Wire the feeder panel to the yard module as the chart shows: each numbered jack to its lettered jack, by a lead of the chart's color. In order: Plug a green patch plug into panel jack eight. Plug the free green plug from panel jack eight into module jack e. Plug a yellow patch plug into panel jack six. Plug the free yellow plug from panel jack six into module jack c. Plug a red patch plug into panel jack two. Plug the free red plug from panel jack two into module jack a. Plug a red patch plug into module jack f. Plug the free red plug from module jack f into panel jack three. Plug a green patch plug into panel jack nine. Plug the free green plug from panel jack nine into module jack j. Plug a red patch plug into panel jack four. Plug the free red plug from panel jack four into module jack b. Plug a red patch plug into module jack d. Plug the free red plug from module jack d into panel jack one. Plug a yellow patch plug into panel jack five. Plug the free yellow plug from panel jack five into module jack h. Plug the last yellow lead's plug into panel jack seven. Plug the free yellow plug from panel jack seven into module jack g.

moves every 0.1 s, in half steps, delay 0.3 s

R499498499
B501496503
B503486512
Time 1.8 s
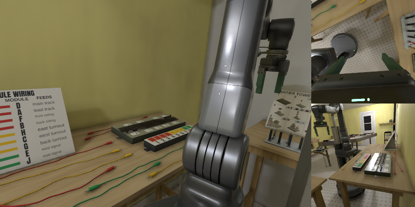C512 R612520425500600500590500544110e549438361

B506472524
B509459535
B511450543
B512444548
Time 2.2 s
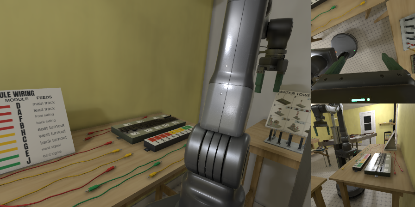C512 R612519428500600500588500547110e550438363

B513442550
R497500500 B514443549
B513448546
B510456539
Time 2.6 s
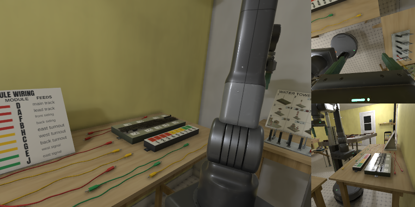C512 R616519452500600500581500558110e562438377

B507466530
B504479518
B502492507
hold
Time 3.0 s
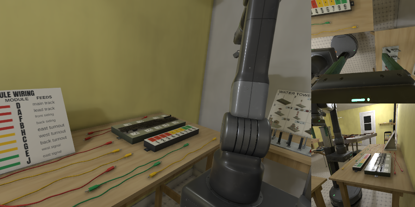C512 R616520476500600500573500568110e573438395

hold
hold
hold
hold
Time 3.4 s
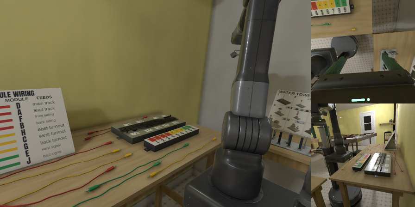C512 R615519479500600500572500570110e575438399

hold
R496502498500500500460
R488514500495498496460
R476528503492494491460
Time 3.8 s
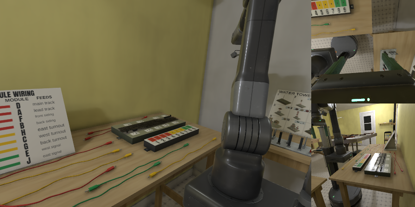C512 R616520479500600500572500570110e575438399

R456544505489488486460
R440554501486482480460
R420560498486474476460
R405562493485466474477
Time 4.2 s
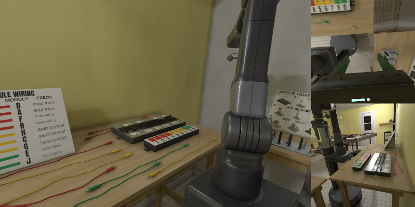C512 R612524480505600496569500572071e574439401

R399556486487458475500
R400550480490456476500
R401546475495454475500
R404544471496450477500
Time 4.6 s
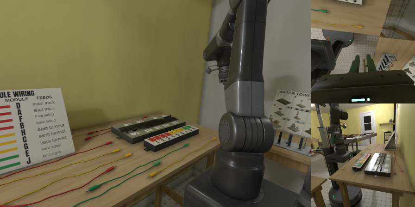C512 R594538479525596488551497586020e568439405

R409544468497448476500
R415546466499448475500
R420552466502448476500
R423556469503446477500
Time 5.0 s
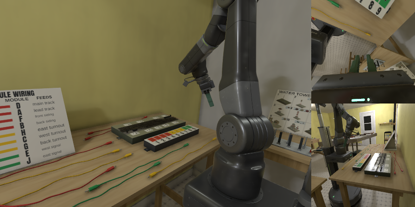C512 R575547474544590495521495598020e559440404

R426560469504446479500
R430566467506448483500
R435574461505448485500
R440580457502450487500
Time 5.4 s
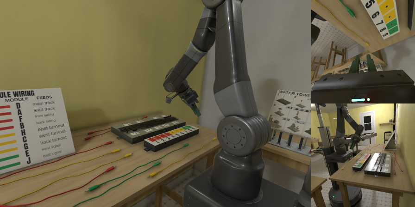C512 R555560466559578521474494596020e548442404

R452576454498458492500
R467566457494468497500
R480548466496478500500
R490532476496486500500
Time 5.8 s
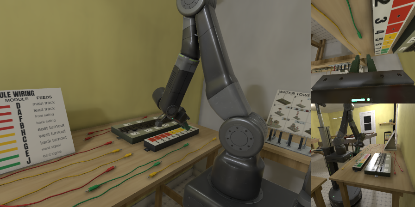C512 R542574459556570544442496581020e529448407

R497516488
hold
hold
hold
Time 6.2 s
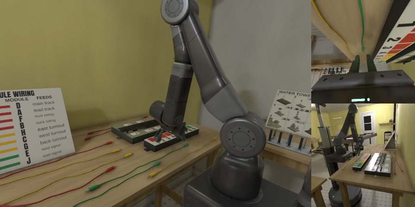C512 R536586450549570552427500569020e517455409

hold
hold
R518518519
R536536537500502500500
R539542539
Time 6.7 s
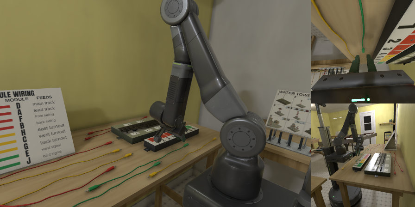C512 R536586450549571551427500569020e516455409

R532538530
R522528517
R511520507
hold
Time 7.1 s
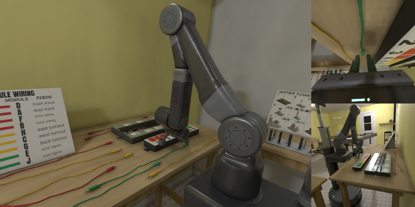C512 R543593458550571551428501570020e516461422

R502502499501500502480
hold
hold
hold
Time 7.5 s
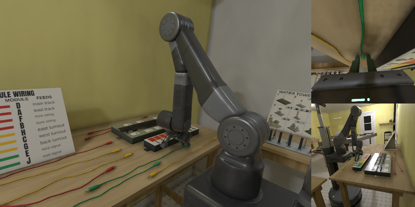C512 R545597459549570551428500569020e517465430

hold
hold
hold
hold
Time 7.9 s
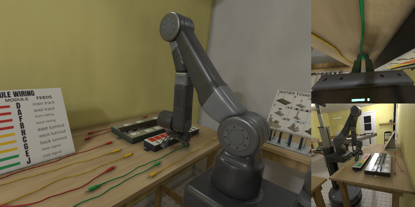C512 R545597459549571551428500570011e517465430

R498482501
R499462503500500500500
R503442505500502496500
R503432510498502489500
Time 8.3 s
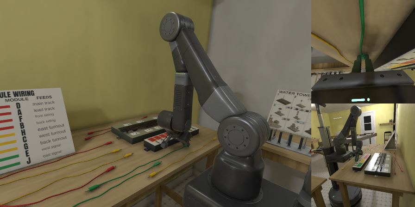C512 R545597459549571551428500570011e517465430

R503436521493510483500
R505448532483518480500
R505462539476528486500
R503474540468534498500
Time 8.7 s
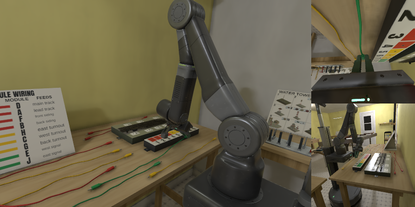C512 R545585461552569550429503570011e523456420

R503484537463536508500
R505490536460536519500
R505494536460532531500
R504496535461528537500
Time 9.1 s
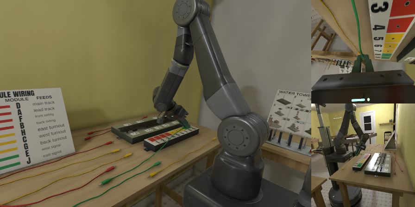C512 R545576470565573521447524581011e527453419

R505496532463524543500
R504498530467520550500
R504498530470516555500
R504500530475512559500
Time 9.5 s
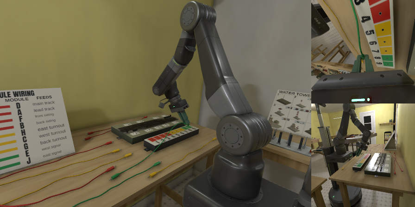C512 R546575478547587482458539582011e535455429

R503500533481508562500
R503500533486506564500
R503500533492504565500
R504500535496502565500
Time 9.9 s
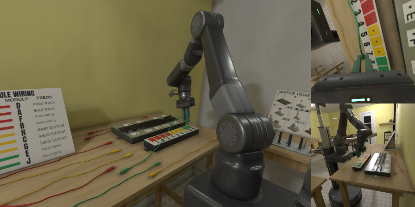C512 R547575485511591461452539579011e547458440

R503500533501502557500
R502502531505502548500
R503506524505502532500
R502510515501502518500
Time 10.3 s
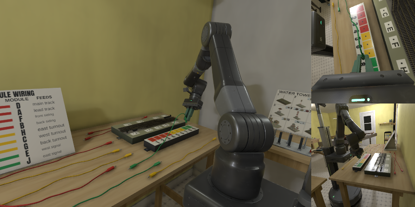C512 R548575494462580454439515578011e560465450

R500506507501500509500
R500500500501500502500
hold
hold
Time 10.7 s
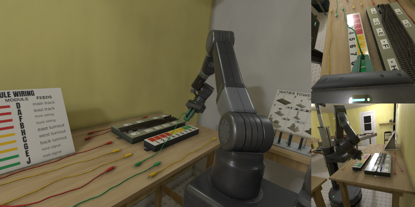C512 R548577499445571456438501579011e568471457

hold
hold
hold
R500498496
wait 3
R499500498
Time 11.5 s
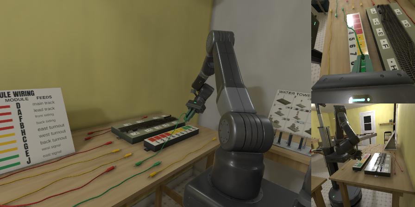C512 R548577499445571456438500579011e568471457

R501504497
R501508497
R501510497
R501510497
R501510497
R501510497
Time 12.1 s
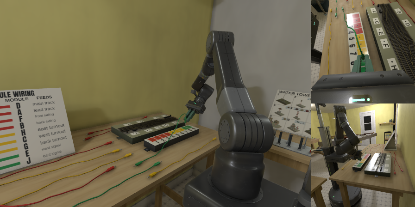C512 R548578499445571456438500578011e568472458

R498510497
R498510497
R501508497
R501508497
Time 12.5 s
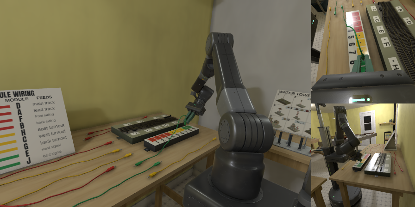C512 R548581499445571456438500579011e568473459

R501510497
R499510498
R500514496
R500514496
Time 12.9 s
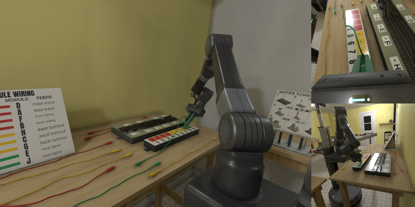C512 R548583499445571456438500579011e568474460

R500514496
R500516496
R498518497
R498514497
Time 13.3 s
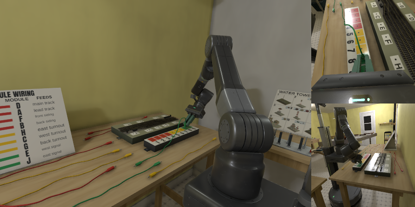C512 R548585499444571456438500579011e568476461

hold
R498508497
R498504497
R498502497
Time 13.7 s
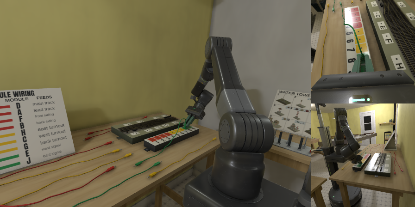C512 R548586499444570456438500578011e568477462

hold
hold
R499498498500500500500
hold
hold
hold
R499498498500500500510
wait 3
R503494498
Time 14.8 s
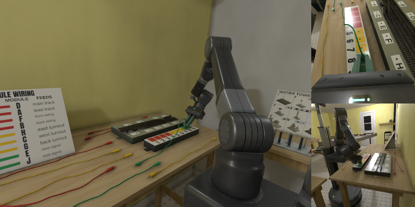C512 R548586499444570456438500578011e568477462

R508480502502500499500
R513458506
R512434505503500501500
R504416495505502501500
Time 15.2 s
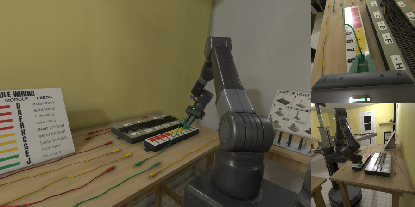C512 R548586499444570456438500578021e568477462

R486404476513504502500
R465414449514504504500
R445442419
R433472402500500504500
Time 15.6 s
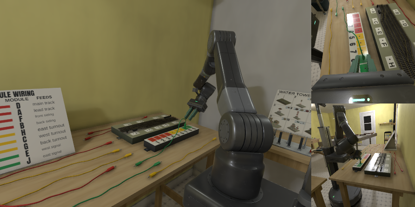C512 R550573501444571458438498579021e569469455

R428490398497498506500
R428496398
R427498397498498504500
R425500393
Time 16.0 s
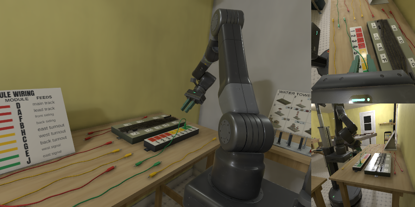C512 R539560485441572463440492580021e565454437

R426500395502496503500
R428498394504494502500
R429498396504492502500
R427500397505488504500
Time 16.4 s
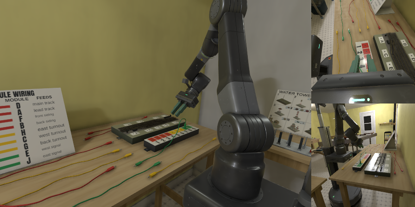C512 R524560462440570462440491579021e559447423

R426500398505484504500
R428502398505482504500
R429512400504480502500
R433532407499478498500
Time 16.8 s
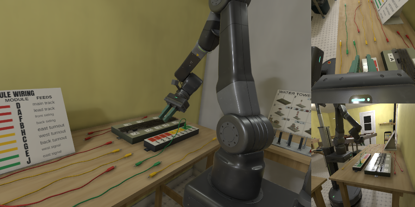C512 R508560439441570460435487575021e555442409

R444562421491482489500
R459584445486488485500
R477590472486496488500
R492580491489500490500
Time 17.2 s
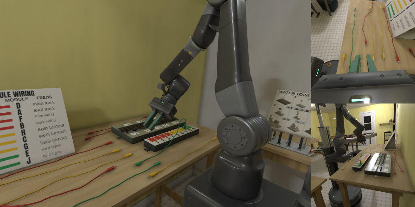C512 R493563417447571453424485564021e548441402

R501558497
R501536497
R502516499500502500500
hold
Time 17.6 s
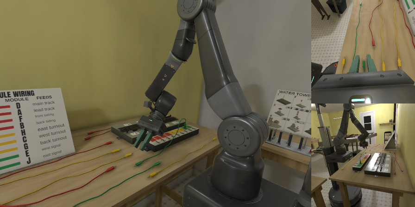C512 R487579409456571445421498561021e529451415

hold
hold
hold
R502500499
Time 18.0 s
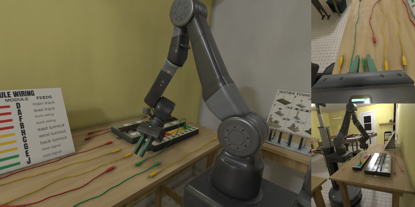C512 R487586409456571444421500561021e525454418

hold
R503500501
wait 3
R504514500500498500500
R505530501500496500500
R504538502
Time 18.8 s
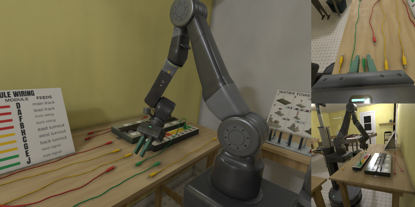C512 R487586409456571444421500561021e525454419

R501536502
R500528500
R502518499
R503510498
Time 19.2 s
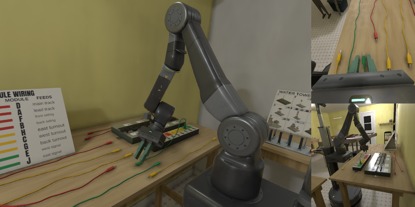C512 R488593409458570443420500560021e521459423

R502502499500500500480
hold
hold
hold
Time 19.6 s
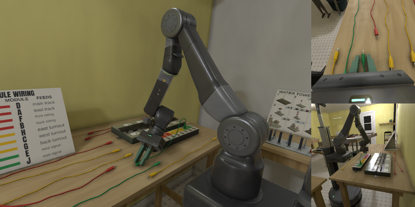C512 R488597410457570443420500560021e518462427

hold
hold
hold
hold
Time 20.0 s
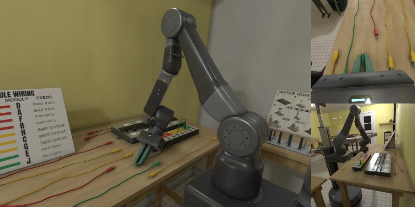C512 R488597410457570443420500560011e518462427

R506482503
R511462510502500499500
R511442510506496499500
R507428512513490499500
R509424527524484493500
R511432547534480487500
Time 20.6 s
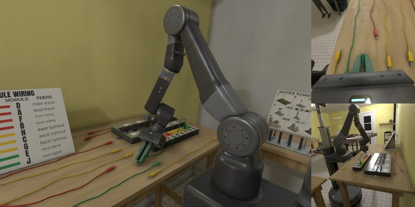C512 R489593411458571444420500560011e522459424

R515454565540482477500
R518476578540488469500
R516490581540490465500
R516498579540492465500
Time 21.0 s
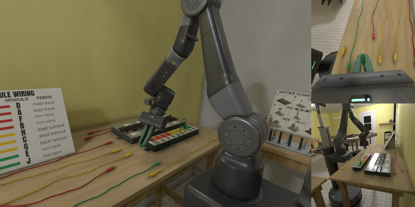C512 R491577417467582452414495550011e534446408

R517502576541494464500
R517502576544494465500
R516500574543494467500
R516500574544494469500
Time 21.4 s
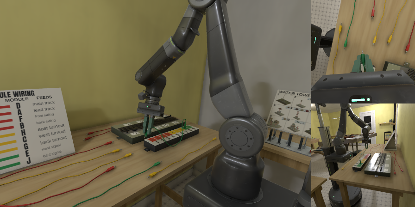C512 R494574432489596474410501543011e535444402

R517502576547494473500
R518502578546496475500
R520502581544496481500
R519502584544496484500
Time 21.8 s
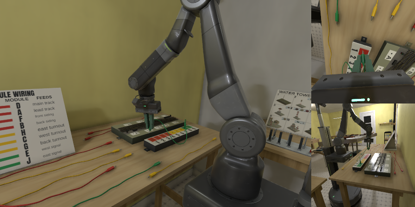C512 R498573451517598510410511541011e529446401

R522502589542498489500
R523502593538500494500
R524506588531502498500
R520510577524502502500
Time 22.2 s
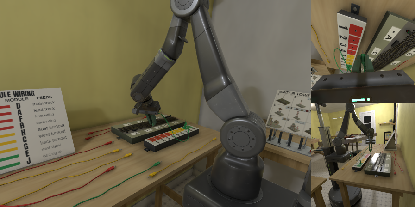C512 R501574469530586541410511543011e523451406

R514514555517502502500
R510514533
R506510515503502501500
R505504504
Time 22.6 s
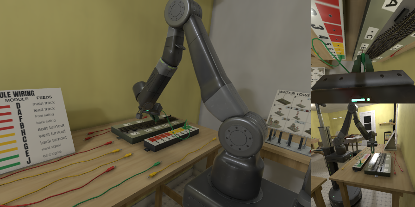C512 R505574488532573560411502545011e520456417

hold
hold
hold
R502504499
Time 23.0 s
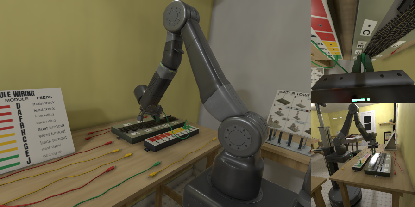C512 R506576493533571562412500547011e519458421

R502508499
R502510499
R502510499
R503510498
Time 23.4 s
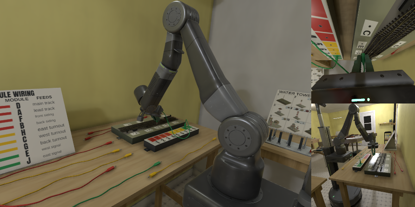C512 R506577493533571562412500547011e519459421

R503510498
R502510499
R502510499
R502510499
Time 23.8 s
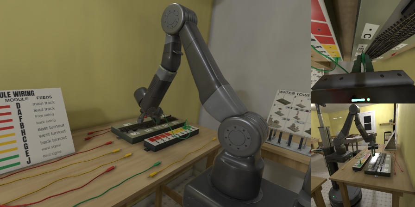C512 R506580493533571562412500547011e518460423

R502510499
R502510499
R501510497
R501512497
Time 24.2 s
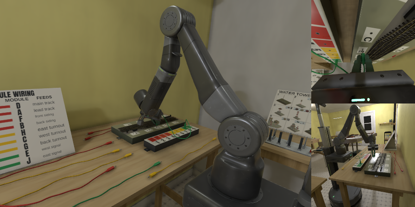C512 R506582493533571562412500547011e517462424

R501516497
R501520497
R501516497
R501518497
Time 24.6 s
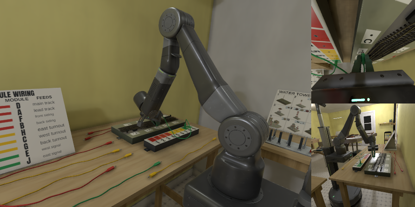C512 R506584493533570563412500547011e516463425

R501520497
R501520497
R502514499
R502512499
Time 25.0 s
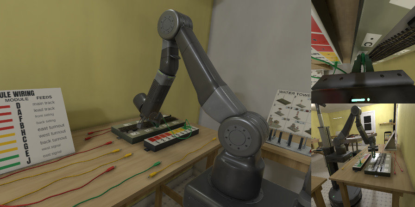C512 R506586493533570563412500547011e515464426

R502506499
hold
hold
R502500499500500500500
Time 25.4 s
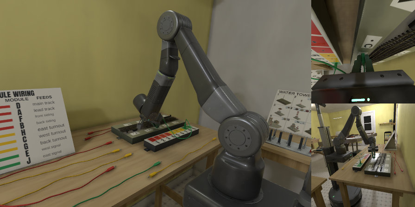C512 R506586493533570564412500547011e514465427

hold
hold
hold
R502498499
hold
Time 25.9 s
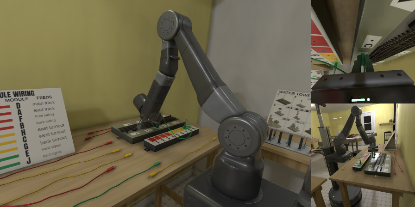C512 R506586493533570563412500547011e515465426

hold
hold
R502498499500500500510
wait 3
R501498497
R497488490498500501500
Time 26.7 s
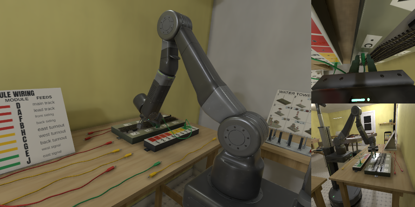C512 R506586493533570563412500547021e515464426

R494474485
R493448483501500502500
R494426485502502503500
R487410478507506508500
R474404464513510511500
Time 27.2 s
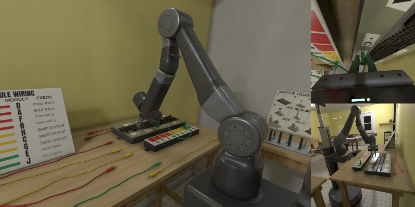C512 R505583492533571563412500547021e516462424

R451428441511508510500
R432460420506506506500
R422484411503508501500
R420494408500510500500
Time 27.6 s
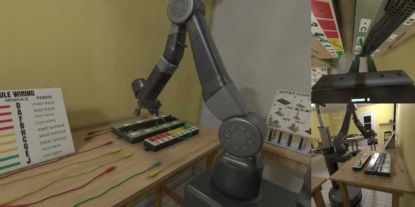C512 R502565486532569565414492550021e523452411

R422500407498514501500
R422502407498516504500
R421502405496518505500
R421502405496520505500
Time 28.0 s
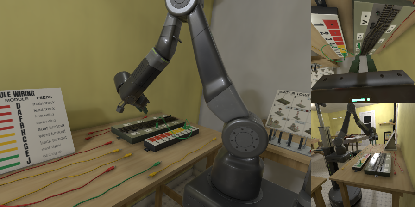C512 R485559467534568565417489555021e517451398

R422510407493518504500
R425522412491518501500
R435550425490518494500
R448580440489518490500
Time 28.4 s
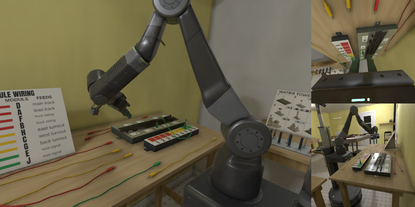C512 R470559449539570560424488564021e507456388

R469590463493516488500
R489584486496512489500
R501566497
R502546499497502499500
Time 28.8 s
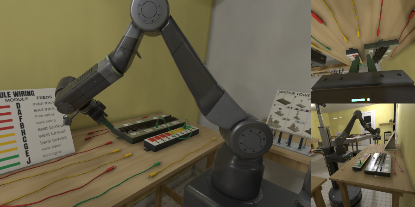C512 R454570429549572548434495575021e492468382

R503522498
R503506501
hold
hold
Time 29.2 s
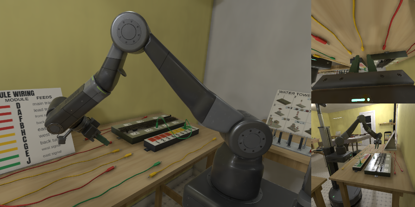C512 R452585427556570544439500579021e482480383

hold
hold
R503498501
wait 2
R524516514
R544532527
R546538531
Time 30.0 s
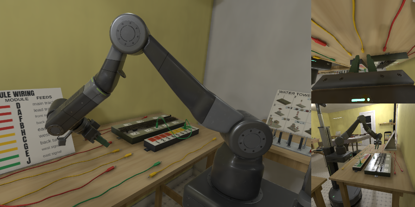C512 R452586427556571543439500579021e482480383

R535536524
R523528515
R511518507
R505508501
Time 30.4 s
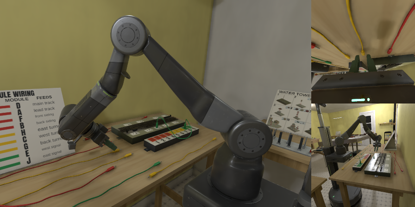C512 R459592432556571543439500579021e482481386

R503502501500500500480
hold
hold
hold
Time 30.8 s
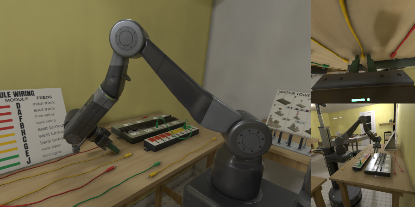C512 R461597434556571543439500579021e481482388

hold
hold
hold
hold
R503480498
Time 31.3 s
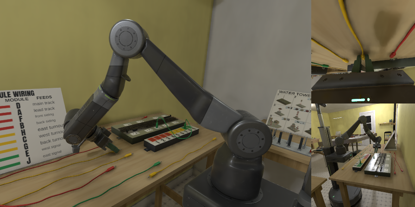C512 R461597434556571543438500579011e481483388

R503458498
R503434501
R503416501499500503500
R506400503491504512500
R513392506479508524500
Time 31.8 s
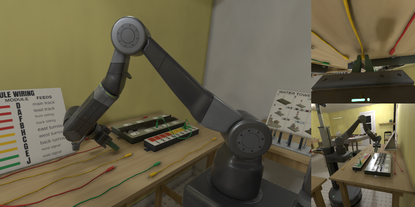C512 R461592434556571543439500579011e483480388

R526396517471510533500
R540410525467514538500
R556434536465518539500
R569454545465520539500
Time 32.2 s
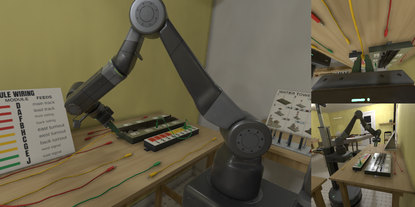C512 R462572434550579536441501581011e497464389

R576474550466524541500
R577488552469526542500
R577496552473526541500
R577496552480528544500
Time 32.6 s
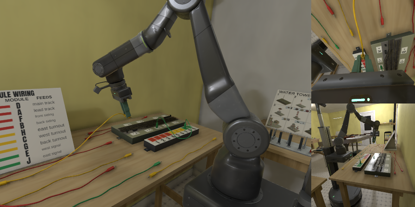C512 R471558441529595511449506586011e522448396

R578498549485532546500
R578498549491534545500
R576498550498534543500
R577498552504536542500
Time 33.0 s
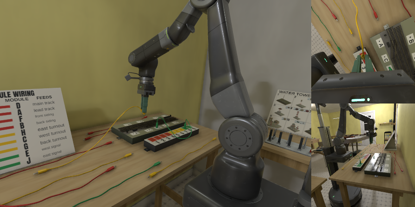C512 R488555453497599486463512592011e540443403

R580498553509540539500
R582500552511542535500
R583504553513542530500
R585510557514542524500
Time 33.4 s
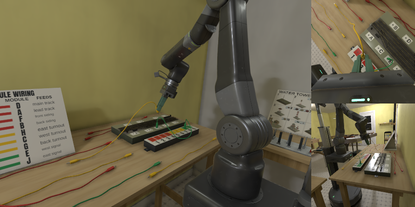C512 R505555465460590486485509598011e553441406

R580532553511542519500
R568556544504536514500
R539574526500522507500
R512578509499508503500
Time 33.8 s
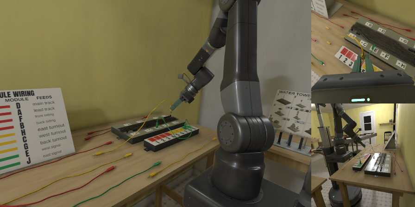C512 R525556479436576514520499598011e563441409

R499564498
R500542496
R501520497
hold
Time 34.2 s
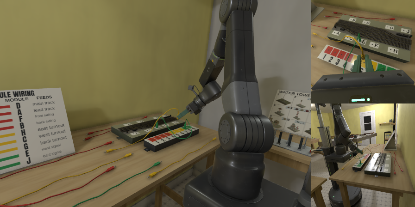C512 R535571486434571526537500593011e568447425

hold
hold
R498498497
hold
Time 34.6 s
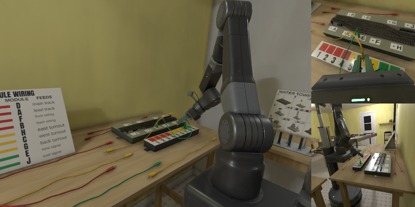C512 R535577486434571526537500593011e568450431

R497498495
R495498496
hold
hold
hold
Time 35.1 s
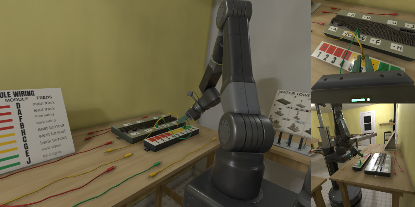C512 R535577486434571526537500593011e568450430

R501502497
R501506497
R502510499
R502510499
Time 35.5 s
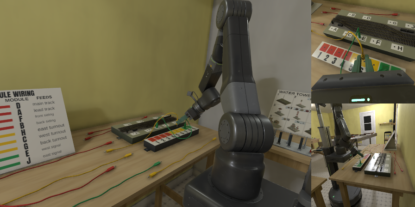C512 R534577485434571526537500593011e568450430

R500510500
R499510498
R501510497
R501510497
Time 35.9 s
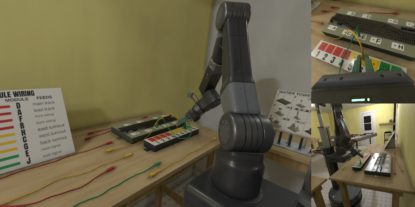C512 R534579486434571526537500593011e568451432

R499510498
R499510498
R499510498
R499510498
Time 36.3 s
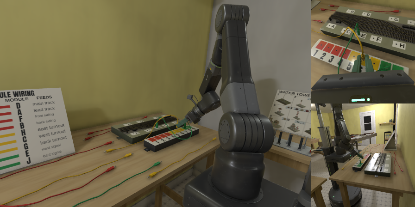C512 R535581486434571526537500593011e568452435

R499510498
R499510498
R499512498
R499514498
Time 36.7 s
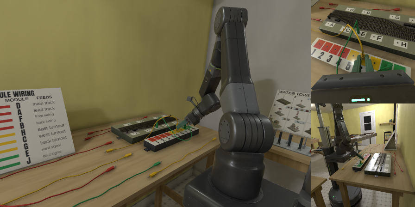C512 R534584486434571526537500593011e568454437

R499514498
R499518498
R499518498
R499512498
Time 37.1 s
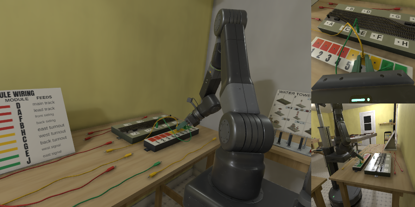C512 R535586486434570527537500593011e569455439

R499510498
R499506498
R499504498
hold
hold
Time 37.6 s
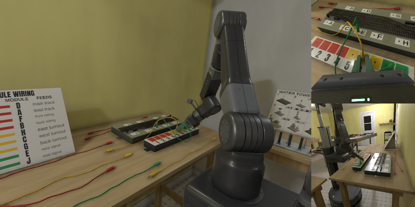C512 R535587486433569527537500593011e569456440

R499500498500500500500
hold
hold
hold
R499500498500500500510
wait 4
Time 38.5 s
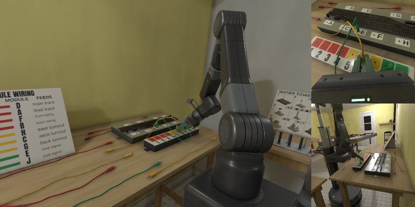C512 R535587486433570526537500593011e569456440

R499498498
R501496497
R508484493499500498500
R514468492
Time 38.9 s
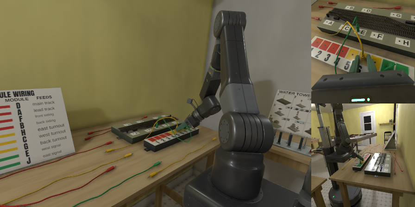C512 R534587486433570526537500593021e569456440

R514442492502500499500
R508422490506500499500
R486408480513492499500
R457404470518484499500
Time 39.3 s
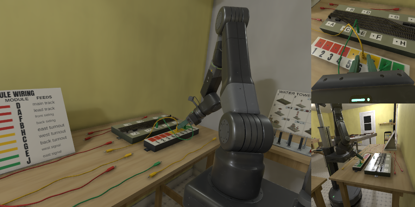C512 R536583485434570526537500593021e569454436

R425430456512476500500
R403464441505468501500
R392488436501462502500
R390496435498460501500
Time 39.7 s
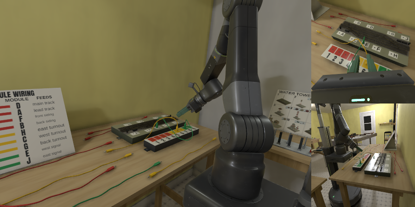C512 R531562480432568528529490595021e567443416

R390498435497460499500
R391500434497458499500
R391502434500458500500
R391500434500458500500
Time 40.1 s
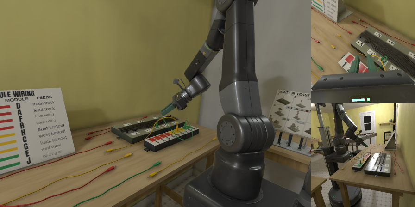C512 R508559466427568508501490599021e560441409

R391500434500460500500
R391502434501460502500
R391508434501462502500
R392518436500464500500
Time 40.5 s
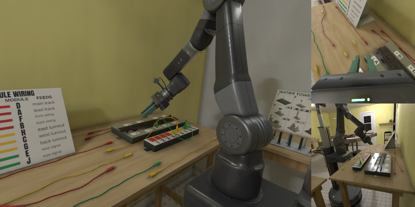C512 R484559451429569485471491595021e550442409

R404548443495468496500
R423578452490474492500
R453592472490484492500
R480590489493492492500
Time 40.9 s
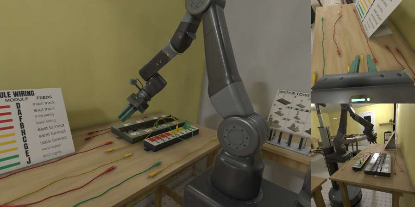C512 R461562437436569466445490583021e536446410

R495570496495498496500
R501548497
R504524500
hold
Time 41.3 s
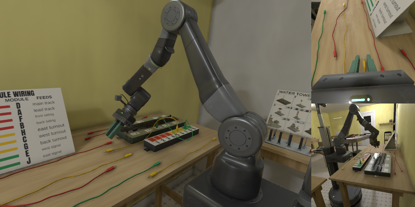C512 R452580432445571455436499577021e518458419

R502500499
hold
hold
hold
R503498501
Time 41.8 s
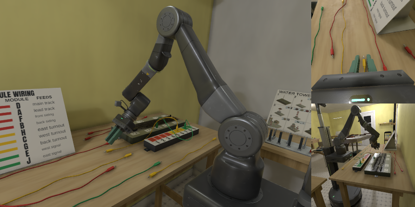C512 R452586431445571455436500577021e514462422

R505500501
hold
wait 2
R504514502500502500500
R506528506500504500500
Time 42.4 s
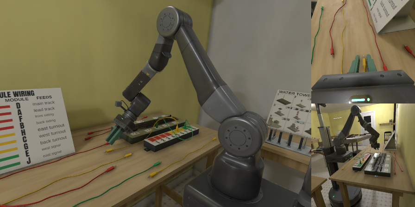C512 R452586432445571455436500577021e514463423

R503536505
R501534502
R502528499
R503520498
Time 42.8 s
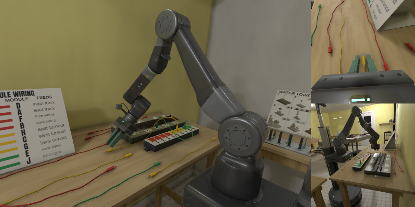C512 R453591433445571456438500578021e513465425

hold
R502500499500500500480
hold
hold
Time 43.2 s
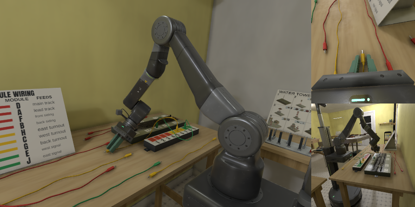C512 R453597433445571456438500578021e510469428

hold
hold
hold
R508482502
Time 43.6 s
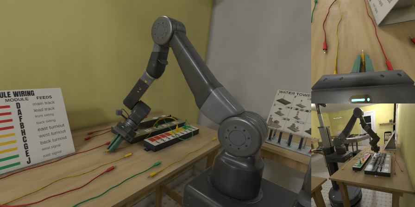C512 R453597433445571456438500578010e510469428

R513460506
R513434506
R510414506503498498500
R506398503516490495500
R505392501529480490500
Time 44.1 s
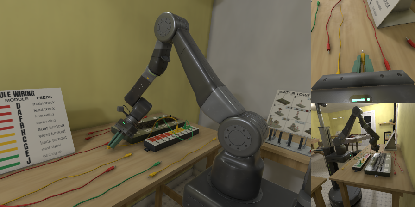C512 R454591434445571456438500578010e512466427

R514400512539478484500
R523414528542482477500
R537436543544488472500
R546458554545492466500
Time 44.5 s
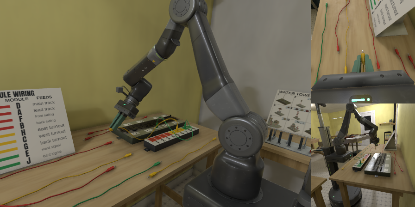C512 R456571434451577460432494573010e524453413

R551476558544496465500
R551488558545498462500
R552496560545498462500
R552500560545498462500
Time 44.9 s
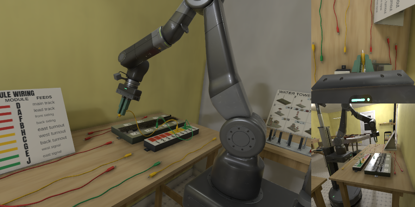C512 R464556445474596489422486561011e533445400

R553502559546498464500
R554502561547498465500
R557506566545498466500
R560512569542498466500
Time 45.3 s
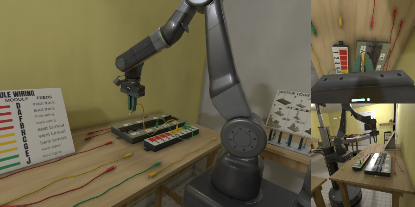C512 R474555457498598517418488556011e532444397

R558530568538496466500
R554552561532494467500
R534574538520494474500
R513584513508494486500
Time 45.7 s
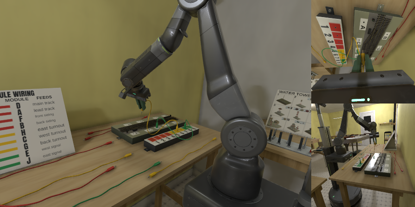C512 R487556473523582552414492551011e527447400

R504570500503496494500
R505546497
R503522498
R503508498498500501500
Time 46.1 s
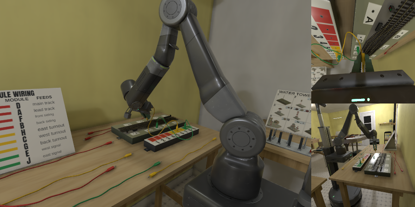C512 R492572480533571563412500547011e515456409

R502500499
hold
hold
R502504499
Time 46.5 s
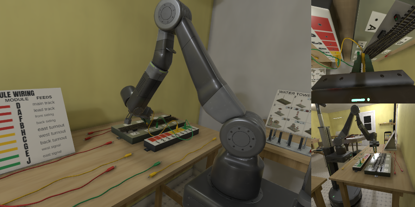C512 R493577480533571563411500547011e512459412

R503508501
R503510501
R504510500
R504510500
R502510499
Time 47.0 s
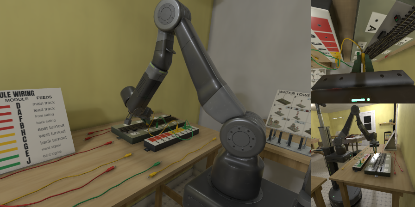C512 R493578480533571563411500547011e511460413

R502510499
R502510499
R502510499
R502510499
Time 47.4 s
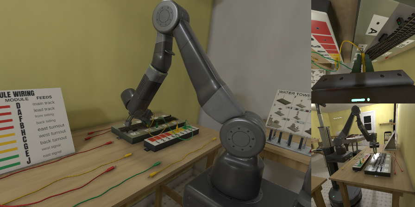C512 R493580480533571563411500547011e510461414

R502510499
R502510499
R502510499
R502512499
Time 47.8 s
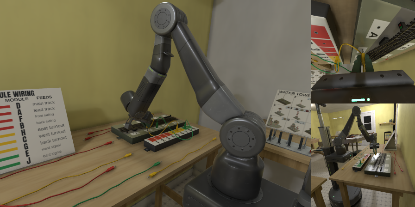C512 R493583480533571563411500546011e509463415

R502514499
R502514499
R502518499
R503520501
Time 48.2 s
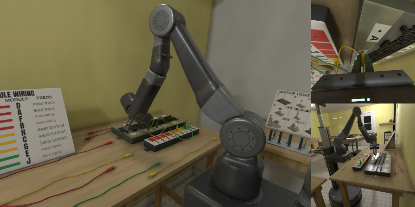C512 R493585480533570563411500547011e507464416

R503516501
R500500500500500500500
R500500500498500501500
hold
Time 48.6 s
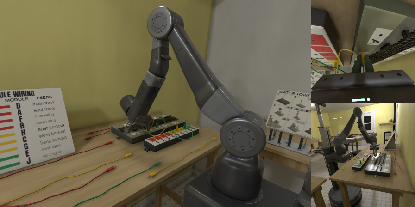C512 R493586480533570564411500547011e506465416

hold
hold
hold
R503500501498500501510
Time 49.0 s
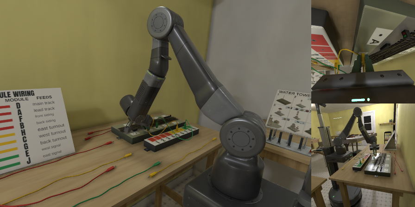C512 R493586480533570563412500547011e506465416

hold
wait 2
R501496497
R497482490
R494462485
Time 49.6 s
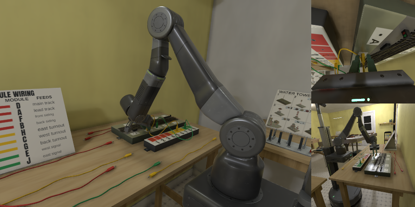C512 R493586480533570563412500547021e506465416

R494438485501498502500
R496418493502498503500
R495408524503500510500
R493412560505502513500
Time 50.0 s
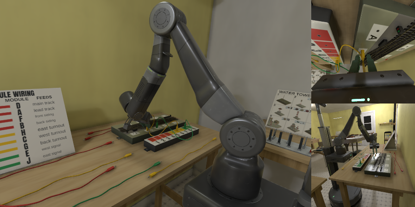C512 R492581478533570563411500546021e508462414

R491440596505504509500
R488470618504504502503
R485490627
R486496629
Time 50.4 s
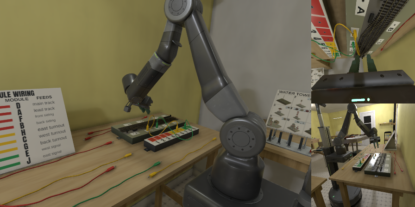C512 R490564484528571565412493546021e519453409

R487498628502498499500
R488500625502496499500
R485508625503496498500
R486520622503496498500
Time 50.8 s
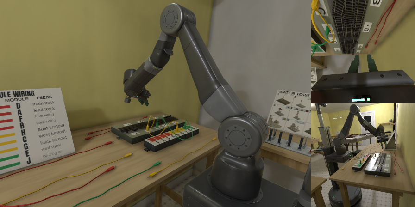C512 R487560511529571565413492548024e517460422

R488548609501494497500
R492576588499492494500
R494590552495492491500
R496588521493494492500
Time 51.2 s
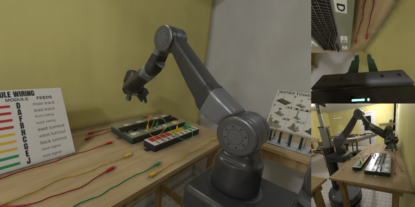C512 R483562539528570566411493546024e513474438

R499568503
R501546497
R501522497
hold
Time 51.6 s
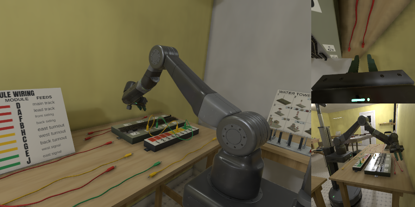C512 R481580552529571564409500542024e508491449

hold
R501500497
R503502501500498500504
R512516521500488500500
R524532541500480500500
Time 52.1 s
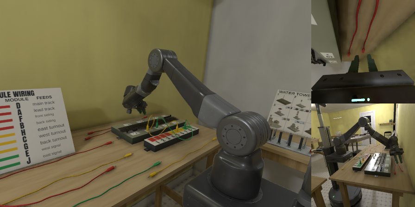C512 R481586552529571564409500541024e507495451

R526538548500486500500
R517534541500494500500
R509528523
R505518509
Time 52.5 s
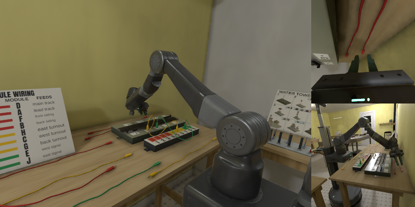C512 R483589556525571566407500536024e509497454

R503506501
R502502499502500499473
hold
R502502499500500500500
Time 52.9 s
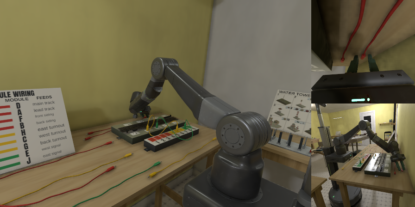C512 R486597564522571567405500532028e510504459

hold
hold
hold
hold
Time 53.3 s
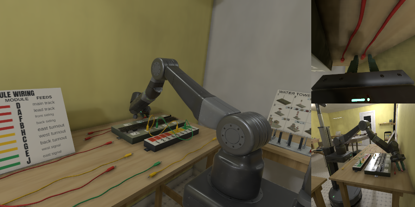C512 R486597564522570567405500531027e510504459

hold
hold
hold
R503482498
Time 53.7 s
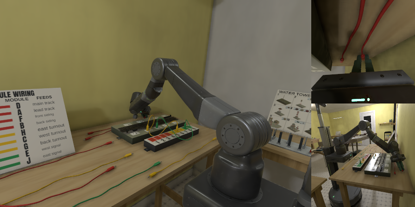C512 R486597564522570567405500531011e510504459

R503458498
R501430497
R500410496499502503500
R501390490499506510500
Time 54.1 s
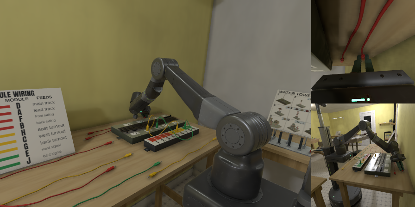C512 R486596564522571567405500531011e510503459

R503380482498508520500
R509386455492510526500
R515406426482512529500
R518438404476512530500
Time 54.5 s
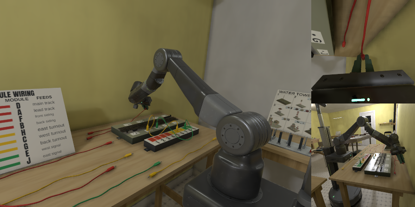C512 R486577563521572567406497533011e513492454

R521468390469512530500
R521488386464514530500
R521496386463514531500
R522500387462514534500
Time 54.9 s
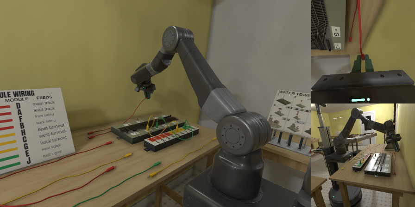C512 R489557549510582557411481542011e522471441

R521500390463514536500
R519502391463516536500
R519500391463516536500
R521500390464516537500
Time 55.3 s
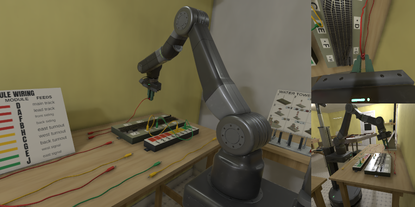C512 R494555525493594533422474557011e532457430

R521500390464518537500
R520500388464520537500
R520500388465522535500
R523504386465522532500
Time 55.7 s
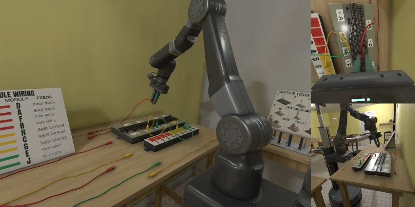C512 R498555504472595513435472571011e543449421

R522512385464522530500
R520532396462524527500
R516556414463522520500
R510576450471514510500
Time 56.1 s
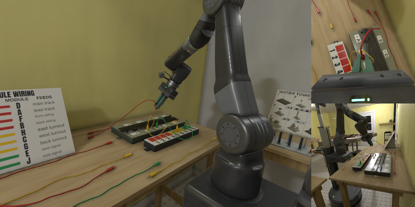C512 R504556477446584494457479588011e552443413

R505582481481508504500
R502568496
R501546497
R501522497
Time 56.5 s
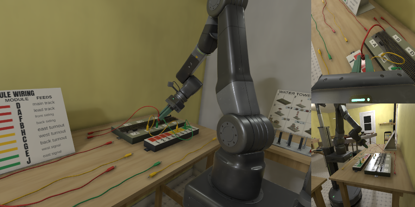C512 R507564460433572485473495596011e554445418

hold
hold
hold
hold
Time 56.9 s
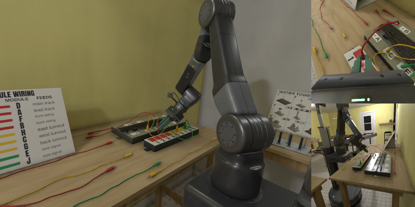C512 R507577459432571482475500597011e552451429

hold
R501504497
R501508497
R501510497
R502510499
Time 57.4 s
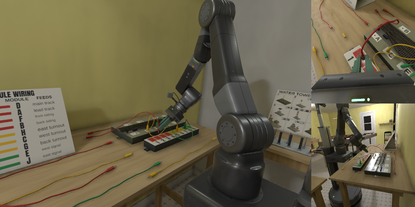C512 R507577459432571482475500597011e552451429

R502510499
R499510498
R499510498
R501510497
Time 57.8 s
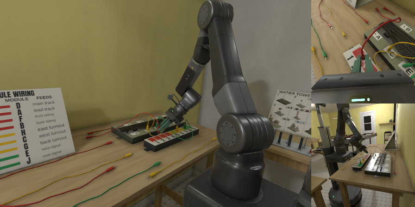C512 R507580459432571482475500597011e551452431

R502510499
R502510499
R499510498
R499510498
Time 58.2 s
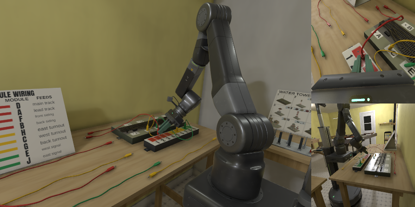C512 R507583459432571482475500597011e551453433

R499516498
R499520498
R499500498499500498500
hold
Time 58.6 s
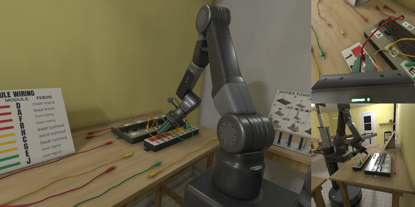C512 R508583459431570482475500597011e550454435

hold
R501500497502500499500
hold
hold
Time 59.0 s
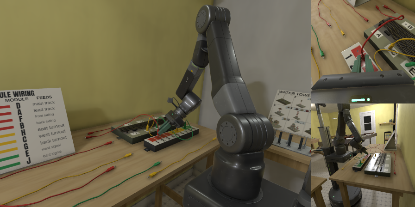C512 R507584459431570482475500597011e551455435

R501500497
R501504497
R501508497
R501512497
R501516497500500496500
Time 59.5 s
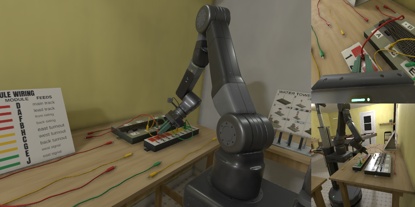C512 R507584459431570483475500597011e551454435

R502518499
R503514498
R503516498
R503518498
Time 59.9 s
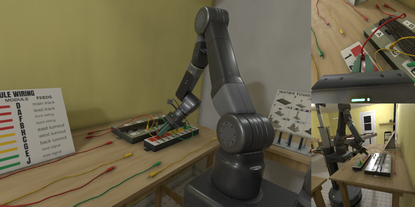C512 R507585459431570482475500597011e550456437

R502514499
hold
R502508499
R502504499
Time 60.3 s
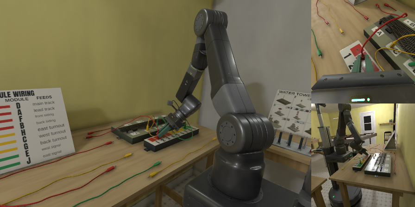C512 R507587459430570482475500597011e550457439

hold
hold
R500500500500500500500
hold
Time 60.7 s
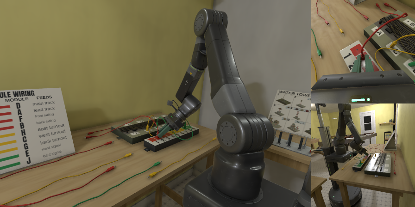C512 R507587459431570482475500597011e550457438

hold
hold
R499500498500500500500
hold
hold
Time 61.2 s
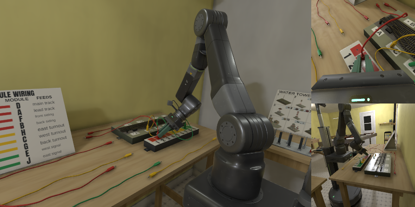C512 R507587459430570482475501597011e550457439

hold
R501500497500500500510
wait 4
R499498498
R502494499502500499500
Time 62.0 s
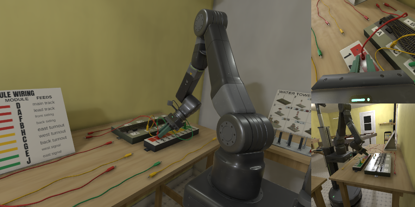C512 R507587459430569482475501597017e550457439

R512482500502500496500
R519464500
R517440502500504500500
R508420502497510499500
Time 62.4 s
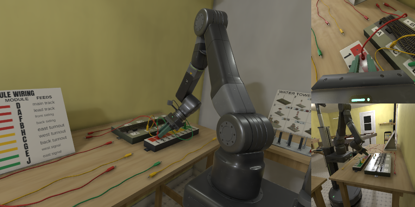C512 R508586459431570482475500597021e550457438

R489412502487522498500
R469418502477532497500
R446440504469534495500
R431464506462532495500
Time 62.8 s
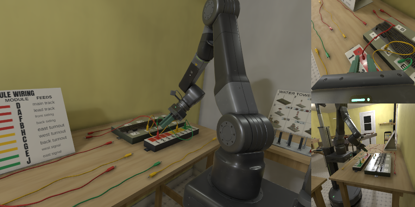C512 R510572460431571485481503598021e554449426

R428482508459532494500
R432492510458532492500
R435496508455534491500
R439498506454536490500
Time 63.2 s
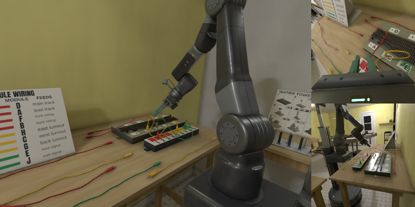C512 R500561461430570485504524597021e553444415

R441498507456536489500
R443500506458536488500
R443500506458536488500
R445498505458536488500
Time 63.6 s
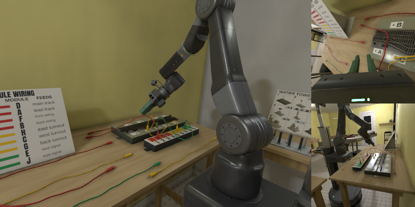C512 R483560463432570479533555576021e546446418

R446498506458538488500
R446498506460538487500
R445498505459538485500
R446498504459538485500
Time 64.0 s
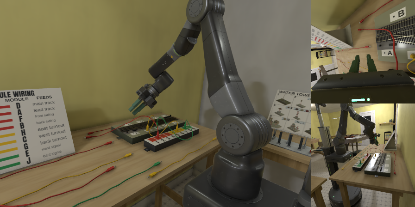C512 R472560464433570476554569548021e539450421

R445498505459538485500
R443498506459538485500
R443500506461540486500
R441502507461540486500
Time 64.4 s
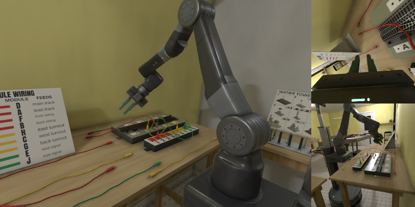C512 R458560466434570473572569501021e533453423

R440506508460538484500
R440512508460538484500
R441524507459538482500
R445536505458538480500
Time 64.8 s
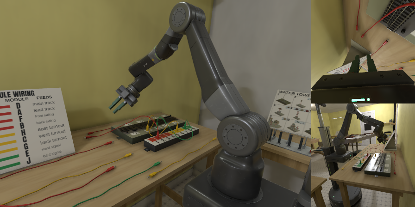C512 R445561468434569471574554460021e525458425

R454552504458538480500
R465564504462536478500
R480570502468528482500
R493566500478520487500
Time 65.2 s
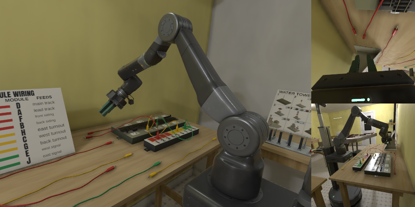C512 R432567469436570467564525427021e516466429

R502554499489512493500
R502538499
R502518499
R502504499
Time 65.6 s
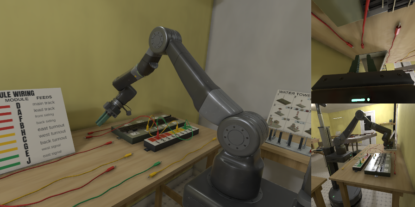C512 R428582469439571464550500414021e508476435

hold
R502498499
R496502498
R477516488500496500500
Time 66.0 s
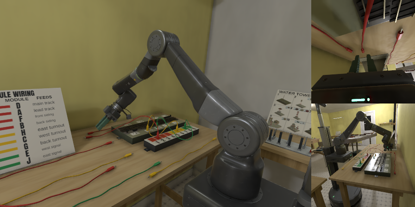C512 R428586469439571465550500413021e506479437

R459530478500494500500
R457536474
R466534478
R481526488
R492518495
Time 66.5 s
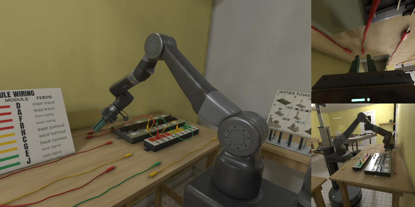C512 R424589468440571463551499414021e502483437

hold
R502500499501500502479
hold
hold
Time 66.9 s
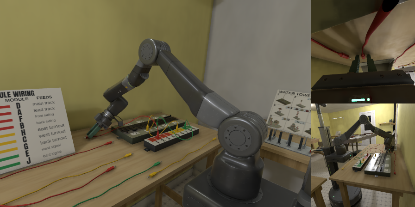C512 R418596464440571463552499415021e498488436

hold
hold
hold
R510482497
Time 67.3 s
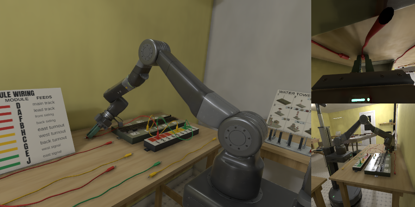C512 R418597464439571463552500415011e498488436

R517462497
R516434500
R512418497503500498500
R508404498515494494500
R505398497528488488500
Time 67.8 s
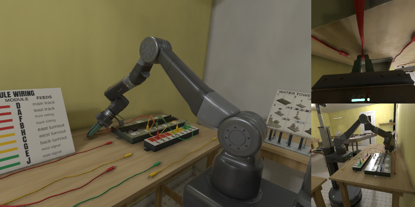C512 R419593464439570463552500414011e500484435

R513406499539488479500
R525420499546488475500
R541436499547488473500
R554452501547490470500
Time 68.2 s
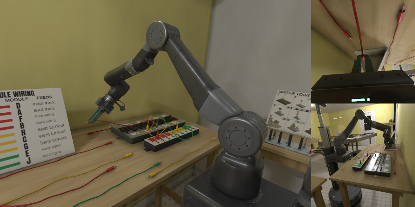C512 R421576464442575467554505416011e506471427

R561468501546490468500
R564480499545488466500
R566490501545488466500
R567496500545486466500
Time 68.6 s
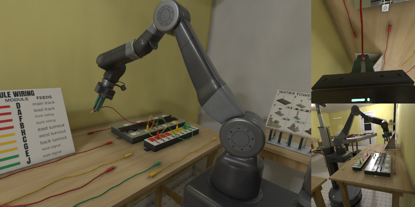C512 R429558464462592495565523428011e512459412

R567498500543482467500
R568500502543480467500
R571502502541478467500
R573502501537476469500
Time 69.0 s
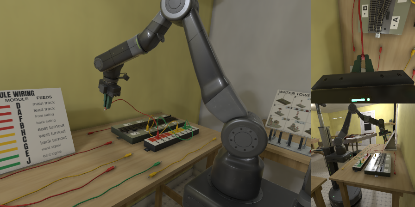C512 R443555465484596525578527444011e516453402

R576506499537474471500
R579512500532474472500
R574532500527472470500
R564554502519472470500
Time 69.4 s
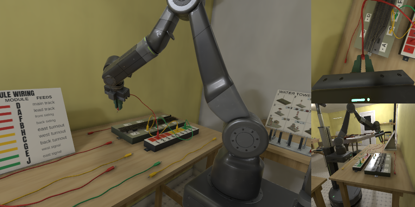C512 R458556465500585552592521466011e520450397

R538572501510482478500
R512576500503490489500
R503562501
R502542499
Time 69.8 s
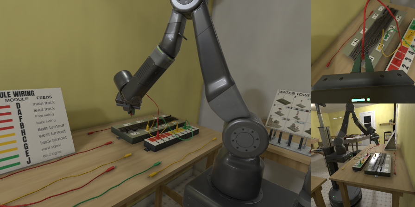C512 R474563466504572569599505489011e521450398

R502520499
hold
hold
hold
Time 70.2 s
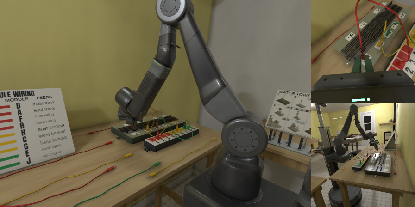C512 R475576466505571570600500494011e512456404

hold
hold
hold
hold
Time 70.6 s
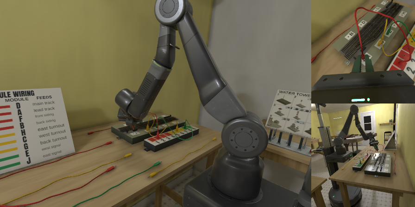C512 R475577466504571570600500494011e511457404

R502500499
R503506501
R503510501
R504510500
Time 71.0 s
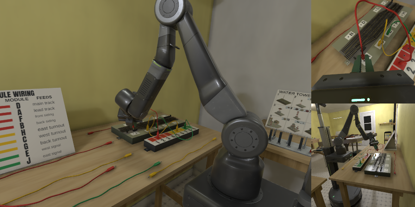C512 R475577466504571570600500494011e511457404

R504508500
R503508501
R502510499
R502510499
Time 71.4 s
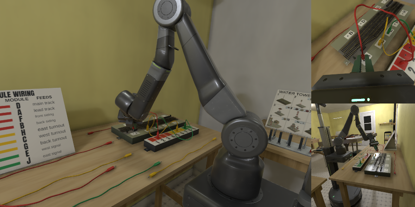C512 R475579466504571570600500494011e510458405

R502510499
R502510499
R502510499
R502510499
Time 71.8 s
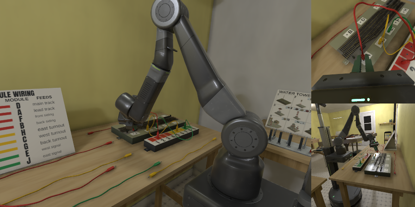C512 R475582466504571570600500494011e509459406

R503512501
R503512501
R503514501
R503514501
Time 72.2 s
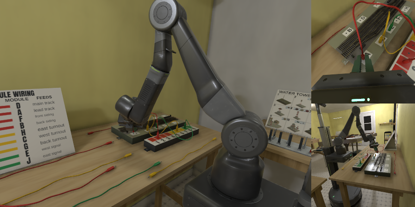C512 R476584466504571570600500494011e507461407

R501516502
R501518502
R501514502
hold
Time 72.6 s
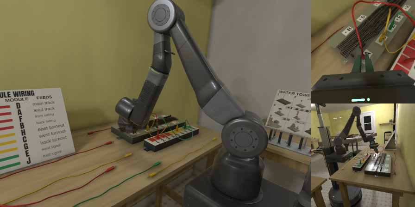C512 R476585466504570571600500494011e506462408

R501506502
R503502501
hold
hold
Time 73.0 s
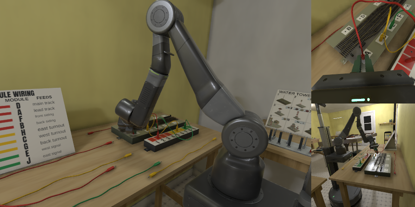C512 R476587466504570571600500493011e505463409

R502498499500500500500
hold
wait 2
R502498499500500500510
hold
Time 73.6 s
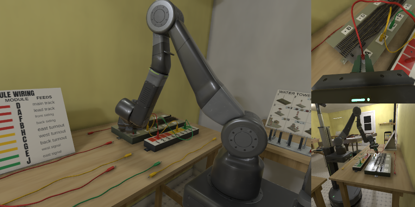C512 R476587466505571571600500494011e505462408

hold
hold
R502494496
R501482490
R501462486
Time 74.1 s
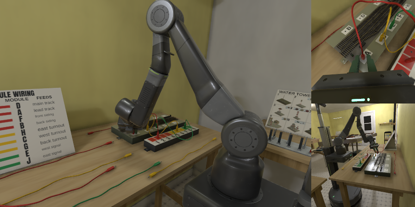C512 R475586466505571571600500494021e505462408

R503434485501500502500
R504416495503502505500
R511406526507508508500
R520412562510516508500
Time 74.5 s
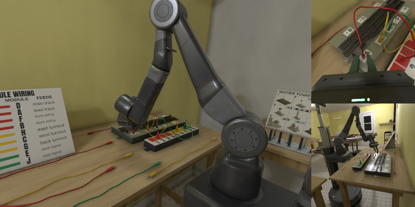C512 R475581464504570571600500494021e508459405

R533442595509524504500
R539474617506528499500
R539492625502530496500
R539498625501530495500
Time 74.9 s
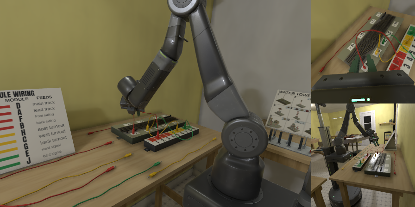C512 R477563470505568573599506488021e520450401

R541500624501530495500
R541500624501528495500
R541500624501528497500
R542500622500526500500
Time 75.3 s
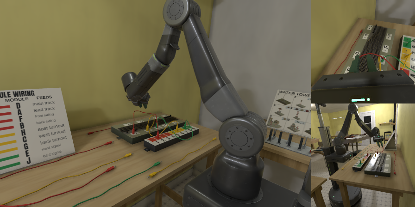C512 R486560500525566571593503464021e519455414

R540500623501524502500
R540502623500522504500
R539510621501522506500
R538524615501520506500
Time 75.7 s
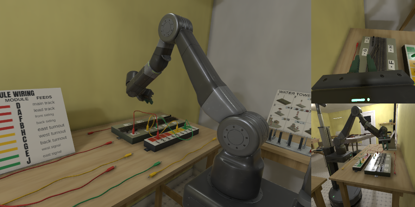C512 R495560527540566564584502445021e516466430

R533556599498514504500
R524582576494510501500
R514592543492506498500
R505586516494502497500
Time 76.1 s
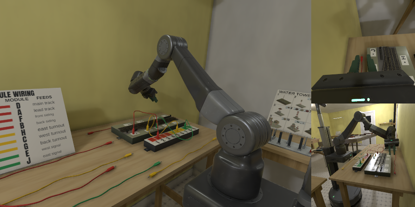C512 R502564554547568556574505433021e516481447

R501564502
R502542499
hold
R501504497500500500500
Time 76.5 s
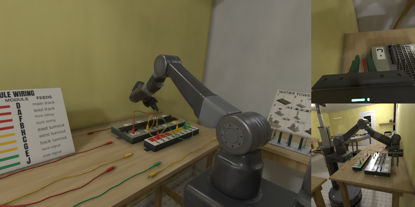C512 R505583562550571550571500430021e513500459

hold
hold
hold
hold
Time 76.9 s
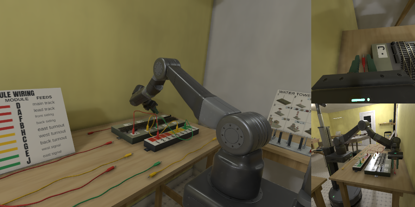C512 R505587562550571550571500430021e513503460

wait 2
R498512497
R498526497
R499534498
R502532499
R502528499
R501518497
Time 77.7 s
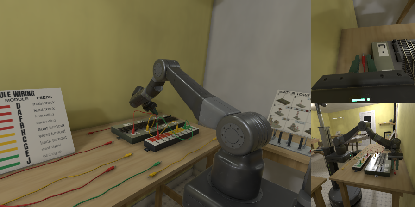C512 R505590562550571550571500430021e512506461

R501508497
R501502497500500500479
hold
hold
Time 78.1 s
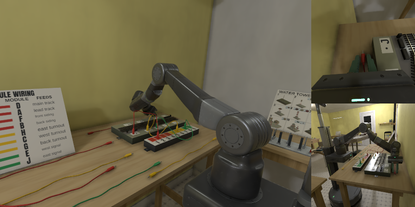C512 R505596562550571550571500430021e511509462

hold
R501498497
hold
hold
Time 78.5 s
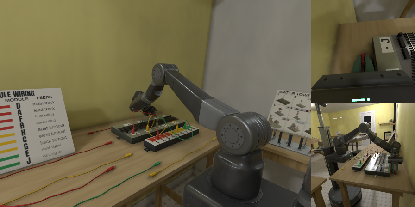C512 R505597562550571550571500430011e511510462

hold
R501480497
R501458497
R501434497
R501418497499500503500
R501400495497504511500
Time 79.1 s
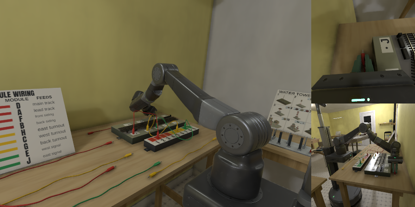C512 R505596562550571550571500430011e511509462

R505388488492508521500
R507394473483510531500
R509410453476510535500
R512434435469506537500
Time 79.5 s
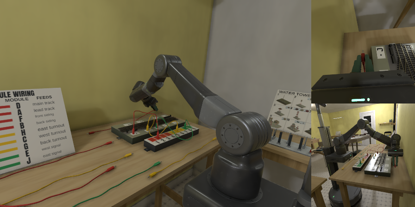C512 R505578562548573549570502429011e514498458

R517456423464502537500
R518476420460500538500
R517488418458500539500
R517496418459498541500
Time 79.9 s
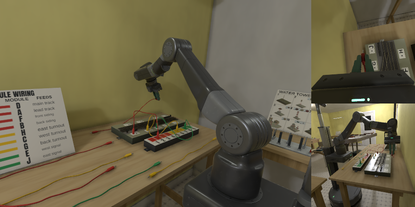C512 R507559553530590532565506424011e523481452

R518498417460498542500
R518500417463498543500
R518502417464498545500
R517506415464498545500
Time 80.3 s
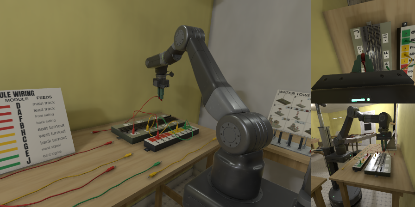C512 R510555538506600508564502423011e534470448

R517514415464500545500
R518534420463504543500
R516554433462504538500
R510572462474504527500
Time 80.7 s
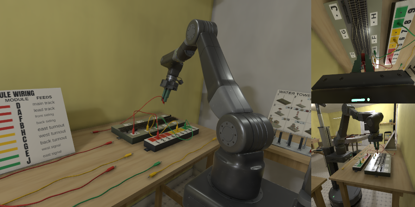C512 R515556518470592477565502424011e545464446

R504578486487502513500
R500564493
R500544496498500501500
R500520496
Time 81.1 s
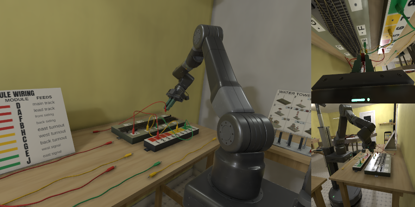C512 R518566505446573458562501422011e553469453

R501506497
hold
hold
R501498497
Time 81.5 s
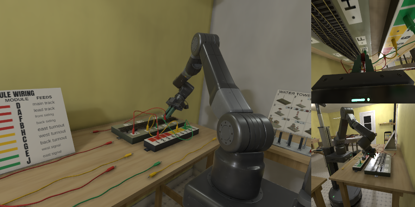C512 R518577505444570456562500422011e552475459

hold
R501502497
R501508497
R502510499
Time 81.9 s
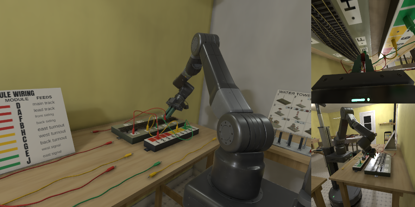C512 R518577505445571456562500422011e552475459

R502510499
R501510497
R501508497
R501508497
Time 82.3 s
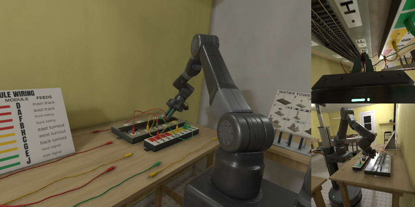C512 R518579505445570456562500422011e552476459

R499510498
R498510497
R501510497
R501510497
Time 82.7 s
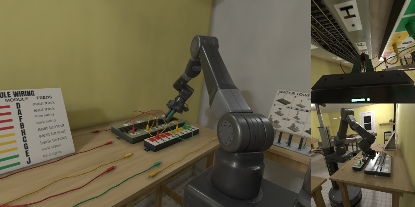C512 R518581505445570456562500422011e552477460

R501510497
R501510497
R501512497
R501512497
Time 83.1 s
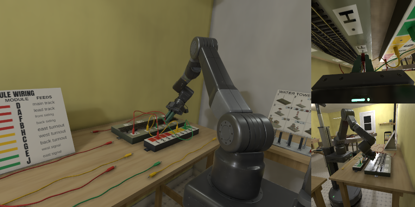C512 R518584505444570456562500422011e552478462

R501514497
R500518496
R500518496
R501512497
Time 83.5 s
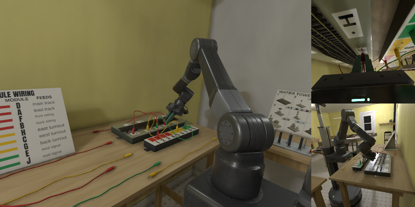C512 R518585505444570456562500422011e552480463

R501510497
R501506497
R500504496
hold
hold
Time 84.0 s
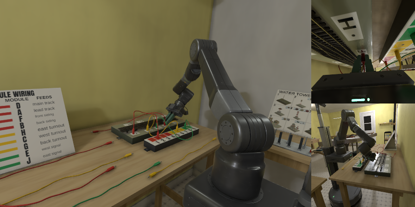C512 R518586505444570455562500422011e552481463

R501498497500500500500
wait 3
R501498497500500500510
hold
hold
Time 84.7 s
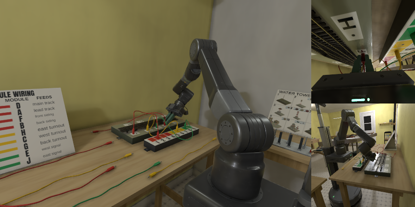C512 R518586505444570456562500422011e552480463

hold
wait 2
R502494499502500499500
R508482505
R513462506502500499500
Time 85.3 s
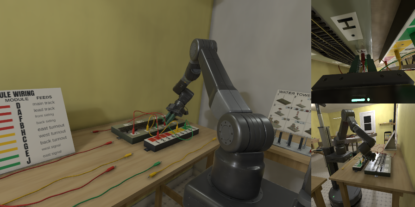C512 R518586505444570455562500422021e552480463

R513438506503502498500
R502418503506502499500
R476406495510502501500
R446414488512502500500
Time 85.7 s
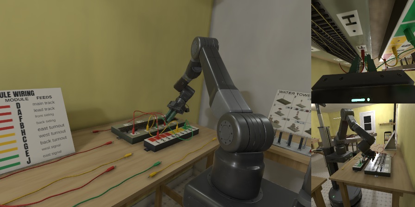C512 R520580507444571456562500421021e553478462

R414442481509500499500
R392470478503498501500
R383488479501498502500
R382496477
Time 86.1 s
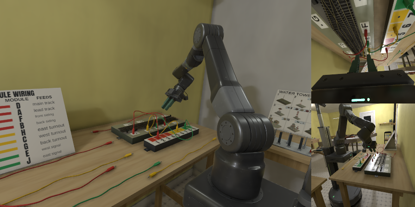C512 R513562505444574463561506421021e552467451

R381498475
R383498474498502501500
R384498476
R383498479499504503500
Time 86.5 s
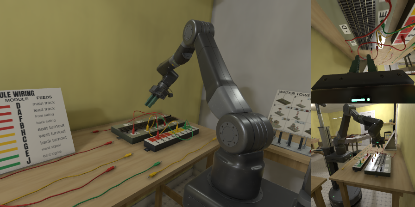C512 R487560500444574462562507422021e541465446

R382498477500504504500
R384502476500504504500
R386512477500504504500
R393532480498502504500
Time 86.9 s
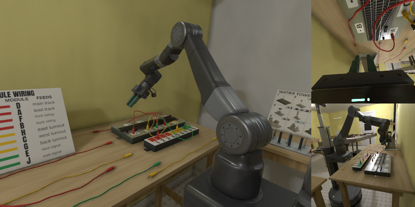C512 R460560495443573463560506420021e529469443

R411562483494504501500
R436582486492506498500
R468586493491506496500
R490576499494504497500
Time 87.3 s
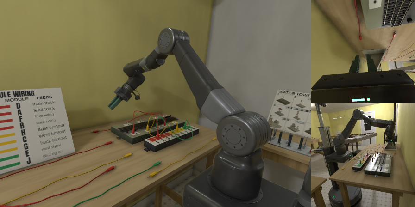C512 R438563491441572463559507419021e516475442

R500556500
R503534498
R503514498
R502502499
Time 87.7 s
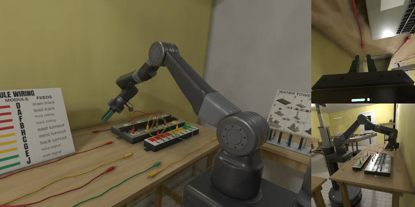C512 R429583489442571460556500417021e507488447

hold
hold
R481514488500498500500
R461532477
R456540473
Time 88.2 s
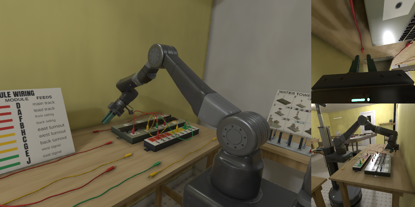C512 R429586489441571460556500417021e506490448

R468536477
R482526485
R490516492
R498508497
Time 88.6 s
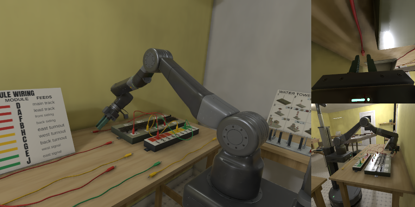C512 R422593485442571460557500418021e502495447

R502502499500500500479
hold
hold
R502500499
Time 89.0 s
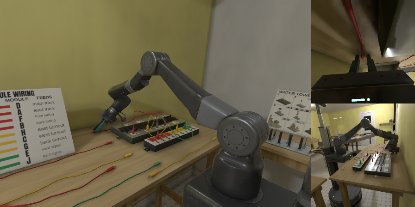C512 R420597483442571460557500418021e499498446

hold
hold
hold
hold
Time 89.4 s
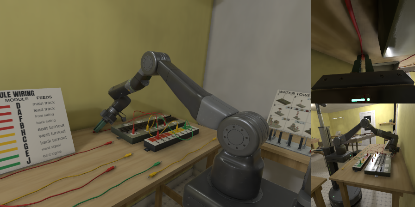C512 R420596483442571460557500418010e499498446

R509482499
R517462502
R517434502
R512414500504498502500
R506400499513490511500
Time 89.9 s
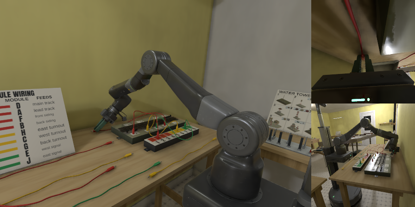C512 R421594483442571460557500418011e500497446

R506396499524482521500
R516404495534476526500
R530416492540474528500
R550434487540474525500
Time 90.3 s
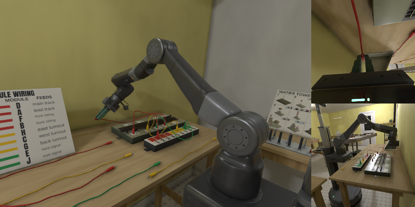C512 R423575484440570462560509421011e505486442

R565452485539474523500
R571470483541474522500
R574482484542474520500
R574492484544474516500
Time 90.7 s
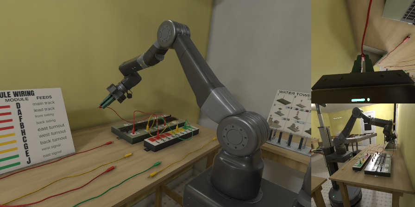C512 R431559482432567470569543441011e515470435

R571496483546474515500
R570498482545474513500
R569498483547476512500
R569500483547476509500
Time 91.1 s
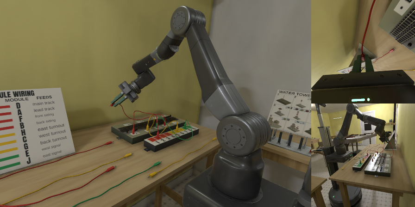C512 R447555479427565478569568474011e527459430

R567500484549478508500
R567498484550478506500
R567498484550478503500
R567498484549478501500
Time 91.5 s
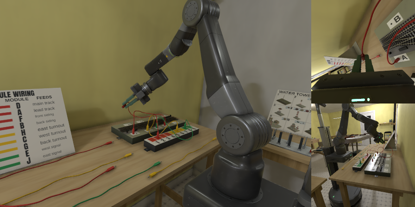C512 R461555476425564486564577507011e537452424

R570500484550478498500
R570500484552480497500
R570498482551480496500
R575498481550482491500
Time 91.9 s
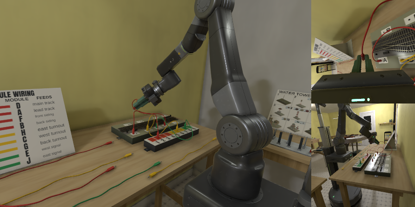C512 R477555473423564500556567550011e545446417

R578502482549482489500
R581506480547484486500
R584514481545486483500
R577536480536484479500
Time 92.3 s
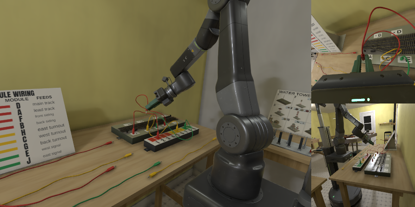C512 R494555470425565514548539578011e554442409

R563560484526484478500
R535574493516488484500
R511574498507494491500
R502560499
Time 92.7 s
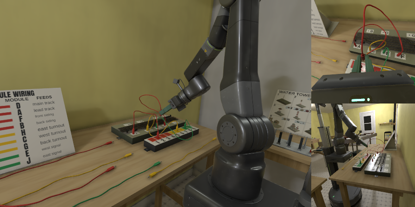C512 R511561466431568526541507591011e560439403

R499538498
R501516497
R501504497
hold
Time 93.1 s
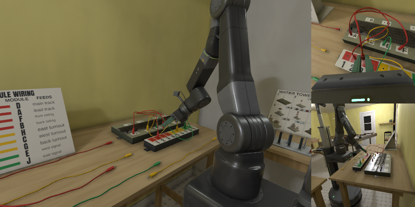C512 R514576466434571526537500593011e558444418

hold
hold
hold
hold
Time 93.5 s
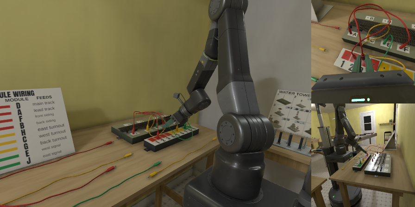C512 R514577465434571526537500593011e558446421

hold
R500502500
R500506500
R500510500
R500510500
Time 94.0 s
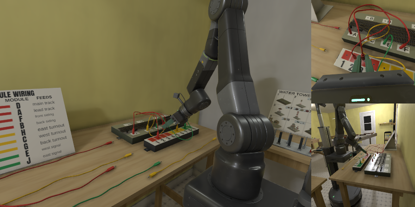C512 R514577465434571526537500593011e558446421

R502510499
R501510497
R499510498
R499510498
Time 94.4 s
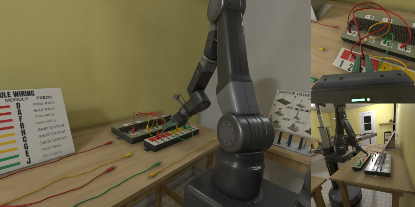C512 R514579466434571526537500593011e558447423

R499510498
R501510497
R502510499
R502510499
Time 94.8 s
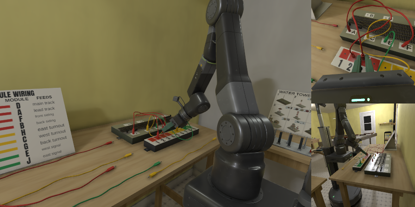C512 R514581466434571526537500593011e557448426

R500512500
R499518498
R499522498
R500500500499500498500
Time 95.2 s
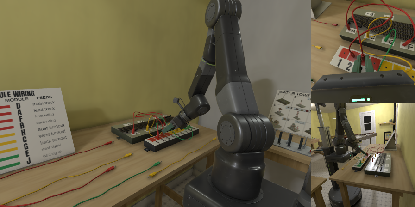C512 R514583466434570526537500593011e557450429

R502498499497500495500
hold
hold
hold
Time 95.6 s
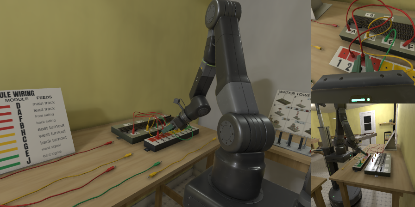C512 R514583466433569527537500593011e558450430

hold
R499500498
R499504498
R501506497
R501512497499500498500
R501516497
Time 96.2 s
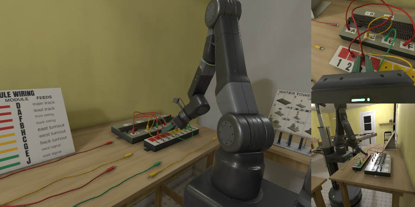C512 R514583466434570526537500593011e557450429

R501522497
R500500500500500500500
R499498498498500497500
hold
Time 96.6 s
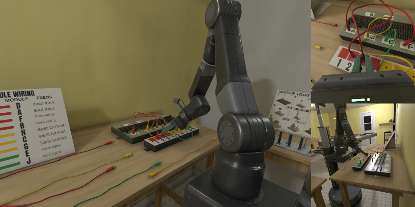C512 R514583466433570527537500593011e557450430

hold
R502498499
hold
hold
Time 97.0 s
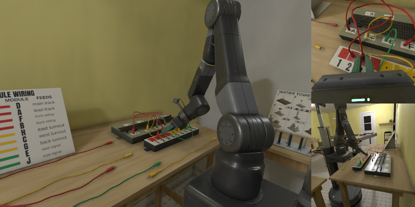C512 R514584466434570526537500593011e557450429

R501496497499500498500
R501492497
R497492499
R494496501
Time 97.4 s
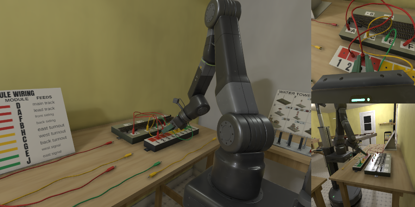C512 R514583466434570526537500593011e557450429

hold
hold
hold
R499502498
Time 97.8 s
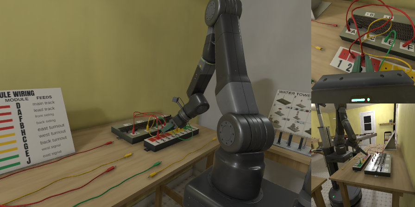C512 R513582466434571526537500593011e557449427

R499506498
R499510498
R501510497
R501510497
R501512497
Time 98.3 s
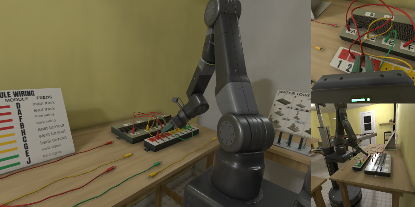C512 R513583466434571526537500593011e556450428

R501514497
R501518497
R501522497
R500500500499500498500
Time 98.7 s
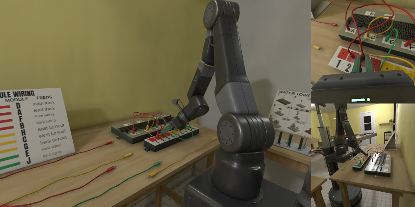C512 R513584466434570526537500593011e556451431

hold
hold
hold
hold
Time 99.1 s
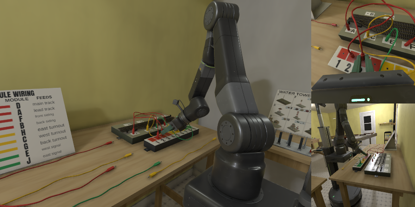C512 R513585466433569527537500593011e557452432

hold
R502502496502500503500
R502500496504500511500
R502502496505500516500
R502502496506500515500
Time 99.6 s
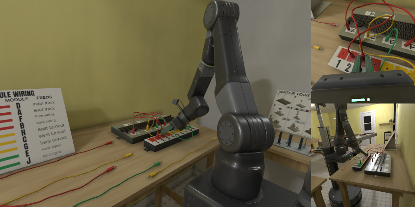C512 R513585466433569526537500593011e557451431

R502500496505500509500
hold
R501500497
hold
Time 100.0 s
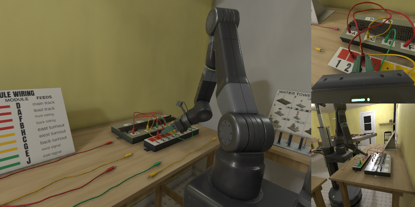C512 R514585466426561529537500593011e561455438

hold
R501506497
R501510497
R501514497
R501514497
R501518497
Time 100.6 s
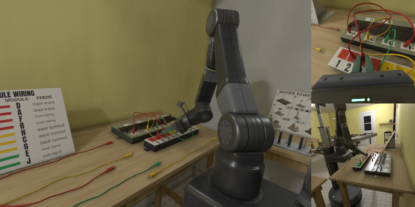C512 R514585466426560530537500593011e561456439

R499522498
R498500501500500500500
R497494499499500498500
hold
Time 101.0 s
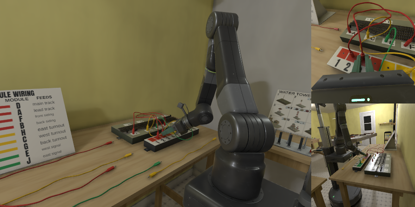C512 R514586466424558530537500593011e562458442

hold
hold
hold
R499496498500500500500
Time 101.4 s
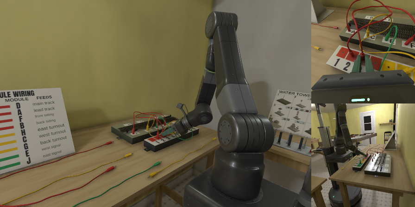C512 R514587466426560530537500593011e561457441

R499500498
R499502498
R499504498
hold
hold
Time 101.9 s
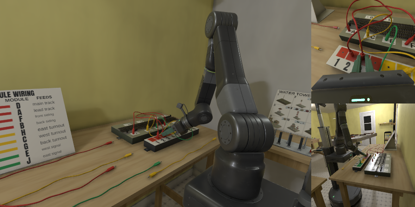C512 R514587466426560530537500593011e561457441

R499502498499500498510
R499498498
hold
hold
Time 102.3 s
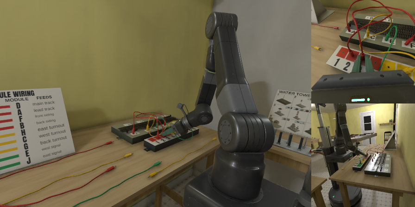C512 R514587466425560530537500593011e561458442

R499498498
hold
hold
hold
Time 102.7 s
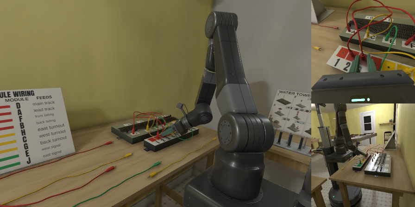C512 R514587466426560529537500593021e561457441

hold
R499498498
R499496498500500500479
hold
R501498497
R501498497
hold
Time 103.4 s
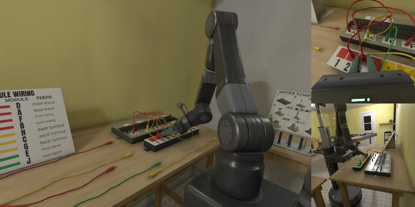C512 R514586466426560529537500593021e561457441

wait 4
R501502497
R501504497
R501508497
R501510497
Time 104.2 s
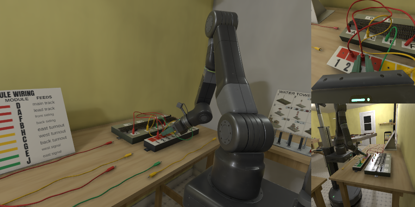C512 R514586466426560529537500593011e561457441

hold
R499508498
R499506498
R499502498
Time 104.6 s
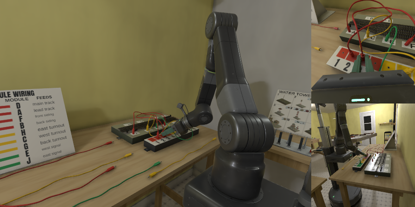C512 R514587466425559530537500593011e561458442

hold
hold
R499500498500500500500
hold
hold
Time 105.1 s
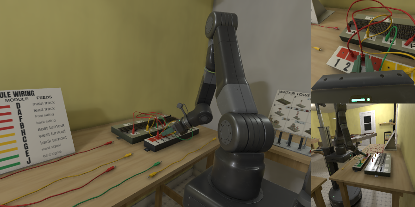C512 R514587466425560529537500593011e561457442

hold
R499500498500500500510
hold
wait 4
R501498497
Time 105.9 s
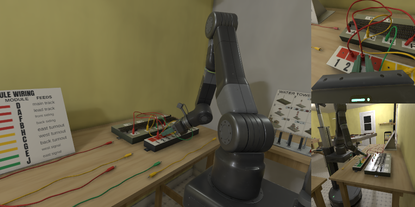C512 R514587466425559529537501593020e561458442

R509486495501500497500
R517470493
R517450490
R514432489500498500500
R503414482502488499500
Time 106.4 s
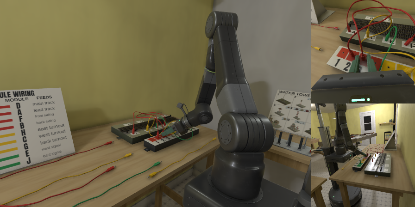C512 R514586466426560529537500593021e562456440

R492406470501478497500
R482426450492468491500
R475454431483462482500
R473478427480460474500
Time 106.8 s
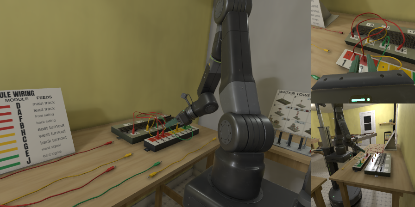C512 R517571463425560527533499594021e564445421

R476490428479462468500
R478496432482462462500
R478498434486462457500
R479500436491464454500
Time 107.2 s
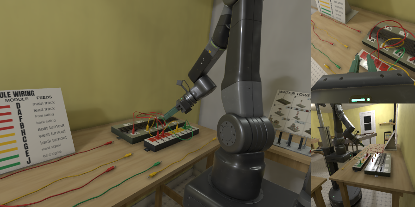C512 R513560450429571501508506599021e562439400

R481502439499466452500
R482500441507468452500
R482500441513468451500
R482504441518468452500
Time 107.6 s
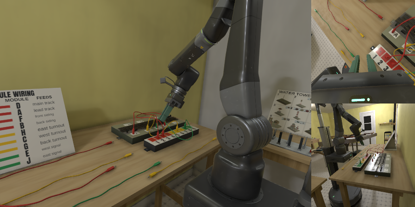C512 R508559435459588477484518597021e558438392

R481508444525466455500
R485512446528466458500
R486518448532468460500
R486528453536468463500
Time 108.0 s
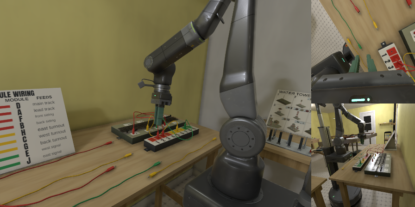C512 R504560422500598481467518593021e552438387

R486538457537468464500
R490548467537468464500
R494556474540470465500
R495562484534476471500
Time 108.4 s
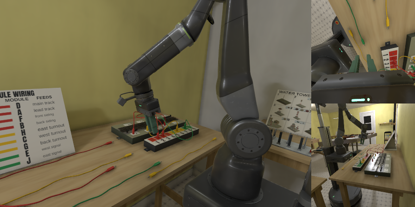C512 R501564411532594510448508585021e539440381

R499564494523484480500
R502556499512492488500
R504542500
R503524501
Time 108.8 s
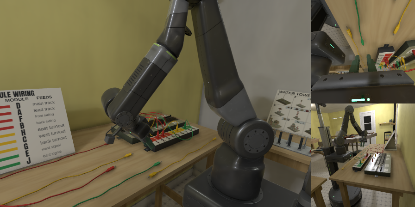C512 R499576405548576545432501573021e514451370

R503508501
hold
hold
hold
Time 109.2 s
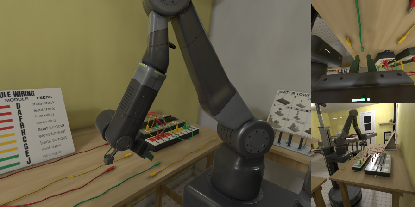C512 R499585405550570550429500570021e503459366

hold
R504500502
hold
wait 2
R521518516500498500500
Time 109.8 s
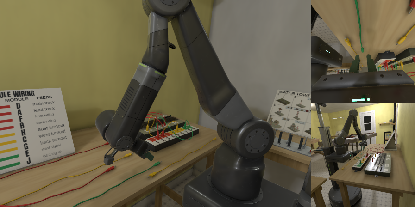C512 R499586405550571550429500570021e503459366

R539536530
R539542535500498500500
R531538528
R519528517
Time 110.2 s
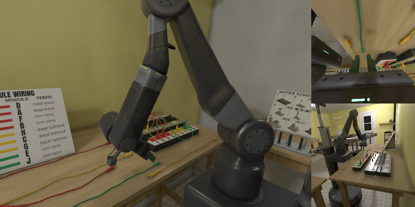C512 R502588407550571551429500570021e502460367

R510518508
R505510504
R503502501501500502479
hold
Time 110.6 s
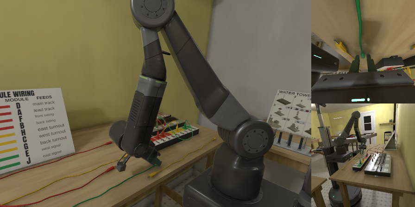C512 R507595412550570551428500570021e495465370

hold
hold
hold
hold
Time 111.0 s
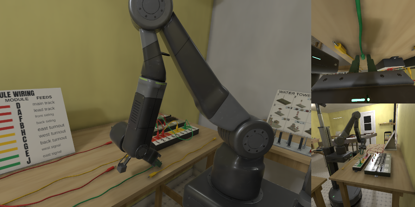C512 R507597412549570551428500570015e494466371

hold
hold
R501482502
R501460502
R503438501
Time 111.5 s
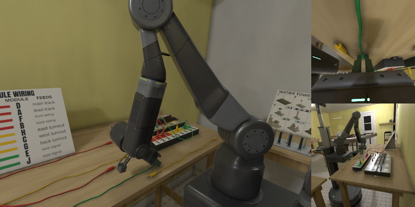C512 R507597412549570551428500570011e494466371

R503420501498500501500
R505402504492502510500
R508392509486508520500
R516396523480516526500
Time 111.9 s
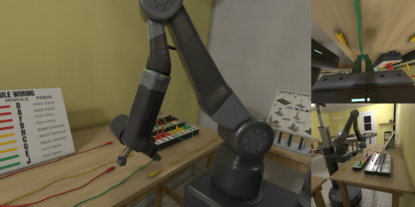C512 R507589413549571551428500569011e502460371

R523408540477524528500
R533430560475532521500
R541454573473536514500
R542476582468538509500
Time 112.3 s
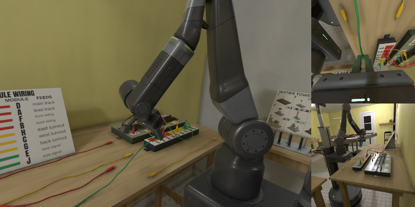C512 R508569414543579543431498572011e533442377

R543490584468536509500
R545498585466532513500
R546500586466530518500
R547500588468526524500
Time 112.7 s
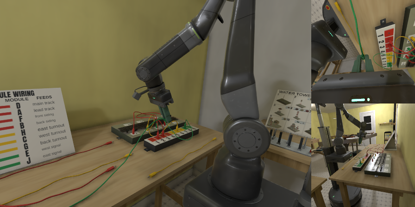C512 R516555430537593510454509588011e549438385

R547502588470520532500
R549502587476516538500
R549500587480512542500
R549500587488508547500
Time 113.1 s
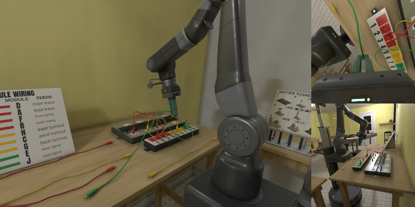C512 R526555449522595478472528592011e548440400

R547500588493506548500
R548500590501502548500
R548500590508500549500
R551502591513498546500
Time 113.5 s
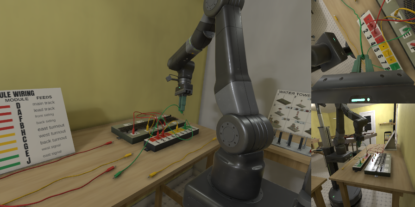C512 R536555469489592462471534589011e554445418

R551510591516496544500
R545530585516496539500
R538552573511496535500
R523572542504498523500
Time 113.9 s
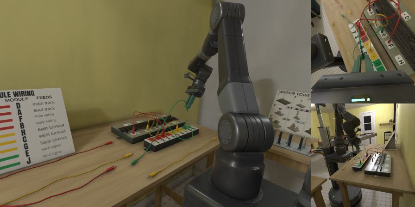C512 R547555490457583465461518590011e564453435

R507578512502500511500
R498562497
R500542496500500500500
R500520496
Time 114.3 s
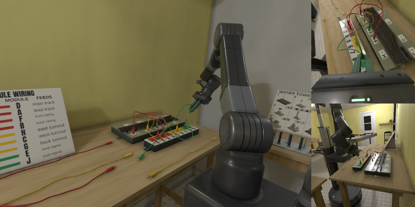C512 R555564505438572469456501590011e574466452

hold
hold
R501498497
hold
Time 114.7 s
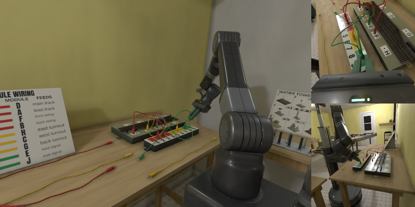C512 R555576506436570469456500590011e575471457

hold
R498498497
R497498495
hold
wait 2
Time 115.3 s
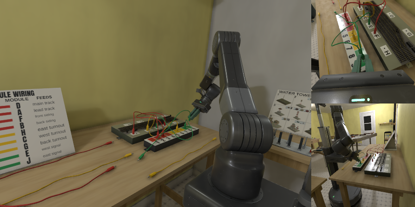C512 R555576506436571469456500590011e574471457

R501500497
R501506497
R501510497
R501510497
R502508496
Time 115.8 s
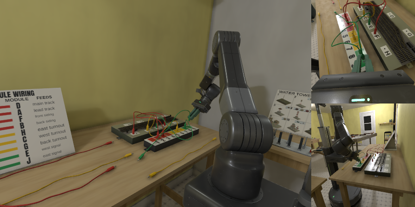C512 R555577506436571469456500590011e574471457

R501510497
R501510497
R499510498
R501508497
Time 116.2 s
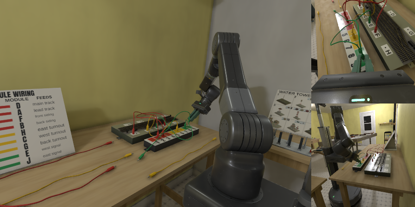C512 R555579506436570469456500590011e575472458

R501508497
R501510497
R499510498
R499510498
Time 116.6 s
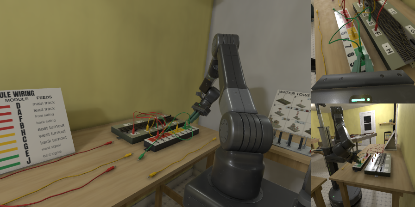C512 R555581506436570469456500590011e575474459

R500510496
R500510496
R500512496
R500512496
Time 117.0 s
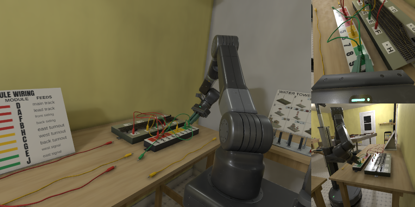C512 R555584506436571469456500590011e575475461

R500516496
R500518496
R498516497
hold
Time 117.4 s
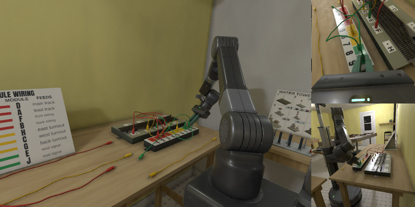C512 R555585506436570469456499590011e575476461

R500504496
R500502496
hold
hold
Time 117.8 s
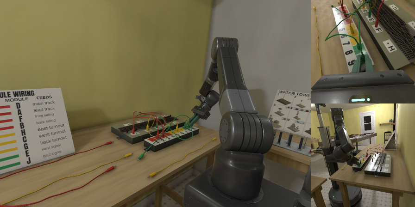C512 R555586506436570469456500590011e575477462

R501498497500500500500
hold
hold
hold
R501498497500500500510
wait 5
R501496497
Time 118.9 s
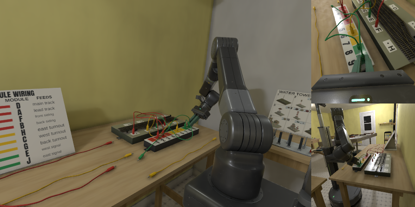C512 R555586506436570469456500590011e575477462

R507482500501500497500
R514462504
R514438504502500499500
R506418499504498500500
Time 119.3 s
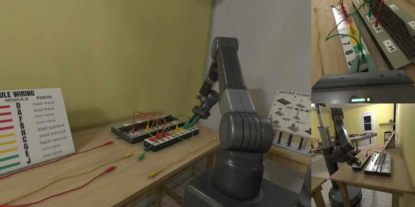C512 R555586506436570469456500590021e575477462

R489404481509496499500
R467408457513492499500
R444436429509486499500
R427466411501484502507
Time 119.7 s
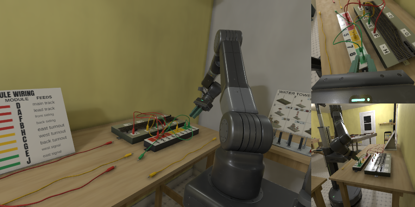C512 R558574507437571470456499590021e576470456

R420488403497480502500
R419496402496478500500
R419498402497476499500
R420498401500472500500
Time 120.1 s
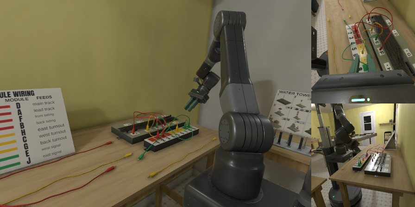C512 R546560493440573469448494585021e569456440

R420498401501470502500
R421498402501470502500
R420500403504468502500
R420498403505466501500
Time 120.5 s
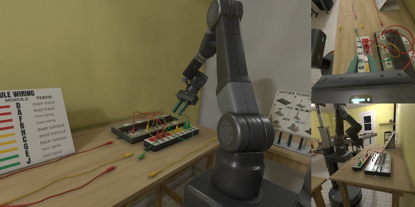C512 R527559468448573455431495572028e559450430

R423498404505464501500
R424500406506462503500
R425510408505462504500
R428526413501464502500
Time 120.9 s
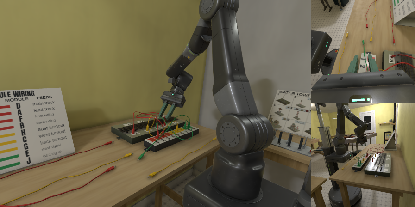C512 R509559447460574446415492552028e550446419

R437556425492468495500
R452580442488474491500
R472590468488486488500
R489582486489494490500
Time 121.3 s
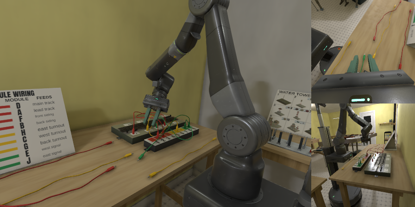C512 R494564427476575438404491526028e539446412

R500562496
R502540499
R502518499
hold
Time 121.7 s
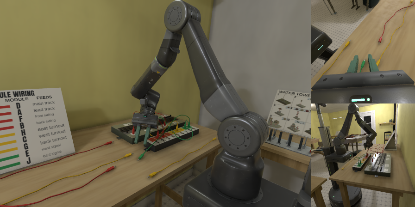C512 R488580421488571430401500516028e521458421

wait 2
R502500499
hold
R503500501
hold
R502500499
hold
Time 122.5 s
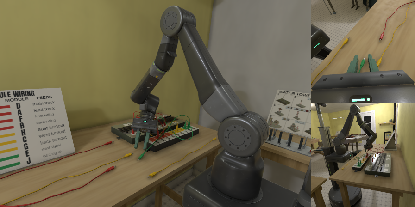C512 R488586421488571430401500516028e517461424

hold
R503494501500506500503
R503490501501516502500
R503494501501528502500
R502498499499540503500
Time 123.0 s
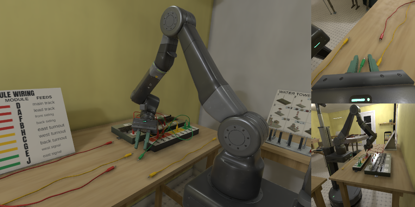C512 R488586421488571430401500517028e517461424

R500500500499550503500
R503500501500556500500
R502500499499554498500
R502500499499548498500
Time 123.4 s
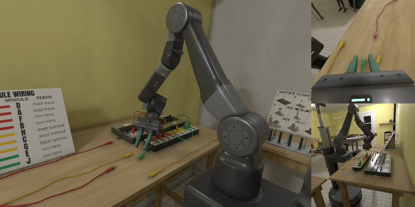C512 R488585421470570435409498540031e522459425

R502502499501534497500
R502504499501520497500
R502502499500510500500
R502500499
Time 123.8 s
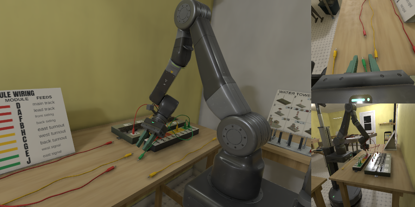C512 R488586421451570449428500569031e529455424

hold
hold
hold
hold
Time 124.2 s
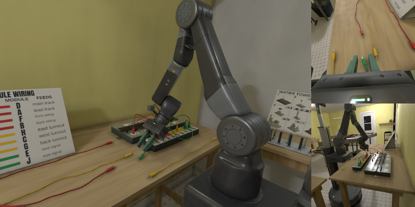C512 R489586421446571454435500576031e531454423

R499498498
hold
hold
hold
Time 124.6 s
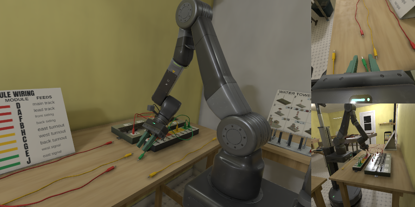C512 R489586421446571454435500576031e531454423

hold
R502504499513498490497
R503508498527498482500
R503508498530500480500
R504508500527500479500
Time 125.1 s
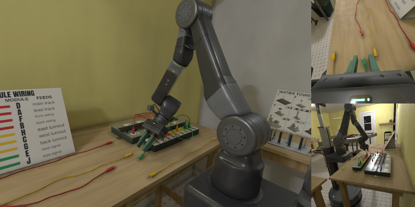C512 R488586421447571454435500576031e530454423

R503514501518500487500
R502520499
R503526501
R502526499
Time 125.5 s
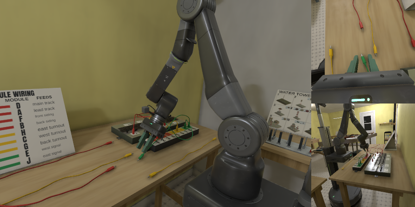C512 R489588421458585469434494575028e530449412

R502522499
R500516500
R502510499
R502502499500500500473
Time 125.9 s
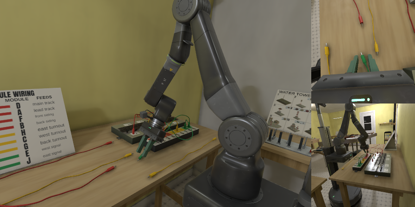C512 R489593421460587472434493574028e526452414

hold
hold
hold
hold
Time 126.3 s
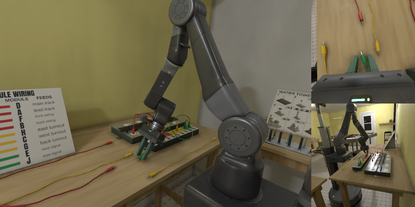C512 R489596421460587472434493575028e524454416

hold
R506482503
R511462510
R511438510
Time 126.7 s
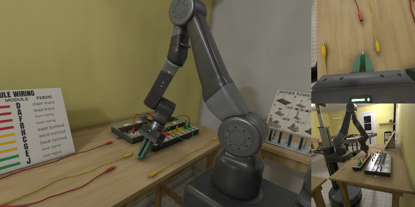C512 R489596421460587472434493575011e524454416

R507418508503498501500
R505396504510494506500
R505384509517492509500
R509388532521494508500
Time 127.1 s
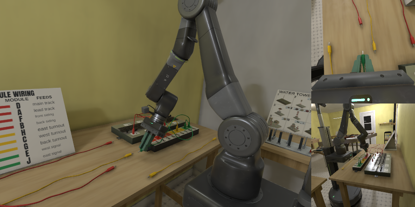C512 R490586424460587472434493574011e531449411

R514404564524498505500
R521436594519504493500
R523466614513506483500
R524488623512508477500
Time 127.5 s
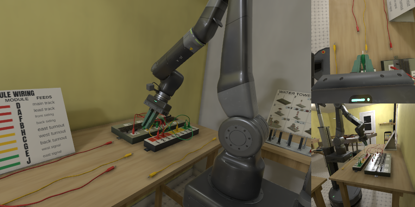C512 R492562429456588482431480569011e551439393

R528500625511508471500
R527502624511506468500
R527504624512506465500
R527504621514506464500
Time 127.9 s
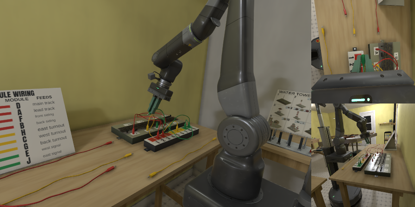C512 R497554454467594493432481570011e553439394

R527502621515508463500
R526502619517510462500
R526504619517510462500
R526504619517510462500
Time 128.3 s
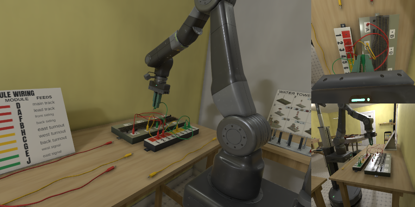C512 R503554481492600502431493572011e543444408

R528504618520512463500
R528504618524514465500
R526502619525514467500
R526506619525516471500
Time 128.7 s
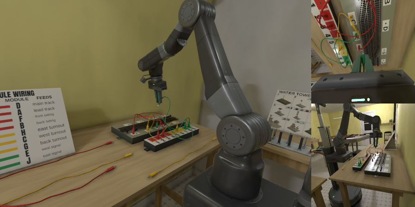C512 R508554507521597514437502578011e533453424

R526514619526516473500
R527536612524516474500
R523560598520514474500
R515578565512508477500
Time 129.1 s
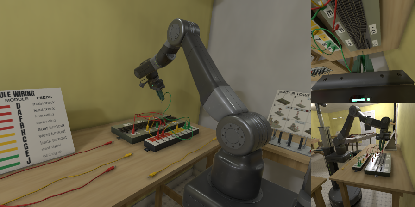C512 R514555534545585527448501585011e525467440

R507584531505504481500
R503570510
R500550500
R501524497500500500500
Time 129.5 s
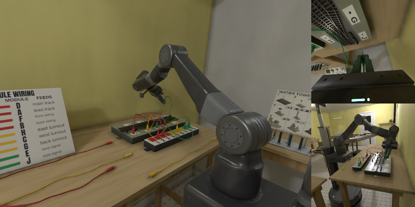C512 R517568552561573531455499589011e518489455

hold
hold
hold
hold
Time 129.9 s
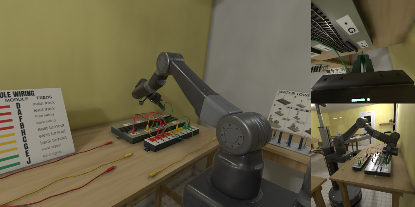C512 R518577553564571531456500590011e516497459

R501502497
R501506497
R501508497
R501508497
R501510497
R501510497
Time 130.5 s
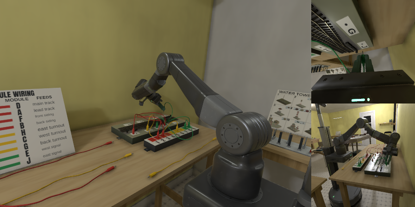C512 R518577553563571531456500590011e516498459

R501508497
R501508497
R501510497
R501510497
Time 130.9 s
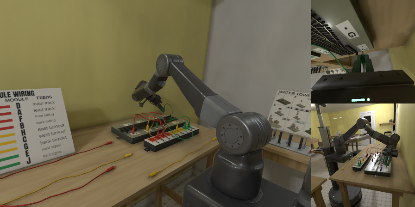C512 R518580553563571531456500590011e515499460

R501508497
R501510497
R501510497
R501510497
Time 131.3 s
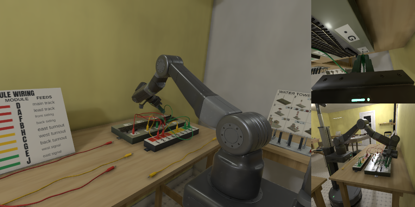C512 R518582553563571531456500590011e515500460

R501512497
R501516497
R498516497
R498514497
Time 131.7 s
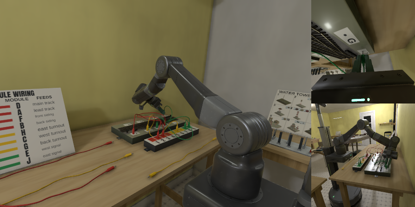C512 R518584553564570532456500590011e515501461

R498516497
R501518497
hold
R501508497
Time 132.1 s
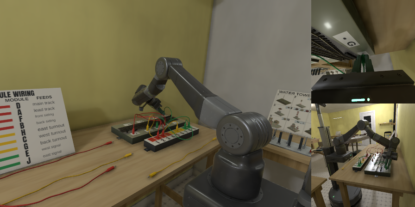C512 R518586553564570532456500590011e514503461

R500500496
hold
hold
R501498497500500500500
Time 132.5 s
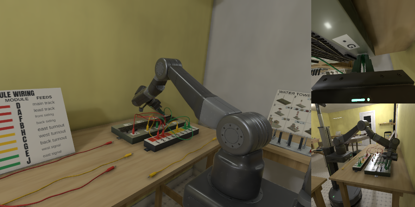C512 R518587553564570532456500590011e514504461

hold
hold
hold
R501498497500500500510
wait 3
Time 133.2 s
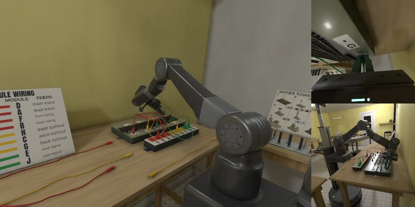C512 R518587553564570532456500590011e514503461

R499496498
R491482493499500503500
R485466490
R485440490501500502500
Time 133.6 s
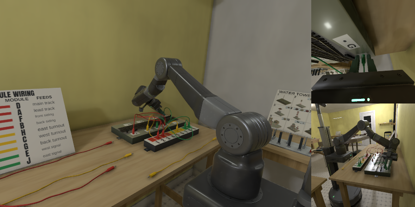C512 R518587553564570532456500590021e514503461

R487420489502500503500
R480404474505500504500
R469402456508500505500
R451428429502496503500
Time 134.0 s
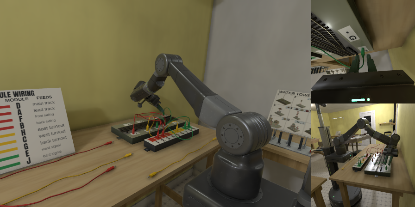C512 R515578552563571532455499590021e514499459

R436462408496492500500
R427486397495492499500
R424494394496492498500
R425498393496490498500
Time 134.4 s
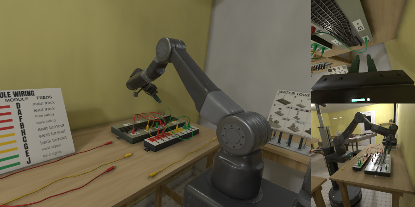C512 R507560540560572535453496588021e514484449

R425500393496490498500
R426500395497492499500
R426500395498492501500
R426498395498490501500
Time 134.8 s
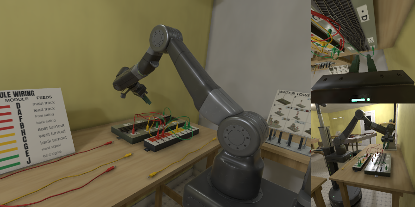C512 R490559516559572538447499585021e508475434

R428498394499490503500
R426498395502490503500
R426500395502490503500
R426500395500488504500
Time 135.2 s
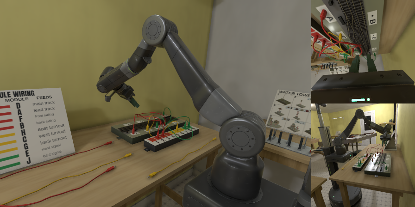C512 R476559496556572541441500581021e502471420

R427500397500488504500
R429506396500488504500
R431518399502488503500
R438544411500490500500
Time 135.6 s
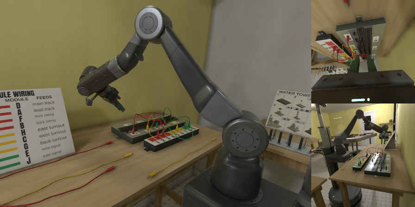C512 R457559469550573547434497575021e497469405

R450574427499492494500
R470588457498496492500
R489588481498500492500
R500568496
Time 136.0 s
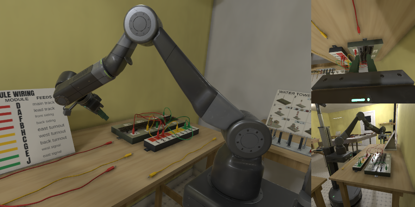C512 R443567448545573552428496569021e490472393

R502546499
R504522500
hold
hold
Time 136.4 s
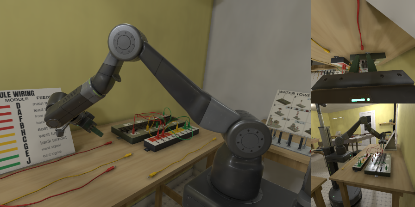C512 R440584444549571552427500569021e479485390

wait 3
R503498501
hold
hold
R522516517
R540534532
R542540536
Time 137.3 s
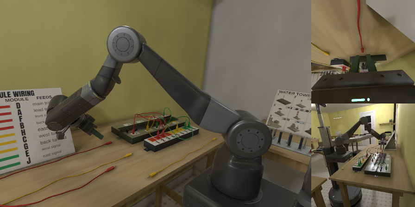C512 R440586444548571551427500569021e478486391

R533534529
R520526518
R511518507
R505510501
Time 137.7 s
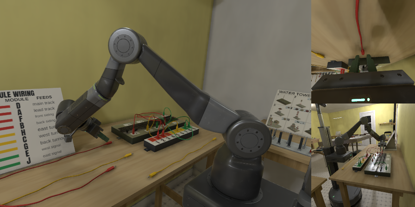C512 R446592449549571551427500569021e479487395

R503502501500500500479
hold
hold
hold
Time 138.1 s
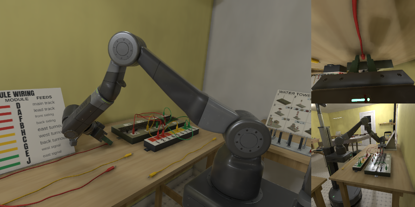C512 R448597452548571551427500569021e478489397

hold
hold
hold
hold
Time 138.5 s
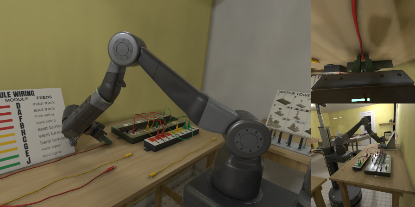C512 R448597452549571551427500569011e478489397

R503480501
R503458501
R502434499
R502416499
R503396501498500501500
R507384500496502505500
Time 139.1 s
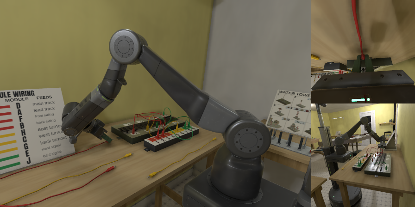C512 R448592452549571551427500569011e479486396

R521390504482506517500
R538408510469508530500
R561436517459512533500
R577460520457514533500
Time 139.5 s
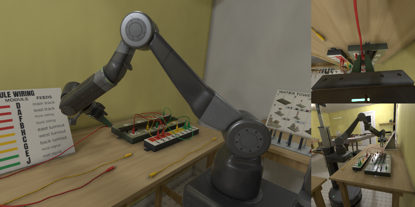C512 R449571452547573550427500569011e489473395

R582480521456516535500
R581488519460516538500
R579494520464518542500
R578496519468522544500
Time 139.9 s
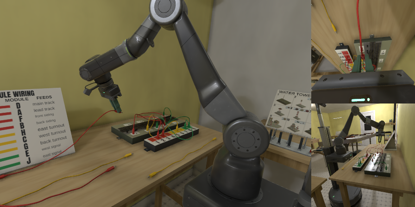C512 R460556456531592523433504574011e510456400

R578498519473524544500
R576498518478526545500
R576498518484530547500
R576498518488534547500
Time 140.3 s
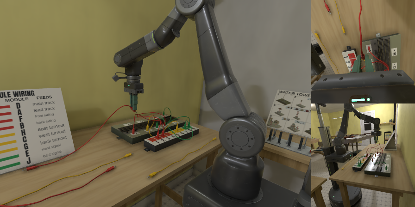C512 R478555460501600493442507581011e530447406

R577498517493538544500
R578500519497542539500
R581504519501544534500
R581512519502546531500
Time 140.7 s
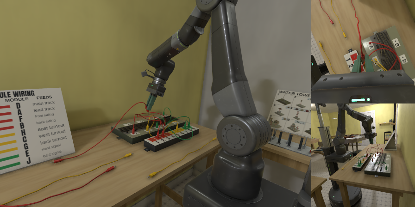C512 R494555465463592483461501592011e546443408

R576532518499548526500
R565556515495544519500
R537574508494526510500
R511578503496510505500
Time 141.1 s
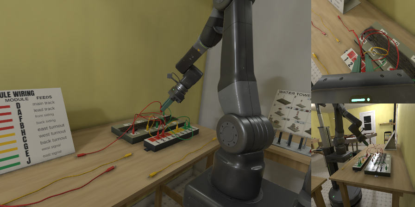C512 R512556470436577500494495600011e559441408

R499562498
R500542496
R501520497499502498500
hold
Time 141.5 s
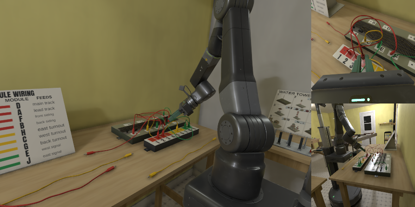C512 R521571473430571512516499599011e562446422

R499498498500500500500
hold
hold
R501504497
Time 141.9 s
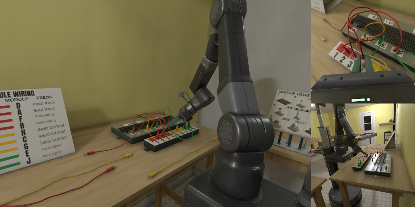C512 R521577473431571512517500599011e561449427

R501508497
R499510498
R498510497
R500510496
R501510497
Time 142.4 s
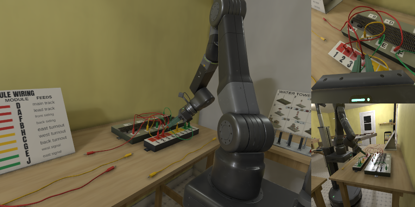C512 R521578473430571512517500599011e561449428

R499510498
R499510498
R499510498
R502510499
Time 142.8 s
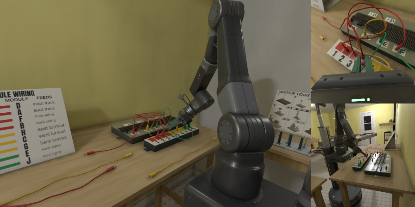C512 R521580472431571512517500599011e561451431

R502510499
R499510498
R499510498
R499512498
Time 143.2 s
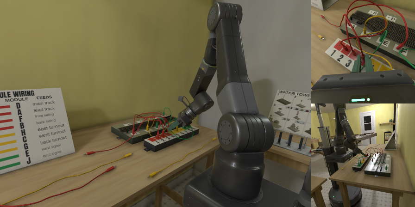C512 R521583472431571512517500599011e561452434

R499514498
R499514498
R499514498
R499518498
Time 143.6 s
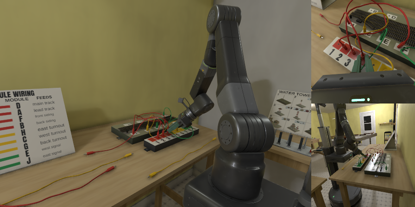C512 R521585472430571512517500599011e561454436

R499518498
R499500498500500500500
hold
hold
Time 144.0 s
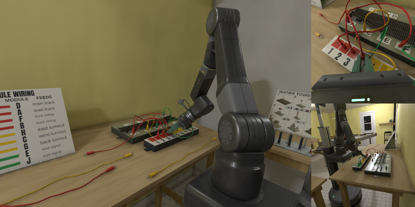C512 R521587472430570512517500599011e561455438

hold
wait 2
R499500498499500498510
hold
hold
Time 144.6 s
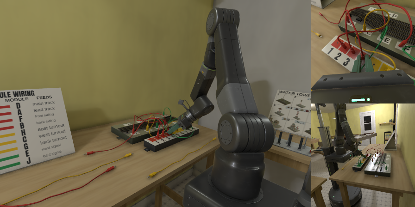C512 R521587472430570512517500599011e561455438

hold
hold
R503488498
R511472496
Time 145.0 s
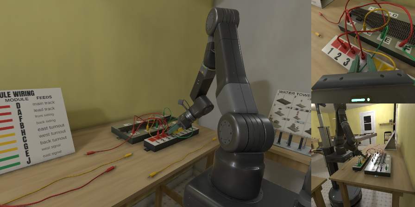C512 R521587472430571512517500599021e561455438

R517450493502500499500
R515426494504500500500
R493410488510496501500
R464404479518490503500
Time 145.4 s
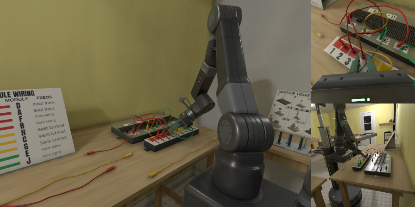C512 R523583472430571512517500599021e561453435

R430424464517482502500
R403456450508476502500
R389482445501472502500
R386494444498470501500
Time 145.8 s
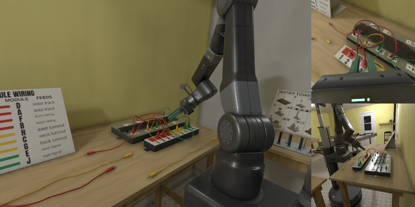C512 R519563469429568515512491599021e563443415

R385498443498470501500
R386500440498470501500
R384502441498470501500
R384502441498472501500
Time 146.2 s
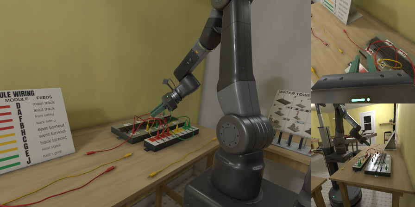C512 R495560456427568500491490599021e556441407

R384500441499474503500
R385500443499476503500
R387506442499478503500
R387514442499480503500
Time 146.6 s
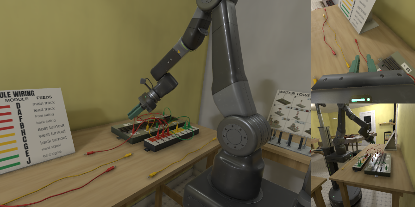C512 R472560445428568486472490595021e544443407

R397538447496482498500
R414570456493486492500
R442590472492492491500
R471592487492498491500
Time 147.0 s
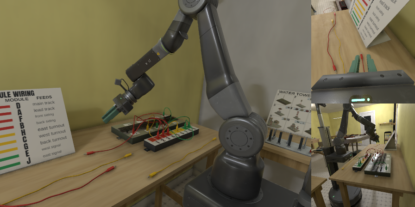C512 R447561432431567474456490589021e530448406

R494576497493500492500
R502554499
R503532501
hold
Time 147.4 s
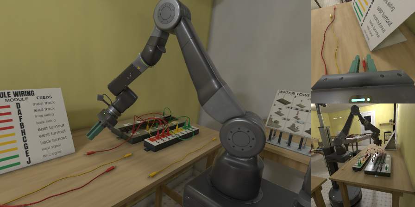C512 R433581424439571465449499586021e511459412

hold
R503500501
R505512501500494500500
R505526501500488500500
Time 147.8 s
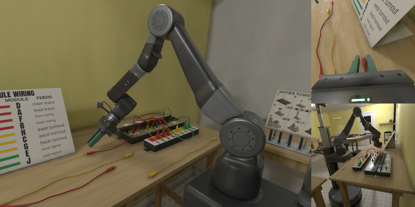C512 R433587425439571464450500586021e507464415

R505534501
R504536500
R502528499
R502518499
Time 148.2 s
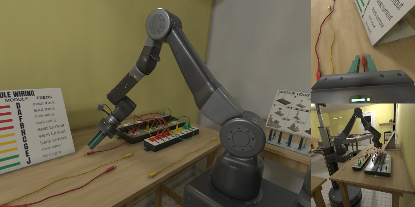C512 R434591425441571461445500584021e505466417

R502508499
R502502499500500500479
hold
hold
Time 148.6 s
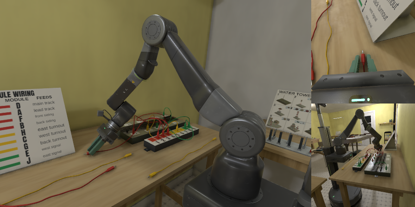C512 R434597425441571461445500584021e502471419

hold
hold
hold
hold
hold
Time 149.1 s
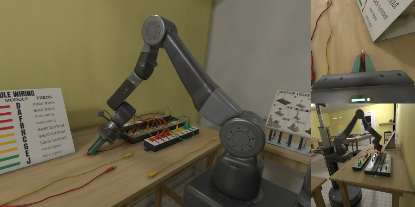C512 R434597425441571461445500583011e501471420

R508482502
R515462505
R516440507
R512422505503498501500
R506400503507492500500
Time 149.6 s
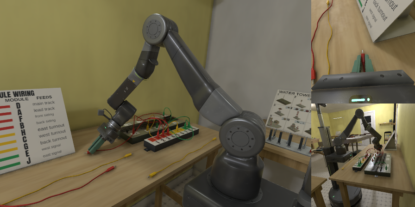C512 R435594425441571461445500584010e502470419

R505388504511484498500
R510392522515482494500
R516404544521482488500
R524430567523486480500
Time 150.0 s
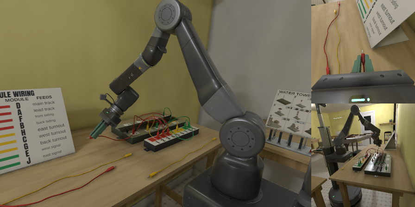C512 R437575427443572461442497581010e512459413

R531458584524492470500
R532480590524496462500
R532492590524500458500
R532500586525502455500
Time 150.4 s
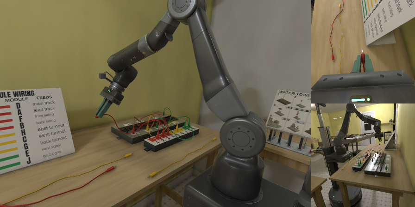C512 R441557438456584467432493573010e522451407

R533502583528504453500
R532502581531508454500
R531502579531512454500
R529504580532514456500
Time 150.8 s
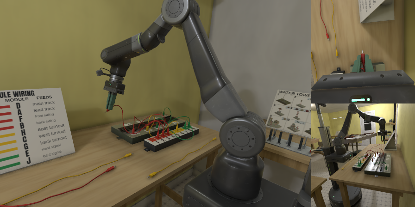C512 R446555455482596481431501572010e517455410

R529506580533514457500
R531512579534516459500
R531520579534518459500
R529540573533518457500
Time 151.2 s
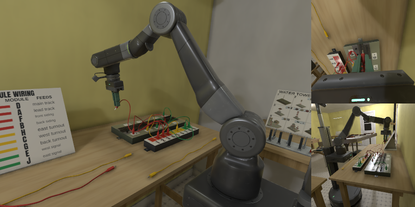C512 R453555476519598507439505579010e508462414

R526560564531516458500
R518574543523510463500
R510576522516506472500
R506560506509502483500
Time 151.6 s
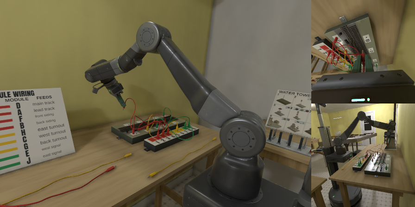C512 R459561493549583526452501588010e497476421

R504542500
R503522498
hold
hold
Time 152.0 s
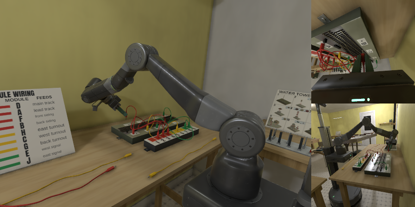C512 R460575497564570532456500590010e487493426

hold
hold
R503502501
R503506501
R503508501
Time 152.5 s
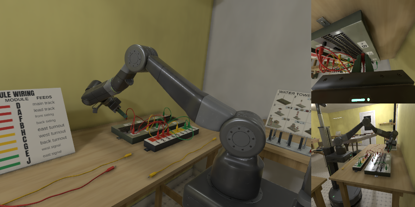C512 R460577497564570532455500590010e486494426

R504510500
R504510500
R502510499
R502508499
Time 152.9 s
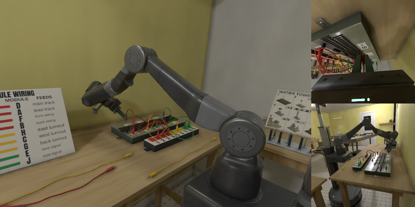C512 R460578497564570532455500590010e486495426

R502508499
R502510499
R502510499
R502510499
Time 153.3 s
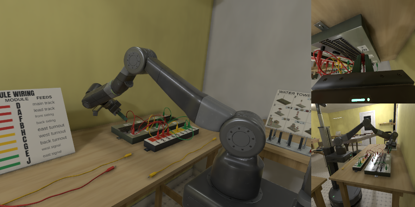C512 R461581497564570532455500590010e485496427

R502510499
R502510499
R502512499
R503514501499500503500
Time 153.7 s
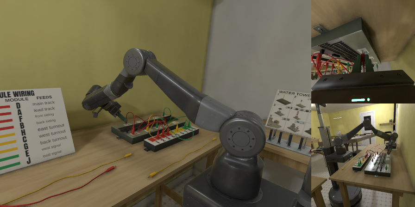C512 R461584497564570532456500590010e485498427

R503514501
R502516499
R502518499
R503520501
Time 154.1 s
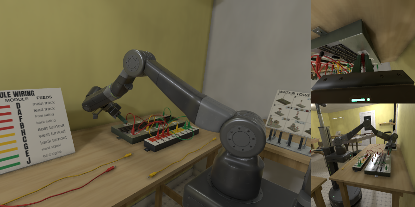C512 R461585497564570532456500590010e484499427

hold
R503508501
R503504501
hold
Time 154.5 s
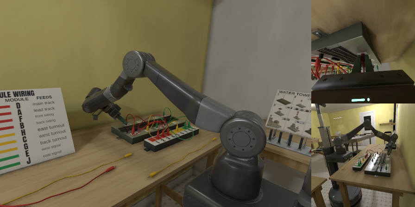C512 R461586497564570532456500590010e484500428

hold
R502498499500500500500
hold
hold
hold
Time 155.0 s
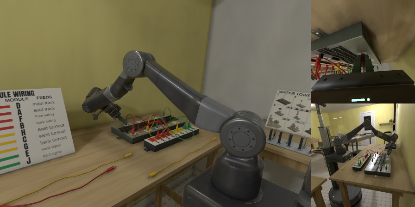C512 R461586497564570532456500590010e484500428

R502498499500500500510
hold
hold
hold
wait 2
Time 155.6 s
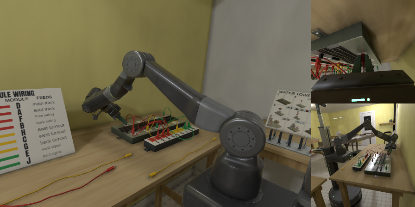C512 R461586497564570531456500590010e484500428

hold
R495486496499500503500
R489468493
R487440494502500503500
R490420492502500503500
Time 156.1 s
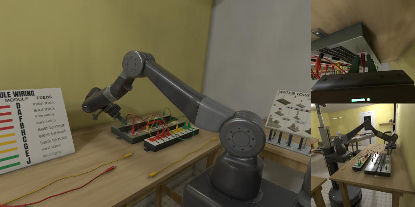C512 R461586497564570531456500590020e484500427

R495408468501498506500
R498408441503496510500
R499432408503492505500
R499466384499488498500
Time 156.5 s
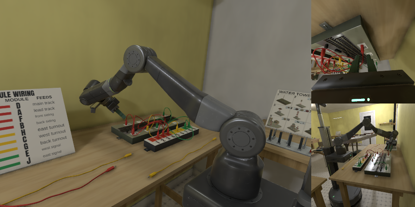C512 R458575496562571532456499590020e486494425

R497488372497486495500
R497496369496486498500
R499498368497486499500
R499500368498486501500
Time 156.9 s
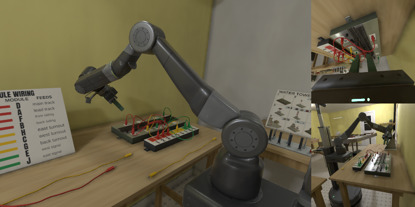C512 R457560477558573537450496587020e492476411

R499500368499486503500
R500500370499484503500
R498500371499482505500
R497500369499482505500
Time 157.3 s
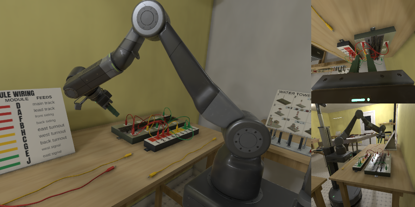C512 R457560448554573542440497580020e495466393

R497506369499482505500
R499518373498482504500
R498546387498484497500
R498574406501486490500
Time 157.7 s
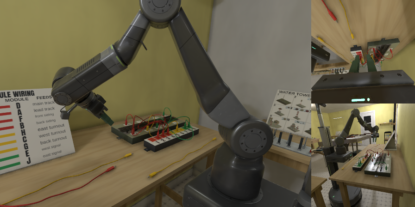C512 R456560419545574549430495571020e501460377

R498590441502492487500
R501588474501500490500
R501572495
R503548501499500498500
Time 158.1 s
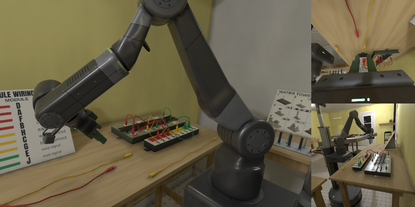C512 R456569394540573555422497562020e499463362

R503524501
hold
hold
hold
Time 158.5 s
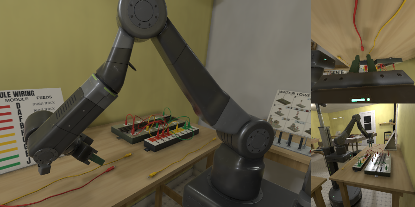C512 R456585391544570556421500562020e489473358

R518514519
R535530535
R536536537
R528536532
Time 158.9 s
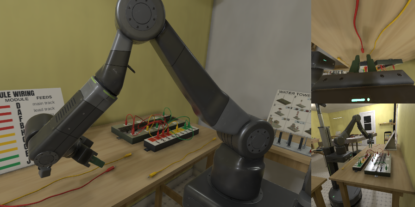C512 R456587391544571556421500561020e489474358

R518530519
R510520508
hold
R504502502500500500480
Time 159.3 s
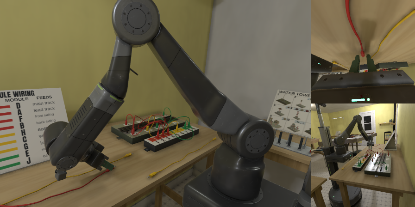C512 R463595399544570556421500562020e487476361

hold
hold
hold
hold
hold
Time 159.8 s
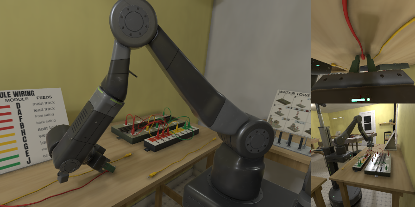C512 R463597400544570556421500561020e485477362

hold
hold
R502480499
R502458499
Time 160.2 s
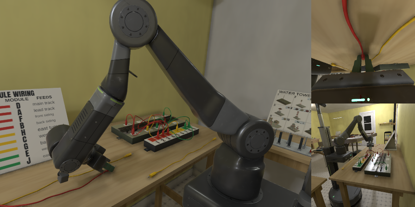C512 R463597400544570556421500561010e485477362

R503436501
R504418502499500503500
R503398505492504507500
R503386512484508509500
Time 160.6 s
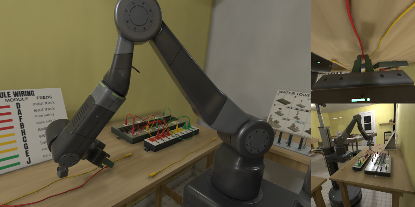C512 R463591399544571556421500561010e488474362

R507390535478514513500
R511406561471520515500
R515434584467526510500
R514462599465528507500
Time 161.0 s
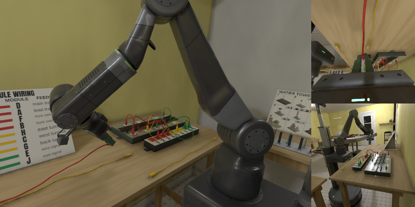C512 R463568402541578548424501564010e502460367

R514484606462526506500
R516494606461524509500
R519498607460522514500
R519498607460518519500
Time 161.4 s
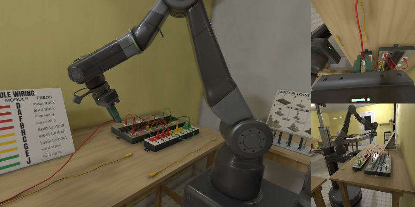C512 R466556421542589517437515576010e513452383

R518498605461514525500
R518498605463510529500
R518498605466508534500
R516500606470506539500
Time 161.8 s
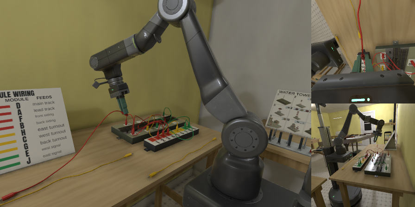C512 R469555445531593482446533578010e514455403

R516500606476502542500
R518498605480500544500
R518498605485500546500
R517500608492498546500
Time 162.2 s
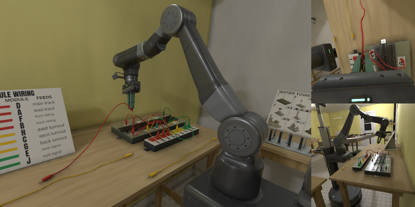C512 R472555469505590457440537571010e517461423

R516502609497496546500
R516510609501496546500
R515532600503496540500
R514554582500496532500
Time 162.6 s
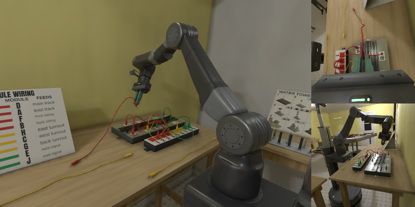C512 R475555493476582448429521567010e524470442

R506572545498498520500
R501578513498498508500
R498564497
R500544496
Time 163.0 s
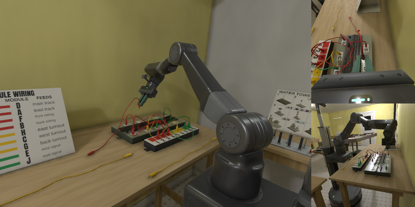C512 R478564514456572446423501564010e529486459

R501520495
hold
hold
hold
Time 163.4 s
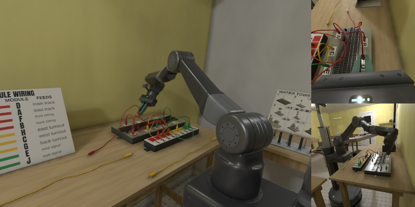C512 R478576514455571445423500564010e528494465

hold
hold
R498498497
R497498495
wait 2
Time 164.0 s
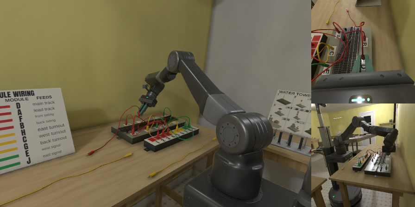C512 R478577514455571446423500564010e528494464

hold
hold
R501502497
R502506499
R503508498
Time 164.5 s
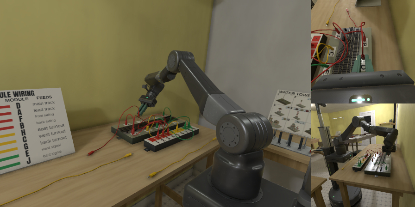C512 R477577514455571445423500564010e528494464

R503510498
R501510497
R499510498
R499508498
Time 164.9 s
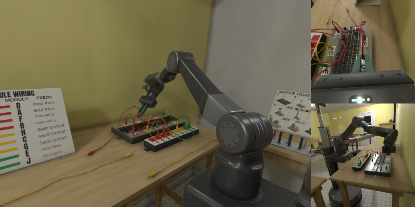C512 R478578514455571445423500564010e528495465

R501508497
R501508497
R501510497
R501510497
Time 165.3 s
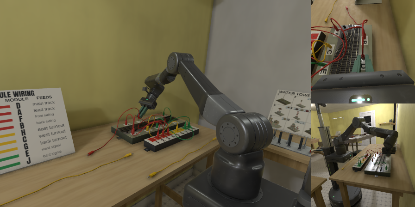C512 R478581514455571445423500564010e528496465

R501510497
R501510497
R501512497
R501514497
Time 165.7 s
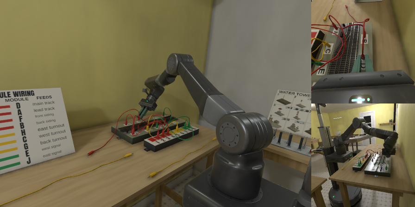C512 R478584514455571445423500564010e528498466

R501514497
R501516497
R499518498
R499518498
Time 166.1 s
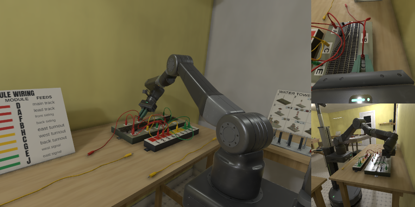C512 R478585514455571445423500564010e528499467

hold
R501506497
R501504497
R501502497
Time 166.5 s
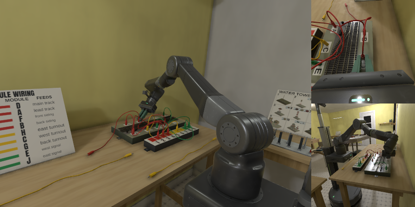C512 R478587514455570445423500564010e527500467

hold
hold
R501498497500500500500
hold
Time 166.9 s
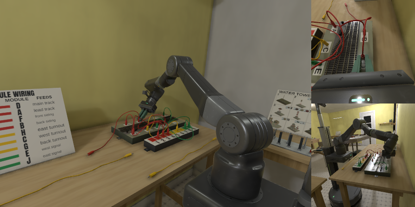C512 R478587514455570445423500564010e527500467

hold
hold
R501498497500500500510
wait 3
R502496499
R505484504502500499500
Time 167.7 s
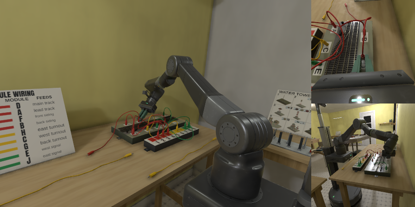C512 R478587514455570445423501564014e527500467

R511466510
R511438510503500501500
R504418502504502502500
R490406476506502503500
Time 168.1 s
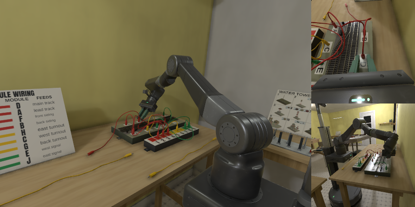C512 R479584515455571445423501564020e528499467

R476408447508500505500
R457434416502496503500
R447468394498494501500
R439490385496494500500
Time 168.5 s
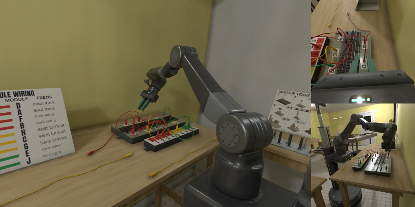C512 R478566513453572448424497564020e530489462

R440494382496494500500
R443498383497492499500
R443498383498492501500
R443498383501492502500
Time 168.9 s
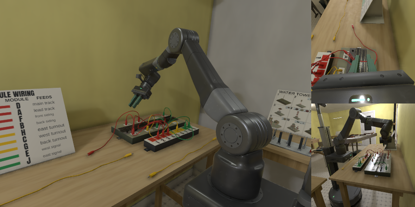C512 R467560490454570445421497562020e527474448

R443498383504492502500
R443498383504490502500
R442500386502490503500
R442506386502488503500
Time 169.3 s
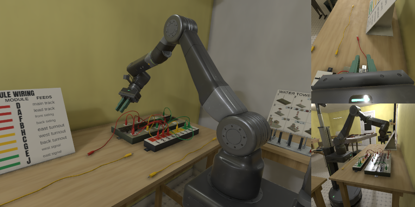C512 R454560464457570443418496557020e521465434

R446518388502488503500
R452548403499490498500
R462578425496492493500
R478590455495496491500
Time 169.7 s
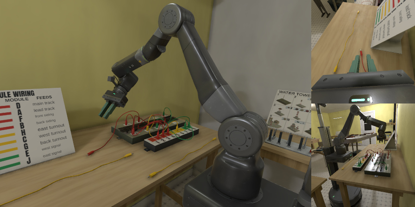C512 R441561438461570441413493549020e516461421

R492584479496500493500
R501564495498502497500
R503544498
R504520500
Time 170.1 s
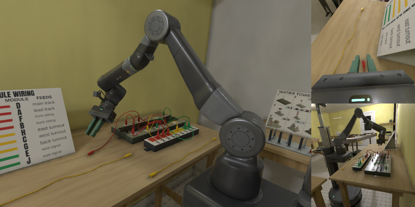C512 R434578424467571437411499545020e504467418

R503506501
hold
hold
hold
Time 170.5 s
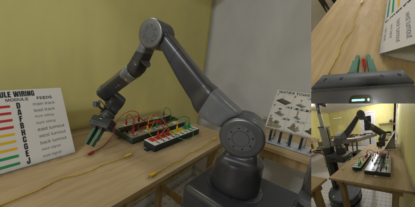C512 R434587424467571437411500546020e499473420

hold
hold
R503496501
hold
R503498501
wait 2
R504514502500496500500
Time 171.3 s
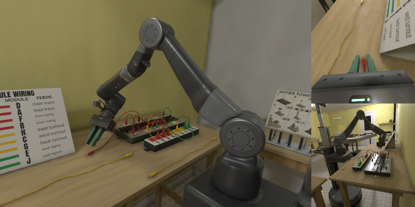C512 R434587424467571437411500546020e499473420

R506528506500492500500
R505536504
R503536501
R502528499500500500500
R502518499
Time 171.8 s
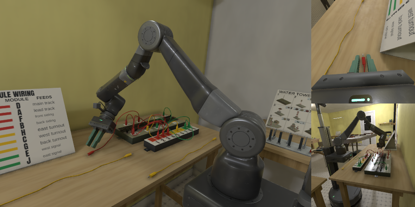C512 R435590425469571436410500543020e498476422

R502508499
R502502499500500500480
hold
hold
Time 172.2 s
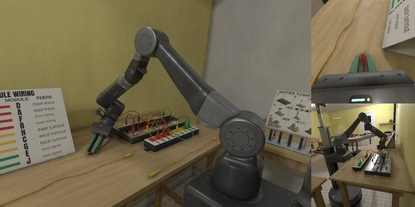C512 R435596425470571436410500543020e495480424

hold
hold
hold
hold
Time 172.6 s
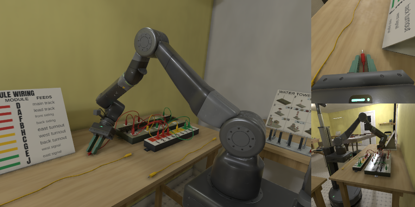C512 R435597425470571436410500543020e495480424

hold
R506482506
R510462513
R510436513
R507414508502500499500
R505394504515498494500
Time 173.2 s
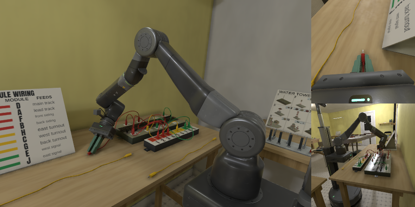C512 R435595426470571436410500543010e495479424

R508384502529496490500
R527392507538500482500
R549410515541506476500
R567436523543512470500
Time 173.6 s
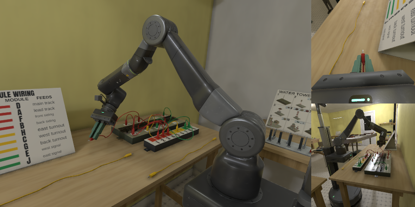C512 R436581428470572438410500543010e503468418

R579460528542516466500
R586480531541516464500
R587494533543516463500
R588500532547516465500
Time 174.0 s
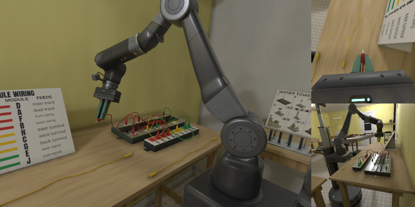C512 R446558431484593466411501546010e517453403

R587500530548514467500
R590500531549510469500
R591502532550508471500
R596504534549508473500
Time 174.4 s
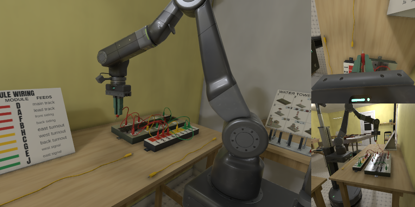C512 R464555439506600499419506559010e525447395

R599510534545506474500
R596532534539502472500
R585556529533498469500
R550574517520496474500
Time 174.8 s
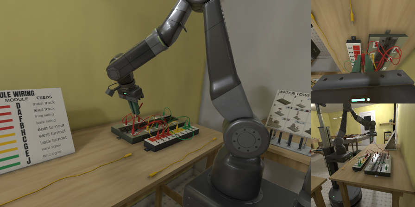C512 R481555445525592529424500565010e529445391

R517580506508496486500
R504566500503498494500
R503544498
R502520499
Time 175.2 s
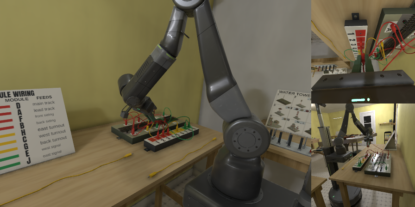C512 R500566452544573553424499565010e519449394

R502506499
hold
hold
hold
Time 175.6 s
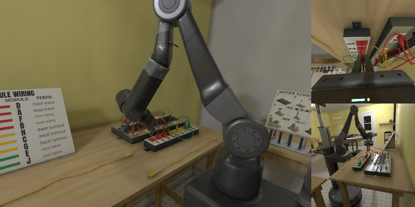C512 R500577452545570555423500564010e510456397

hold
R503502501
R504508500
R504510500
R503510501
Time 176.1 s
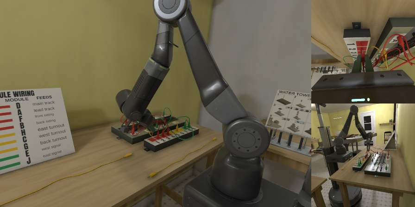C512 R500577452545571555423500564010e510456397

R503510501
R503510501
R502510499
R502510499
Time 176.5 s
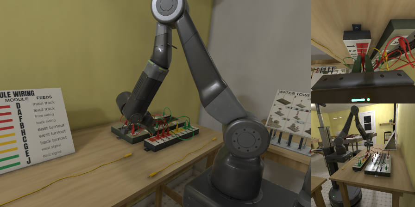C512 R500579452545570555423500564010e508457398

R502510499
R503510501
R503510501
R502510499
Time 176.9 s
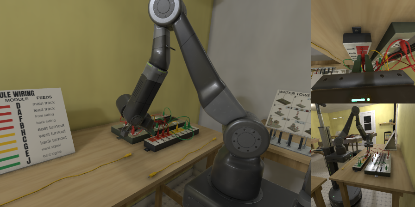C512 R500582452545570555423500564010e506458399

R502512499
R502512499
R503514501
R503514501
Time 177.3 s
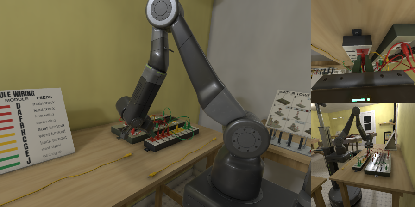C512 R500584452546570555423500564010e505460399

R503516501
R503518501
R503512501
R503510501497500502500
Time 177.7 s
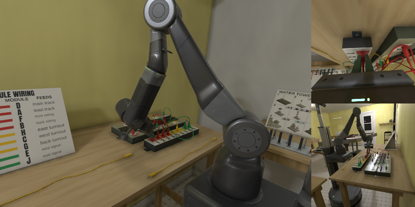C512 R500586452546570555423500564010e503461400

R503506501
R503504501
R503502501
hold
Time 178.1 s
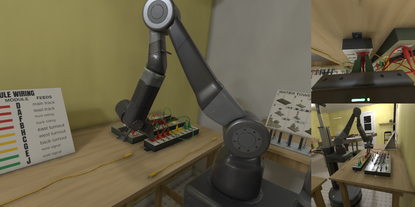C512 R500586452546569555423500564010e502462400

hold
R502500499500500500500
hold
hold
hold
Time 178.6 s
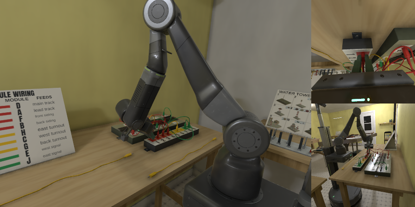C512 R500586452546570555423500564010e503462400

hold
hold
hold
hold
R502498499500500500510
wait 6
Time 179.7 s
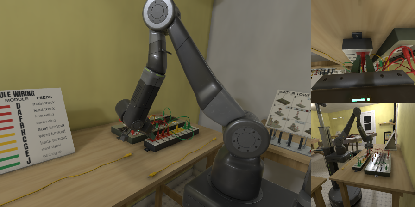C512 R500586452546570555423500564020e502462400

R498490497498500501500
R494474490
R492448486500500504500
R493426488501502506500
R484412481504504511500
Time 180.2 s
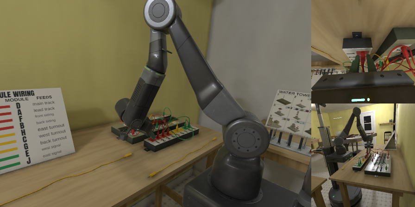C512 R500586452546570555423500564020e503461399

R469406467507506519500
R449426444506504518500
R426458425502502511500
R412490415498502504500
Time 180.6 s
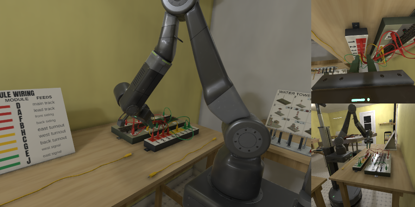C512 R497571449542572555424495565020e515452393

R411512413495504499500
R419542422495506491500
R435574436495510484500
R458592460494510482500
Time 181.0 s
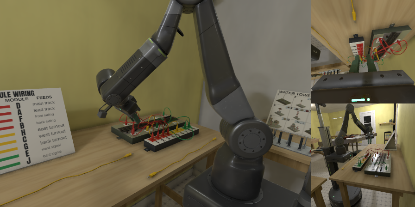C512 R480560431537575555426488567020e519448382

R482592481496508486500
R499574494499506491500
R502550499
R503528501
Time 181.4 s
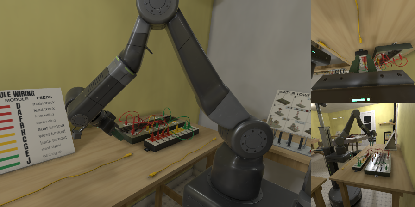C512 R467576419549572550430498571020e499462376

R503510501498500501500
hold
hold
R524514514500498500500
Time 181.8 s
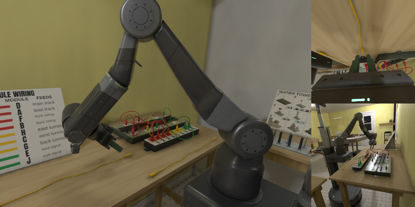C512 R467586418552570549432500573020e489471376

R544532527500496500500
R544538532
R534534526
R522528517
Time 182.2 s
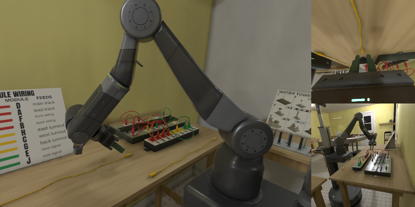C512 R470589420551570549431500572020e489471377

R512520509
hold
R502502499500500500480
hold
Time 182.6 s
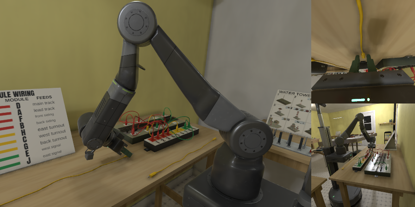C512 R476595425551571549430500572020e487474381

hold
hold
hold
hold
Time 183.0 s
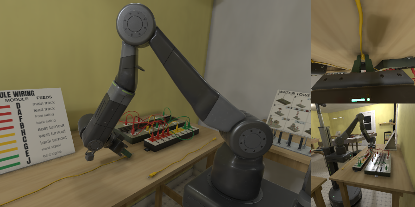C512 R476597426551570549430500572011e486475381

R503480501
R503460501
R503436501
R503420501499502503500
R505406501491506512500
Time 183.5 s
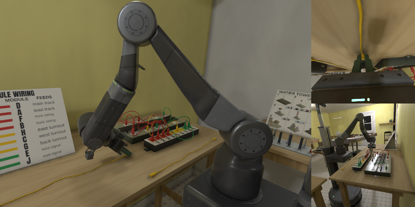C512 R476594426551571549430500572011e487474381

R509402504479510524500
R517408513471516533500
R525418522467520538500
R534434534466522541500
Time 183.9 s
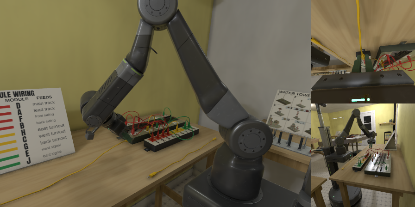C512 R476576426547576544432500574011e499461382

R542448540468524540500
R549464548470528539500
R552478553471528541500
R555490554473530541500
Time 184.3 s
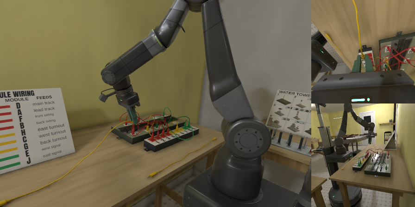C512 R482560432526595516444501583011e526446388

R555494554478530541500
R556498555485532541500
R558500554490534543500
R558498554496534544500
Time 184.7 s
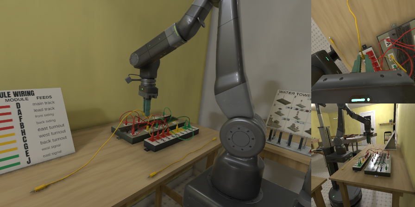C512 R493555443496600491463507593011e543440394

R558498554499536542500
R559500556505538539500
R561500559510540536500
R563504563512540532500
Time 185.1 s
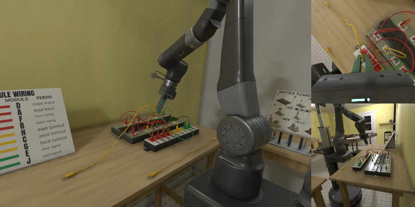C512 R506555456461591490486505599011e554439397

R563512563514540527500
R560534558508540521500
R552558548502536515500
R529574529500522507500
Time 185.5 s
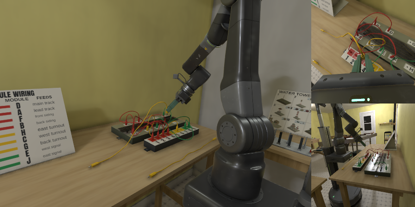C512 R519556470438577511516498599011e561439402

R508576509499508503500
R499560498498502501500
R500538496
R501518497
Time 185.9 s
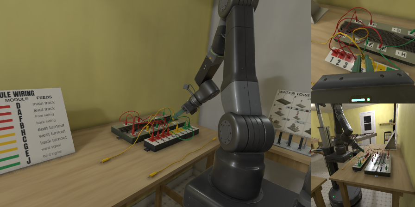C512 R528567479435571526536499593011e564444417

hold
hold
hold
hold
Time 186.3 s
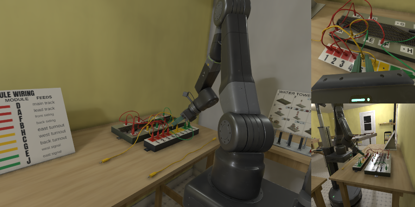C512 R528577479434571526537500593011e564448427

hold
R498500497
R497500495
hold
R499498498
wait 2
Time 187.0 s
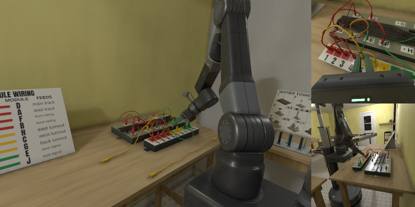C512 R527577479434571526537500593011e564448427

R501504497
R502508499
R502510499
R502510499
R501510497
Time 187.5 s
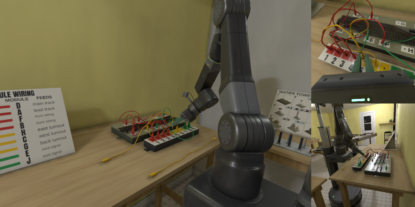C512 R527578479434571526537500593011e564448427

R499510498
R499510498
R499510498
R499510498
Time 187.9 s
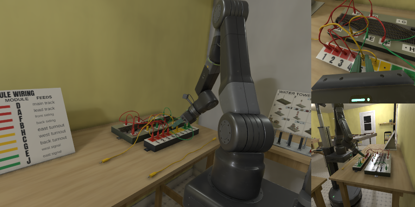C512 R528580479434571526537500593011e564450430

R499510498
R501510497
R501510497
R499512498
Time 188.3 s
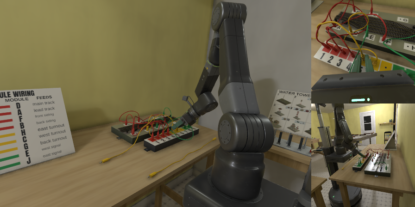C512 R528583479434571526537500593011e564451433

R499514498
R499514498
R499514498
R497518499
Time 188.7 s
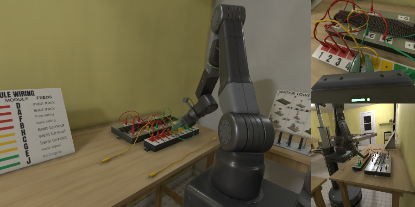C512 R528585479434571526537500593011e565453435

R497518499
R497512499
R499500498499500498500
hold
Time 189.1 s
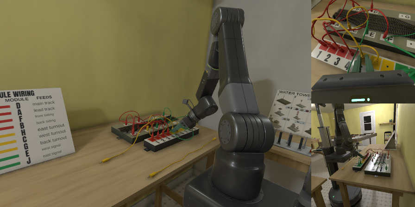C512 R528587479434570526537500593011e565454438

hold
hold
hold
hold
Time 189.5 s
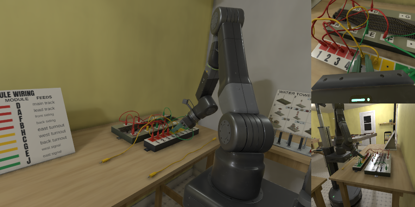C512 R528586479434570526537500593011e565454437

R497500499500500500510
hold
hold
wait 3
R505490497
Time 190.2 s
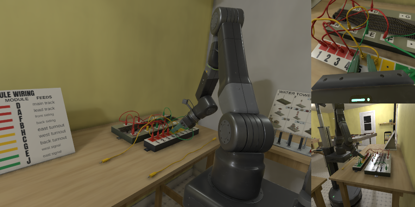C512 R528587479434570526537500593021e565454437

R512476493
R516454491
R514434492502500499500
R501418486509496499500
R480408477517490502500
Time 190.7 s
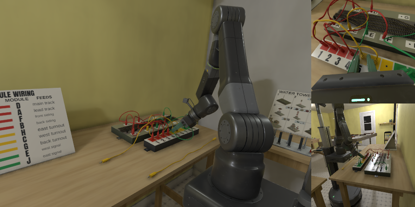C512 R529584479434570526537500593021e565453435

R454418462517482502500
R429448442512474500500
R414476430504466500500
R410490426500462500500
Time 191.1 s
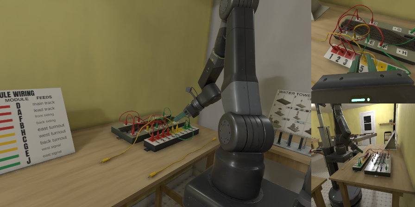C512 R530570477433569528535496594021e566443416

R410498426500462500500
R410500426500460500500
R411500425498458501500
R412500426498458501500
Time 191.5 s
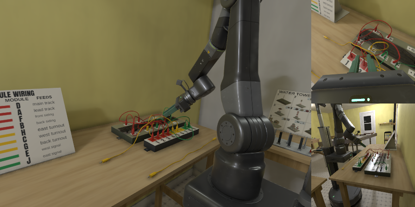C512 R514560464428567518514489598021e561440404

R412500426500458500500
R411500427502458499500
R411500427501460502500
R411500427501460502500
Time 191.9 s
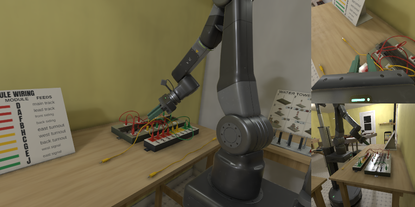C512 R492560445427568493480489597021e554440403

R411508427501460502500
R412518426500462500500
R422542435497468495500
R436570447492474491500
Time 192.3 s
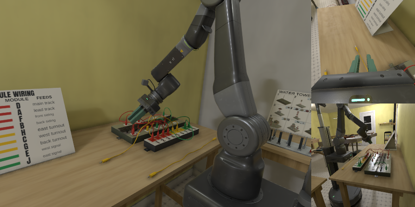C512 R473560429432568472452488587021e544442403

R456586465491480489500
R478588483491488489500
R494572494495496491500
R502552499498500497500
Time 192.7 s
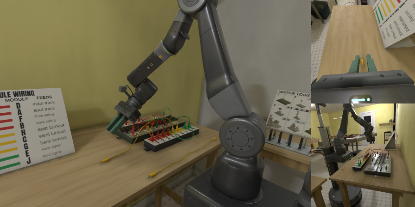C512 R457567415443569456433491574021e526449406

R504530500
hold
R502500499
hold
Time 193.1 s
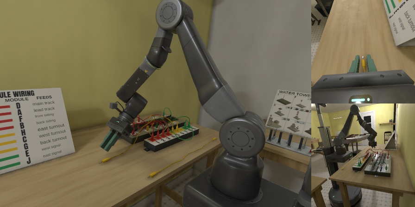C512 R453585412452571448427500568021e512459413

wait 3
R504498500
R505498501
hold
hold
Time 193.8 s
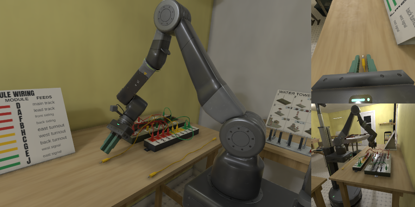C512 R453587412451571449427500569021e511460414

hold
R502514499500492500500
R504530500500486500500
R503538501
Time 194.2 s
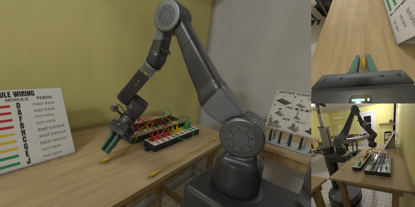C512 R453587412451571449427500569021e512460414

R503534501
R503526498
R502518499
R502510499
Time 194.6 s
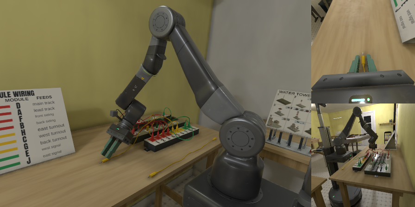C512 R454593412455571446423500564021e508464417

R503502501500500500480
hold
R502500499
hold
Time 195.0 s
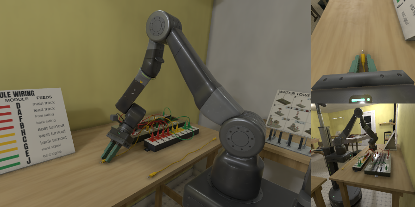C512 R454597412455571446423500564020e505467419

hold
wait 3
R509484504
R514462508
R512436509
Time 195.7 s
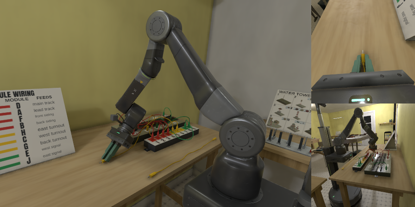C512 R454597412455571446423500564011e505467419

R509416507
R506394503504496502500
R509380507509494504500
R522386526512498500500
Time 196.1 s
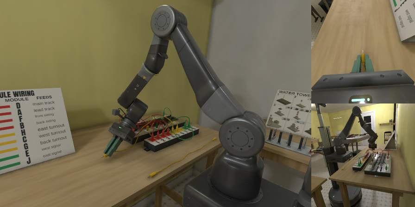C512 R455591414455571446423500564011e511462417

R541404550510504494500
R559436577509510483500
R568466592505514474500
R571488597503518466500
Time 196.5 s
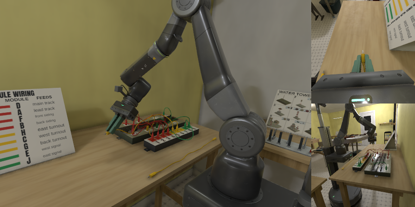C512 R458565417455573449422495562011e527448406

R573498596503520461500
R574502594502520457500
R571502593504520456500
R570502591506520455500
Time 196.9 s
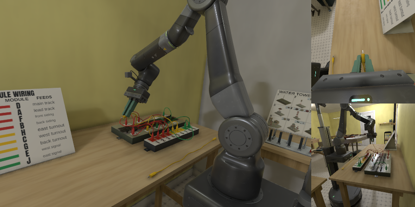C512 R472555436464583457429506570011e537445406

R569502589507522452500
R568504588508524451500
R567504586511524452500
R566502584511524452500
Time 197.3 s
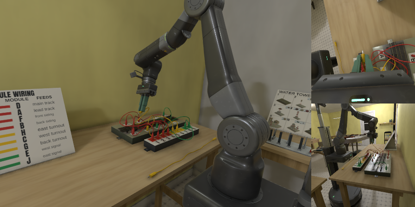C512 R485555454483591463443522579011e535448413

R566502584514526452500
R566504584515528454500
R567504586515528454500
R567504586517530455500
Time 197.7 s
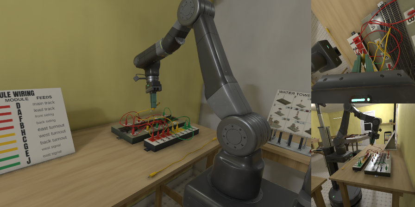C512 R500555474511595470469532589011e531453423

R567504586520530458500
R570506587521530460500
R571512588520530463500
R565534582516528465500
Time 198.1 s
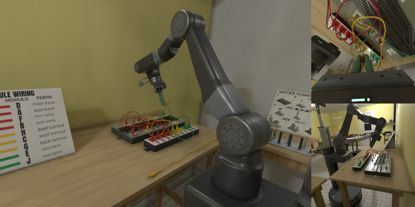C512 R515555496540588476503525597011e527463435

R555558570511524468500
R532578539505514474500
R512584512500504484500
R501568497
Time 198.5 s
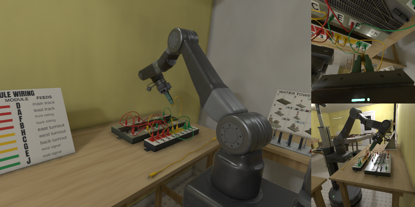C512 R528556513556580477527508596011e526476450

R500546496
R501522497
R499508498
hold
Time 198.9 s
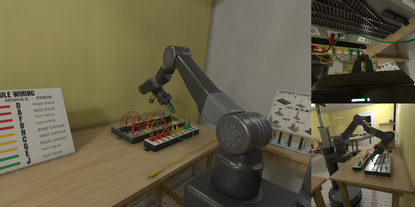C512 R534574521566570474537500593011e522490459

hold
hold
hold
R500498496
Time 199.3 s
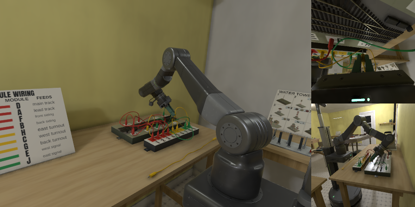C512 R534577521566571474537500593011e522492460

hold
hold
hold
hold
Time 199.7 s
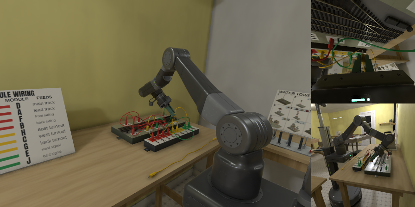C512 R534577521566571474537500593011e522492460

R501500497
R501506497
R501510497
R501510497
R501508497
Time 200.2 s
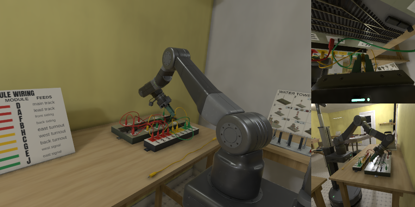C512 R534578521566571474536500593011e522492460

R501508497
R502508499
R502510499
R501510497
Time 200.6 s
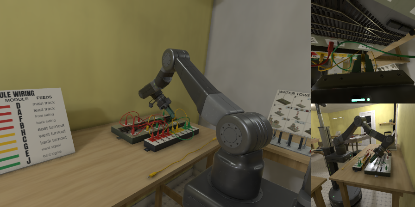C512 R534580521566571474536501593011e522493460

R501510497
R499510498
R499510498
R501508497
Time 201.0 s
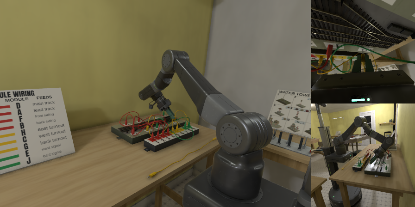C512 R534582521566571474537500593011e521494461

R501510497
R501514497
R501514497
R501516497
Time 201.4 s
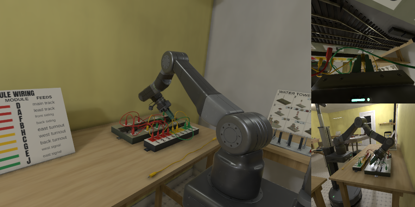C512 R534584521566571474536500593011e521496461

R501518497
R501518497501500502500
hold
R501506497
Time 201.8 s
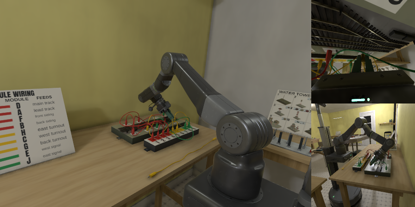C512 R534586521566570474537500593011e520497462

R501502497
hold
hold
R501498497500500500500
hold
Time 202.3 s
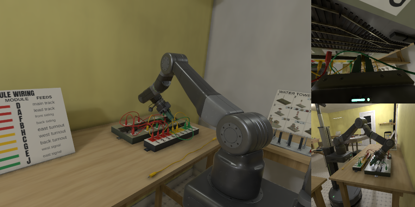C512 R534587521567570474537500593011e520498462

hold
hold
R501498497500500500510
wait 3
R499496498
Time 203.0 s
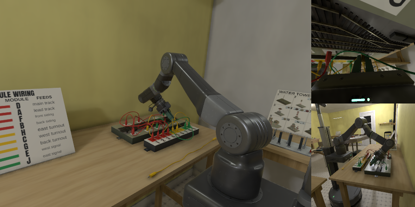C512 R534587521566570474537500593011e520497462

R491484501501500502500
R486468504
R486444504503498501500
R491424501505494497500
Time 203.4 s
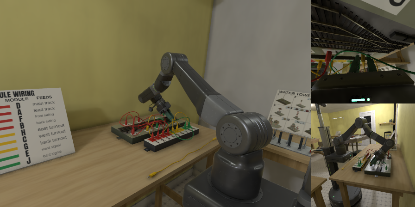C512 R534586521566570474537500593021e520497462

R506412490513484487500
R519414477520472479500
R535434461516464472500
R549460450509462469500
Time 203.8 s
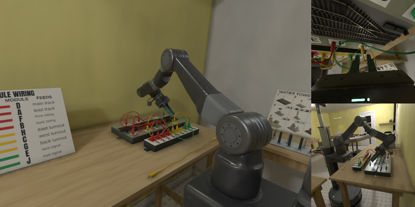C512 R531575522567571477535498594021e520492459

R555480447503458470500
R556490449500454472500
R555494447496452477500
R556498446493452481500
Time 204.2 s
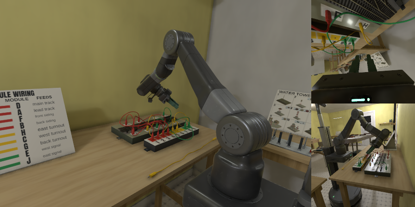C512 R537562516580560500512484598021e522474445

R560498444491450489500
R562500440490450494500
R568500434488454503500
R572502432486460508500
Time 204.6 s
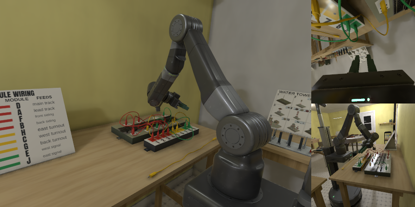C512 R551560504584543533470486594021e527463435

R574512429485468514500
R572528430481476518500
R562556440476484519500
R549578453473488518500
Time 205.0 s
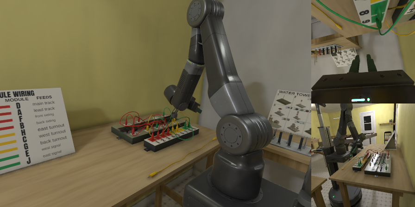C512 R563560492570546555441493581021e543450424

R528586472476492514500
R511580487483496507500
R501560497492498502500
R499538498
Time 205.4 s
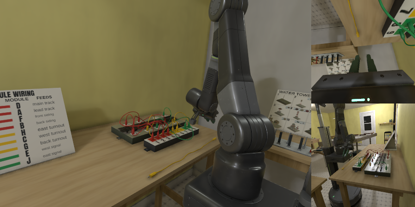C512 R579572477552565556429497570021e560447423

R499518498
R499506498
hold
hold
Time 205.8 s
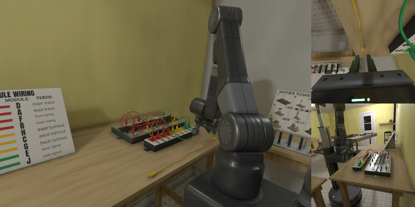C512 R581585476549570552427500569021e563454437

R516514516500502500500
R533530532
R536538534
R530536527
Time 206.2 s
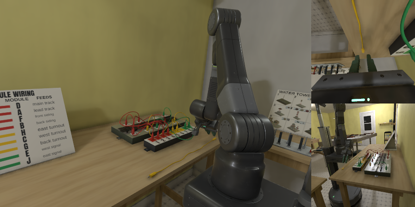C512 R581586476549570552427500569021e563455438

R516528516
R506518506
R500508500
R501502497501500502479
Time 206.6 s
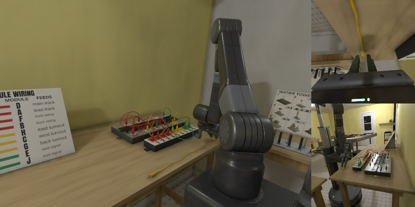C512 R588594483549571551428500569021e570462448

hold
hold
hold
hold
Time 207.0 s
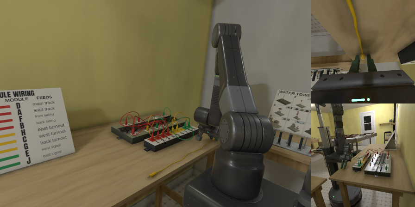C512 R588597484549571551428500569021e571465451

hold
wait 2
R499480498
R499458498
R499434498
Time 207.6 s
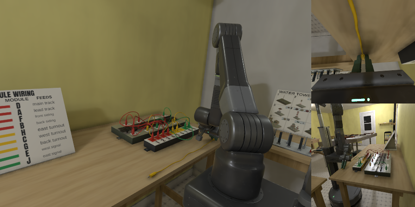C512 R589597484549571551428500569011e572465451

R499418498500502500500
R497408499503508498500
R495406499507516496500
R487418501507522500500
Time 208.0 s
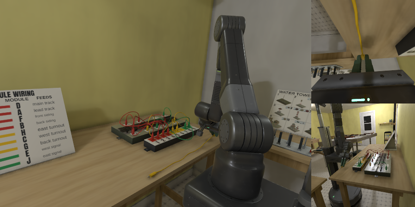C512 R589588484549571551428500569011e570457442

R479430503504524507500
R473444505503524512500
R465454504501524521500
R459466506498524529500
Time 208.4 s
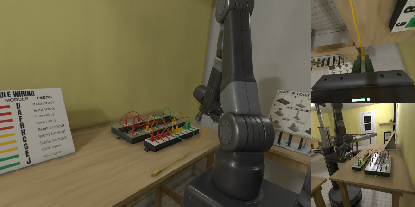C512 R588571484553569549434498575011e564445421

R455474506496524533500
R455482506495526538500
R455488506495526542500
R456494508494524545500
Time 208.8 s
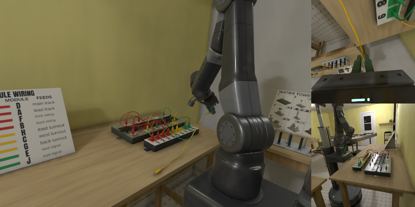C512 R580558485550577539451488586011e559441409

R456496508492522549500
R455498506493520551500
R455498506494520552500
R455500506495520554500
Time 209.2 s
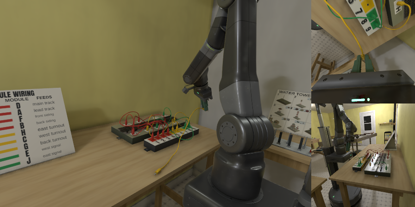C512 R571556487534590529470481593011e560440404

R453502507495518554500
R453504507498518555500
R453506507498518555500
R450510506498518555500
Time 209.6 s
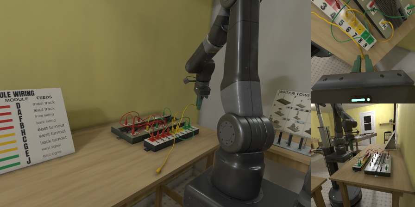C512 R560556489496598521496479598011e562440405

R448516507498518555500
R454530509495520554500
R465548504492522549500
R482566501492518533500
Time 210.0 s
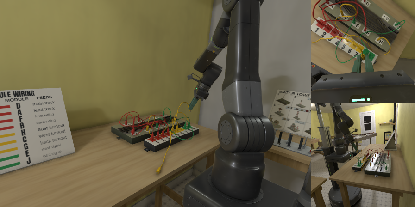C512 R549557491460589521517484597011e565441410

R494574497494512517500
R500564496
R501546495
R501522495
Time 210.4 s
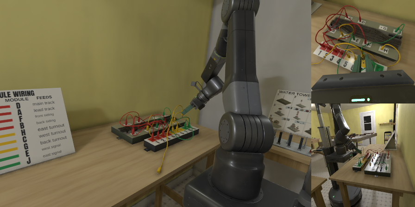C512 R541567493436572525534498594011e569447424

R500506496
hold
hold
hold
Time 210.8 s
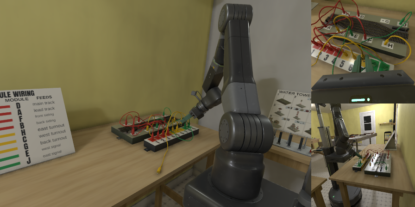C512 R541577492434571526537500593011e571452434

R501504497
R501508497
R500510500
R500510500
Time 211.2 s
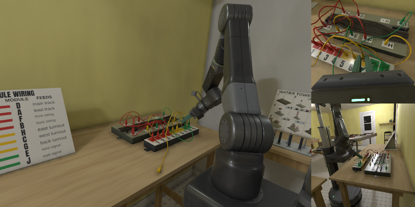C512 R541577492434571526537500593011e571452434

R499510498
R499510498
R499510498
R499510498
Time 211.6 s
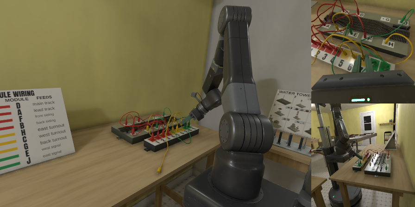C512 R541579492434571526537500593010e571453436

R499512498
R499512498
R499510498
R501510497
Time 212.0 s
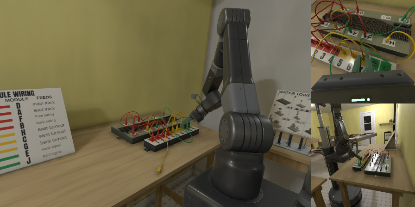C512 R541582492434571526537500593010e571455438

R501512497
R501514497
R501514497
R501516497
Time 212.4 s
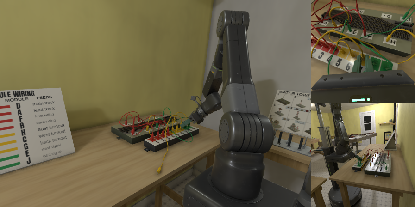C512 R541584492434570526537500593010e572456440

R501520497
R501520497
R499500498500500500500
R499500498499500498500
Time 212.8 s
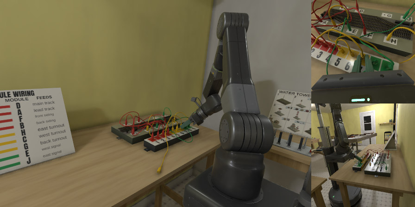C512 R541586492433570527537500593011e572457442

hold
hold
hold
hold
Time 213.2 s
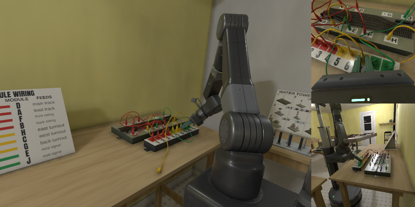C512 R541587492433570526537500593010e573458442

R501500497499500498510
hold
hold
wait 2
R504488495
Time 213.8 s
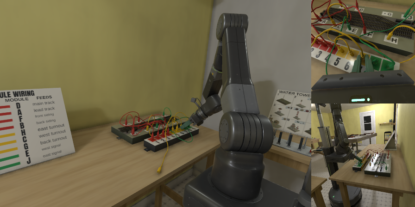C512 R541587492434570526537500593010e572458442

R512472493
R514448492502500499500
R512428493505498497500
R502412480511492496500
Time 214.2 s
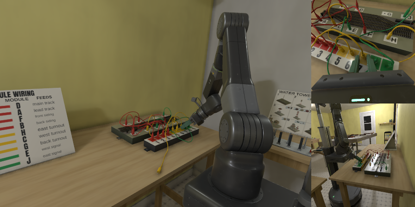C512 R542585492434570526537500593020e573457441

R487406459519484496500
R473424430518476494500
R460456405512470493500
R452482391506464494500
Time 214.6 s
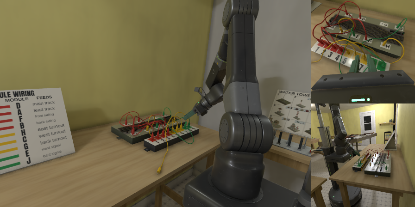C512 R544568489434570528533493594020e572448427

R452494387504458495500
R453498389504454495500
R454500390503454494500
R455500392504450495500
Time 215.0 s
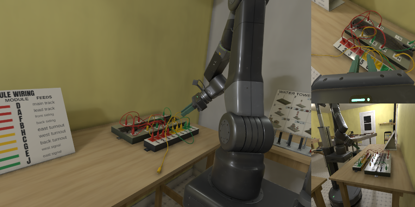C512 R535560468432571517509484598020e568440407

R456500394503448498500
R459500399503446498500
R458500402505444497500
R459502403503442498500
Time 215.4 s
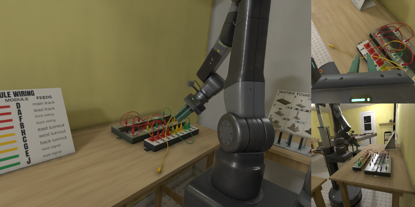C512 R526560443432574495472481594020e566438396

R461502407502442499500
R463512413499442498500
R464526415492442495500
R468546426485448490500
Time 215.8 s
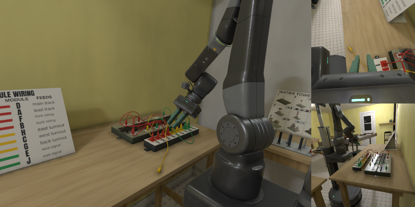C512 R517560422441575470436479574020e564437390

R474568441479454484500
R482582462478466483500
R491584480482482485500
R498568492489492493500
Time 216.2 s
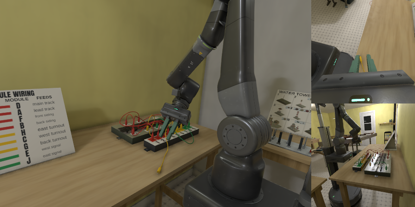C512 R510568404463575445410487543020e554439396

R501548497
R502528499500500500500
R502512499
hold
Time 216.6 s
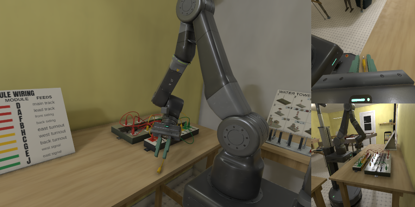C512 R508584400478570433405500531020e530451415

hold
R502498499
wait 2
R503500501
hold
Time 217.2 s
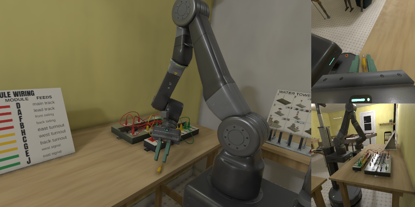C512 R508587400478571433405500531020e527454419

hold
R500500500
R501514502500498500500
R501528502
R501536502500498500500
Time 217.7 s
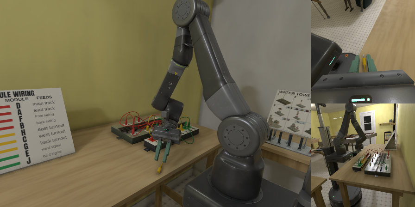C512 R509587401478571433405500531020e527454419

R501536502
R502528499
R502518499
R502510499
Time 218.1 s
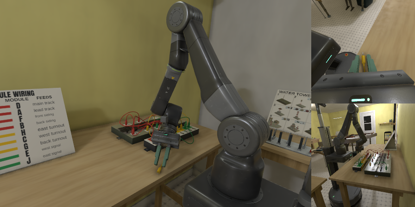C512 R509593401479571432404500529020e523458424

R502502499500500500480
hold
hold
hold
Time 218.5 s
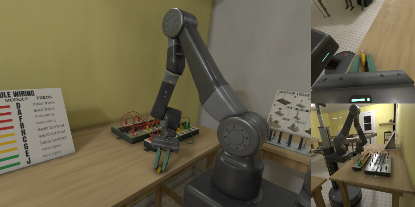C512 R509597401479570432404500529020e519462427

hold
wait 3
R503482505
R505462513
R507438512
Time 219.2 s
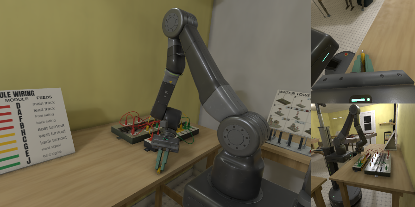C512 R509597401479571432404500529010e519462427

R505420509503500501500
R502402503512494505500
R500392504521490508500
R500392523531492509500
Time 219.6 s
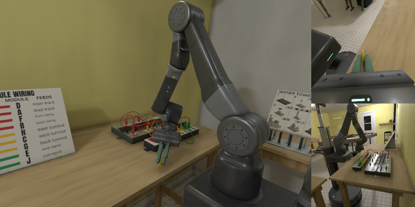C512 R509589403479571432404500530010e526456422

R500404551535498507500
R498430583531504498500
R496458607526510485500
R492482621520514474500
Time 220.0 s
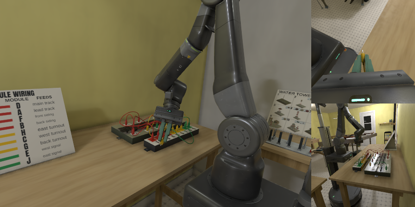C512 R510569405479578441403492525010e548440397

R493496622518514468500
R493502622519514465500
R495502621521516464500
R496504619524518465500
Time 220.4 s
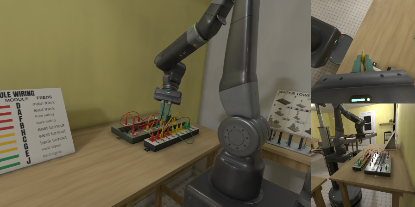C512 R509555428483591462404494528010e554438392

R496504619526518466500
R495502617528518465500
R496502616528518465500
R496504616532520467500
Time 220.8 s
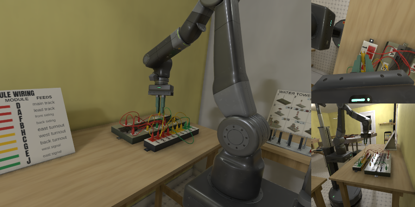C512 R507555451501597475408511539011e544442404

R496504616533522469500
R495504614535522472500
R496504616536520474500
R497504618537520476500
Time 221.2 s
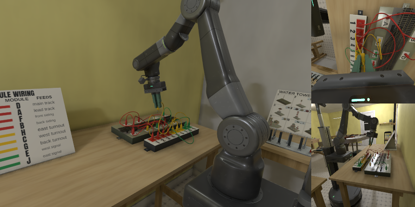C512 R506555480526596496421524557011e532450416

R497504618539522479500
R496506619539522484500
R496514616539520487500
R497536609534518487500
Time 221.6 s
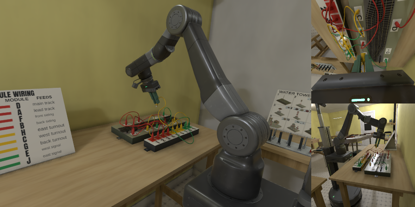C512 R504555502543589512435521573011e522461428

R498558594527516486500
R500576556516508488500
R501584518507502491500
R502570499
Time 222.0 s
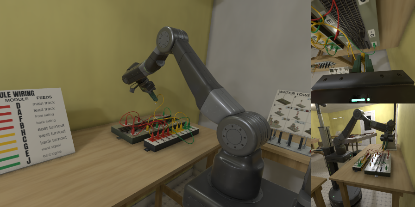C512 R503558531558577529452504588011e514478442

R501550497
R501524497
hold
hold
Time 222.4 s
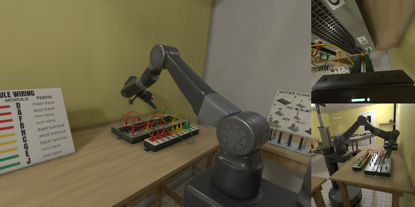C512 R502574538564570532456500590011e508492450

R502500499
hold
R502504499501500497500
R502506499502500496500
R501508497504500495500
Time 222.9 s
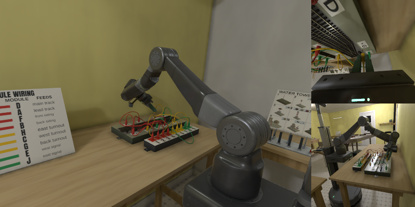C512 R502577538563571532455500589011e508493451

R502508496503500494500
R503510498
R502510499
R501510497
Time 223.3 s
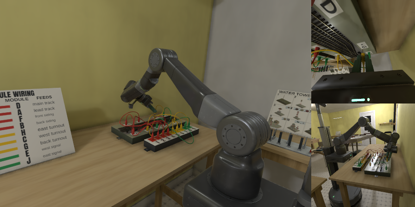C512 R503578538565569532455500590011e507494451

R501510497
R501510497
R502508499
R502510499
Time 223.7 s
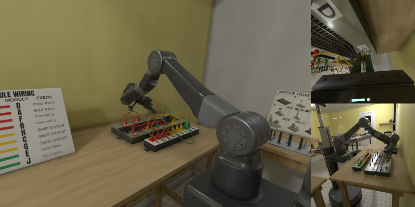C512 R503581538566567533456500590011e506496452

R501510497
R499510498
R499514498500500500500
R499516498
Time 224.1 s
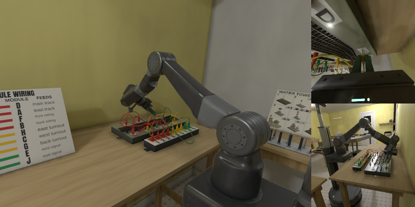C512 R503583538567567533456500590011e506498452

R501516497
R501520497
R502522499
R502522499
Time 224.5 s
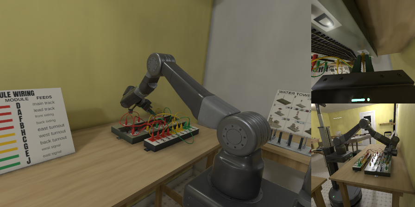C512 R503585538567566533456500590011e505499453

hold
R502512499
R502508499
R502506499
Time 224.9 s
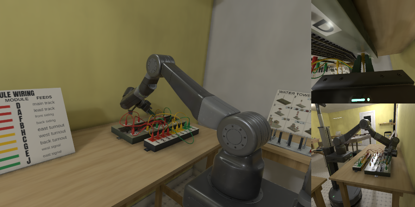C512 R503586538568565534456500590011e505501453

hold
hold
R502498499500500500500
hold
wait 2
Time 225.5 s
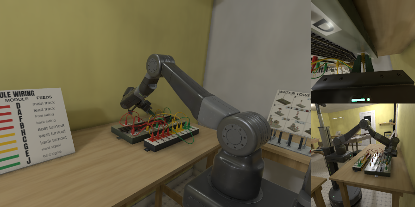C512 R503586538567566533456500590011e505500453

R502498499500500500510
hold
hold
hold
hold
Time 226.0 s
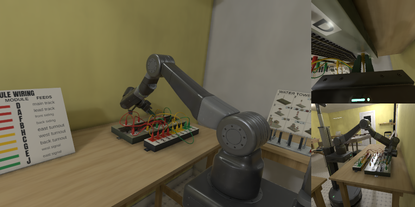C512 R503586538568566533456501590011e505500453

hold
R498496497501500502500
R490484492499500503500
R485466490499500503500
R486440492501500502500
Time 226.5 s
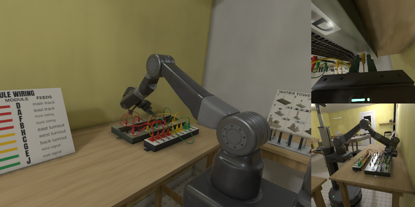C512 R503586538568566533456501590021e505500453

R489416493504500502500
R494392494509504507500
R494382490511504510500
R475388473510500508500
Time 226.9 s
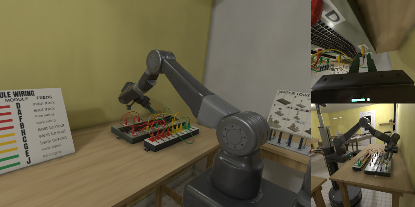C512 R500579537567567533456500590021e505496450

R453408451508496505525
R430440432503494501500
R418466420498490497500
R412486415497488495500
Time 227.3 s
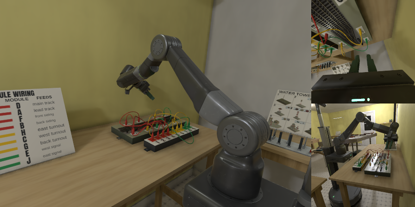C512 R497555534563569537457491590021e509482442

R411496413497488495500
R412498415497488495500
R412498415497488495500
R414498414498488497500
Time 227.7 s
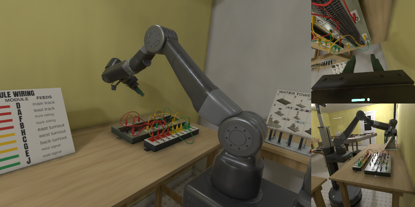C512 R477546515561567542449492586046e503476430

R414500414499488498500
R412500415500488500500
R416500417500488500500
R427498427501488502500
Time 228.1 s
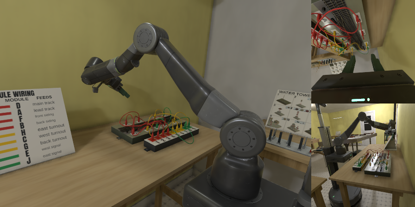C512 R460546498559566546442495581046e495477419

R442498441501490502500
R459498459501494502500
R476500475498496501500
R491498489498498501500
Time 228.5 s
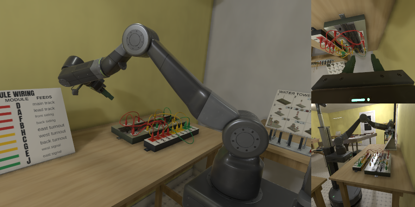C512 R440546478554566553434494575046e487481408

hold
R503498501
hold
hold
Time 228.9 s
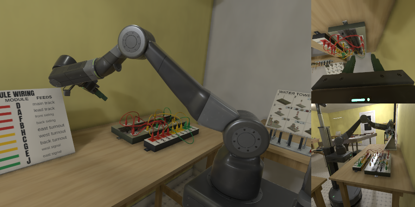C512 R435546473552566554432494573046e484483404

hold
R504498500
hold
hold
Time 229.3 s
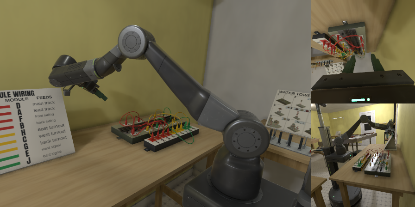C512 R435546473552566554432494573046e484483404

hold
hold
hold
hold
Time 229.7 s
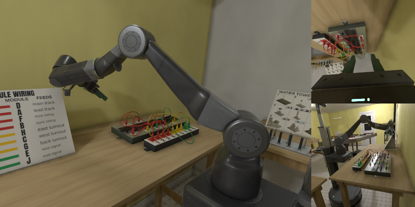C512 R435546473552566554432494573046e484482404

done
